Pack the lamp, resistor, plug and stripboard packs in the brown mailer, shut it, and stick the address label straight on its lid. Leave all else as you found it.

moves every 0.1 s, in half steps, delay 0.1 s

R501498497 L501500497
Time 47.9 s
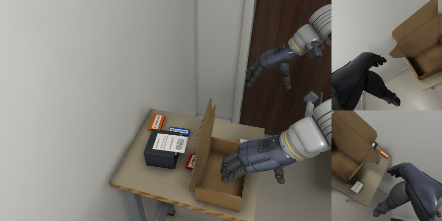C542 R569636429500600500405500530096t515488623i521606624m504606625r487607622l472604602e645622468 L536634344500600500595500470096t515512623i521394624m504394625r487393622l472396602e614624368

L499498498
L493490499502500504500
L481480502504498509500e482504495
L467468504508498514500e471512493
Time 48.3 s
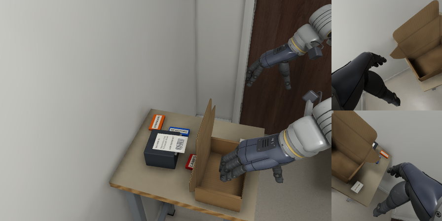C542 R569636429500600500405500530096t515488623i521606624m504606625r487607622l472604602e645622468 L535632344498600500596502470096t515512623i521394624m504394625r487393622l472396602e613623368

L455456507511498519500e458512488
L445444509512498523500e450514485
L438434512512500527500e443516480
L435426516514502531500e438518475
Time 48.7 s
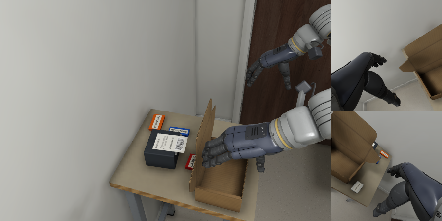C542 R569636429500600500405500530096t515488623i521606624m504606625r487607622l472604602e645622468 L521620348481598509594521473096t515512623i521394624m504394625r487393622l472396602e601627364

L436424520516504530500e433522468
L437426521515506528500e424524457
L439430525514510527500e419526446
L442442528514512522500e420526437
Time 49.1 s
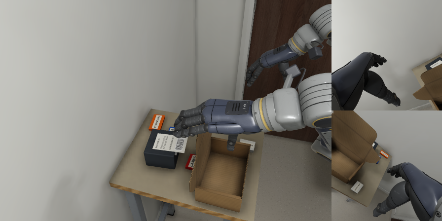C542 R569636429500600500405500530096t515488623i521606624m504606625r487607622l472604602e645622468 L506604354461590520586543471096t515512623i521394624m504394625r487393622l472396602e585631355

L448460530514514516500e426526432
L451480528512516508500e429526424
L454500525511518500500e431524415
L455522518512516492500e440526409
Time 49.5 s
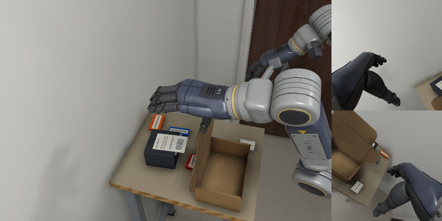C542 R569636429500600500405500530096t515488623i521606624m504606625r487607622l472604602e645622468 L496598360458586530580550467096t515512623i521394624m504394625r487393622l472396602e573635344

L458542510515514485500e450528406
L462558499515512476500e457526403
L466568487516510471500e466522404
L469576474518506466500e475522406
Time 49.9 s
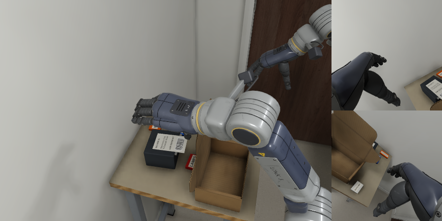C542 R569636429500600500405500530096t515488623i521606624m504606625r487607622l472604602e645622468 L487611362477588543584540463096t515512623i521394624m504394625r487393622l472396602e560641318

L474580466519502463500e483520409
L479578457519498463500e490518415
L483572453519496463500e496514427
L486566454519494465500e501514434
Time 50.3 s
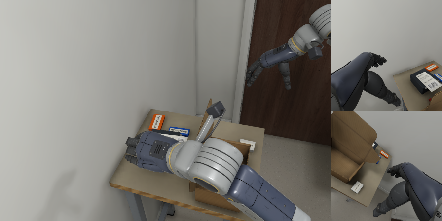C542 R569636429500600500405500530096t515488623i521606624m504606625r487607622l472604602e645622468 L482628354501584554593520468096t515512623i521394624m504394625r487393622l472396602e558645300

L489554457517494470500e504510439
L493546459515492474500e505508452
L496536467513492479500e504506465
L498524475509494485500e502502475
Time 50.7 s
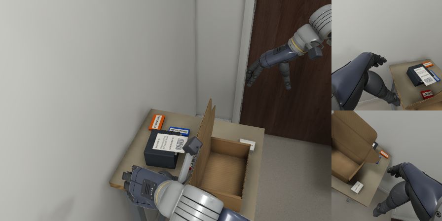C542 R569636429500600500405500530096t515488623i521606624m504606625r487607622l472604602e645622468 L481637347513576563596505474096t515512623i521394624m504394625r487393622l472396602e558647291

L500514485505498491500e502500484
L501504493503500497500
L504500498
hold
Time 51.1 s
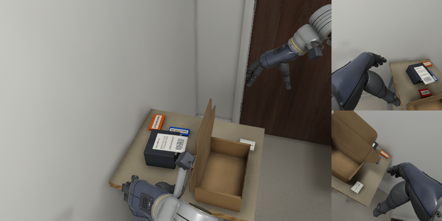C542 R569636429500600500405500530096t515488623i521606624m504606625r487607622l472604602e645622468 L480640344517573566597500475096t515512623i521394624m504394625r487393622l472396602e559648287

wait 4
L504498498
hold
hold
hold
B504498499
B514494497
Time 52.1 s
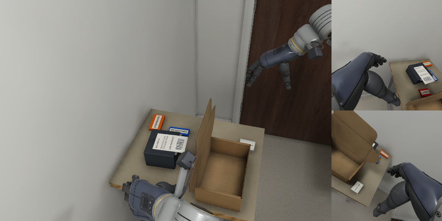C542 R569636429500600500405500530096t515488623i521606624m504606625r487607622l472604602e645622468 L480640344517573566597500475096t515512623i521394624m504394625r487393622l472396602e559648286

B527488495
L494502507499500498500 B537484493
B543481492
B545480491
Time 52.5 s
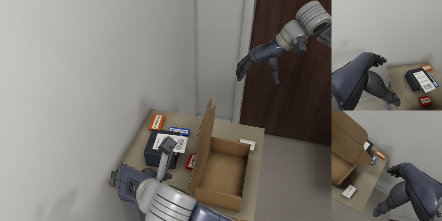C542 R558636442500600500405500532096t515488623i521606624m504606625r487607622l472604602e635622479 L468640359518573566596500474096t515512623i521394624m504394625r487393622l472396602e545648300

B542481492
B534485493
B522490495
B510496498
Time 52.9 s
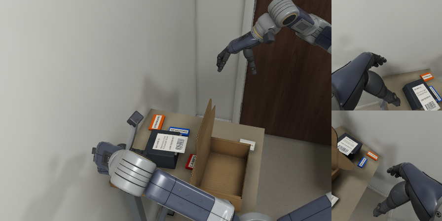C542 R548636455500600499406501534096t515488623i521606624m504606625r487607622l472604602e627622489 L456640374520573565596499472096t515512623i521394624m504394625r487393622l472396602e534648311

L508496489
hold
hold
hold
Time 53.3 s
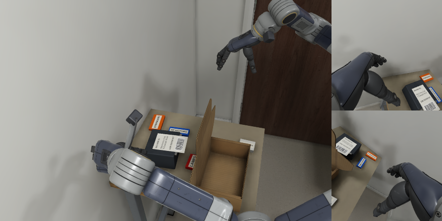C542 R549635454500600500406500534096t515488623i521606624m504606625r487607622l472604602e626622491 L457639373519573566596500472096t515512623i521394624m504394625r487393622l472396602e532648313

hold
hold
hold
hold
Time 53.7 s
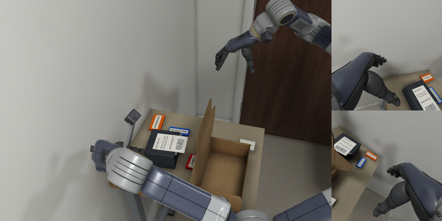C542 R548636455500600500406500534096t515488623i521606624m504606625r487607622l472604602e625622491 L456640374520573565596500471096t515512623i521394624m504394625r487393622l472396602e532648313

hold
R476516501t500502501i500498501m500498500r500498500l500498501
R445534503498502501500t500510501i500490501m500489500r500489500l500492504
R426548503t500511501i500489501m500488500r500488500l500492504
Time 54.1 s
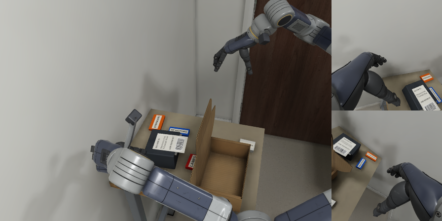C542 R542639456500600499406500534096t515491624i521602625m504603625r488603622l472602604e622624490 L456640374520573565596500471096t515512623i521394624m504394625r487393622l472396602e532648313

R415554504498504501500t500513500i500487500m500488500r500488500e448520486
R411556502496504502500t500508500i500493500r500495500l501495502e447518484
R411554502t500511501i500495501r500494500l501494503e445520480
R411554504499502503500t500504500i500497500m500497500r500497500l500494503e444520477
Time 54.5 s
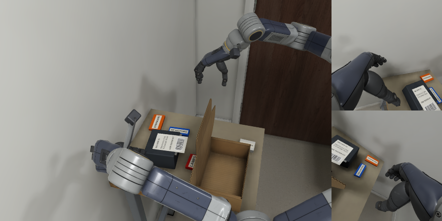C542 R525650456500600497407501536073t515503624i521590625m504592625r488593622l472595607e614627488 L456640374520573565596500471096t515512623i521394624m504394625r487393622l472396602e532648313

R409556505497504504500t500508500i500497500m500498500r500495500l500496502e445520474
R409558505497504504500t501521498i500489500m500494500e443516470
R411558504499504503500t500502500i500499500m500499500r500498500
R411556504499504503500t500494500m500498500
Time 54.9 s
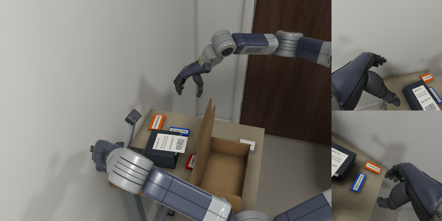C542 R503664458499600495408501539050t516520624i521582626m504587625r488587622l472589609e598632480 L456640374520573565596500472096t515512623i521394624m504394625r487393622l472396602e532648313

R411554504497504504500
R411554504497504504500m500499500
R412554503e437504444
R428546503499502503500e443496448
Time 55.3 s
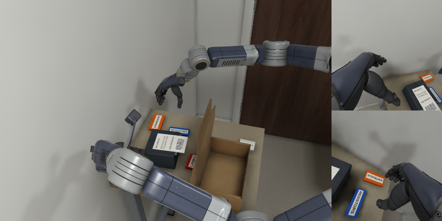C542 R483677459498600493409501541064t515507624i521586626m504587625r488587622l472589609e585634470 L456640374520573565596500472096t515512623i521394624m504394625r487393622l472396602e532648313

R445532503
R472514503500502504500
R494502501
R503498501
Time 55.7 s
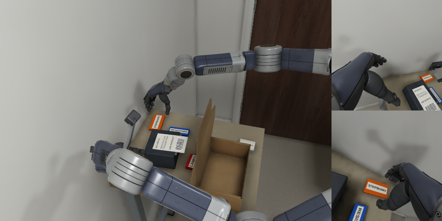C542 R475682459497600493409501542064t515507624i521586626m504587625r488587622l472589609e579633464 L456640374520573565596500471096t515512623i521394624m504394625r487393622l472396602e532648313

hold
hold
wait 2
R504496498
hold
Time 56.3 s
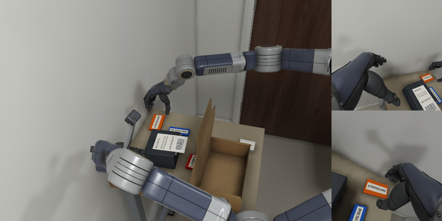C542 R475682459497600493409500542064t515507624i521586626m504587625r488587622l472589609e579634464 L456640374520573565596500471096t515512623i521394624m504394625r487393622l472396602e532648313

hold
hold
R498518501502492499500
R493538499505482497500
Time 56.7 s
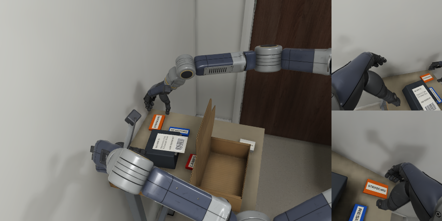C542 R475683460497600494408500540064t515507624i521586626m504587625r488587622l472589609e579634464 L456640374520573565596500471096t515512623i521394624m504394625r487393622l472396602e532648313

R492552497508478494500
R489554496509476496500
R492548497505482497500
R499538498504490498500
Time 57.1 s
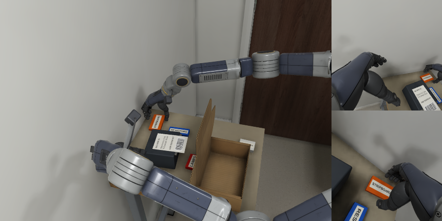C542 R472694459502600499403502525064t515507624i521586626m504587625r488587622l472589609e576637458 L456640374520573565596500471096t515512623i521394624m504394625r487393622l472396602e532648313

R502528499
R504522500
R504512500
R504504500
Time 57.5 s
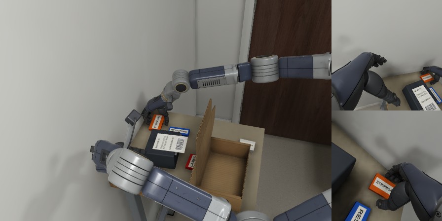C542 R472699459501600500403502523064t515507624i521586626m504587625r488587622l472589609e575639456 L456640374520573565596500471096t515512623i521394624m504394625r487393622l472396602e532648313

hold
hold
R504500500t500505500i500496500m500495500r500495500l500496500
R504496500
Rt500505500m500495500r500495500l500496500
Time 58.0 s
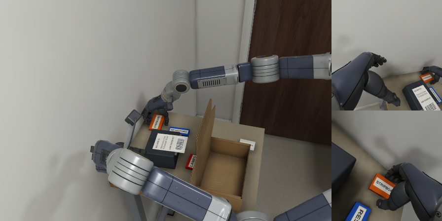C542 R472699459501600500403501523061t515509624i521585626m504585625r488585622l473587610e575639456 L456640374520573565596500471096t515512623i521394624m504394625r487393622l472396602e532648313

Rt500504500i500496500m500495500r500495500l500496500
Rt500504500i500495500m500495500r500495500l500495500
Rt500504500m500495500r500495500
Rt500504500i500495500m500495500r500495500l500496500
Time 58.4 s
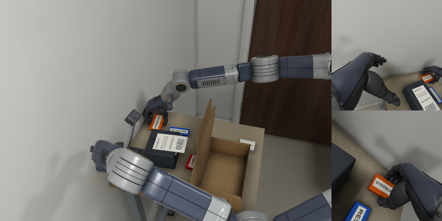C542 R472699459502600500403502523050t515514624i521580626m504579625r488579622l473581609e575639456 L456640374520573565596500471096t515512623i521394624m504394625r487393622l472396602e532648313

Rt500499500i500495500m500499500r500495500l500496500
Ri500494500m500501500r500495500l500496500
R506494499t500503500i500499500m500499500l500495500
R511480499t500510499i500499499m500498499r500499500
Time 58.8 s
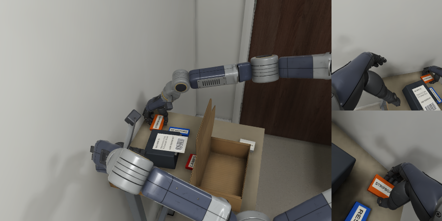C542 R472698459502600500403502523049t515512625i521575626m504577625r488574622l472576609e576639457 L456640374520573565596500471096t515512623i521394624m504394625r487393622l472396602e532648313

R520466499t500516498i500497499m500496499
R547464497t500514498i500495499r500499499e540498549
R579468497500502500500i500493499m500496499l500499500e565506568
R598470494500504500500
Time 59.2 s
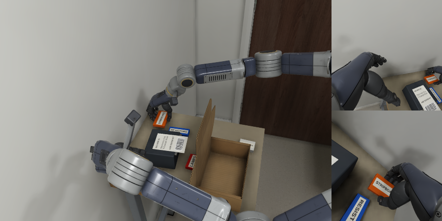C542 R479692459501600500403501523045t516516624i521577625m504576625r487575622l472574609e580639463 L456640374520573565596500471096t515512623i521394624m504394625r487393622l472396602e532648313

R603466491500506500500l500499500
R604466489499508498500m500496500r500499500
R604468484499510498500e568510538
R602470476499514498500e562506530
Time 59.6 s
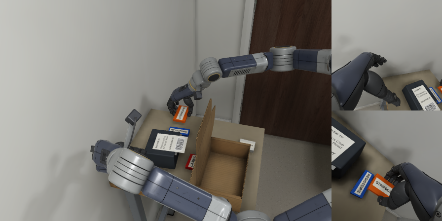C542 R504684456501600500404501529045t516516624i521576625m504576625r487575622l472573609e601643478 L456640374520573565596500471096t515512623i521394624m504394625r487393622l472396602e532648313

R601474470499516498500e553510521
R599478462499516498500e545512514
R597484456499516498500e537514506
R592486447499518498500e522514500
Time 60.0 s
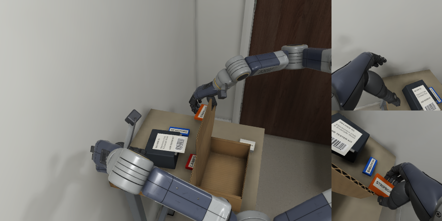C542 R522680450500600500408501539045t516516624i521576625m504576626r487575622l472573609e611645481 L456640374520573565596500471096t515512623i521394624m504394625r487393622l472396602e532648313

R588486438499522498500e501514493
R576480429499528498500e470512484
R565476421501532497500e437508471
R544476409501530497500e403492459
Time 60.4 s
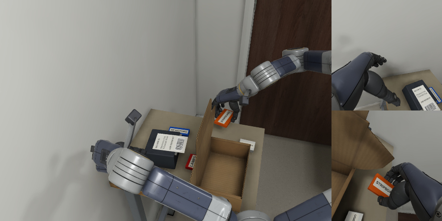C542 R540676436500600499417501556045t516516624i521576625m504576626r487575622l472573609e612648480 L456640374520573565596500471096t515512623i521394624m504394625r487393622l472396602e532648313

R522478400499526498500e379464451
R499484395500518500500e375444442
R483492394502510499500e384432437
R473500395501502497500e398424430
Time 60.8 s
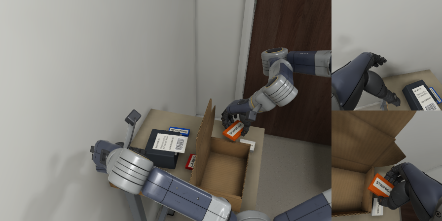C542 R542673412501600499428501569045t516516624i521576625m504576626r487575622l472573609e583638466 L456640374520573565596500471096t515512623i521394624m504394625r487393622l472396602e532648313

R467504398499496498500e417426427
R464508402498492501500e432428422
R462514405498490501500e444430418
R461522408498490501500e456452421
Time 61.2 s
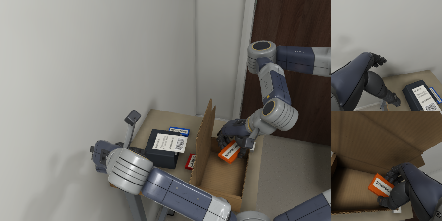C542 R535674393501600500425501566045t516516624i521576625m504576626r487575622l472573609e570626454 L456640374520573565596500471096t515512623i521394624m504394625r487393622l472396602e532648313

R463530416498488501500e469486424
R476552447e485518452
R491572482e498536483
R502574499e504540494
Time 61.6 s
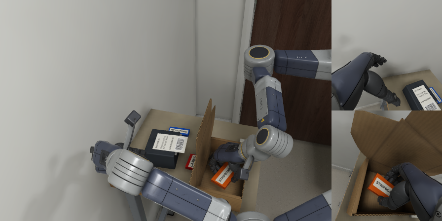C542 R528686378501600499421501562045t516516624i521576625m504576626r487575622l472573609e562623437 L456640373520573565596500471096t515512623i521394624m504394625r487393622l472396602e532648313

R504562503e504536496
R504544503e504524498
R503528501
R503514501
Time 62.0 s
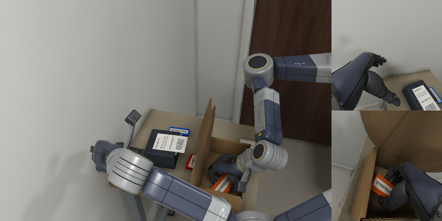C542 R528696378501600499421502562045t516516624i521576625m504576626r487575622l472573609e563628437 L456640374520573565596500471096t515512623i521394624m504394625r487393622l472396602e532648313

Rt499512498
hold
hold
hold
hold
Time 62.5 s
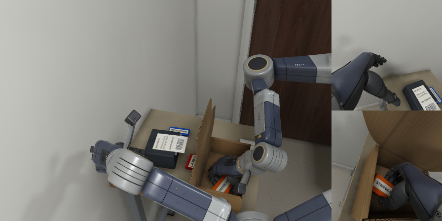C542 R528697378501600499421501562045t515516624i521576625m504576626r487575622l472573609e563629437 L456640374520573565596500471096t515512623i521394624m504394625r487393622l472396602e532648313

R504500503
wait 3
Rt500506499i500496499m500497499
Rt500501500i500499500m500499500r500499500
Rt500499500i500502500m500502500r500502500l500502500
Rt500498500i500503500m500503500r500503500l500503500
Rt500497500i500504500m500504500r500505500l500505500
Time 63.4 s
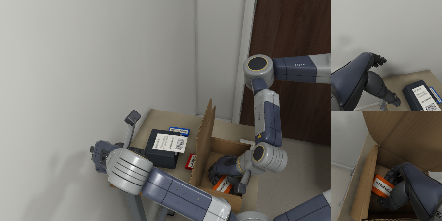C542 R528697378501600499421501562048t515514624i521578625m504577626r487576622l472573609e563629437 L456640374520573565596500471096t515512623i521394624m504394625r487393622l472396602e532648313

Rt500493500i500507500m500508500r500509500l500511500
Rt500486500i500514500m500515500r500516500l501515499
Rt500487500i500514500m500514500r500515500l501515498
hold
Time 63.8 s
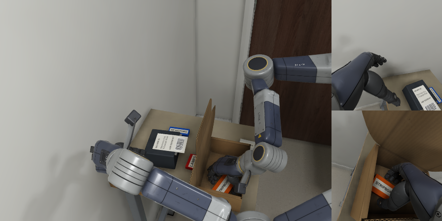C542 R528697378501600499421501562063t515508624i521585625m504585626r487585622l472584610e563629437 L456640374520573565596500471096t515512623i521394624m504394625r487393622l472396602e532648313

Rl500505499
Rl499503499
hold
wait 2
R501488502
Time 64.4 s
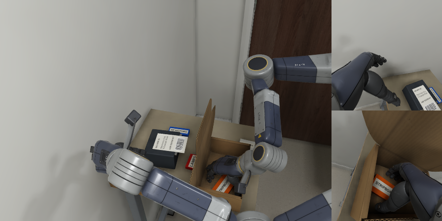C542 R528697378501600499421501562081t515498624i521595625m504595626r487595622l472596607e563629437 L456640374520573565596500471096t515512623i521394624m504394625r487393622l472396602e532648313

R503466501
R503438501
R503412501e496454509
R510402511500498500500e499442521
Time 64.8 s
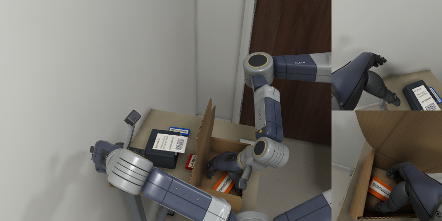C542 R528688378501600499421501562081t515498624i521595625m504595626r487595622l472596607e563623438 L456640374520573565596500471096t515512623i521394624m504394625r487393622l472396602e532648313

R523406533500496500500e510446542
R536414554e520430557 Le499498503
R542420566500502500500e530404561
R542426571502506499500e542388557
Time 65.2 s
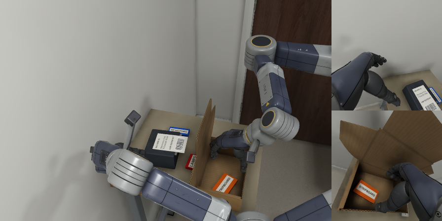C542 R532670384501600499420501560081t515498624i521595625m504595626r487595622l472596607e565613446 L456640374520573566596500471096t515512623i521394624m504394625r487393622l472396602e532648313

R541430573501506497500e553410561
R536434576501504497500e561442568
R528436582
R511444590500496500500
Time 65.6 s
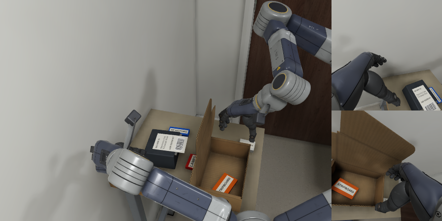C542 R541653403501600500422501563081t515498624i521595625m504595626r487595622l472596607e580592464 L456640374520573565596500471096t515512623i521394624m504394625r487393622l472396602e532648313

R492458596498488501500
R473480594496480502500e587534580
R454506588494474505500e581552569
R441530579494470505500e570560555
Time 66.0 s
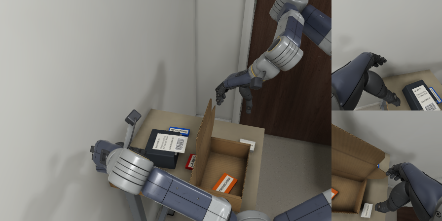C542 R538646423500600497416502554081t515498624i521595625m504595626r487595622l472596607e599597481 L456640374520573565596500471096t515512623i521394624m504394625r487393622l472396602e532648313

R439550571494468505500e558566540
R436562561494468505500e540570527
R433562554494470505500e523564515
R427562545494474505500e501556502
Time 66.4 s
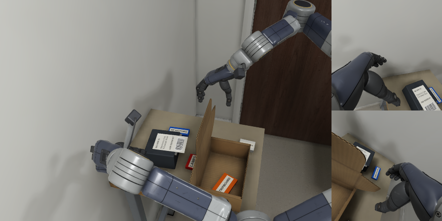C542 R525655436499600492407501535081t515498624i521595625m504595626r487595622l472596607e607608487 L456640374520573565596500471096t515512623i521394624m504394625r487393622l472396602e532648313

R421562539496478504500e480552492
R419562529497486504500e462544483
R418566519501498502500e446538473
R426566508503506501500e438534466
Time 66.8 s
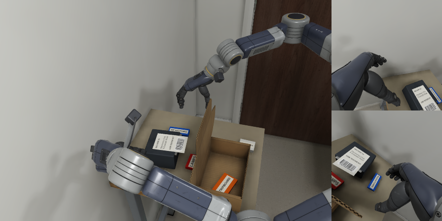C542 R508668446497599488402500520081t515498624i521595625m504595626r487595622l472596607e605619486 L456640374520573565596500471096t515512623i521394624m504394625r487393622l472396602e532648313

R443556497504510500500e443522466
R463540494504510498500
R484518495
hold
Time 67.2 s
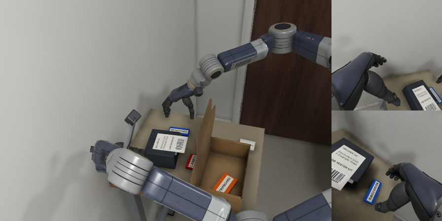C542 R495681447498600490403500526081t515498624i521595625m504595626r487595622l472596607e593624479 L456640374520573565596500471096t515512623i521394624m504394625r487393622l472396602e532648313

hold
hold
hold
hold
R502500495
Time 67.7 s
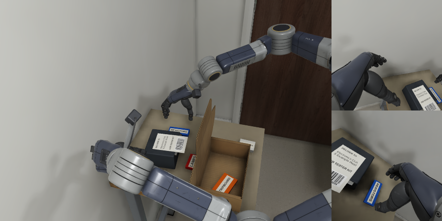C542 R495681447498600491403500526081t515498624i521595625m504595626r487595622l472596607e593624479 L456640374520573565596500471096t515512623i521394624m504394625r487393622l472396602e532648313

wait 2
R502498499
hold
R502500499t500497500i500503500m500503500r500503500l500503499
R503516496t500491500i500508500m500509500r500508500l500507496
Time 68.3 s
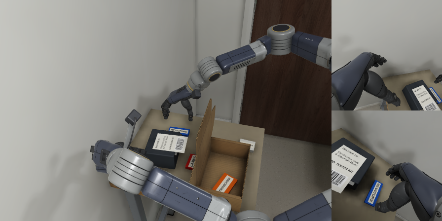C542 R495681446498600491403500526081t515498624i521595625m504595626r487595622l472596607e593624479 L456640374520573565596500471096t515512623i521394624m504394625r487393622l472396602e532648313

R503536496r500508500
R504548496i500505500r500506500
R504552494t500499500
R504546494
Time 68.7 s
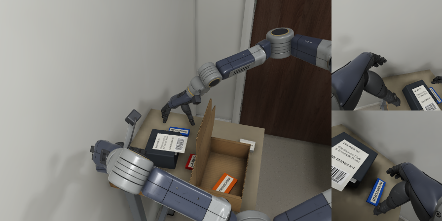C542 R495688446498600490403500526096t515490624i521603625m504603626r487603622l473599605e593628478 L456640374520573565596500471096t515512623i521394624m504394625r487393622l472396602e532648313

R503538496e496516493
R502528499e497510495
R502520499e497510495
R502512499e497510495
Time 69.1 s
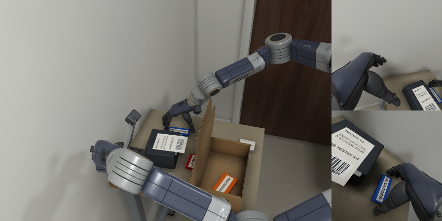C542 R495697445498600490403500526096t515490624i521602626m504603626r487604622l473599605e593633477 L456640374520573565596500471096t515512623i521394624m504394625r487393622l472396602e532648313

Re498504496
hold
hold
hold
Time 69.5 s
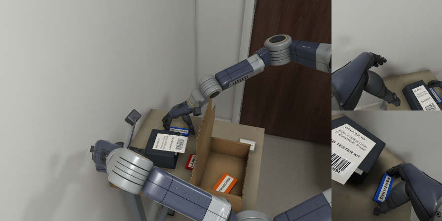C542 R495698445498600491403500526096t515490624i521602626m504603626r487604622l473599605e592633476 L456640374520573565596500471096t515512623i521394624m504394625r487393622l472396602e532648313

hold
R503498501
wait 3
Rt500507501i500498500m500496500r500495500l500495503
hold
Rm500496500
Rt500504500i500502499m500496500r500495500
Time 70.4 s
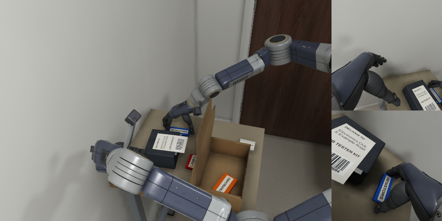C542 R495698445498600491403500526089t515495625i521597627m504601626r487600622l473596607e593633476 L456640374520573565596500471096t515512623i521394624m504394625r487393622l472396602e532648313

Rt500504500m500496500r500495500l500493502
Rt500499500i500506498m500495500l500490502
Ri500508498m500495500r500495500
Rm500495500r500495500l500494500
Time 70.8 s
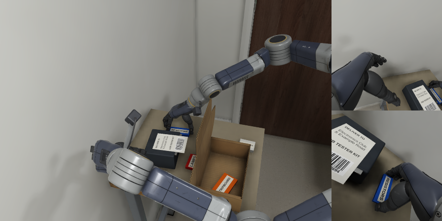C542 R495698445498600491403500526083t515498624i521596627m504596625r487595622l473588609e593633476 L456640374520573565596500471096t515512623i521394624m504394625r487393622l472396602e532648313

Rm500495500r500495500l500495500
Rm500500499r500501500l500497500
Rt500506501i500499501r500503500l499513498
Rt500511501i500496501m500499500
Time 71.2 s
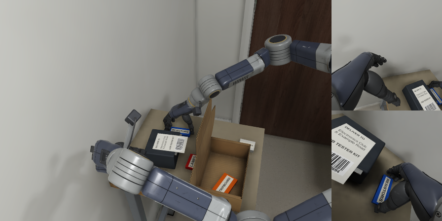C542 R495698445498600491403500526088t515495624i521603625m504592625r487590622l473581609e593633476 L456640374520573565596500471096t515512623i521394624m504394625r487393622l472396602e532648313

Rt500513502i500494502m500497501l500511498
Rt500509501i500496501m500495500
Ri500496501m500491500r500499500l501499500
hold
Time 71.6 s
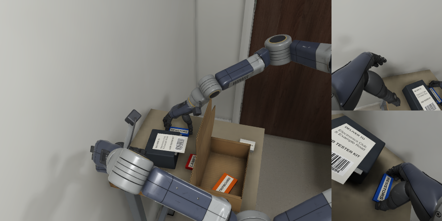C542 R495698445498600491403500526081t515501625i521598626m504596625r487593622l472595607e593633476 L456640374520573565596500471096t515512623i521394624m504394625r487393622l472396602e532648313

hold
Rm501493500
hold
hold
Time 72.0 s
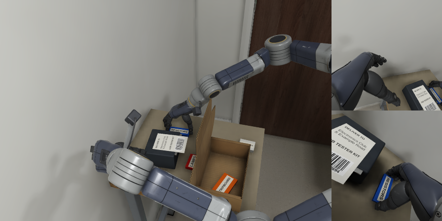C542 R495698445498600491403500526080t515500625i521596627m504594625r487593622l473594607e593633476 L456640374520573565596500471096t515512623i521394624m504394625r487393622l472396602e532648313

hold
hold
R504488500
R505470502
R514448506500498500500
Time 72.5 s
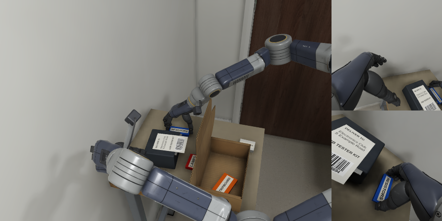C542 R495695445498600491403500526080t515500625i521596627m504594625r487592622l473594607e593632477 L456640374520573565596500471096t515512623i521394624m504394625r487393622l472396602e532648313

R529428510500494500500t499508500m500493500e527460527
R544414512498490501500e536456531
R553410507500488500500e545458531
R558410500500486500500e545460527
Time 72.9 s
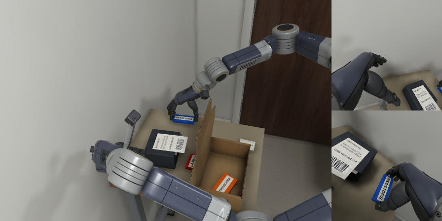C542 R502681447497599490402500521080t515500625i521596627m504594625r487592622l473594607e598626482 L456640374520573565596500471096t515512623i521394624m504394625r487393622l472396602e532648313

R561412492500482500500e546456524
R562414485499478498500t499509501i500498501m500492500r500499500l500499501
R562416480499474498500
R564418475499470498500
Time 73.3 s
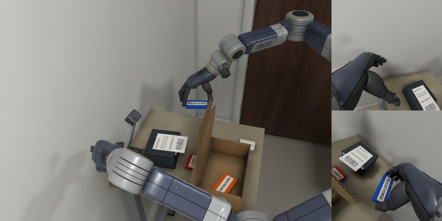C542 R517660445499600490400500504080t515500625i521596627m504594625r487592622l473593608e612615488 L456640374520573565596500471096t515512623i521394624m504394625r487393622l472396602e532648313

R565424465500466500500e536474509 Le500498504
R569436455500466500500e533478508
R574452443499468498500e528486506
R573468432499472498500e518496505
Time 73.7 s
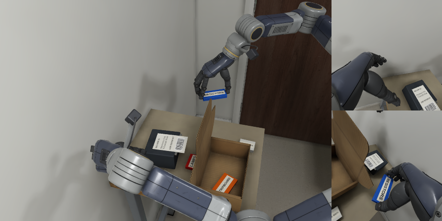C542 R529647438501600491401499483080t514500625i521595627m504593626r487592622l473593608e618611490 L456640374520573565596500471096t515512623i521394624m504394625r487393622l472396602e532648314

R570482425499474498500e508500503
R564496417499472498500e493502499
R549512411499470498500e473504495
R532528406497468499500e453514490
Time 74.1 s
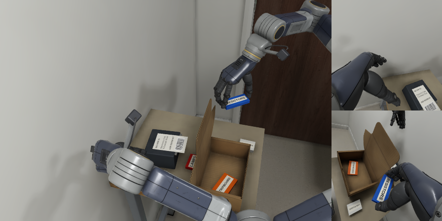C542 R545645418504600491408500460080t514500625i521595627m504593626r487592622l473593608e619610490 L456640374520573565596500471096t515512623i521394624m504394625r487393622l472396602e532648314

R510544408498468501500e437522485
R491556415500468500500e424528477
R478562419500468500500e420534469 Le498498501
R470566426500468500500e421542463
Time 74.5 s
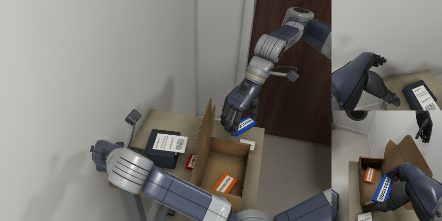C542 R545655402506600492419500441080t514500625i521595627m504593626r487592622l473593608e607613487 L456640374520573565596500471096t515512623i521394624m504394625r487393622l472396602e532648314

R465566430498470501500e428544458
R461570435498470501500e431544452
R459572440500472500500
R464576451501478502500
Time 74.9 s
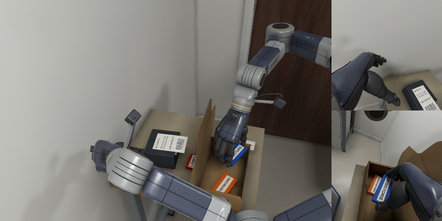C542 R535672385509599494437501422079t514500625i521595627m504593626r487592622l473593608e588624475 L456640374520573565596500471096t515512623i521394624m504394625r487393622l472396602e532648314

R479580470499486503500
R492578488e496544482
R499566498e502532490
R503550501
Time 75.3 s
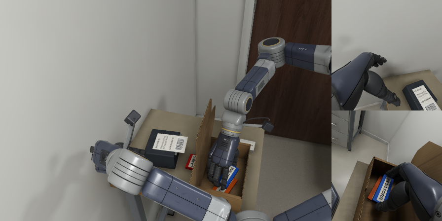C542 R532687381509599494442500418079t514500625i521595627m504593626r487592622l473593608e585632470 L456640374520573565596500471096t515512623i521394624m504394625r487393622l472396602e532648314

R503536501
R500522500500500500500
hold
hold
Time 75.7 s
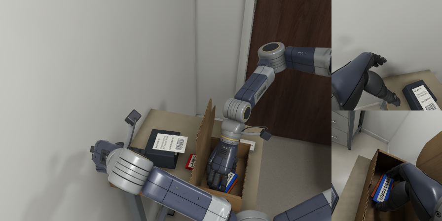C542 R531695381508599494442500418080t514499625i521595627m504593626r487592622l473593608e585637469 L456640374520573565596500471096t515512623i521394624m504394625r487393622l472396602e532648314

Rt500510501i500501500
hold
Rt500505501m500496500
Rt500501500i500499500m500499500
Rt500498500i500501500m500501500r500502500l500501499
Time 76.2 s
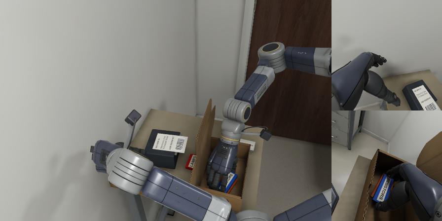C542 R531694381508599494442500418081t515499625i521596627m504594626r487592622l473593608e585637469 L456640374520573565596500471096t515512623i521394624m504394625r487393622l472396602e532648314

Rt500497500i500501500m500502500r500503500l500502499
Rt500498500
Ri500499500l500501500
Rt500498500i500501500m500505500r500506500l500504498
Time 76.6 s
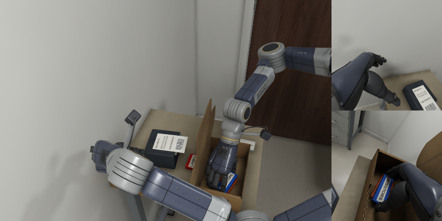C542 R531694381508599494442500418085t515496625i521597627m504595626r487594622l473594607e585637469 L456640374520573565596500471096t515512623i521394624m504394625r487393622l472396602e532648314

Rr500506500l500506498
R503488501i500504499
R503468501t500499500i500502499r500502500
R503442501i500502499
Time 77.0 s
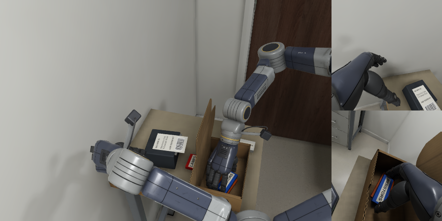C542 R532693381508599494442500418089t514494625i521597627m504600626r487600622l473599605e585636470 L456640374520573565596500471096t515512623i521394624m504394625r487393622l472396602e532648314

R503416501500504500500i500503499e491452509
R511406508500512500500i500505498e499442516
R525414519503524501500e515446526
R536432531503534501500e526448530
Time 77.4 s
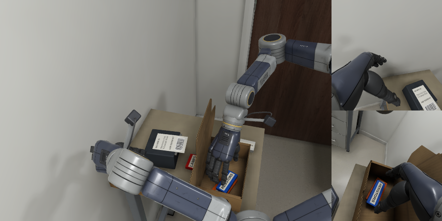C542 R532677381508599494439500421089t514494625i521596627m504600626r487601622l472600604e585627472 L456640374520573565596500471096t515512623i521394624m504394625r487393622l472396602e532648314

R537452539503536501500
R537468544503536501500
R536480545502536499500
R535490547504536498500
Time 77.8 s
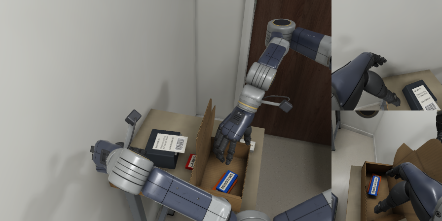C542 R541665391505600494418501442089t514494625i521596627m504600626r487601622l472600604e595617481 L456640374520573565596500471096t515512623i521394624m504394625r487393622l472396602e532648314

R532498547504536500500
R530504543503536501500e535488521
R531510540502536499500
R527514536504536498500
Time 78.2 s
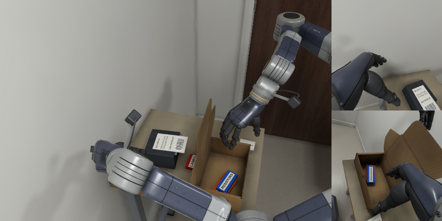C542 R546665400503600495407501463089t514494625i521596627m504600626r487601622l472600604e601615484 L456640374520573565596500471096t515512623i521394624m504394625r487393622l472396602e532648314

R522514531504536500500
R520516526504536500500
R516518523504536500500
R513518522503536501500
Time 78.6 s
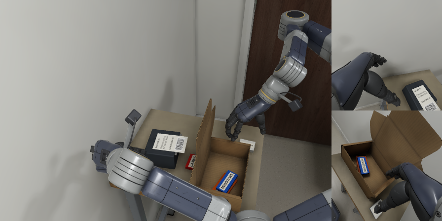C542 R552669408503600497400502494089t514494625i521596627m504600626r487601622l472600604e603616485 L456640374520573565596500471096t515512623i521394624m504394625r487393622l472396602e532648314

R514520524503536501500e487504493
R516526528503536501500
R519532533504536500500
R520534535504532498500
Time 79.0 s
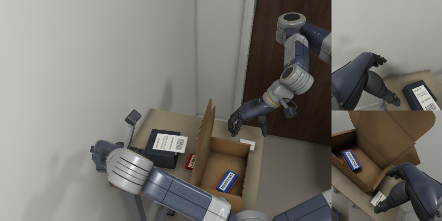C542 R554673413501600498402501518089t514494625i521596627m504600626r487601622l472600604e602618485 L456640374520573565596500471096t515512623i521394624m504394625r487393622l472396602e532649314

R519532533502526499500
R515526526503518501500
R509512513
R504502503500502500500
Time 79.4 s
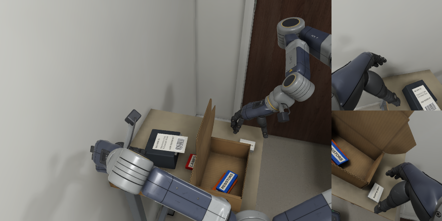C542 R558681420501600499407501538089t514494625i521596627m504600626r487601622l472600604e604623485 L456640374520573565596500471096t515512623i521394624m504394625r487393622l472396602e532649314

hold
hold
hold
R503520501t501502500i500505499m500497500r500497500l500502499
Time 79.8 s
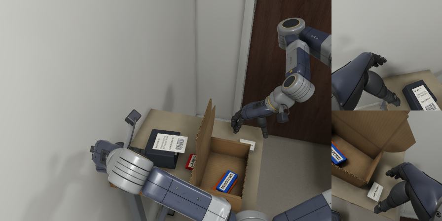C542 R558681420501600499408501538089t514494625i521596627m504600626r487601622l472600604e605623485 L456640374520573565596500471096t515512623i521394624m504394625r487393622l472396602e532649314

R503540501502502499500t501510500i500497499m500490500r500490500l500496502
R502550499
R502552499500502500500t500502500i500493499m500496500r500496500e497524495
R502546499t500502500i501501499m500498500r500498500l500495503e500520496
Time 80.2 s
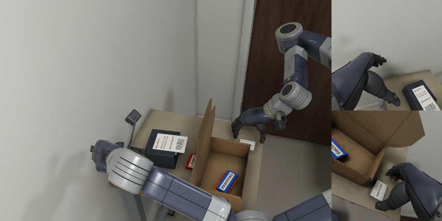C542 R558691420502600500408502539074t515502625i520592626m504591626r487592622l472597606e604628484 L456640374520573565596500471096t515512623i521394624m504394625r487393622l472396602e532649314

R502536499500502500500t500501499i501499499l500495502e497518495
R502528499t500500499i500502500m500499500
R503522501t500504500i500497500m500498499
Rt500501500i500499500m500500499
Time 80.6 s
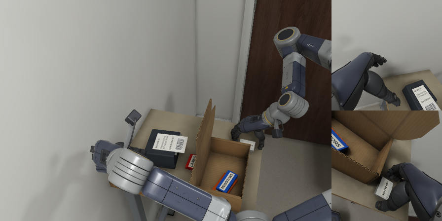C542 R558698420502600500408502540074t515503624i521592626m504590625r487591622l473589609e604632484 L456640374520573565596500471096t515512623i521394624m504394625r487393622l472396602e532649314

R502502499t500506501i500497500m500499500
Rt500499500
hold
Rt499502500i500497500m500496500r500496500l499498500
Ri500497500m500495500l499497500
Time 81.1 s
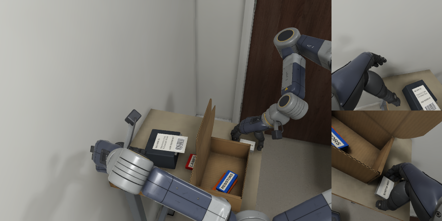C542 R558698420502600500408502540070t515504625i521590626m504589625r487591622l473588609e604632484 L456640374520573565596500471096t515512623i521394624m504394625r487393622l472396602e532649314

Ri500497500m500495500r500495500l499498500
Rt500503500i500496500m500495500r500495500l499502499
Rm500495500r500495500l499503498
Ri500496500m500495500r500495500l499504498
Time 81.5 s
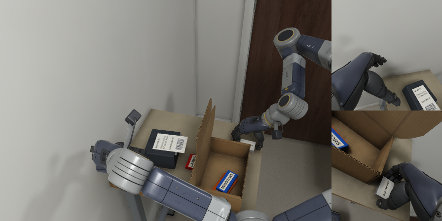C542 R558698420502600500408502540060t515509625i521585626m504582625r487584622l473582611e604632484 L456640374520573565596500471096t515512623i521394624m504394625r487393622l472396602e532649314

Rt500503500i500496500m500495500r500495500l499508498
Ri500496500m500495500r500495500
Rt500503500i500496500m500495500r500495500
Rt500498500i500495500m500500499r500495500
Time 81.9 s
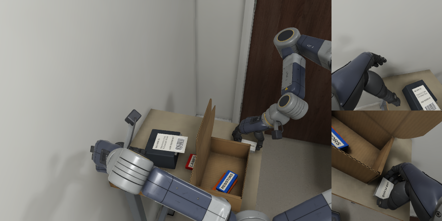C542 R558698420502600500408502540054t515510625i521580626m504578626r487578622l472590609e604632484 L456640374520573565596500471096t515512623i521394624m504394625r487393622l472396602e532649314

Ri500495500m500501500r500495500
Ri500494500r500500499
Rt500499499i500494499r500501500
Rt500502500i500499500m500499500r500499500
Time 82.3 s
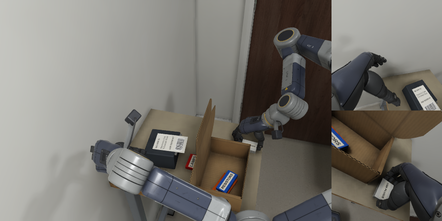C542 R558698420502600500408502540055t515507625i521576626m504579626r487575621l472590609e604632484 L456640374520573565596500471096t515512623i521394624m504394625r487393622l472396602e532649314

Rt500508500i500498499m500498499r500499500
Rt501513500i500497499m500497499
Rt501513499i500494499m500497499r500498500
Ri500492499m500497500
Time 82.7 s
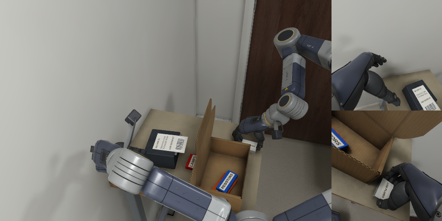C542 R558698420502600500408502540052t515510625i521576625m504577625r487576622l472590609e604632484 L456640374520573565596500471096t515512623i521394624m504394625r487393622l472396602e532649314

Rt500511499i500491499m500496500
hold
Rr500497499
hold
hold
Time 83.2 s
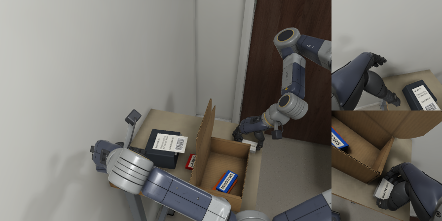C542 R558698420502600500408502540051t515509624i521575625m504576625r487575622l472590609e604632484 L456640374520573565596500471096t515512623i521394624m504394625r487393622l472396602e532649314

hold
R500496500
R498478501500502500500
R495456503500504500500
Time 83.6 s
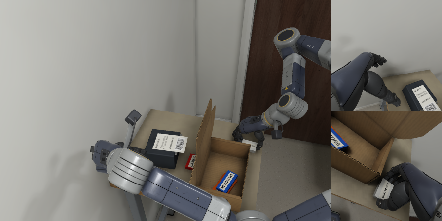C542 R557696420502600499409502541051t515509624i521575625m504575625r487574621l472590609e604631484 L456640374520573565596500471096t515512623i521394624m504394625r487393622l472396602e532649314

R484432504500504500500e490464503
R469414500e482456500
R460412482500490500500e472454494
R455422460500478500500e460460482
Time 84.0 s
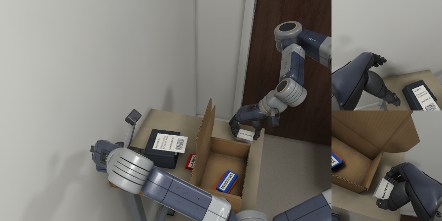C542 R552682421502600499409502542051t515509624i521575625m504575625r487574621l472590609e602625484 L456640374520573565596500471096t515512623i521394624m504394625r487393622l472396602e532649314

R450448435501474502500e438476466
R447480419501476502500e423494449
R449514416500476500500e429510446
R455542424498476501500e447522452
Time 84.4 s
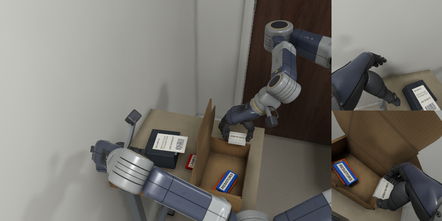C542 R539674404502600500402502522051t515509624i521575625m504575625r487574621l472590609e585620474 L456640374520573565596500471096t515512623i521394624m504394625r487393622l472396602e532648314

R473566455498484501500e473532473
R493580486e494542487
R503578501e504544496
R504564503e506532499
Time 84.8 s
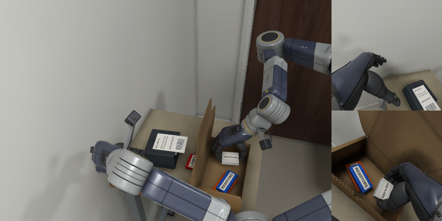C542 R535690398502600500401502515051t515509624i521575625m504575625r487574621l472590609e582628469 L456640374520573565596500471096t515512623i521394624m504394625r487393622l472396602e532649314

R503546501e505526497
R503530501e504518498
R504514500
hold
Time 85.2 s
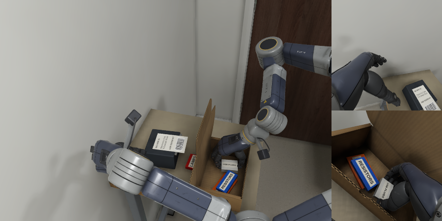C542 R536697398502600500401502515051t515509624i521575625m504575625r487574621l472590609e583632469 L456640374520573565596500471096t515512623i521394624m504394625r487393622l472396602e532649314

hold
Rt500506500i500496500m500499500r500499500
Rt500501500i500499500m500499500r500499500
Rt500498500i500502500m500502500r500502500l500501499
Rt500497500i500503500m500503500r500503500l500503499
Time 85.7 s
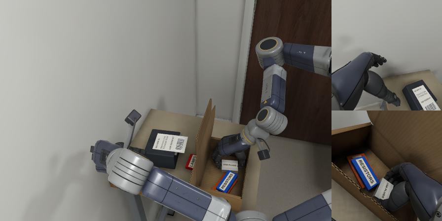C542 R536697398502600500401502515054t515507624i521576626m504576625r487575622l472590609e583632469 L456640374520573565596500471096t515512623i521394624m504394625r487393622l472396602e532649314

Rt500497500i500504500m500505500r500505500l500504498
Rt500493500i500511500m500511500r500512500l500507497
Rt500496500i500511500m500511500r500512500l500506497
Rt500499500r500510500l500504498
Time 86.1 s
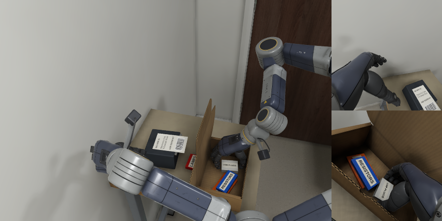C542 R536697398502600500401502515066t515503624i521583626m504584625r487583622l473592608e583632469 L456640374520573565596500471096t515512623i521394624m504394625r487393622l472396602e532649314

Rt500502500l499502499
Rl499499500
Rt500502500l499499500
hold
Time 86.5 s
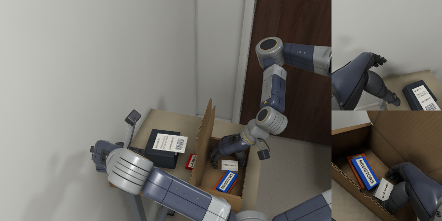C542 R536697398502600500401502515071t515503624i521589626m504589625r487590622l473590609e583632469 L456640374520573565596500471096t515512623i521394624m504394625r487393622l472396602e532649314

R502486499
R500462500
R502434499500498500500
R504410500e496452506
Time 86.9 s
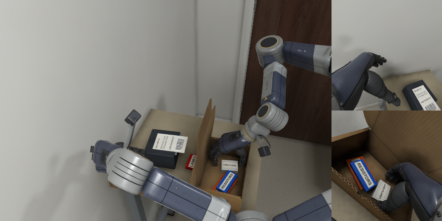C542 R535689398501600499401502514070t515504624i521589626m504589625r487590622l473588610e582629470 L456640374520573565596500471096t515512623i521394624m504394625r487393622l472396602e532649314

R512414501501490502500e505448515
R522440500499476503500e524466526
R527468505497466504500e542478539
R520484508497462504500e549490540
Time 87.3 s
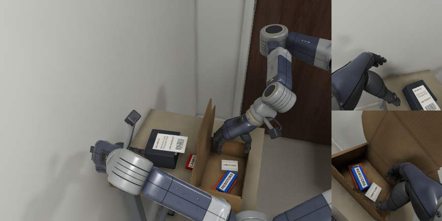C542 R538676398500600499400500502070t515504624i521589626m504589625r487590622l473588610e584621473 L456640374520573565596500471096t515512623i521394624m504394625r487393622l472396602e532648314

R514492511497462504500e553496539
R511496513497462504500
R510502515499462503500
R509500513497462504500
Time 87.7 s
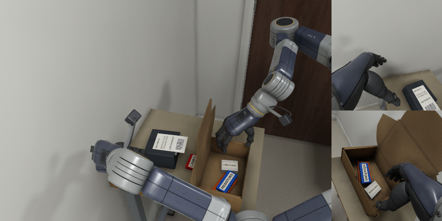C542 R541675401498600497405497470070t515504624i521589626m504589625r487590622l473588610e598619483 L456640374520573565596500471096t515512623i521394624m504394625r487393622l472396602e532649314

R509500513497464504500
R509500513499464503500
R507500514499462503500e534476514 Le498496501
R507500514497462504500
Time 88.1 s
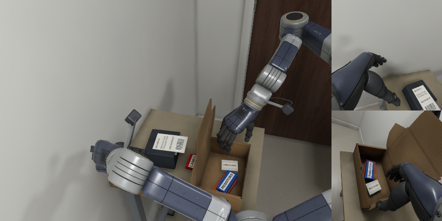C542 R543675404497600495417495445070t515504624i521589626m504589625r487590622l473588610e607616487 L456640374520573565596500471096t515512623i521394624m504394625r487393622l472396602e532649314

R507498514497462504500
R509498513497462504500
R509498513497462504500
R509500513497462504500
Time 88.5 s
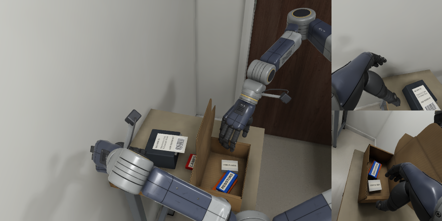C542 R544675406496600492433491426070t515504624i521589626m504589625r487590622l473588610e612616489 L456640374520573565596500471096t515512623i521394624m504394625r487393622l472396602e532649313

R508500512497462504500
R508500512499462503500
R508500512499466503500
R507500510499472503500
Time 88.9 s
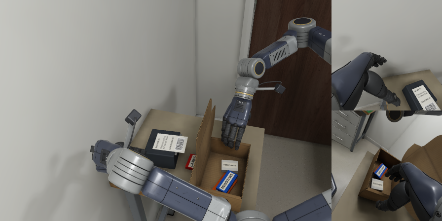C542 R545675409496599489459488410070t515504624i521589626m504589625r487590622l473588610e615626489 L456640374520573565596500471096t515512623i521394624m504394625r487393622l472396602e532649313

R505500506499482503500e496510497
hold
R502498499500498500500
hold
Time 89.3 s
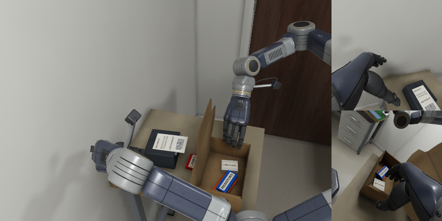C542 R546675410496599488466487407070t515504624i521589626m504589625r487590622l473588610e615627488 L456640374520573565596500471096t515512623i521394624m504394625r487393622l472396602e532648313

R502500499
R502508499503500501500t500506500i500496500m500495500r500495500l499498500
R502522499506500499500l499498500
R502532499507500496500i500496500m500495500r500495500l499499499
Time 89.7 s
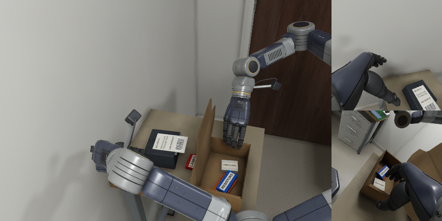C542 R546676410496599489467489406065t515507624i521587626m504587625r487588622l473585610e615627488 L456640374520573565596500471096t515512623i521394624m504394625r487393622l472396602e532649313

R502536499507500496500t499505500i500496500m500495500r500495500l499502499
R501534497506500499500t499505500i500496500m500495500r500495500l499503498
R504532498506500499500i500496500m500495500r500495500l499505498e487500495
R504524498t500504500i500495500m500495500r500495500l499508498
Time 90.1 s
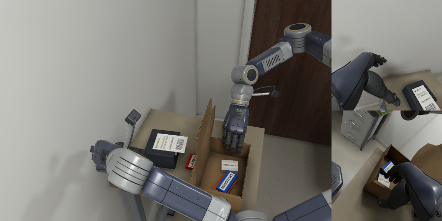C542 R546685410498600495466495406052t515513624i521582626m504580625r487581622l473583611e612628487 L456640374520573565596500471096t515512623i521394624m504394625r487393622l472396602e532649313

R502510499502500499500t500504500i500495500m500495500r500495500
Rt500504500i500495500m500495500r500495500
Rt500504500i500494500m500495500r500495500
Rt500504500i500494500m500495500r500495500
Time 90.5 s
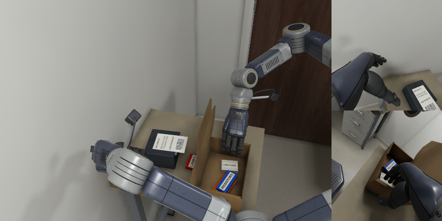C542 R546687410499600496466496406043t515517624i521576626m504575625r487576622l472590609e611629487 L456640374520573565596500471096t515512623i521394624m504394625r487393622l472396602e532649313

Rt500504500i500494500m500495500r500495500
Rt500504500i500494500m500495500r500495500
Rt500504500i500494500m500495500r500495500
R502500499t500504500i500494500m500495500r500495500
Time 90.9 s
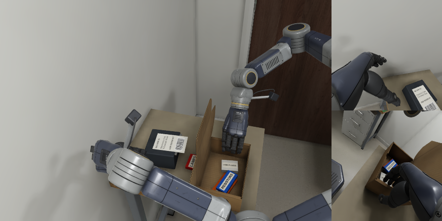C542 R546686410499600496466496406031t515522624i521568626m504568625r487569622l472590609e611629487 L456640374520573565596500471096t515512623i521394624m504394625r487393622l472396602e532649313

Rt500504500i500494500m500495500r500495500
Rt500504500i500494500m500495500r500495500
Rt500504500i500494500m500495500r500495500
Rt500504500i500494500m500494500r500495500
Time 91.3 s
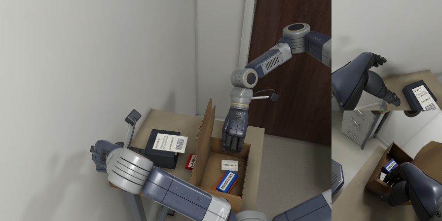C542 R546687410499600496466496406020t515527624i521561626m504562626r487563622l472590609e611629487 L456640374520573565596500471096t515512623i521394624m504394625r487393622l472396602e532649313

Rt500504500i500494500m500494500r500495500
Rt500504500i500493500m500494500r500494500
Rt500504500i500493500m500494500r500494500
Rt500504500i500498499m500494500r500494500l501500500
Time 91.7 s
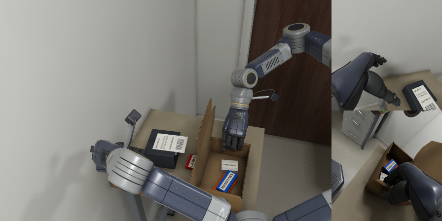C542 R546687410499600496466495406008t515531624i521554626m504555626r487556622l472590609e611629487 L456640374520573565596500471096t515512623i521394624m504394625r487393622l472396602e532649313

Rt500502500r500495500
R509500509t500505498i499495498m500499498r500492500
R520500526t501510497i499492498m501499498r500498499
R529500537t501514495i499490497m501498497r501497499
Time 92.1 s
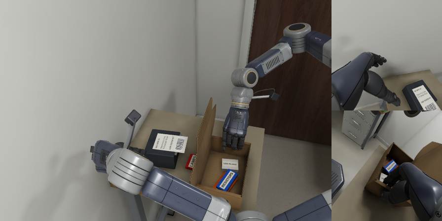C542 R547687413499600496466496406006t515531624i521552626m504553625r487551623l472590609e614629488 L456640374520573565596500471096t515512623i521394624m504394625r487393622l472396602e532649313

R534500541i499492497m501498499r501496498
R535500543i499491497r500498499e550494511
R533498544r500498499e549492509
R532498542
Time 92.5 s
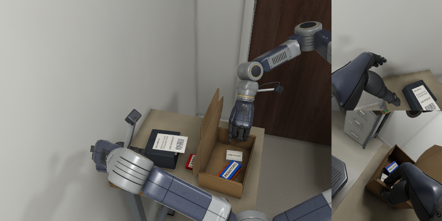C542 R553687421499600496466495406005t516532624i521553626m505553625r487551622l472590609e623629490 L456640374520573565596500471096t515512623i521394624m504394625r487393622l472396602e532649313

R531500540
R532500542
R533498544
R532498542e542494499
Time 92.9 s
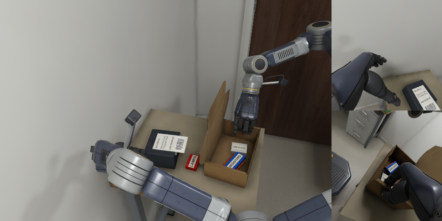C542 R561687432499600495466495406005t516532624i521553626m505553625r487551622l472590609e637630490 L456640374520573565596500471096t515512623i521394624m504394625r487393622l472396602e532649313

R529500537
R521500525
R510498511
hold
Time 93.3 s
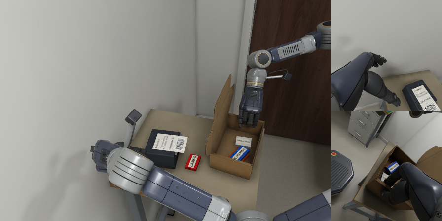C542 R565687437499600495466495406005t516532624i521553626m505553625r487551622l472590609e643629490 L456640374520573565596500471096t515512623i521394624m504394625r487393622l472396602e532649313

hold
hold
hold
R501500497501498502500 L513504505498508505500t500496501i500504501m500504500r500504500l500503502
R501500497501494502500t500512496i500490496m499499500 L523512511496518511500t500489501i500512501m500512500r500512500l500509505
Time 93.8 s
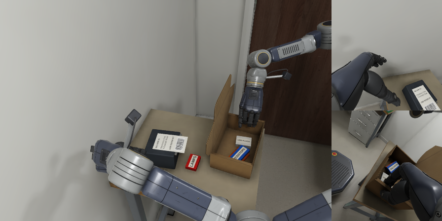C542 R565687437499600496466495406005t516532624i521553626m505553625r487551622l472590609e644629490 L456640374520573565596500471096t515512623i521394624m504394625r487393622l472396602e532649314

R502498499500492500500 L530520516495526516500i500507501r500512500
R502500499502492499500 L533524517494530519500t500494500i500505500m500505500r500505500l500504502
R502500499502492499500m500498499r500499499 L536524518494530519500t500497501i500501500m500501500r500502500l501502501
R502498499500492500500 L537524520494530519500t500486501i500509501m500504500r500501500
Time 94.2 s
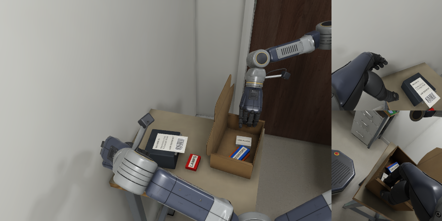C542 R565687437499600496472496404005t516532624i522552626m504552625r487550621l472590609e642629490 L462645378523579557587510452082t515501624i521404626m504404625r488404622l472404606e534653314

R502498499500492500500 L537522520494530519500t500495500i500501500m500501500
R504498498500494500500 L538524517491530518500t500488500i500504501m500503500
L538524517491532518500t500507499i500497499m500499500
R501500497 L538524519494532519500
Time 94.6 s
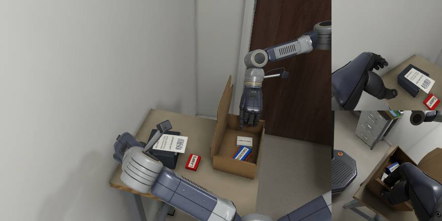C542 R565687437499600496476496403005t516532624i522552626m504551625r487549621l472590609e641630490 L470651382523585547572518433069t515492625i521408626m504407625r488405622l473405607e536656315

Rt498512496 L538524519494530519500
L536524518494530519500
L537524520494530519500
L538524519493530517500
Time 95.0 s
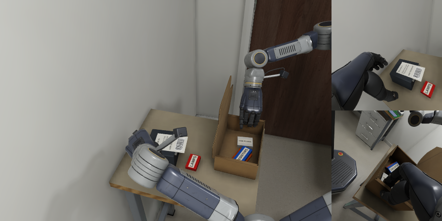C542 R565687437499600496476496403005t516532624i522552626m504551624r487549621l472590609e641630490 L478656386520590538551523417079t515500624i521406625m504406625r488405622l473405607e538659316

L538524517493530517500
L538524517494532519500
L538524519494532519500
R502498499 L538524519492530520500
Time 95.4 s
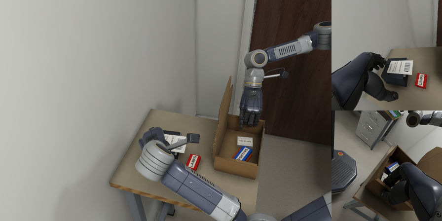C542 R565687437499600496476496403005t516532624i522552626m504551624r487549621l472590609e641630490 L486662390515595528527524407079t515500624i521406625m504406625r488405622l473405607e539661318

L538524519492530520500
L538524517493530517500
L538524517493530517500
L538524517494530519500
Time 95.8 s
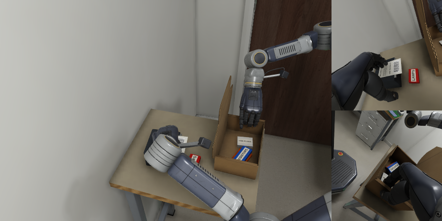C542 R565687437499600496476496403005t516532624i522552626m504551624r487549621l472590609e641630490 L493668394507598520502520402079t515500624i521406625m504406625r488405622l473405607e540662319

L539524516494530519500
L539524516494530519500
L538524519494532519500e502502504
L538526519493530517500
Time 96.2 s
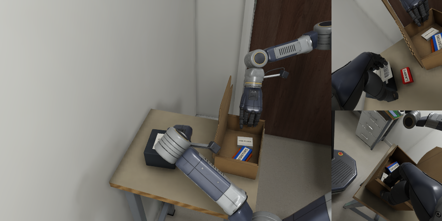C542 R565687437499600496476496403005t516532624i522552626m504551624r487549621l472590609e641630490 L500673397498599515480514403079t515500624i521406625m504406625r488405622l473405607e542664321

L538524517493530517500
L538524514494530519500
L533520513495524516500
L524516508496518511500
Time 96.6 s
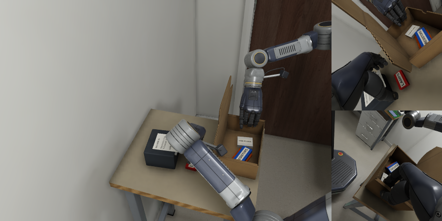C542 R565687437499600496476496403005t516532624i522552626m504551624r487549621l472590609e641630490 L509679402486598511454503411079t515500624i521406625m504406625r488405622l473405607e543665322

L513508503498510505500
hold
Rt497512497m501500500
hold
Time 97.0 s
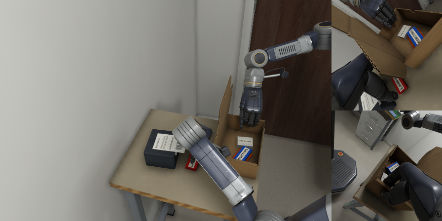C542 R565687437499600496476496403005t516532624i522552626m504551624r487549621l472590609e641630490 L511681403483598511449500414079t515500624i521406625m504406625r488405622l473405607e543665322

hold
hold
R501500497
R500500496 L501498497
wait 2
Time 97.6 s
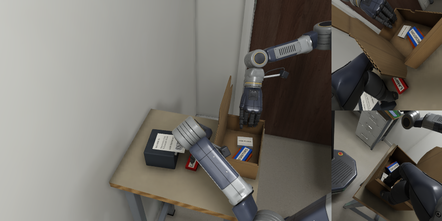C542 R565687437499600496476496403005t515531624i522552626m505552625r487549621l472590609e640630490 L511681403483598511449501414079t515500624i521406625m504406625r488405622l473405607e543665322

R501500497500498500500
hold
Rt499506498i499495498 L499508498
Rt499500500i500499500 L496524500
Rt500498500i500502500m500502500r500502500l500501499 L494536501500502500500
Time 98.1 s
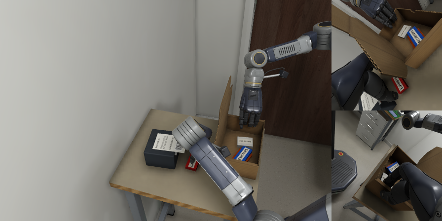C542 R565687437499600496477496403006t516531624i521552626m505552625r487549621l472590609e640630490 L510682403483598511449501414079t515500624i521406625m504406625r488405622l473405607e543666322

Rt500497500i500503500m500503500r500503500l500503499 L492540502
R502488499t500497500i500507501m500505500r500505500l500504499 L494540501
R502466499t500493500i500512500m500512501r499514502l500508497e497480504 L495540503
R503452496i500513500m500513501r498517502e498470505 L496534502
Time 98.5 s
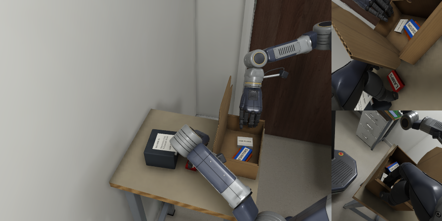C542 R565685437499600496477496403014t516528625i522557627m505556625r488553621l472592608e640628491 L509691404484598511448501415079t515500624i521406625m504406625r488405622l473405607e545668323

R503452496t500497500i500509499r499513501l501503499 L497528499
R501464497t500502500r500507499l501499501 L499524498
Rr501502499l501496502 L501520497
Ri499500500m499501500 L502514499
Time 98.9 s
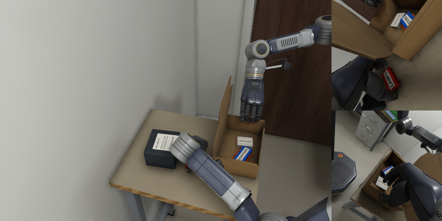C542 R565676437499600496477496403028t516524625i522568626m505567626r487568621l472596607e640624491 L508698404484598511448501415079t515500624i521406625m504406625r488405622l473405607e547669323

Rl500496501
Rt499500500l501494502
Rl500493501 L501498497
Rl500493501
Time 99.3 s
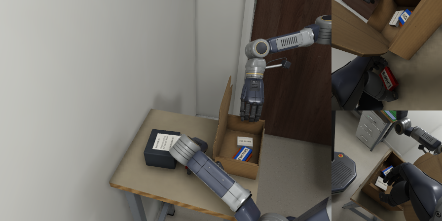C542 R565676437499600496477496403027t515526625i521568626m504568626r487568621l472590609e640624491 L508699404483598511448501415079t515500624i521406625m504406625r488405622l473405607e547670323

R503496501500506500500l500493500 Lt500495500i500506500m500505500r500505500l500504502
R504494507500516500500 L501500497
R504492513502526499500l500495500 Lt500495500i500506500m500505500r500505500
R505490515502534499500l500494500e538486497 Lt500495500i500506500m500505500r500505500l500505501
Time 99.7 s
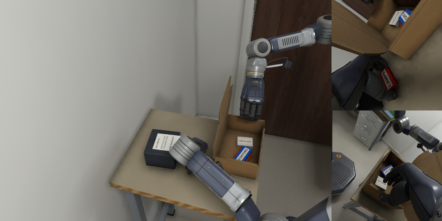C542 R565676439499600496469496405027t515526625i521568626m504568626r487568621l472581609e644624491 L508699404484598511448501415071t515496624i521410625m504410625r488410622l473408608e547670323

R504488518500536500500l500492500e538480495 Lt500495500i500506500m500505500r500505500l500507501
R504488518500536500500l500492500 Lt500495500i500506500m500505500r500505500
R504490518502538499500 Lt500495500i500506500m500505500r500505500l500505500
R504488518502538499500 Lt499500500i500501500m500505500r500505500l500504500
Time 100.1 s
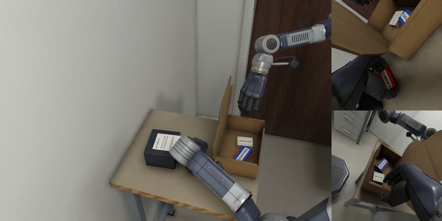C542 R566674442499600496447496415027t515525625i521568626m504568626r487568621l472574609e651621490 L508699404484598511448501415062t515492624i521414625m504415625r488415622l473415609e547670323

R504488518500538500500 Lt500501500m500505500r500505500l500504500
R504490518502538499500e531470491 Lt500497500i500502500m500500499r500504500
R504490518502536499500e531466491 L502492495t501491500i500504501
R504488518502536499500 L501478488t501486499i500507500m500500499
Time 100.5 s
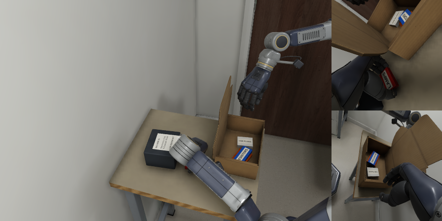C542 R567671448499600498423498436027t515525625i521568626m504568626r487568621l472571609e661614487 L508699404484598511448501415060t515492624i521415625m504418625r488421622l473420609e547669323

R504488518500538500500 L497474463m500503500
R504488518500538500500 L494486429i500508499m500505500r500501500
R504488518499536498500e520464490 L494496402r500502500l500501500
R503486519497536499500e510460488 L498498392500502500500i500508500
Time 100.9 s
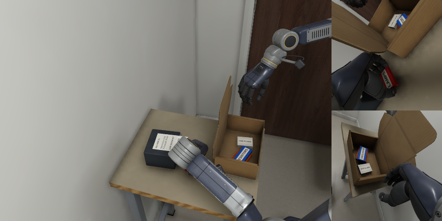C542 R568669452499600498410498458027t515525625i521568626m504568626r487568621l472571609e665610485 L507695396483598511448500415058t515489624i521416625m504417625r488421622l473420609e548671318

R501484520496538500500 L504494391
R499484521495538498500 L515486394e531516449
R499484521493536499500 L535474409
R496482520489536501500 L560462432
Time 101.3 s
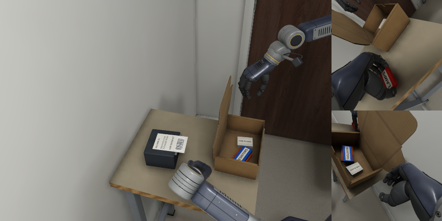C542 R567666457499600495401498488027t515525625i521568626m504568626r487568621l472571609e669600482 L509693371483598511447501415058t515489624i521416625m504418625r488423622l473421609e557676305

R495478521487534502500 L578452464497498499500e533516477
R491476522483534502500 L588448501e515502472
R487476520479532504500e505520502 L587448531499498498500e494488470
R485474519478528504500e506534504 L582450548e480484483
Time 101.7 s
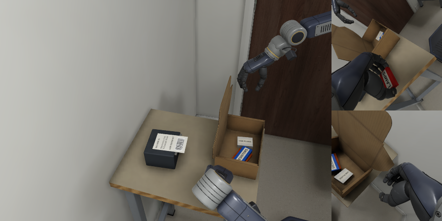C542 R566662461495599486401497511027t515525625i521568626m504568626r487568621l472571609e670598481 L523684365483598510448500414058t515490624i521416625m504418625r488423622l473421609e562678301

R482472518474524506500 L576456563501494497500e473486509
R479472517470520508500 L569460575500490500500
R478472513469518509500 L562466583500484500500
R477472512467514510500 L557476588502478499500
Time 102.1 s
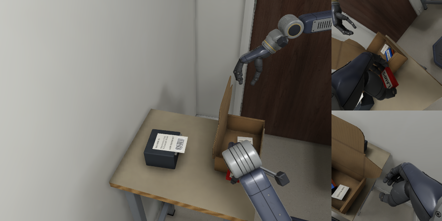C542 R561656464487594468405497530027t515525625i521568626m504568626r487568621l472571609e671605481 L539675378482598509452500412058t515490624i521416625m504418625r488423622l473421609e556675302

R476472510467512510500 L550494591502476499500
R476470510468512512500 L542512593502476499500
R477474507470510511500e492532506 L530536583502480499500
R482480504476508510500e493524504 L520560564503486501500e510506520
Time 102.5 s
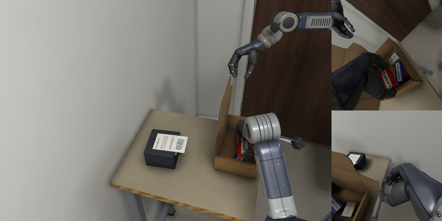C542 R555649467474580445409499541027t515525625i521568626m504568626r487568621l472571609e670615483 L551674401481598506470500405058t515489624i521416625m504418625r488423622l473421609e551673317

R489486501486506507500 L512570537503492501500t500488500m500503500e544534507
R496492497495502503500 L504566512
R501496497498500501500 L502554499
L498538496500500500500
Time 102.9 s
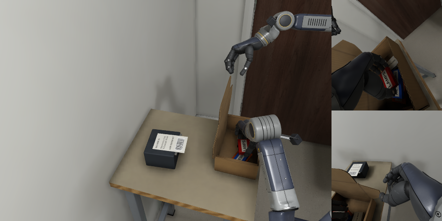C542 R552646467470573439410500544027t515525625i521568626m504568626r487568621l472571609e669617483 L553687408481598505474500403058t515489625i521416625m504417625r488423622l473421609e558679317

L501522497
L501510497
hold
hold
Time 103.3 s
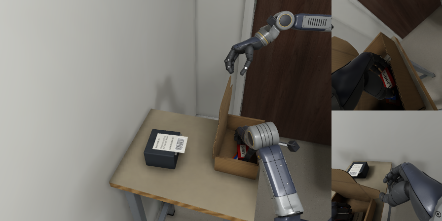C542 R552646467470573439410500544027t515525625i521568626m504568626r487568621l472571609e669617483 L553692408481598505474500403058t515489625i521416625m504417626r488423622l473421609e562681316

Lt500491499i500506499
Lt500497500i500502500m500501500
Lt500501500i500499500m500499500r500499500l500499500
Lt500502500i500498500m500498500r500497500l500497500
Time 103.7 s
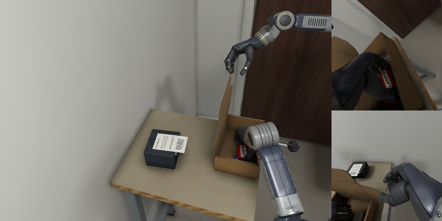C542 R552646467470573439410500544027t515525625i521568626m504568626r487568621l472571609e669617483 L553692408481598505474500403059t515490625i521416625m504417626r488423622l473421609e562681316

Lt500503500i500497500m500496500r500496500l500496500
Lt500504500i500496500m500495500r500495500l500496500
Lt500508500i500493500m500492500r500487500l500491499
L501498497t500506500i500495500r500488500
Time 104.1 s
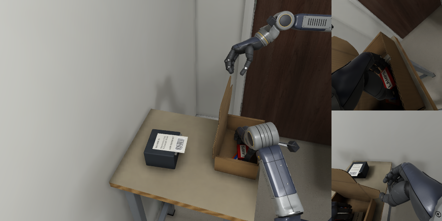C542 R552646467470573439410500544027t515525625i521568626m504568626r487568621l472571609e669617483 L553692408481598505474500403067t515494625i521412625m504413626r488418622l472416609e562681316

hold
Ll501498499
Ll500498499
hold
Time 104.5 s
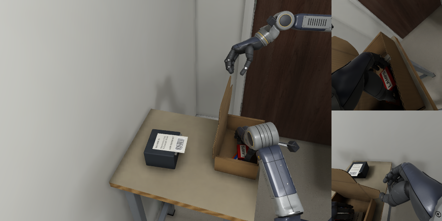C542 R552646467470573439410500544027t515525625i521568626m504568626r487568621l472571609e669617483 L553692408481598505474500403076t515499625i521408625m504408626r488407622l473409608e562681316

L501496497l500499500
L501476497
L501454497
L501434497501494497500l500499500
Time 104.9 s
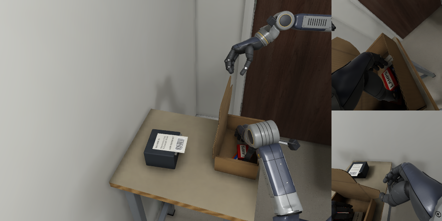C542 R552646467470573439410500544027t515525625i521568626m504568626r487568621l472571609e669617483 L553689408481598505475500403076t515499625i521408625m504407626r488407622l473407608e561680316

L499422494504488494500
L498426483507482487500
L496434473510476484500
L494438465511472481500
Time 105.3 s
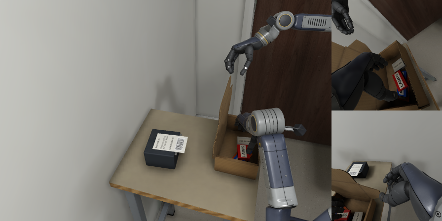C542 R552646467470573439410500544027t515525625i521568626m504568626r487568621l472571609e669617483 L552673406487599507485505401076t515499625i521408625m504407626r488407622l472406608e554675320

L490440458511470481500
L486438453511470481500
L484436450511470481500
L479434448509472482500
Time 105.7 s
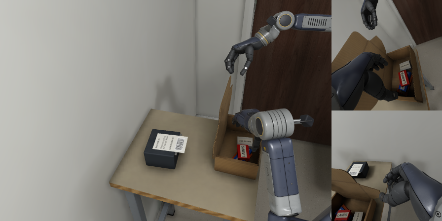C542 R552646467470573439410500544027t515525625i521568626m504568626r487568621l472571609e669617483 L550660397499599514509515401076t515499625i521408625m504407626r488407622l473406608e553675318

L473436446509472482500e474476484
L467442447511472481500e475474472
L462450450511472481500e474472457
L459462453509472482500e480474445
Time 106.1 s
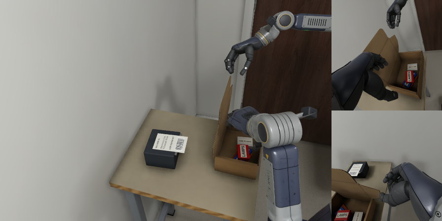C542 R552646467470573439410500544027t515525625i521568626m504568626r487568621l472571609e669617483 L543645385509597524535520408076t515499625i521408625m504407626r488407622l473406608e546669312

L457474459509470482500e493484450
L459484462511470481500e508500467
L461490466511472481500
L464496469511472481500
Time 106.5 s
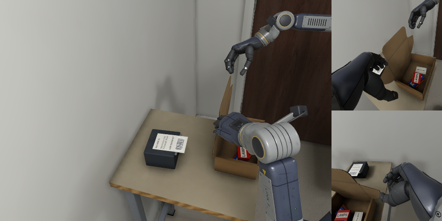C542 R552646467470573439410500544027t515525625i521568626m504568626r487568621l472571609e670617483 L535641379516593533555520419076t515499625i521408625m504407626r488407622l473406608e546667305

L470502470511470481500
L475504472510470484500
L478506473510472484500
L480506474511472481500
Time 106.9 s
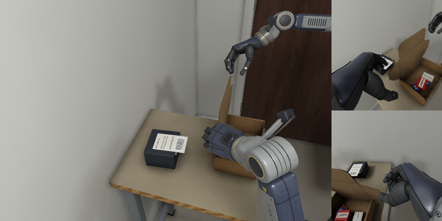C542 R552646467470573439410500544027t515525625i521568626m504568626r487568621l472571609e670617483 L528642372520587546576516437076t515499625i521408625m504407626r488407622l473406608e552672302

L481508476511470481500
L478512473509470482500
L475514472509472482500
L467516470512472483500
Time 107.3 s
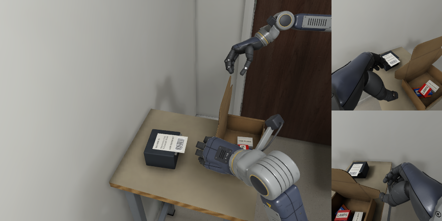C542 R552646467470573439410500544027t515525625i521568626m504568626r487568621l472571609e669617483 L523644368520581556588510454076t515499625i521408625m504407626r488407622l473406608e556675302

L463516470512472483500
L463516471508476485500
L471514478505482488500
L485506487
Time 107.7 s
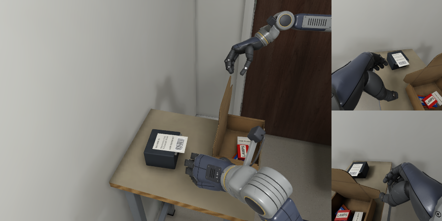C542 R552646467470573439410500544027t515525625i521568626m504568626r487568621l472571609e669617483 L515647363518574565596501472076t515499625i521408625m504407626r488407622l473406608e562679302

hold
L501498497
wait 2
B493495500
B482486499
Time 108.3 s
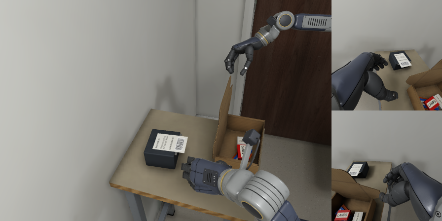C542 R552646467470573439410500544027t515525625i521568626m504568626r487568621l472571609e671617483 L514648362518573566597500474076t515499625i521408625m504407626r488407622l473406608e563679302

B469477499
B460471498
L513494504 B456468498
B457468498
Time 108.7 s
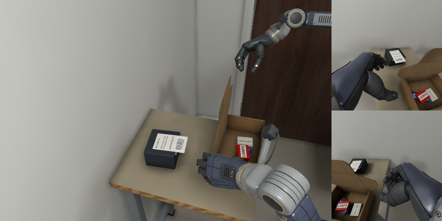C542 R566646471470573439410500544027t515525625i521568626m504568626r487568621l472571609e685617487 L528648366518573566596500473076t515499625i521408625m504407626r488407622l473406608e576679306

B462472498
B471479498
B483487499
hold
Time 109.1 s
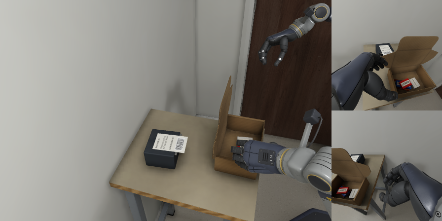C542 R589646479469573439411500545027t515525625i521568626m504568626r487568621l472571609e706617494 L550647374518573565596500473076t515499625i521408625m504407626r488407622l473406608e598679313

hold
hold
hold
hold
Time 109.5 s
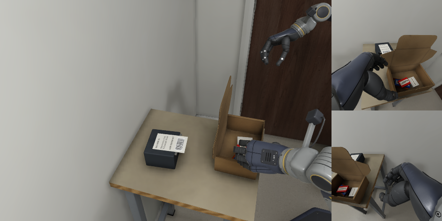C542 R588647478469573439411500545027t515525625i521568626m504568626r487568621l472571609e706617494 L548648373519573566596500473076t515499625i521408625m504407626r488407622l473406608e597679313

hold
hold
hold
hold
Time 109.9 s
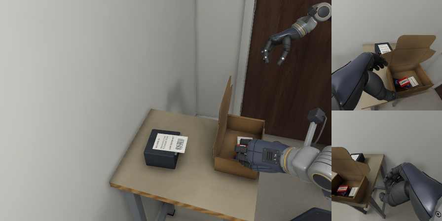C542 R589646479469573439411500545027t515525625i521568626m504568626r487568621l472571609e706617493 L550647374518573566596500473076t515499625i521408625m504407626r488407622l473406608e597679313

hold
Re498514501
Re496546500
Re484574499
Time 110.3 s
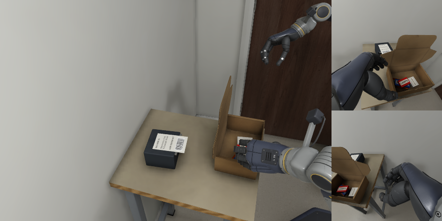C542 R589646479469573439411500545027t515525625i521568626m504568626r487568621l472571609e706618493 L549648374519573566596500473076t515499625i521408625m504407626r488407622l473406608e597679313

Re478586496
Re471588492
R501498497e465586489
Re459584485
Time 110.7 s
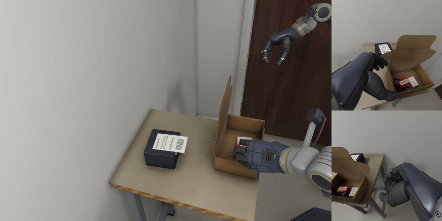C542 R589646479469573439411500545027t515525625i521568626m504568626r487568621l472571609e702636492 L549647374519573566596500473076t515499625i521408625m504407626r488407622l473406608e597679313

Re455578482
Re450572481
Re446568478
Re443562475
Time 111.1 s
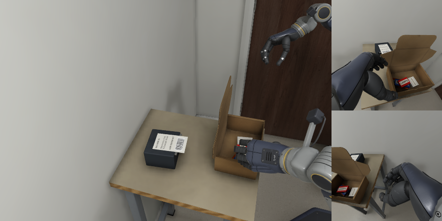C542 R589646479469573439411500545027t515525625i521568626m504568626r487568621l472571609e690657487 L549648374518573566596500473076t515499625i521408625m504407626r488407622l473406608e597679313

Re442554474
Re441548472
Re453534479
hold
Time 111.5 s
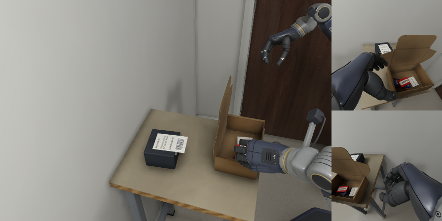C542 R589646479469573439411500545027t515525625i521568626m504568626r487568621l472571609e678667481 L549648374519573566596500473076t515499625i521408625m504407626r488407622l473406608e597679313

R502498499
hold
hold
R474500489 L472500503t500499500i500503500m500502500r500503500l500502501
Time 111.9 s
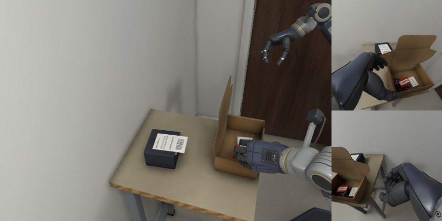C542 R589646479469573439411500545027t515525625i521568626m504568626r487568621l472571609e678667481 L549647374519573566596500473076t515499625i521408625m504407626r488407622l473406608e597679313

R444500479 L441500508t500491500i500511500m500511500r500511500l500510502
R419502469 L417500513500498500500t500489500i500512500m500512500r500512500l500511501
R409502466 L403500516t500490500i500512500m500512500r500512500l500512500
R405502463 L401500517t500491500i500512500m500512500r500512500l500510500
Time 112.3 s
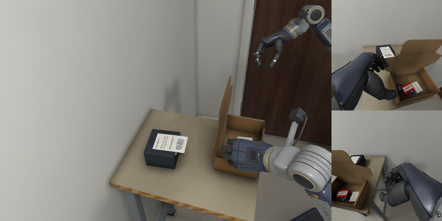C542 R575647474470573439411500545027t515525625i521568626m504568626r487568621l472571609e668665484 L535648376518573566596500473058t515491625i521418625m504418626r488418622l473417609e589674314

R405502463501498502500 L410502517501498502500t500491500i500512500m500512500r500512500l500511500
R409504463 L445514524t500491500i500505500m500506500r500505500l500506500
R417508464e441478503 L480528531t500490500i500505500m500506500r500505500l500504500
R443516464e462490497 L503536532500498500500t500497499m500502499l500502500
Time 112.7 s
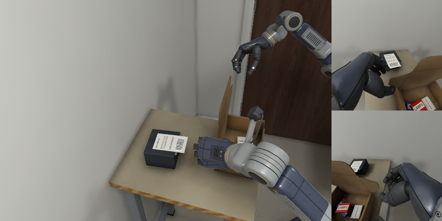C542 R555648466470573438410500543027t515525625i521568626m504568626r487568621l472571609e654660486 L519650381518573566597500474036t515480625i521429625m504429626r488429622l473428609e584670316

R471526465 L513534529t500498500m500503500
R486532469 L515530526t500497499
R492534471 L512528523t501492499i500503499m500502500
R493532472 L507518514t500499500i500501500m500501500
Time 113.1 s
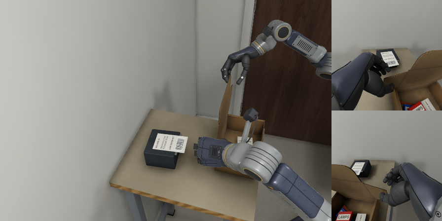C542 R548653460470573439410500544027t515525625i521568626m504568626r487568621l472571609e651662484 L521657387518573566597500474030t515477624i521432625m504432625r488431622l473429609e587673318

R492528475 Lt500500501i500499500
R496516484 Li500499501m500499500
Li500499500
hold
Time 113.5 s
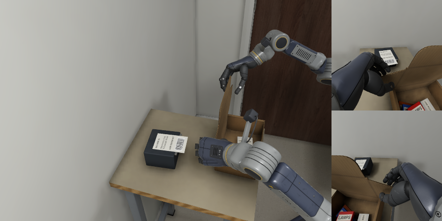C542 R546659455470573439410500544027t515525625i521568626m504568626r487568621l472571609e651665480 L521659389518573566597500475027t515475625i521432625m504433625r488431622l473429609e589675319

hold
hold
Lt500500499
hold
R503500501
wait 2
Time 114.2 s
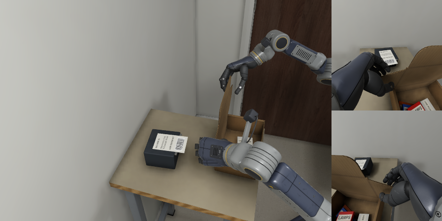C542 R546659456470573439410500544027t515525625i521568626m504568626r487568621l472571609e652665480 L521659389518573566597500475028t515474624i521432625m504432625r488431622l473429609e589674319

hold
Rt500506500i500493500m500494500r500496500l500495500 Lt500496500i500505500m500505500r500505500l500505500
hold
Ri500493500m500494500r500496500l501494500 Li500505500m500505500r500505500l500505500
Rt500505500i500493500m500494500r500496500l501494500 Lt500497500i500505500m500505500r500505500l500505500
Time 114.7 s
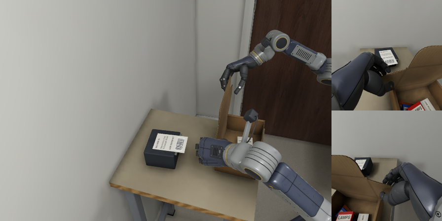C542 R546659456470573439410500544017t515530625i521562626m504563626r487565621l472567609e652665480 L521659389518573566597500475020t515471624i521436625m504436625r488436622l472434609e589674319

Rt500505500i500493500m500494500r500496500l500494500 Lt500497500i500505500m500505500r500505500l500505500
Rt500505500i500493500m500494500r500496500l500494500 Li500505500m500505500r500505500l500505500
Rt500505499i500493499m500494499r500495500l500494500 Lt500497500i500505500m500506500r500505500l500505500
Rt500505499m500494499r500495500l500494500 Lt500497500i500505500m500505500r500505500l500505500
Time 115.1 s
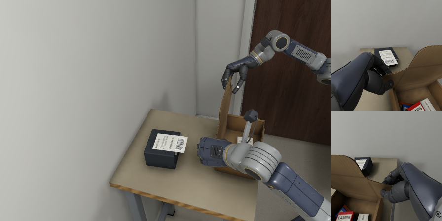C542 R546659456470573439410500544006t515535625i521555626m504557626r487561621l472560609e652665480 L521659389518573566597500475013t515469624i521441625m504441626r488441622l472439609e589674319

Rt500505500m500495500r500495500l500494500 Lt500496500i500505500m500506500r500505500l500505500
Rt500502499i500497499m501500500r500491500l500492500 Lt500496501i500506500m500505500r500505500l500505500
Rt501507497i500495498m501500499r500491500 Lt500496501r500504500
Rt501512495i500493497m501498498r501494500 Lt500495500
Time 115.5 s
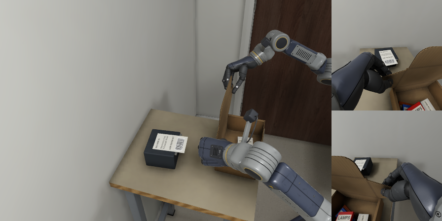C542 R546659456470573439410500544001t515537625i521552626m504553626r487553622l472551610e652665480 L521659389517573566597500475002t515465625i521447626m504448626r488447622l472445609e589674319

Rt501514495r501498499 Lt500495498i500503499m500502499l500505500
Ri499494498r501497499 Lt500491496i499505498m500503498r500502499
Rr500498499 Lt501487495i499507497m500504497r500503499
hold
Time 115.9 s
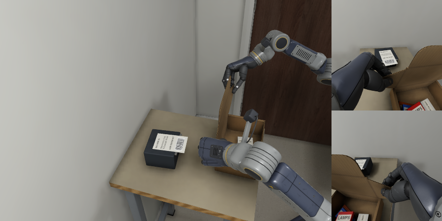C542 R546659456470573439410500544000t515538624i521551625m505552625r487552622l472549610e652665480 L521659389518573566597500475000t515464625i521449626m504448626r487448622l472450609e589674319

Rr501497498 Lt501487496i500507497m500505498
hold
Lr501503499
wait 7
R507498496500506500500 L507498496500494500500
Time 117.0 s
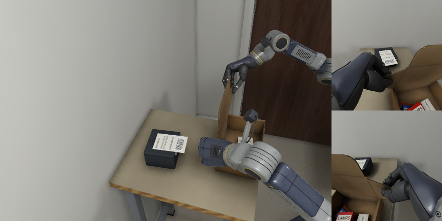C542 R546659456470573439410500544000t515538624i521551626m505552625r488552622l472549610e652665480 L521659389518573566597500474000t515463624i522450625m503450625r488449622l472451609e589675319

R514498493500516500500 L513498495500484500500
R520498487500524500500 L522498495500474500500e526518498
R525500483500532500500 L529500496501468502500
R525500478500536500500 L533500499501466502500
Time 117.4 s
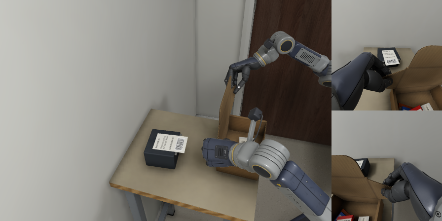C542 R548659455463573442415500553000t515538624i521551626m505552625r487552622l472549610e654668478 L523659388510573567599500485000t515463624i522450625m503450625r488449622l472451609e592677319

R523500475501536502500e503520479 L536500504501464502500
R520502469501536502500t502512496m500498499 L537502510503464501500
R518502464499536503500 L538504517503464501500
R515504459499536503500 L536504522503466501500
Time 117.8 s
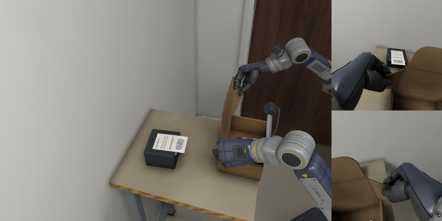C542 R553659451446573457436498577000t514539624i521552626m505552625r488551622l472549610e654674472 L530659388487572568599502517000t515462624i522449626m503450625r488450622l472451609e602683323

R510506459499534503500 L534506523503466501500
R508506458500534504500t502509497 L532508527504466503500i498509497m501502500
R503508458500534504500e460502475 L530508527502466504500
R503512458502532508500 L531512529504468507500
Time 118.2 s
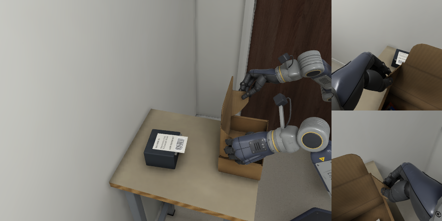C542 R555659445434570474460496591000t517539624i521555627m505551624r488549621l472549610e648676465 L535659391467570563590504543000t517462624i521446627m504451625r488451621l472451609e605685329

R507516456502526513500t499509497 L534520532508474512500
R512522458504516516500 L536524527507486514500
R517526467506504517500 L533528517506498517500t497489496
R519530477507496519500t496509497i500486495e572534470 L531532509507504519500
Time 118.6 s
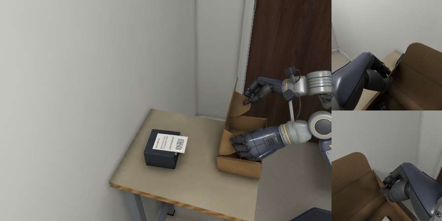C542 R558661439423563489479490597001t519539624i521558628m505552624r488549621l472549610e651681458 L540661393448562558580510560001t519462624i521443627m504449626r488451621l472451609e616688329

R520536481508494521500e594536459 L530536505507506519500
R519536484508496521500e594526464 L525538505508506521500t495490496i500515495m500503498
R516534483508494521500t495508497e577508488 L522538504507506519500
R512534485507494519500e550490528 L521538501507504519500
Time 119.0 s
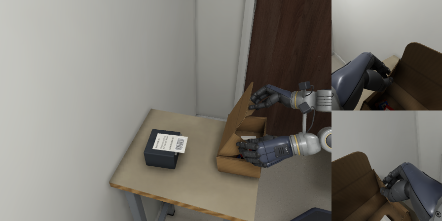C542 R562666438415551493481482597001t518539624i522558627m505551624r488549621l472549610e666686452 L545665392440551561577518561001t518462624i521443627m504449626r488451621l472451609e634690325

R513536486506494517500 L518538500507504519500
R516538492506494517500 L516540496505506518500
R513536495507494514500 L513538495504506516500e571480502
R507524496504496507500 L507526501e539488505
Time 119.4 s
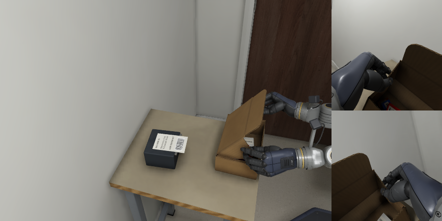C542 R566672437407536495484473595001t516538624i522557627m505551624r488549621l472549610e674681464 L548672389433536565574528561001t517463624i523444627m504451625r488451621l472451609e659686324

hold
Lt497487496m500499500
hold
L500500500500500500500i497513495m500502499
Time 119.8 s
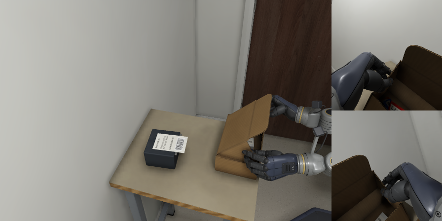C542 R567673437406534495485472595001t516537624i523557627m505551624r488549621l472549610e675680465 L549673389432534565574529561001t516464624i523445627m504451625r488451621l472451609e660686324

hold
hold
hold
Rt499509497i498486495
L501500497500500500500
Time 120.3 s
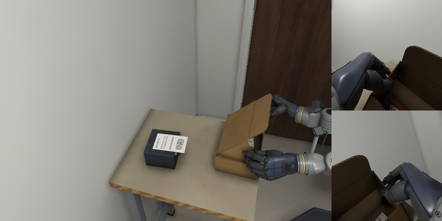C542 R567673437406534495485472595002t516537624i523557627m505551624r488549621l472549610e675680465 L549673389432533565573529562001t515464625i521446627m504452625r488451621l472451609e660686324

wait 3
Lt499491497i500508497
Lt500498500i500502500m500501500
Lt500501500i500499500m500499500r500499500l500499500
Lt500502500i499498500m500497500r500497500l500497500
L500500500t500503499i499495500m500496500r500496500l500496500
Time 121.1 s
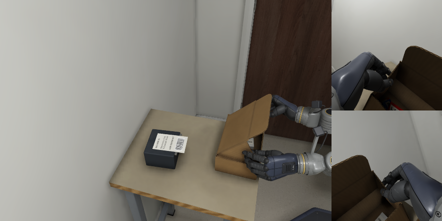C542 R567673437406534495485472595002t516537624i522556627m505551624r488549621l472549610e675680465 L549673389431533565573529562004t515466625i521444627m504451625r488451621l472450609e660686324

Lt500505499i500493499m500492500r500492500l499494500
Lt500512500i500483500m500488500r500484501l499482500
Lt500519500i500483499m500478501r500476501l501479500
Lt500524500i500478499m500476501r500473501l501473501
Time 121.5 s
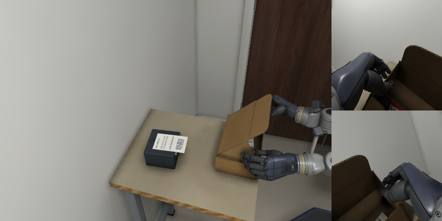C542 R566673437406534495484472595002t516537624i522556627m505551624r488549621l472549610e675680465 L548673389432533565573529562022t515474624i520433626m504441624r488439622l471439610e660686324

Lt500526500i500477499m500474501r500472500l501475499
Lt500521500i501479500m500475500r500479500l499479497
Lt500511500m500482500r500485499l501488496
Ll501492497
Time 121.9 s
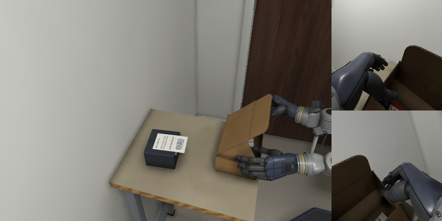C542 R566673437406534494484472595002t516537624i522556627m505551624r488549621l472549610e675680465 L548673389432533565573529562080t515503625i521406626m504410626r488407622l471408608e660686324

hold
Ll500497499
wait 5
L507498496
L525498487496504497500
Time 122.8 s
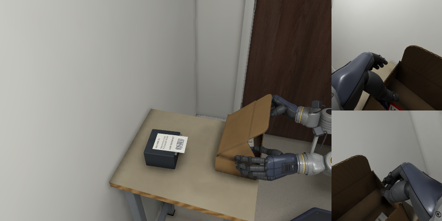C542 R566673437406534494484472595002t516537624i522556627m505551624r488549621l472549610e675680465 L549673389432533565573529562085t515504625i521403626m504403626r488403621l472402606e661685324

L535496480491504496500
L521486476482504496500
Rt499510497i498486495 L502478477471504497500
L490474480464504496500
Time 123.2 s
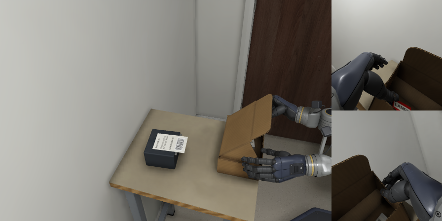C542 R566673437406534494484472595001t516537624i522555627m505551624r488549621l472549610e675680465 L553672386434540564575531558085t515504625i521403626m504403626r488403621l472402606e667683323

L486476485464506496500
L484476486464506496500
L484476486461504495500
L482474487461506495500
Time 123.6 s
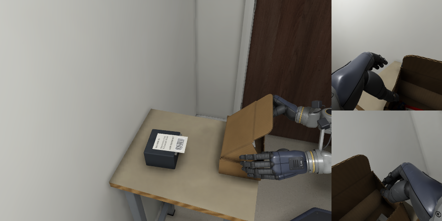C542 R566673437406534494484472595001t516536624i522555627m505551624r488549621l472549610e675680465 L550667381439560552579544543085t515504625i521403626m504403626r488403621l472402606e654688323

L481472489461506495500
L480470492462506497500
L479466497462506497500
L473458505462508497500
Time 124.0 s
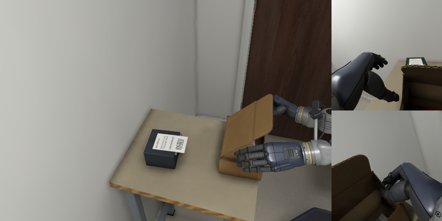C542 R566673437406534494484472595001t516536624i522555627m505551624r488549621l472549610e675680465 L546662379442573537582550528085t515504625i521403626m504403626r488403621l472402606e640690325

L469450514462510497500
L466442522465510498500
L466436531465512498500
L471436540466514495500
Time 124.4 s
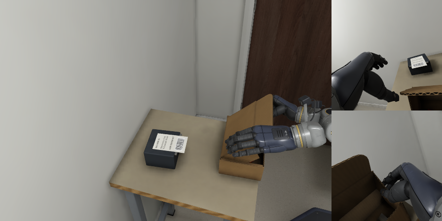C542 R566673437406534494484472595001t516536624i522555627m505551624r488549621l472549610e675680465 L540652381446582519584553508085t515504625i521403626m504403626r488403621l472402606e610687330

L482442549470516493500
L502456566478520487500
L521474581485524483500
L539490590492526479500e468454557
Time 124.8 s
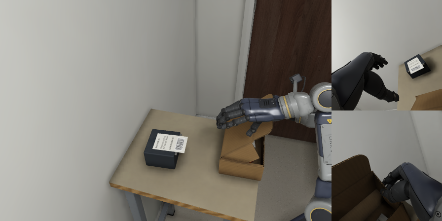C542 R566673437406534494484472595001t516536624i522555627m505551624r488549621l472549610e675680465 L537640395455589506588545483085t515504625i521403626m504403626r488403621l472402606e584669345

L546502586498522479500e484466553
L542504569501518479500e496476545
L530504550502514486500
L514502524
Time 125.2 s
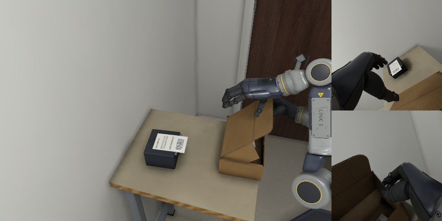C542 R566673437406534494484472595001t516536624i522554627m505551624r488549621l472549610e675680465 L546640412471595510589531468085t515504625i521403626m504403626r488403621l472402606e583663355

L505500504
L501498497500500500500
hold
hold
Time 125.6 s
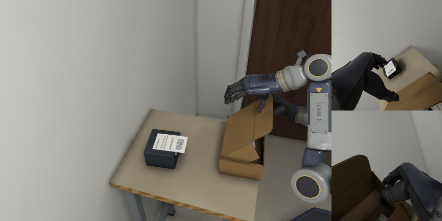C542 R566673437406534494484472595001t516536624i522554627m505551624r488549621l472549610e675680465 L547641414472596510589530466085t515504625i521403626m504403626r488403621l472402606e583663356

Rt500507498i498491497 L506502495502498499500
Rt500502499i500498499 L513506491502494499500
Rt500499500i500501500m500501500r500501500l500501500 L518508491500492500500
Rt500497500i501502500m500503500r500503500l500503500 L520508490498492501500
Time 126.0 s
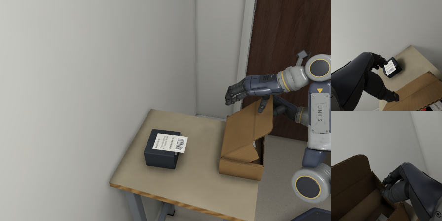C542 R566673437406534494484472595002t517536624i522555627m505551624r488549621l472549610e675680465 L549642413472596510590529469085t515504625i521403626m504403626r488403621l472402606e584664356

Rt499496500i500503500m500504500r500504500l500504500 L516506492500494500500
R499502498502498499500t499494500i500506499m500507500r500508500l499506500 L512504492500496500500
Rt499488500i500516498m500514501r500516501l500522500 L506502495500498500500
Rt499481500i499518499m500523502r500525501l499522501 Lt500501499
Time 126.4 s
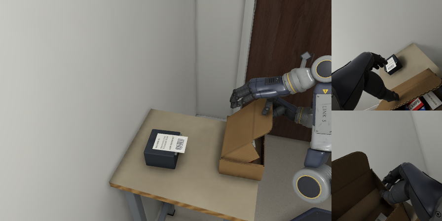C542 R566674437407535493483472594012t516531624i522560626m505556624r488555621l472554609e675680465 L551643412472596509591530472085t515503625i521403626m504403626r488403621l472402606e585665356

Rt499475500i499524500m500526502r500529501l500526501e509506487
Rt499473500i499525500m500526501r500524501l499525498e517512476
Rt500473498i499524500m500526500r500527500l498526493e519512472
R513496498t500481498i499521498m500523499r500520500l500520492 Lt499501500
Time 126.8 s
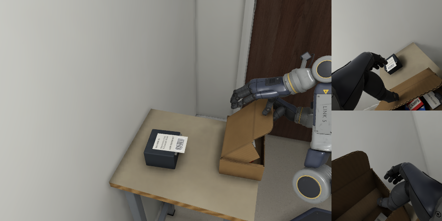C542 R566674437407535493483472594070t515503625i522589626m504587626r488586622l470587610e678682462 L551643412472596509592529473084t515502624i521403626m504403626r488403621l472402606e585665356

R533490494r500513499l502512494e514490515 Lt499501500
R541486497506498495500r500508499e515484529
R531484504515494486500m500503500l501505497e512480532 Lt499502500
R516484510520490478500e507482528
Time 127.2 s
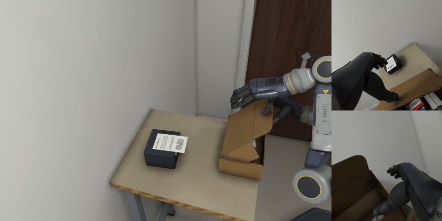C542 R572672437408538494481469593096t515488623i521605624m504605625r488605622l472602604e680679467 L551643412472596509592529473085t515503624i521403626m504403626r488403621l472402606e585665356

R505484509523488475500
R500484509525486474500 Lt500501500
R500484509526486476500
R500484509524488477500
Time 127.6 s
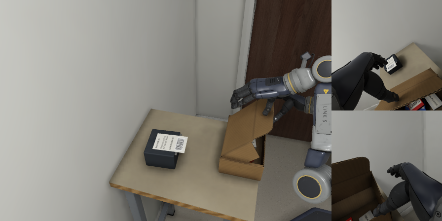C542 R573670439417556493465458584096t515488623i521606624m504607625r488607622l473602604e680676471 L551643412472596509592529473085t515504625i521403626m504403626r488403621l472402606e585665356

R500484509524488477500
R498486510526486476500e483498506
R494488510526486476500e480500506
R491488509524484477500 Lt500501499
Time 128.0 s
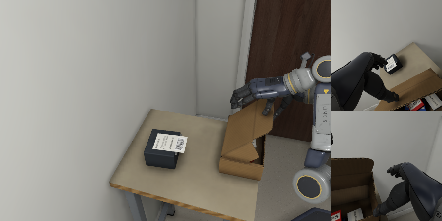C542 R573667442430571497449452571096t515488623i521606624m504607625r488607622l473602604e676675473 L551643412472596509592529473085t515503625i521403626m504403626r488403621l472402606e585665356

R489490510523482479500
R485492510523480479500
R479492511521476480500
R471494510519472484500
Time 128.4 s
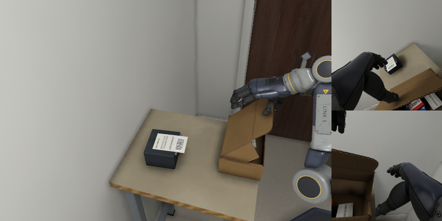C542 R570666445442582501432451554096t515488623i521606624m504607625r488607622l473602604e670669481 L551643412472596509592529473085t515503624i521403626m504403626r488403621l472402606e585665356

R465498511516470487500
R461500511512468489500e489438548
R458502510511466490500e489430548 Lt501500501
R458504510509466491500e487428545
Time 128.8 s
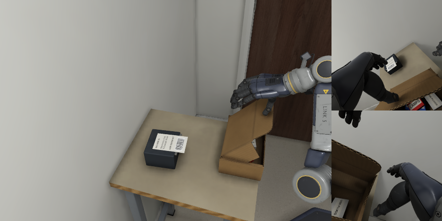C542 R564666447450587499418453534096t515488623i521606624m504607625r488607622l473602603e667659488 L551643412472596509592529473085t515503624i521403626m504403626r488403621l472402606e585665356

R458504510507466492500e484426539
R455502509507464492500e478418536
R455504509510464493500e468408530
R455506509510466493500
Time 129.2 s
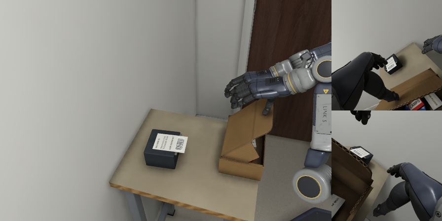C542 R553667450458591492409459504096t515488623i521606624m504607625r488607622l473602603e661637499 L551643412472596509592529472084t515503625i521403626m504403626r488403621l472402606e585665356

R457506508509466491500 Lt500502499
R459504507508466489500e445388503
R463500507509468491500e450428494
R467500501509470491500e456486489
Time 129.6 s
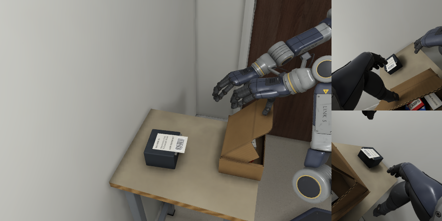C542 R544669452466594489408465481096t515488623i521606624m504607625r488607622l473603603e653619501 L551643412472596509592529472085t515503624i521403626m504403626r488403621l472402606e585665356

R474504493508468489500e457524486
R479506486509466487500e453528483
R484506481511466486500
R488504477510468484500
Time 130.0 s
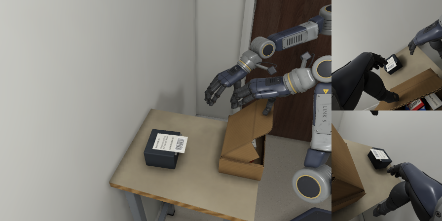C542 R538669452477597489413475457096t515488623i521606624m504607625r488607622l473603603e644619498 L551643412472596509591530473085t515503624i521403626m504403626r488403621l472402606e584665356

R491504473510468484500 L503498496t500501500
R493506472511468483500
R494506471511470483500
R495506469511470483500
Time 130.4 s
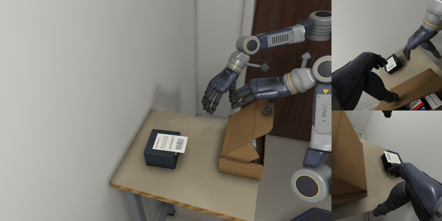C542 R536671447492599493424489436096t515488623i521606624m504607625r488607622l472603603e632621492 L552643412472596509592529473085t515504624i521403626m504403626r488403621l472402606e584665357

R497506468511470483500e442488456
R497508468511470483500e444484452
R500512464511470483500
R503514462511474486500
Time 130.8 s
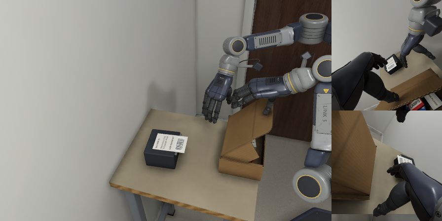C542 R535673441506600501440504420096t515488623i521606624m504607625r488607622l472603603e620618483 L552643412472596509592530473085t515503624i521403626m504403626r488403621l472402606e585665356

R508516462507484492500
R513518469504492495500 Lt499500500
R511510481
hold
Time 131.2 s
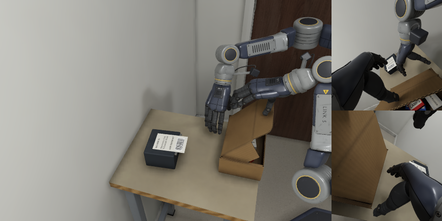C542 R537677433513599508453513413096t515488623i521606624m504607625r488607622l472603603e613619476 L552643412472596509592529473085t515503624i521403626m504403626r488403621l472402606e585665356

hold
hold
hold
Lt500501500
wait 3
Lt500502500
hold
hold
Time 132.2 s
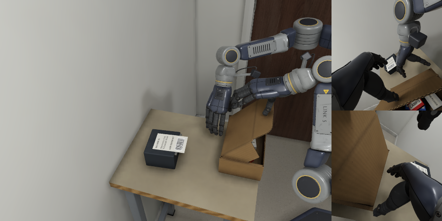C542 R537677433513599508453513413096t515488623i521606624m504607625r488607622l472603603e613619476 L552643412472596509592529473085t515503625i521403626m504403626r488403621l472402606e585665356

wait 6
Lt500500499
hold
hold
hold
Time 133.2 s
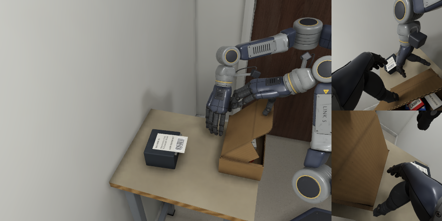C542 R537677433513599508453513413096t515488623i521606624m504607625r488607622l472603603e613619476 L552643412472596509592529473085t515503624i521403626m504403626r488403621l472402606e585665356

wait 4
Lt501501501
hold
hold
Lt500501500
hold
hold
hold
Lt500502499
hold
hold
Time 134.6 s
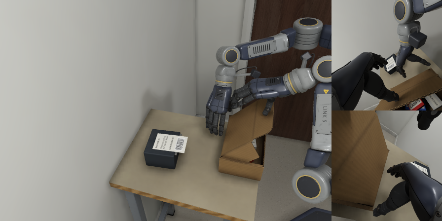C542 R537677433513599508453513413096t515488623i521606624m504607625r488607622l472603603e613619476 L552643412472596509592529473085t515503625i521403626m504403626r488403621l472402606e585665356

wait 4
Lt500501500
Lt500500499
Lt500499500
Lt499500500
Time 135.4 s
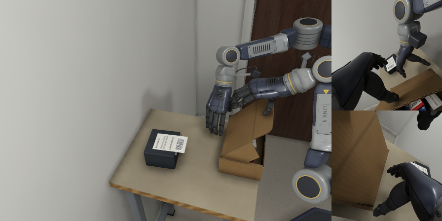C542 R537677433513599508453513413096t515488623i521606624m504607625r488607622l472603603e613619476 L552643412472596509592529473085t515503624i521403626m504403626r488403621l472402606e585665356

Lt500501501
R504504498 L499498498t500506500i500494499m500494500r500494500l500495498
R509516495500504500500 L492496502t500512498i500492499m500490500r500493500l500493496
R514524493500506500500 L494502501t500512496i500492498r500493500
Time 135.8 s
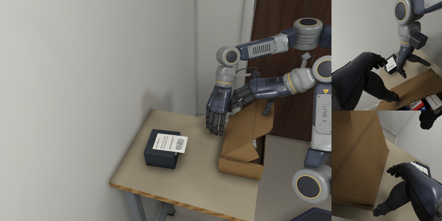C542 R537678433513599508453513413096t515488623i521606624m504607625r488607622l472603603e613619476 L551643412472596509592529473091t515506625i521400626m504400626r488400622l472401605e585665356

R511524495 L515522495499502498500t500510496r500495500
R508518498500502500500 L535540489498504496500
L544550484499504494500
L544554484499504494500
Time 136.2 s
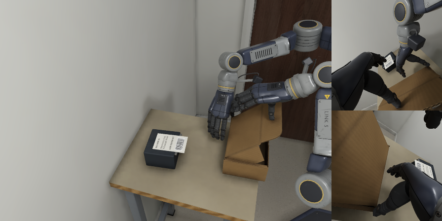C542 R539682432514599507450513414096t516488623i521606624m504607625r488607622l472603603e615622478 L556650410475596508592527470096t516516621i521394624m504394626r488393622l473398603e589670353

L536560486497502495500t499501500l499498499
Rt499500500 L530562489497500495500t499500500
L525562492497500495500t499499501
L521560492498500496500t499498501
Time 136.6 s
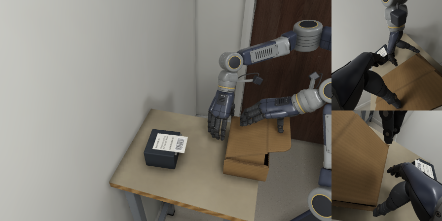C542 R539682432514599507450513414096t515487623i521606624m504607625r488607622l472603603e615622478 L562662408479597507593523470096t516516621i521394624m504394626r488393622l472396603e596677348

L517558494t499498501
L515554495502500504500t499497501
Rt500501500 L512548494504500512500
L511540495507500519500t499497501
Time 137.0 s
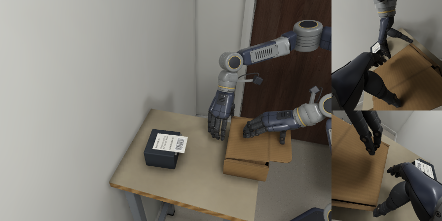C542 R539682432514599507450513414096t515487623i521606624m504607625r488607622l472603603e615622478 L566675407476597508592525470096t515514623i521394624m504394626r488393622l472396602e609686338

L507534496509500527500
Rt500501500 L505530497509500531500
Rt500502500 L504528495510500533500t499497501
Rt500503500 L507528496509500531500
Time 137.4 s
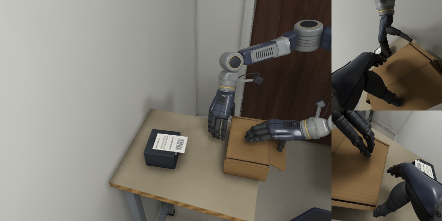C542 R539682432514599507450513414096t515487622i521606624m504607625r488607622l472603603e615622478 L567680407457589515585545472096t515511623i521394624m504394626r488393622l472396602e627690328

R499502498t500504501 L511528495507500523500
Rt500505501 L509530495504500516500
L503530496505500513500
L499526498504500512500t501499500
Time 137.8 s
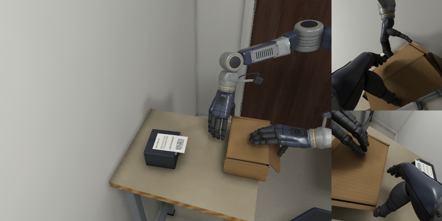C542 R539682432514599508450513414096t514489622i521606624m504607625r488607622l472603603e614622477 L569684406447583518578556474096t513512623i521394624m504394626r488393622l472396602e641690322

L496520497
Rt502503501 Lt502499500
L491512500
Lt503500500
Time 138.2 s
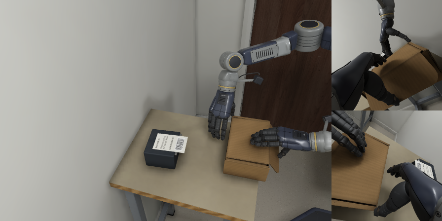C542 R539682432514599508450514414096t514489622i521606624m504607625r488607622l472603603e614622477 L570685406445582519577558474096t513511623i521394624m504394626r488393622l472396602e644689321

hold
hold
Rt502504501 L495514498501498506500t504500501
L497516499502498508500t504499501
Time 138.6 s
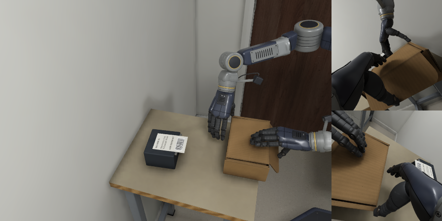C542 R539682432514599508450514414096t515488622i521606624m504607625r488607622l472603603e614622477 L570685406445581519577558474096t514512622i521394624m504394626r488393622l472396602e644689321

Lt504498501
Lt504496501
L493510499
Lt504496501
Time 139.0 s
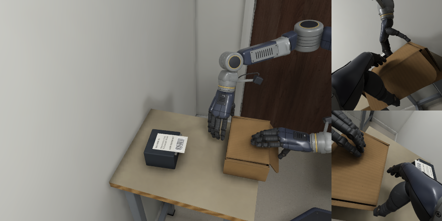C542 R539682432514599508450514414096t515489622i521606624m504607625r488607622l472603603e614622477 L570686406444581519577559474096t515512623i521394624m504394626r488393622l472396602e645689320

hold
Lt504496502
L493510499503500505500t504496502e520496499
L496512500504498507500t504495501
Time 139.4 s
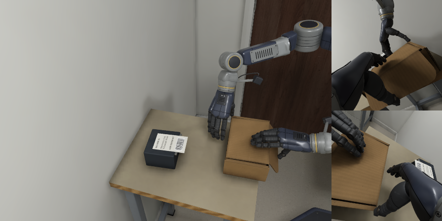C542 R539682432514599508450514414096t515489622i521606624m504607625r488607622l472603603e614622477 L570686406444580519576559474096t515511623i521394624m504394626r488393622l472396602e646689320

Rt503503501 L497514499502498508500t504495501
hold
hold
Lt504498500
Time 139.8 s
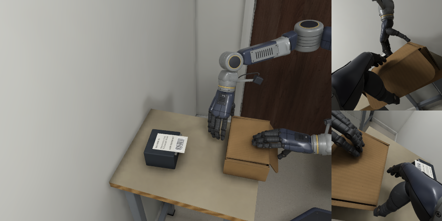C542 R539682432514599508450514414096t515488622i521606624m504607625r488607622l472603603e614622477 L571686406442579520575561474096t515509623i521394624m504394626r488393622l472396602e648689320

Lt504499500
hold
Lt504500500
hold
Rt504503501
hold
hold
Lt505499500
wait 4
L492508502
hold
hold
hold
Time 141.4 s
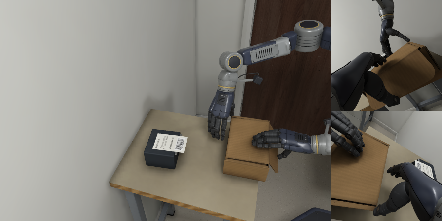C542 R539682432514599508451514414096t515489623i521606624m504607625r488607622l472603603e614622477 L571687406442579519575561474096t516509622i521394624m504394626r488393622l472396602e648688320

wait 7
Rt504502500
Lt504499500
hold
Rt505502500
hold
Rt501500500 Lt499502501
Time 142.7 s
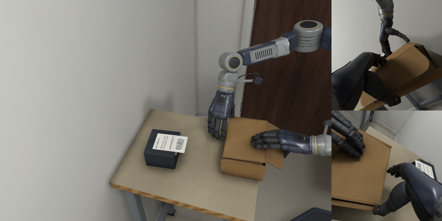C542 R539683432514599508451513414096t518490623i521606624m504607625r488607622l472603603e614622477 L570688406442579519575561474096t519509622i521394624m504393625r488393622l472396602e648689320

Rt500501500 Lt498502501m500501500
Rt499502501 Lt498500501
Lt498497501
Rt499502500 Lt499495501
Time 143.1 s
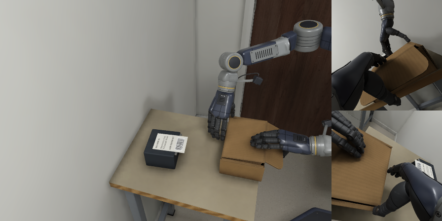C542 R539682432514599507450513414096t517490623i521606624m504607625r488607622l472603603e614622477 L570688406441578520574562475096t517512623i521394624m504393625r488393622l472396602e649688319

Lt499496501m500502500
Rt499502500
Rt499501500 Lt499499500
Rt499501501
hold
Rt499502500
Rt499502500
Lm501502500
hold
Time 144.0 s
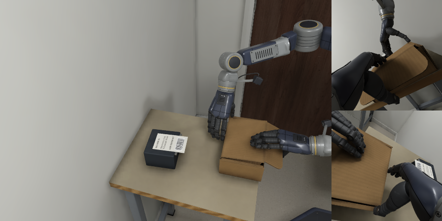C542 R539682432514599507450513414096t516491622i521606624m504607625r488607622l472603603e615622477 L570688406441578520574562475096t515509623i521394624m504393625r488393622l472396602e649688319

Rt499501500 Lt500499500
Rt498501500 Lt501499500
Lm500502501
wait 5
Lm499503501
hold
Lm499503500
hold
hold
hold
Lt499500500
hold
Lm500502501
hold
hold
hold
Lm501502500
hold
Lt501500500
hold
hold
Lm500503500
hold
hold
hold
Lm499502501
Lt500499500
hold
hold
Lt499501501
Lt499503501
Lt499503500
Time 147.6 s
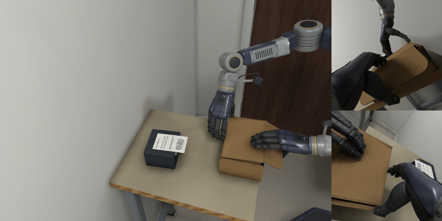C542 R539682432514599507450513414096t516491622i521606624m504607625r488607622l472603603e615622478 L570688406441578520574562475096t516508623i521394624m504394625r488393622l472396602e649688319

Lt500501500m500503501
Lt500499500
Rt500501501i501500500
hold
Rt501501501 Lt501496501m501504500
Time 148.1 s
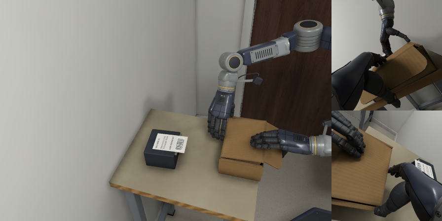C542 R539682432514599507450513414096t514491623i520606624m504607625r488607622l472603603e614622477 L570688406441578520574562475096t514515622i521394624m504393626r488393622l472396602e649688319

Rt501501500 Lt501495502
Lt501494502
Rt501501500 Lt501494503
Lt500494502
Rt502501500i502500500 Li500501501
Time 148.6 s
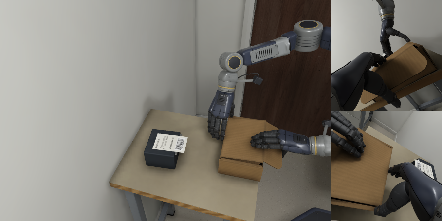C542 R539682432514599508450513414096t515491623i521606624m504607625r488607622l472603603e614622477 L570688406441578520574562475096t515513622i521393624m504393625r488393622l472396602e649688319

hold
Li499502501m500505501
hold
Ri501498500 Lt501497501i499503501
Ri501497501 Lt501498501
Ri501496501 Lt501500500
Ri501494502 Lt501500500m500505501
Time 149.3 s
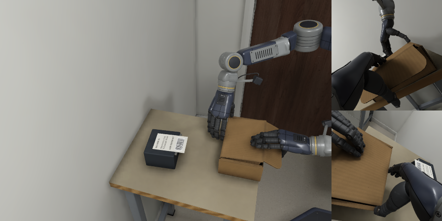C542 R539682432514599507450513414096t515491622i521605624m504607625r488607622l472603603e614622477 L570687406441578520574563475096t515514622i521394624m504393625r488393622l472396602e649688319

Rt502501501 Lt500501499i500502500m500505501
Ri501493502 Lt500501499
Ri501493502 Lt500501500
Ri501493502 Lt499500500i500503501
Ri501494502 Li500505502
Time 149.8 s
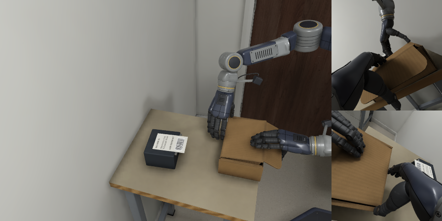C542 R539682432514599507450513414096t516490623i521600625m504607625r488607622l472603603e614622477 L570687406441578520574563475096t515519620i521395624m504394625r488393622l472396602e649688319

Ri501494501 Lt500499500i500506502
Lt500498501i500506502
Ri501496501 Lt500497501i500506501m500503500
Ri501496501 Li500507502
Ri501497501 Lt501496501i500507502
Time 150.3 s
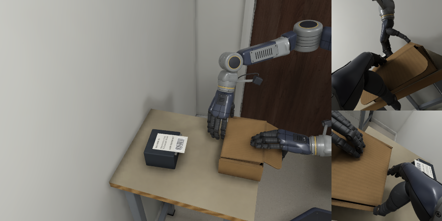C542 R539682432514599507450513415096t516490623i521597626m504607625r488607622l472603603e614622477 L570687406441578520574563475096t514521619i521397625m504395625r488393622l472396602e649688319

Li500508502m500502500
L497496499501500497500t501495502i500509502
Rt500502500 L491482500499500494500t500495502m500501500
Ri502498500 L485470501497498490500t500495502i500509502
L481468503495498487500i499510502
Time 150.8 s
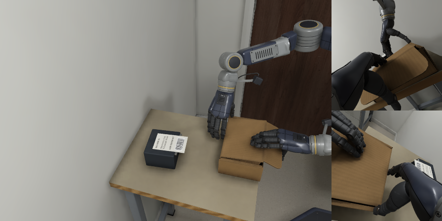C542 R539682432513599507450513415096t516491623i520598626m504607625r488607622l472603603e615622477 L569685406443579520575561475096t514522617i521398625m504396625r488393622l472396602e644689321

L479470504495500487500m500499500
L478472505495500487500m500498500
Ri504497501 L476474506495500485500t501494504i499509502
Ri505496502 L471478508493500486500i499509502
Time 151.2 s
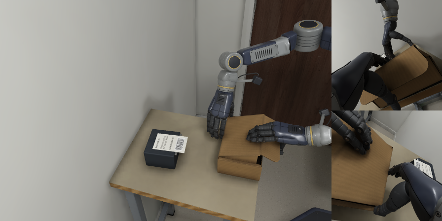C542 R538682433513599508449513415096t516492623i519599626m504607625r488607622l472603603e614622477 L566679407449584518580554474096t514523616i521401626m504395625r488393622l472396602e633690325

Ri505495502 L466482508494498488500
L466484508495498487500t501493503i500507501
Ri505495501 L464488509496500488500t501492503
Ri505496501 L464492509496500493500t501491503i500507501
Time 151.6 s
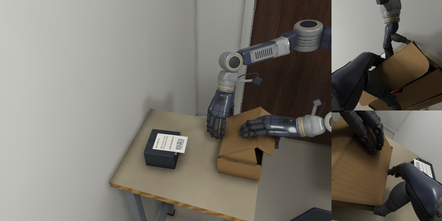C542 R538682432513599507449513415096t516491623i520598626m504607625r488607622l472603603e615622478 L559674409457589515584546472096t514524617i520402626m504394625r488393622l472396602e614688333

Ri505497501 L467496510t500492503i500508502
L469496509t500495502i500508502
Ri504498500 L477498507i500506501
Rt499502501i503498500 L487498502i500501500
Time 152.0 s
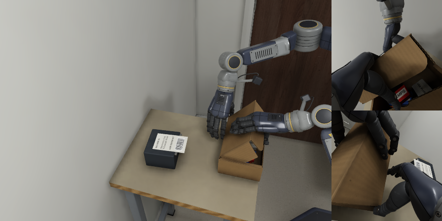C542 R538682432513599507449513415096t516491623i522598626m504607625r488607622l472603603e615622478 L553673411458590514585544471096t515519619i520409628m504394625r488393622l472396602e609686335

Ri503499500 L496498500i500497499
Lt499497502i500493499
Rt498502500i502499500 Li501488498
Lt499497501i501488497
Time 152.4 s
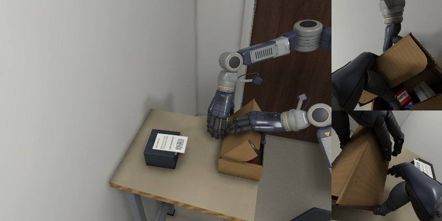C542 R539682432513599507449513415096t516491623i522599626m504607625r488607622l472603603e615622478 L552673411459590514585543471096t515519619i520407627m504394625r488393622l472396602e608686335

hold
Ri501498501 Li500496499
Ri501497501 Lt499497501
hold
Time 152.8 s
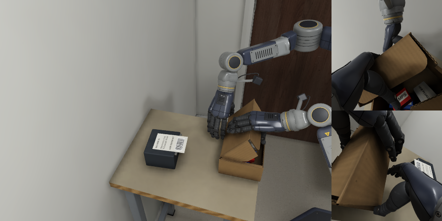C542 R539682432514599507449513415096t516491623i522599626m504607625r488607622l472603603e615622478 L552673411459590514585543471096t515519619i521394624m504394625r488393622l472396602e608686335

Lt500487505i500504501m500506500r500505500l500503502
Li500505501m500517501r499513502l500510505
Ri501497501 Lt500490503i500505501m500517501l500510505
Lt499497500i500506501m500514500r500511501l500509504
Li500507501r500508500
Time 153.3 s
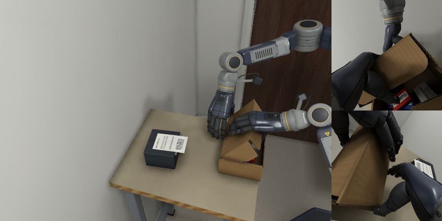C542 R539682432514599507449513415096t516491623i521598626m504607625r488607622l472603603e615622478 L552673412459590514585543471090t515508624i521399625m504408626r487403623l472403606e608686335

Lt498498500i500506501r500506499l501504502
Lt498497500i500506500r500505499l501504501
Li500505500m500502499l501504502
Ri501498500 Li500504500m500501500r500502499
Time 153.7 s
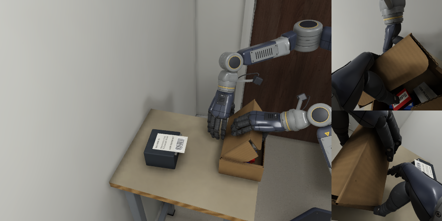C542 R539682432514599507450513415096t516491623i521598626m504607625r488607622l472603603e615622478 L551673411459590514585543471082t515507623i521408626m504414626r487412622l473411609e608686335

Lt498498500i500505499
Ll500499500
Lm499502500
Li500501500
Lt499500500m499502499l500501500
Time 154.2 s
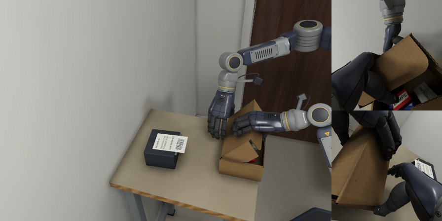C542 R539682432514599507450513415096t516491623i521599626m504607625r488607622l472603603e615622478 L552673411459590514585544471077t515506623i521414625m503414625r487414622l473411609e608686335

Ri501497501 Lm500502499
hold
Ri501496501 Lm501500500l500501500
Lm502500501l500504501
Ll500505501
Ri501496501 Li500501500
Rt498502500 Lt499499500i500502500m500501500
Lt499498500m499502500l501500500
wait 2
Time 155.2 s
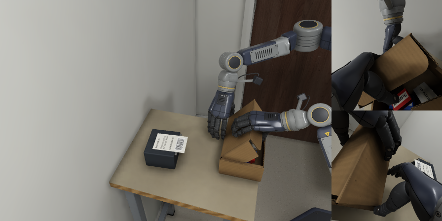C542 R539682432514599507450513415095t516492622i521598626m504607625r488607622l472603603e615622478 L551673411459590514585544471077t515506623i521414625m504414626r487414622l473416610e608686335

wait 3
Ri501497501
L501502497501500497500
L501502497499500494500
Ri501497500 L499504498497500490500
Ri501498500 L499508498496500488500i500501500m500500499
L499510498495500487500m499501499
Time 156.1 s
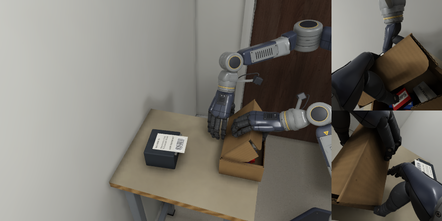C542 R539682432514599507450513415095t516492622i521598626m504607625r488607622l472603603e615622478 L551673411462592513587540471078t515506623i521413625m504413626r487414622l473416610e606685336

L499512498495500485500i500503500m499503498r501501500
L499514498494500483500i500506500m499506499
L501516497494500479500i500509500m500509499r501504501
L503518496493500477500i500512501m500511501r501505501
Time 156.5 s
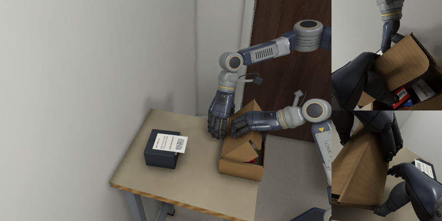C542 R539682432514599507450513415095t516492622i521598626m504607625r488607622l472603603e615622478 L551674411470595510590531470080t515506623i521411625m503412624r488412621l473416610e602683339

L505520497494500479500
Ri501497501 L507522496494500479500i500501500m501500502r499499499
L509526495490500476500i499500500m501498503r498497499
Ri501496501 L505518497491500478500i499495499m502495502r499497499
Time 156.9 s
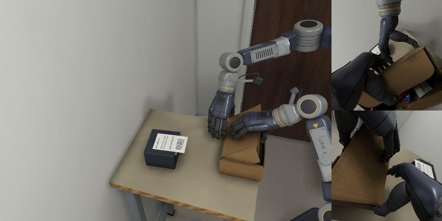C542 R539682432514599507450513415095t516492622i521598626m504607625r488607622l472603603e615622478 L552676411481598507593521469075t515507623i521418626m504417625r488416622l473416610e600681340

Ri501497501 L507516496494500479500i499495500m501497502r500499500
L510516497494500479500m501502501
Ri501498500 L510518497492500479500m500508500e483488506
Ri501498500 L508520498492500479500
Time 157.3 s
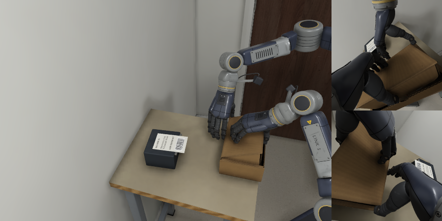C542 R539682432514599507450513415095t516492622i521597627m504607625r488607622l472603603e615622477 L554677410493600502595507469083t515507623i520411625m505407626r487413621l473416610e596679343

Ri501499500 L506520499494500480500i501504500
L507518496494500480500i501508500
Ri501498501 L507520496494500483500i502511500
Ri501499500 L508520498495502485500i501515500m500512501
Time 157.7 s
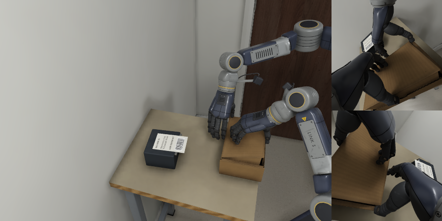C542 R539682432514599507450513415095t516492623i521597626m504607625r488607622l472603603e615622477 L555677410501600500595499469085t515509623i521411625m505406625r487413621l473416610e594677345

L508522498i501516500m500511501
hold
Ri500499500 Li500517499
Ri500500501
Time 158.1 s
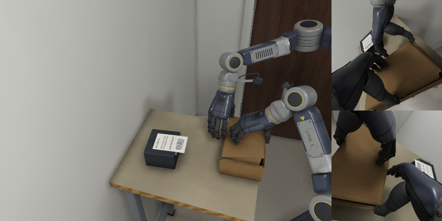C542 R539682432514599507450513415095t516492623i521597626m504607625r488607622l472603603e615622478 L555677410501600500595499469085t515509623i521412625m505406625r487413621l473416610e594677345

hold
Ri500499500 L510522497
Ri500499500
Ri500501499
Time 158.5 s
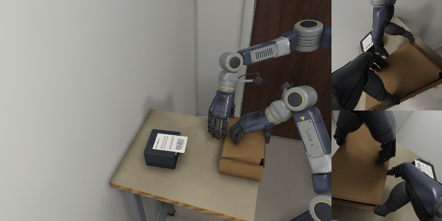C542 R539682432514599507450513414094t516492623i521596627m504607625r488607622l472603603e615622478 L555677410501600500595499469085t515510623i521413625m505407625r487413621l473416610e594677345

Ri501505498
Ri501508497
Ri501510497
Ri501511496
Ri501511496
hold
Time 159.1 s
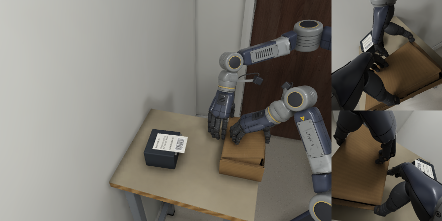C542 R539682432514599507450513414096t516493623i521601626m504607625r488607622l472603603e615622478 L555677410501600501595499469085t515510623i521413625m505407626r487413621l473416610e594677345

Rt499501500i500505498
Ri500502499
hold
hold
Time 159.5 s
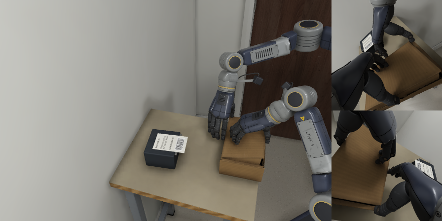C542 R539682432514599507450513414096t516492622i521602626m504607625r488607622l472603603e615622478 L555677410501600501595499469085t515510623i521413625m505407626r487413621l473416610e594677345

hold
hold
Rt499501501
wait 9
Rt500501500
hold
hold
hold
hold
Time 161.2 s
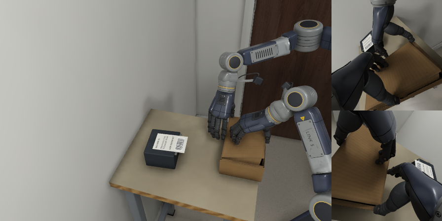C542 R539682432514599507450513414096t516492623i521602626m504607625r488607622l472603603e615622477 L555677410501600501595499469085t515510623i521413625m505407626r487413621l473416610e594677345

hold
Rt499501500
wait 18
Lt498512496i499502501m500501500
Lt498509498i499503501m500501500
Lt498505499i499503502m500501500
Lt499506497m500501500
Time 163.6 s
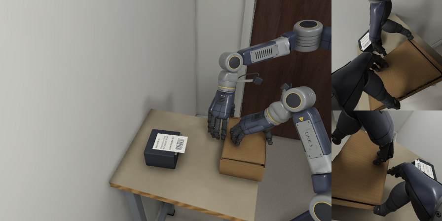C542 R539682432514599507450513414096t516492623i521602625m504607625r488607622l472603603e615622478 L555679410504600499595496468093t513519620i521415626m505406625r487414621l473416610e595677345

Lt500503498i500501500
Lt500503499i501500499
Li502496498
Li502495498
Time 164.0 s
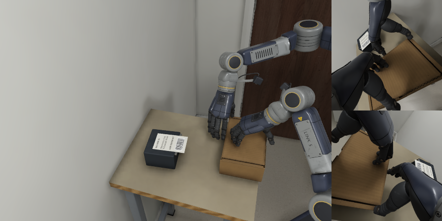C542 R539682432514599507450513414096t516492623i521602625m504607625r488607622l472603603e615622478 L556679410505600499595495468096t513521619i521414626m505407625r487414621l473416610e594677345

Li502496498
Li500501500m500500501
Li499504501
hold
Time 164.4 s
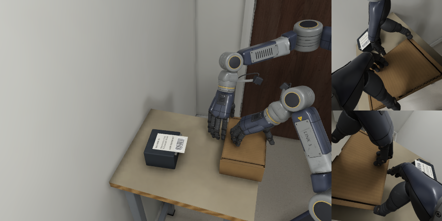C542 R539682432514599507450513414096t516492623i521602625m504607625r488607622l472603603e615622478 L556679410505600498595494468096t513521619i522412625m505406625r487414621l473416610e594677345

hold
hold
hold
hold
hold
hold
hold
hold
hold
hold
hold
hold
hold
hold
hold
hold
hold
Rt498501500
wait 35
R501498502t498502501i500501500m500499500r500499500l500499501 L502504499t501497501i500501500m499501500r500501500l499498499
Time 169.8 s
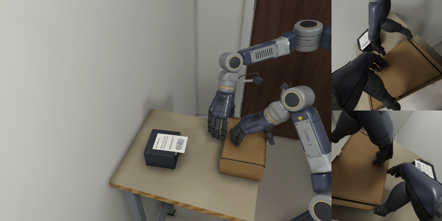C542 R539682432514599507450513414096t516492623i521603625m504607625r488607622l472603603e615622478 L556679410505600498595495468096t513521619i521414625m505406625r487414621l473416610e594677345

R500480509t499517503i500492500m500490500r500491500l500492504 L502488499t502477505i500510500m499510500r500509500l499506499
R500460522499498503500t499518502i500489500m500488500r500488500l500491505e504478507 L496470500500498500500t502475505i500511500m499512500r500512500l499507499
R517452543496492506500t500514501i500488500m500488500r500488500l500492504e523478527 L471468506505498513500t501478503i500505500m500512500r500505500l500504500
R539456559494484510500t500507499i500489500m500488500r500488500l500490503e545492544 L447480511506498526500t501486500i500504500m500512500r500505500l500503500
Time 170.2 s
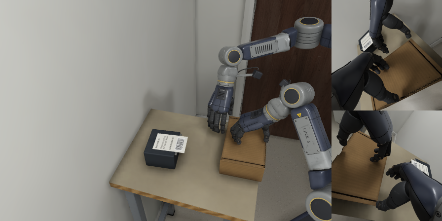C542 R540676437512599507452512413071t515508625i521593625m504596625r488596622l473594608e617618481 L553675410502600499595498469062t515498624i521424625m504417625r487423621l473422609e592675346

R552470568492478511500t500505499i500487500m500488500r500488500l500488502e556508548 L433488514508496529500t500489500m500505500r500502500
R555482568492476511500t500506500i500488500m500488500r500488500l500488501e560514543 L429486514509496531500t500488500m500505500l500502500
R546490555492480511500t500509500i500488500m500488500r500488500l500488500e549512534 L434490511510496533500t500496500i500502500m500501500
R534494536495486507500t500509500i500493500m500488500r500488500l500491500 L441496508511496535500t501484498i499509498m500506499
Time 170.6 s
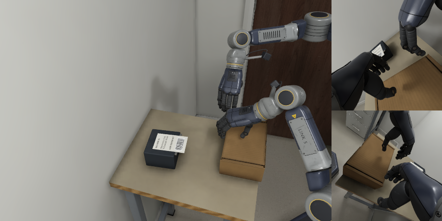C542 R550671451502600502466502406049t515515624i521578625m504581625r488581622l473579609e630620491 L537672414479598505594522472045t515485624i521426625m504425625r488425621l473423609e591675344

R518496518i500495500m500493500r500495500l500496500 L438500502511498535500t500496500i499500500m500501500
R506496504500498500500t500502500i500496500m500495500r500495500l500498500 L431506497510498533500t501486498i500505499m500503499
Rt500499500i500499500m499500500 L424518492510496533500t499503501i500495501m500498501
Rt501508498i500494499m500497499 L421530486511496535500
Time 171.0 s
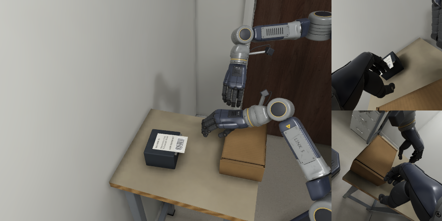C542 R552671454500600501469501405037t515521624i521573625m504573625r488574622l472574609e632620492 L523673415458590511587543476032t516476623i521430625m504427624r488425621l473423609e593678340

Rt500502500i500499500m500498500 L426538482511496535500t499506501
Rt501509498i500495499m500497499 L437542483510496533500
Rt500497501i500502500m500500501 L457536486507496528500
L473528491506498520500
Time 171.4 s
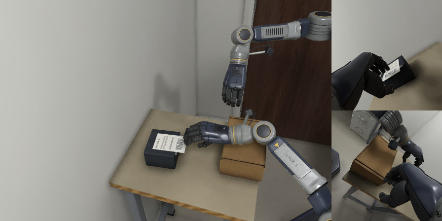C542 R552671454500600501469501405028t516527623i521569625m504571625r488572622l472574609e632620492 L506681411436575515573566483040t515481624i521426625m504426625r488425621l473423609e599682335

L487514497
L496504497502500504500
hold
L503498496
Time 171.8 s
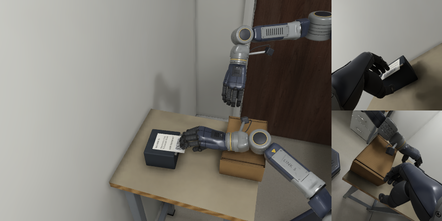C542 R552671454500600501469501405034t515523624i521571625m504572626r488572622l472574609e632620492 L504683411432572516570570484040t515481624i521426625m504426625r488425621l473423609e600682334

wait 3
R501500497
L502498499
hold
hold
R503498496
L496498500t500495500i500505500m500505500r500505500l500504500
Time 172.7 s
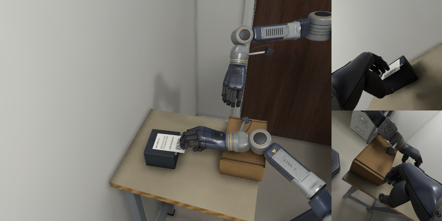C542 R552671454501600501469501405034t515522624i521571625m504572626r488572622l472574609e632621492 L504683411432572516570570484040t515481624i521426625m504426625r488425621l473423609e600682334

L487498505
L481498507500498500500t500495500m500505500r500505500l500505500e475484508
L480500506t500496500i500505500m500505500r500505500l500505500
L485498501t500496500i500505500m500505500r500505500l500505500
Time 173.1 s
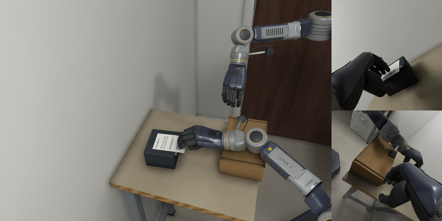C542 R552671454500600501469501405034t515522624i521571625m504572626r488572622l472574609e632620492 L500683413432572515570570484029t515475624i521431625m504431625r488431621l473429609e596680336

Lt500496500m500505500r500505500l500505500
Lt500496500i500505500m500505500r500505500l500505500
Lt500496500i500505500m500505500r500505500l500505500
Lt500496500i500505500m500505500r500505500l500505500
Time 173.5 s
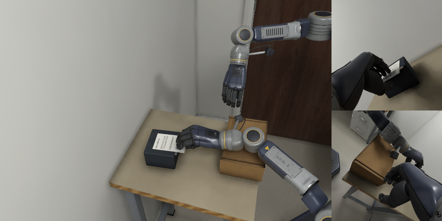C542 R552671454500600501469501405034t515522624i521571625m504572626r488572622l472574609e632620492 L499683413432572515570570484020t515471624i521437625m504437626r488436622l473434609e596680336

Lt500496500i500505500m500506500r500505500l500505500
Lt500496500i500505500m500506500r500505500l500505500
Lt500496500i500505500m500506500r500505500l500505500
Lt500495500i500505500m500501499r500505500l500505500
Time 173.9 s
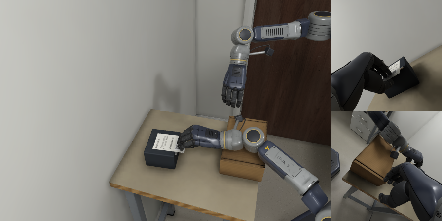C542 R552671454500600501469501405034t515522624i521571625m504572626r488572622l472574609e632620492 L499682413432572515570570484009t515467625i521444626m504442626r488443622l472441609e596680336

Lt500495500i500506500r500505500l500506500
Lt500497499i500502499m500504498r500506500l500506500
Lt501492497i500504498m500505499
Lt501490496i500505497r500502499
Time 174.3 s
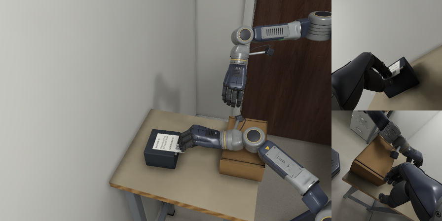C542 R552671454500600501469501405034t515522624i521571625m504572626r488572622l472574609e632620492 L499682413432572515570570484006t515466625i521446626m504444625r487448622l472447609e596680336

Lm501504499r500503499
L497494499t501489496
L491476500t501488496i500504498m501505498r501502499
L483458502t501487496i500505498r501503499l500501500
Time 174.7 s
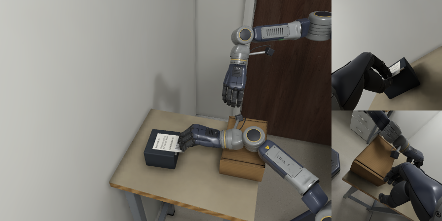C542 R553671454500600501469501405034t515522624i521571625m504572626r488572622l472574609e632620492 L499680413432572515570570484000t515462623i521448624m505447625r487450622l472448609e595679336

L477448503i499506498
L475440504r501504498
L475434504t501493498m500503499r500501499
L473432505i500507497
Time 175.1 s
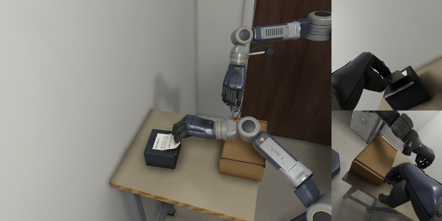C542 R552671454501600501469501405034t515522624i521571625m504572626r488572622l472574609e632620492 L493668414432572515570569484000t515459623i520448625m505447624r488453620l472449609e588674339

L471430506
L489438505r500499501
L522448504500502500500t501492497m500504498l500501500e487486502
L560464503501504502500e507508492
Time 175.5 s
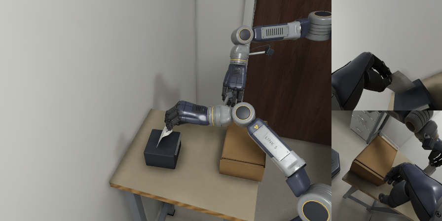C542 R552671454500600501469501405034t515522624i521571625m504572626r488572622l472574609e632620492 L490656416432572515570569484000t516459623i521449624m505447625r488451621l472449609e583669342

L589484499e528528488
L605500498500502500500
L607502499500504500500
L607504499
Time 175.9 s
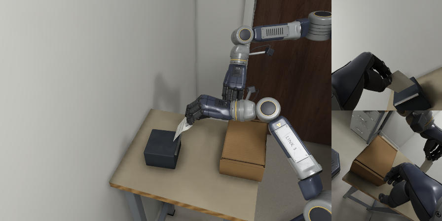C542 R552671454500600501469501405034t515522624i521571625m504572626r488572622l472574609e632620492 L512653416432571518569570482000t516459623i521448624m504448625r488451621l472450609e591676339

L606504497499502498500
L607504499499504498500
L606504500500504500500
L600508498e537520493
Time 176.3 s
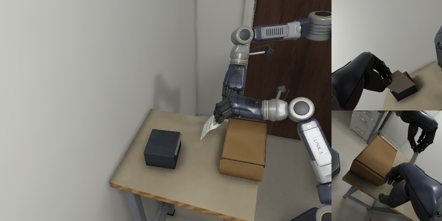C542 R552671454500600501469501405034t515522624i521571625m504572626r488572622l472574609e632620492 L535654416433572519569570480000t516459623i521448624m504448625r488451621l472450609e601682338

L588516493500502500500
L573524490
L559530488
L546532485
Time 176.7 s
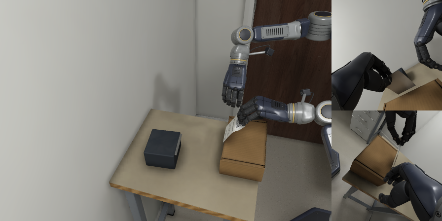C542 R552671454500600501469501405034t515522624i521571625m504572626r488572622l472574609e632620492 L550658415433572520569570480000t516459623i521448624m504448625r488451621l472450609e608685336

L540534486
R501500488 L534534487
R498502470 L529536490
R495506446 L522536491
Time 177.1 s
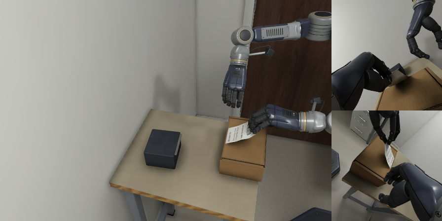C542 R552671451500600501469501405034t515522624i521571625m504572626r488572622l472574609e631621492 L559666412433572520569570480000t516459623i521448624m504448625r488451621l472450609e622689329

R493508429500498500500 L519534493
R494508431e476502483 L516532492
R497506445e483496489 L514530493
R499504467 L512522496
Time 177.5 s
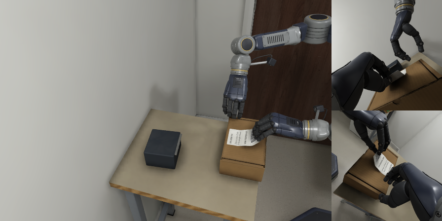C542 R551673438501600501470501405034t515522624i521571625m504572626r488572622l472574609e627621489 L562674411433572520569570480000t516459623i521448624m504448625r488451621l472450609e631690326

R499500485 L508510498
Lt501493498i499508497m500503499r500502499
hold
hold
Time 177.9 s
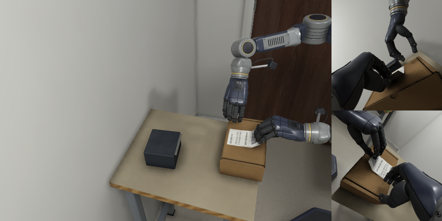C542 R550673436501600501470501405034t515522624i521571625m504572626r488572622l472574609e626621488 L563675411433572520569570480000t516460623i521449624m504448625r488451621l472450609e632691325

hold
R494500476
R486504451
R478508430
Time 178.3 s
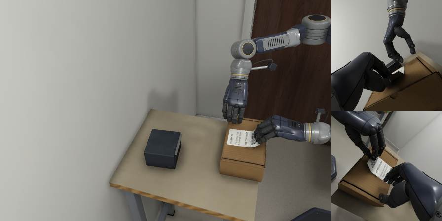C542 R549674433501600501470501405034t515522624i521571625m504572626r488572622l472574609e625622487 L563675411433572520569570480000t515460623i521449624m504448625r488451621l472450609e632691325

R474510423e459496463
R480516434e465498466
R489524456501502502500
R496526479
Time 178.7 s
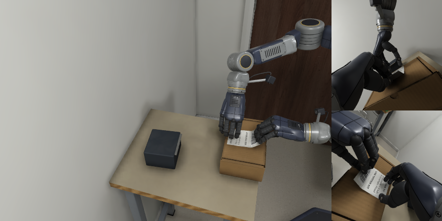C542 R544677419501600501469501405034t515522624i521571625m504572626r488572622l472574609e617622480 L563675411433572520569570480000t516460623i521449624m504448625r488451621l472450609e632691325

R501522493
R503514501500500500500
hold
L499500498
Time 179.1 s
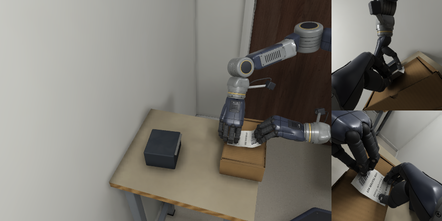C542 R544680417500600501469501405034t515522624i521571625m504571625r488572622l472574609e616624479 L563675411433572520569570480000t516460623i521449624m504448625r488452621l472450609e632691325

hold
Rt500501500 Lt500493498i500506498m500502499
Lt500498499i500502499m500501499
Lt500501500i500499500m500499500r500499500l500499500
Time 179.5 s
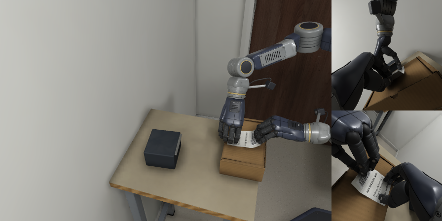C542 R544680417500600501469501405034t515522624i521571625m504571625r488572622l472574609e616624479 L563675411433572520569570480000t516460623i521449625m504448625r488452621l472450609e632691325

Lt500502500i500498500m500498500r500497500l500497500
Rm499502500 Lt500504500i500496500m500496500r500496500l500496500
Rm499502501 Lt500505500i500495500m500495500r500495500l500495500
Lt499510500i500490500m500490500r500490500l500485500
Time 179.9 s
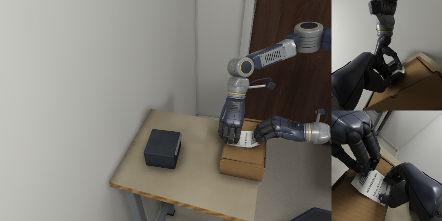C542 R544680417500600501469501405034t515522624i521571625m504571625r488572622l472574609e616624479 L563675411433572520569570480004t516464623i521446624m504445625r488449620l473446609e632691325

Rt500502500i500501500 Lt499511501i500491501m500491501l500487500
Rt500506499i500498500m500500501 Lt499510501r500490501
Rt501511498i500496500m500498500 Lt499508501i500497501r500493501
Rt501513497i500495499
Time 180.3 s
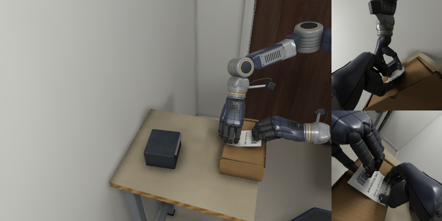C542 R544680417500600501469501405033t515523624i521571625m504571625r488572622l472574609e616624479 L563675411433572520569570480022t516474624i521437625m504436625r488439621l473434609e632691325

Rt501510498i500496499m500497500 Li500499500
Rt500501500m500499500 Lt498501500
Rt499488502i500504501m500503501 Lt498499500
R503508505t499485503m500503502
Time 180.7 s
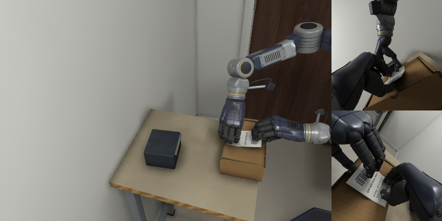C542 R544680416500600500469500405022t516532622i521567624m504569624r488572622l472574609e616624479 L563675411433572520569570480026t515477625i521436625m504436625r488436621l473434609e632691325

Rt499485502i500506502m500504502 Lt499498500
Rt499489502i500506502m500503502 Lt499498500
Rt499491501 Lt500498500
Rm500503502 L502500499t500498500
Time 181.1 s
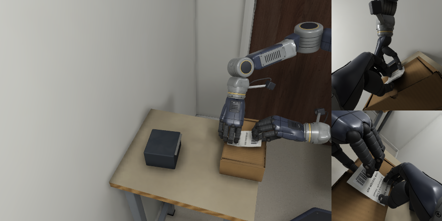C542 R544680417500600500469500405036t515520625i521570625m504571625r488572622l472574609e616624479 L563675411433572520569570480024t514475625i521436625m504436625r488436621l473434609e632691325

Ri500505501 L509498495t500498500
Rt500499501 L517494494
L521492492t501498500
Rt500502500i501505500 L521494492
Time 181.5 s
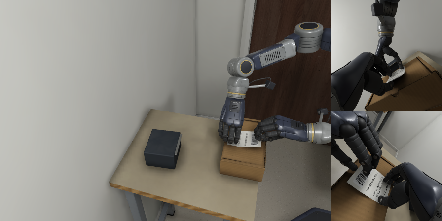C542 R544679417500600500469500405039t515517625i521572626m504571625r488572622l472574609e616624479 L566674410433572520569570480022t514472625i521436625m504436625r488436621l473434609e634691325

Rt500503500m500503501 L519496493
Rt500503499 L515496495
Rt500505499i500501500m500504501 L509496495
Rt500505499 L504498498
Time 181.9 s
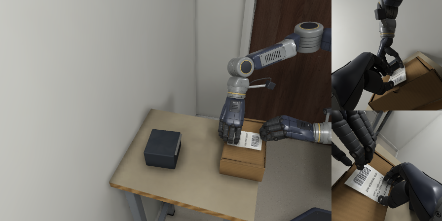C542 R544679417500600501469501405040t515518625i522575626m504571625r488572622l472574609e616624479 L569673409433572520569570480020t515471625i521436625m504436625r488436621l473434609e636691324

Rt500505499i500499500
Ri499499500
Rt500504500i499498500
hold
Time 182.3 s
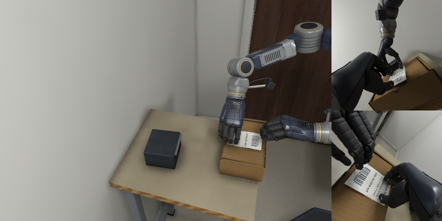C542 R544680417500600500469500405034t515523624i521574626m504571625r488572622l472574609e616624479 L569673409433572520569570480020t515471625i521436625m504436625r488436621l473434609e636691324

Ri499497500m500504502
L500502500
Ri500496500
Rt501501500
Ri500496500
Rm499505502
Rt500500499i500496499 L504496494497500495500
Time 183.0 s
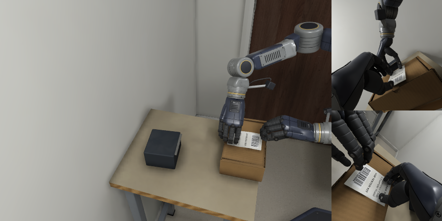C542 R544679417500600500469500405033t515523625i521572626m504571625r488572622l472574609e616624479 L569674409433572520569570480020t515471625i521436625m504436625r488436621l473434609e636691324

L508492485495502485500
R505502502t500499500i500496499 L506488472493506477500
R513486500i500501500m500505502 L500486460490510471500
R529482492 L486484451487516471500
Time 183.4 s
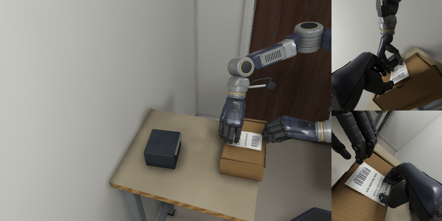C542 R544679417500600501469500405033t515523624i521569625m503573626r488572622l472574609e616624479 L570672405444581518576559475020t515471625i521436625m504436625r488436621l473434609e634691324

R548492484m500499499 L469482444485520474500
R548510484i500501500m500497498e522498520 L458484440486524478500
R529522490i500501500m500496498 L454484440486526478500
R509520495 L449486440486528478500
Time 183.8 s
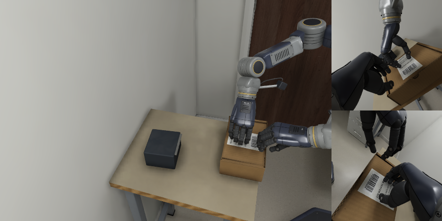C542 R552679414500600501469501405034t515523624i521571625m504573625r488572622l472574609e620623483 L563669392463591517581540457020t515471625i521436625m504436625r488435621l473434609e630691326

L449486440486528478500
R506500499 L452486441486528478500e403474482
R513484498m501500501 L452486441486528478500
R528480493i500501501m501500501 L458486448488524481500
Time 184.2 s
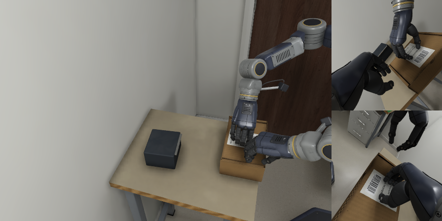C542 R554679414500600501469501405034t515523624i521571625m504572625r488572622l472574609e621622484 L551666377484598511574519435020t515471625i521436625m504436625r488435621l473434609e607685324

R546492485 L468488460490520485500
R546510485e515500512 L482492473493512490500
R528522493e511506508 L495496489497506495500
R510520497
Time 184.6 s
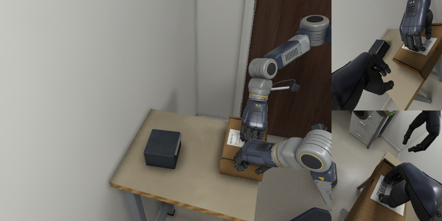C542 R561680411500600501469501405034t515523624i521572626m505571625r488572622l472574609e624622487 L546665371493600507568510427020t515471625i521436625m504436625r488435621l473434609e598680321

L501500502
R504498503m499501500
R505474504
R507456523500504500500i500500499
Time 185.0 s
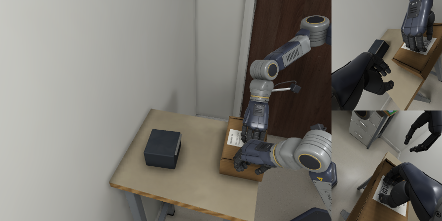C542 R562680411500600501469501405034t515523624i521572626m504571625r488572622l472574609e625622487 L546665371494600507568510427020t515471625i521436625m504436625r488435621l473434609e597680321

R514454558500512500500e540476529
R519462587500516500500e561474541
R523468598500518500500
R523474603498520501500
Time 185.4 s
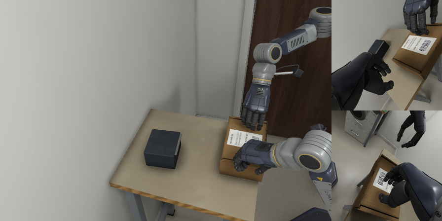C542 R565670428500600501458501409034t515523624i521571625m503572625r488572622l472574609e637617495 L546665371494600507568510427020t515471625i521436625m504436625r488435621l473434609e597681321

R521476604500522500500e574494530
R519478591500518500500e560490521
R518480571500514500500e548492514
R512488546500510500500e529496508
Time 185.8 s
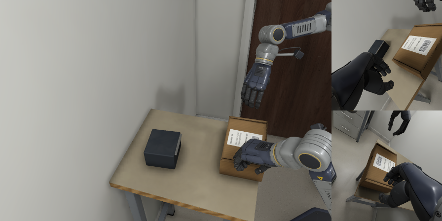C542 R569665448500600500446500416034t515523624i521571625m503572625r488572622l472574609e652616500 L546665371494600507568510427020t515471625i521436625m504436625r488435621l473434609e598680321

R506494520
hold
hold
hold
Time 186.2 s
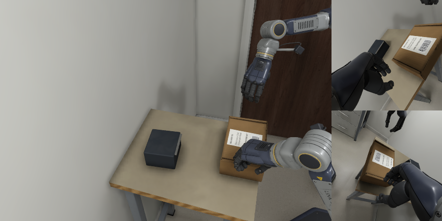C542 R570664450500600500445500417034t515523624i521571625m503572625r488572622l472574609e654616501 L546665371494600507568510427020t515471625i521436625m504436625r488435621l473434609e597680321

hold
hold
hold
hold
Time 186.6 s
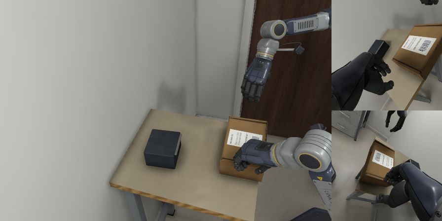C542 R570665450500600500445500417034t515523624i521571625m503572625r488572622l472574609e654616501 L546665371494600507568510427020t515471625i521436625m504436625r488435621l473434609e597680321

hold
hold
hold
hold
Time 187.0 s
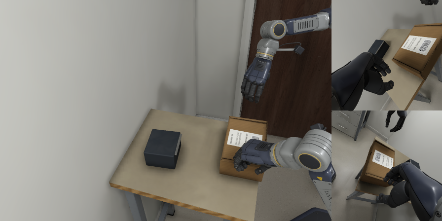C542 R570665450500600500445500417034t515523624i521571625m503572625r488572622l472574609e654616501 L546665371494600507568510427020t515471625i521436625m504436625r488435621l473434609e597680321

done
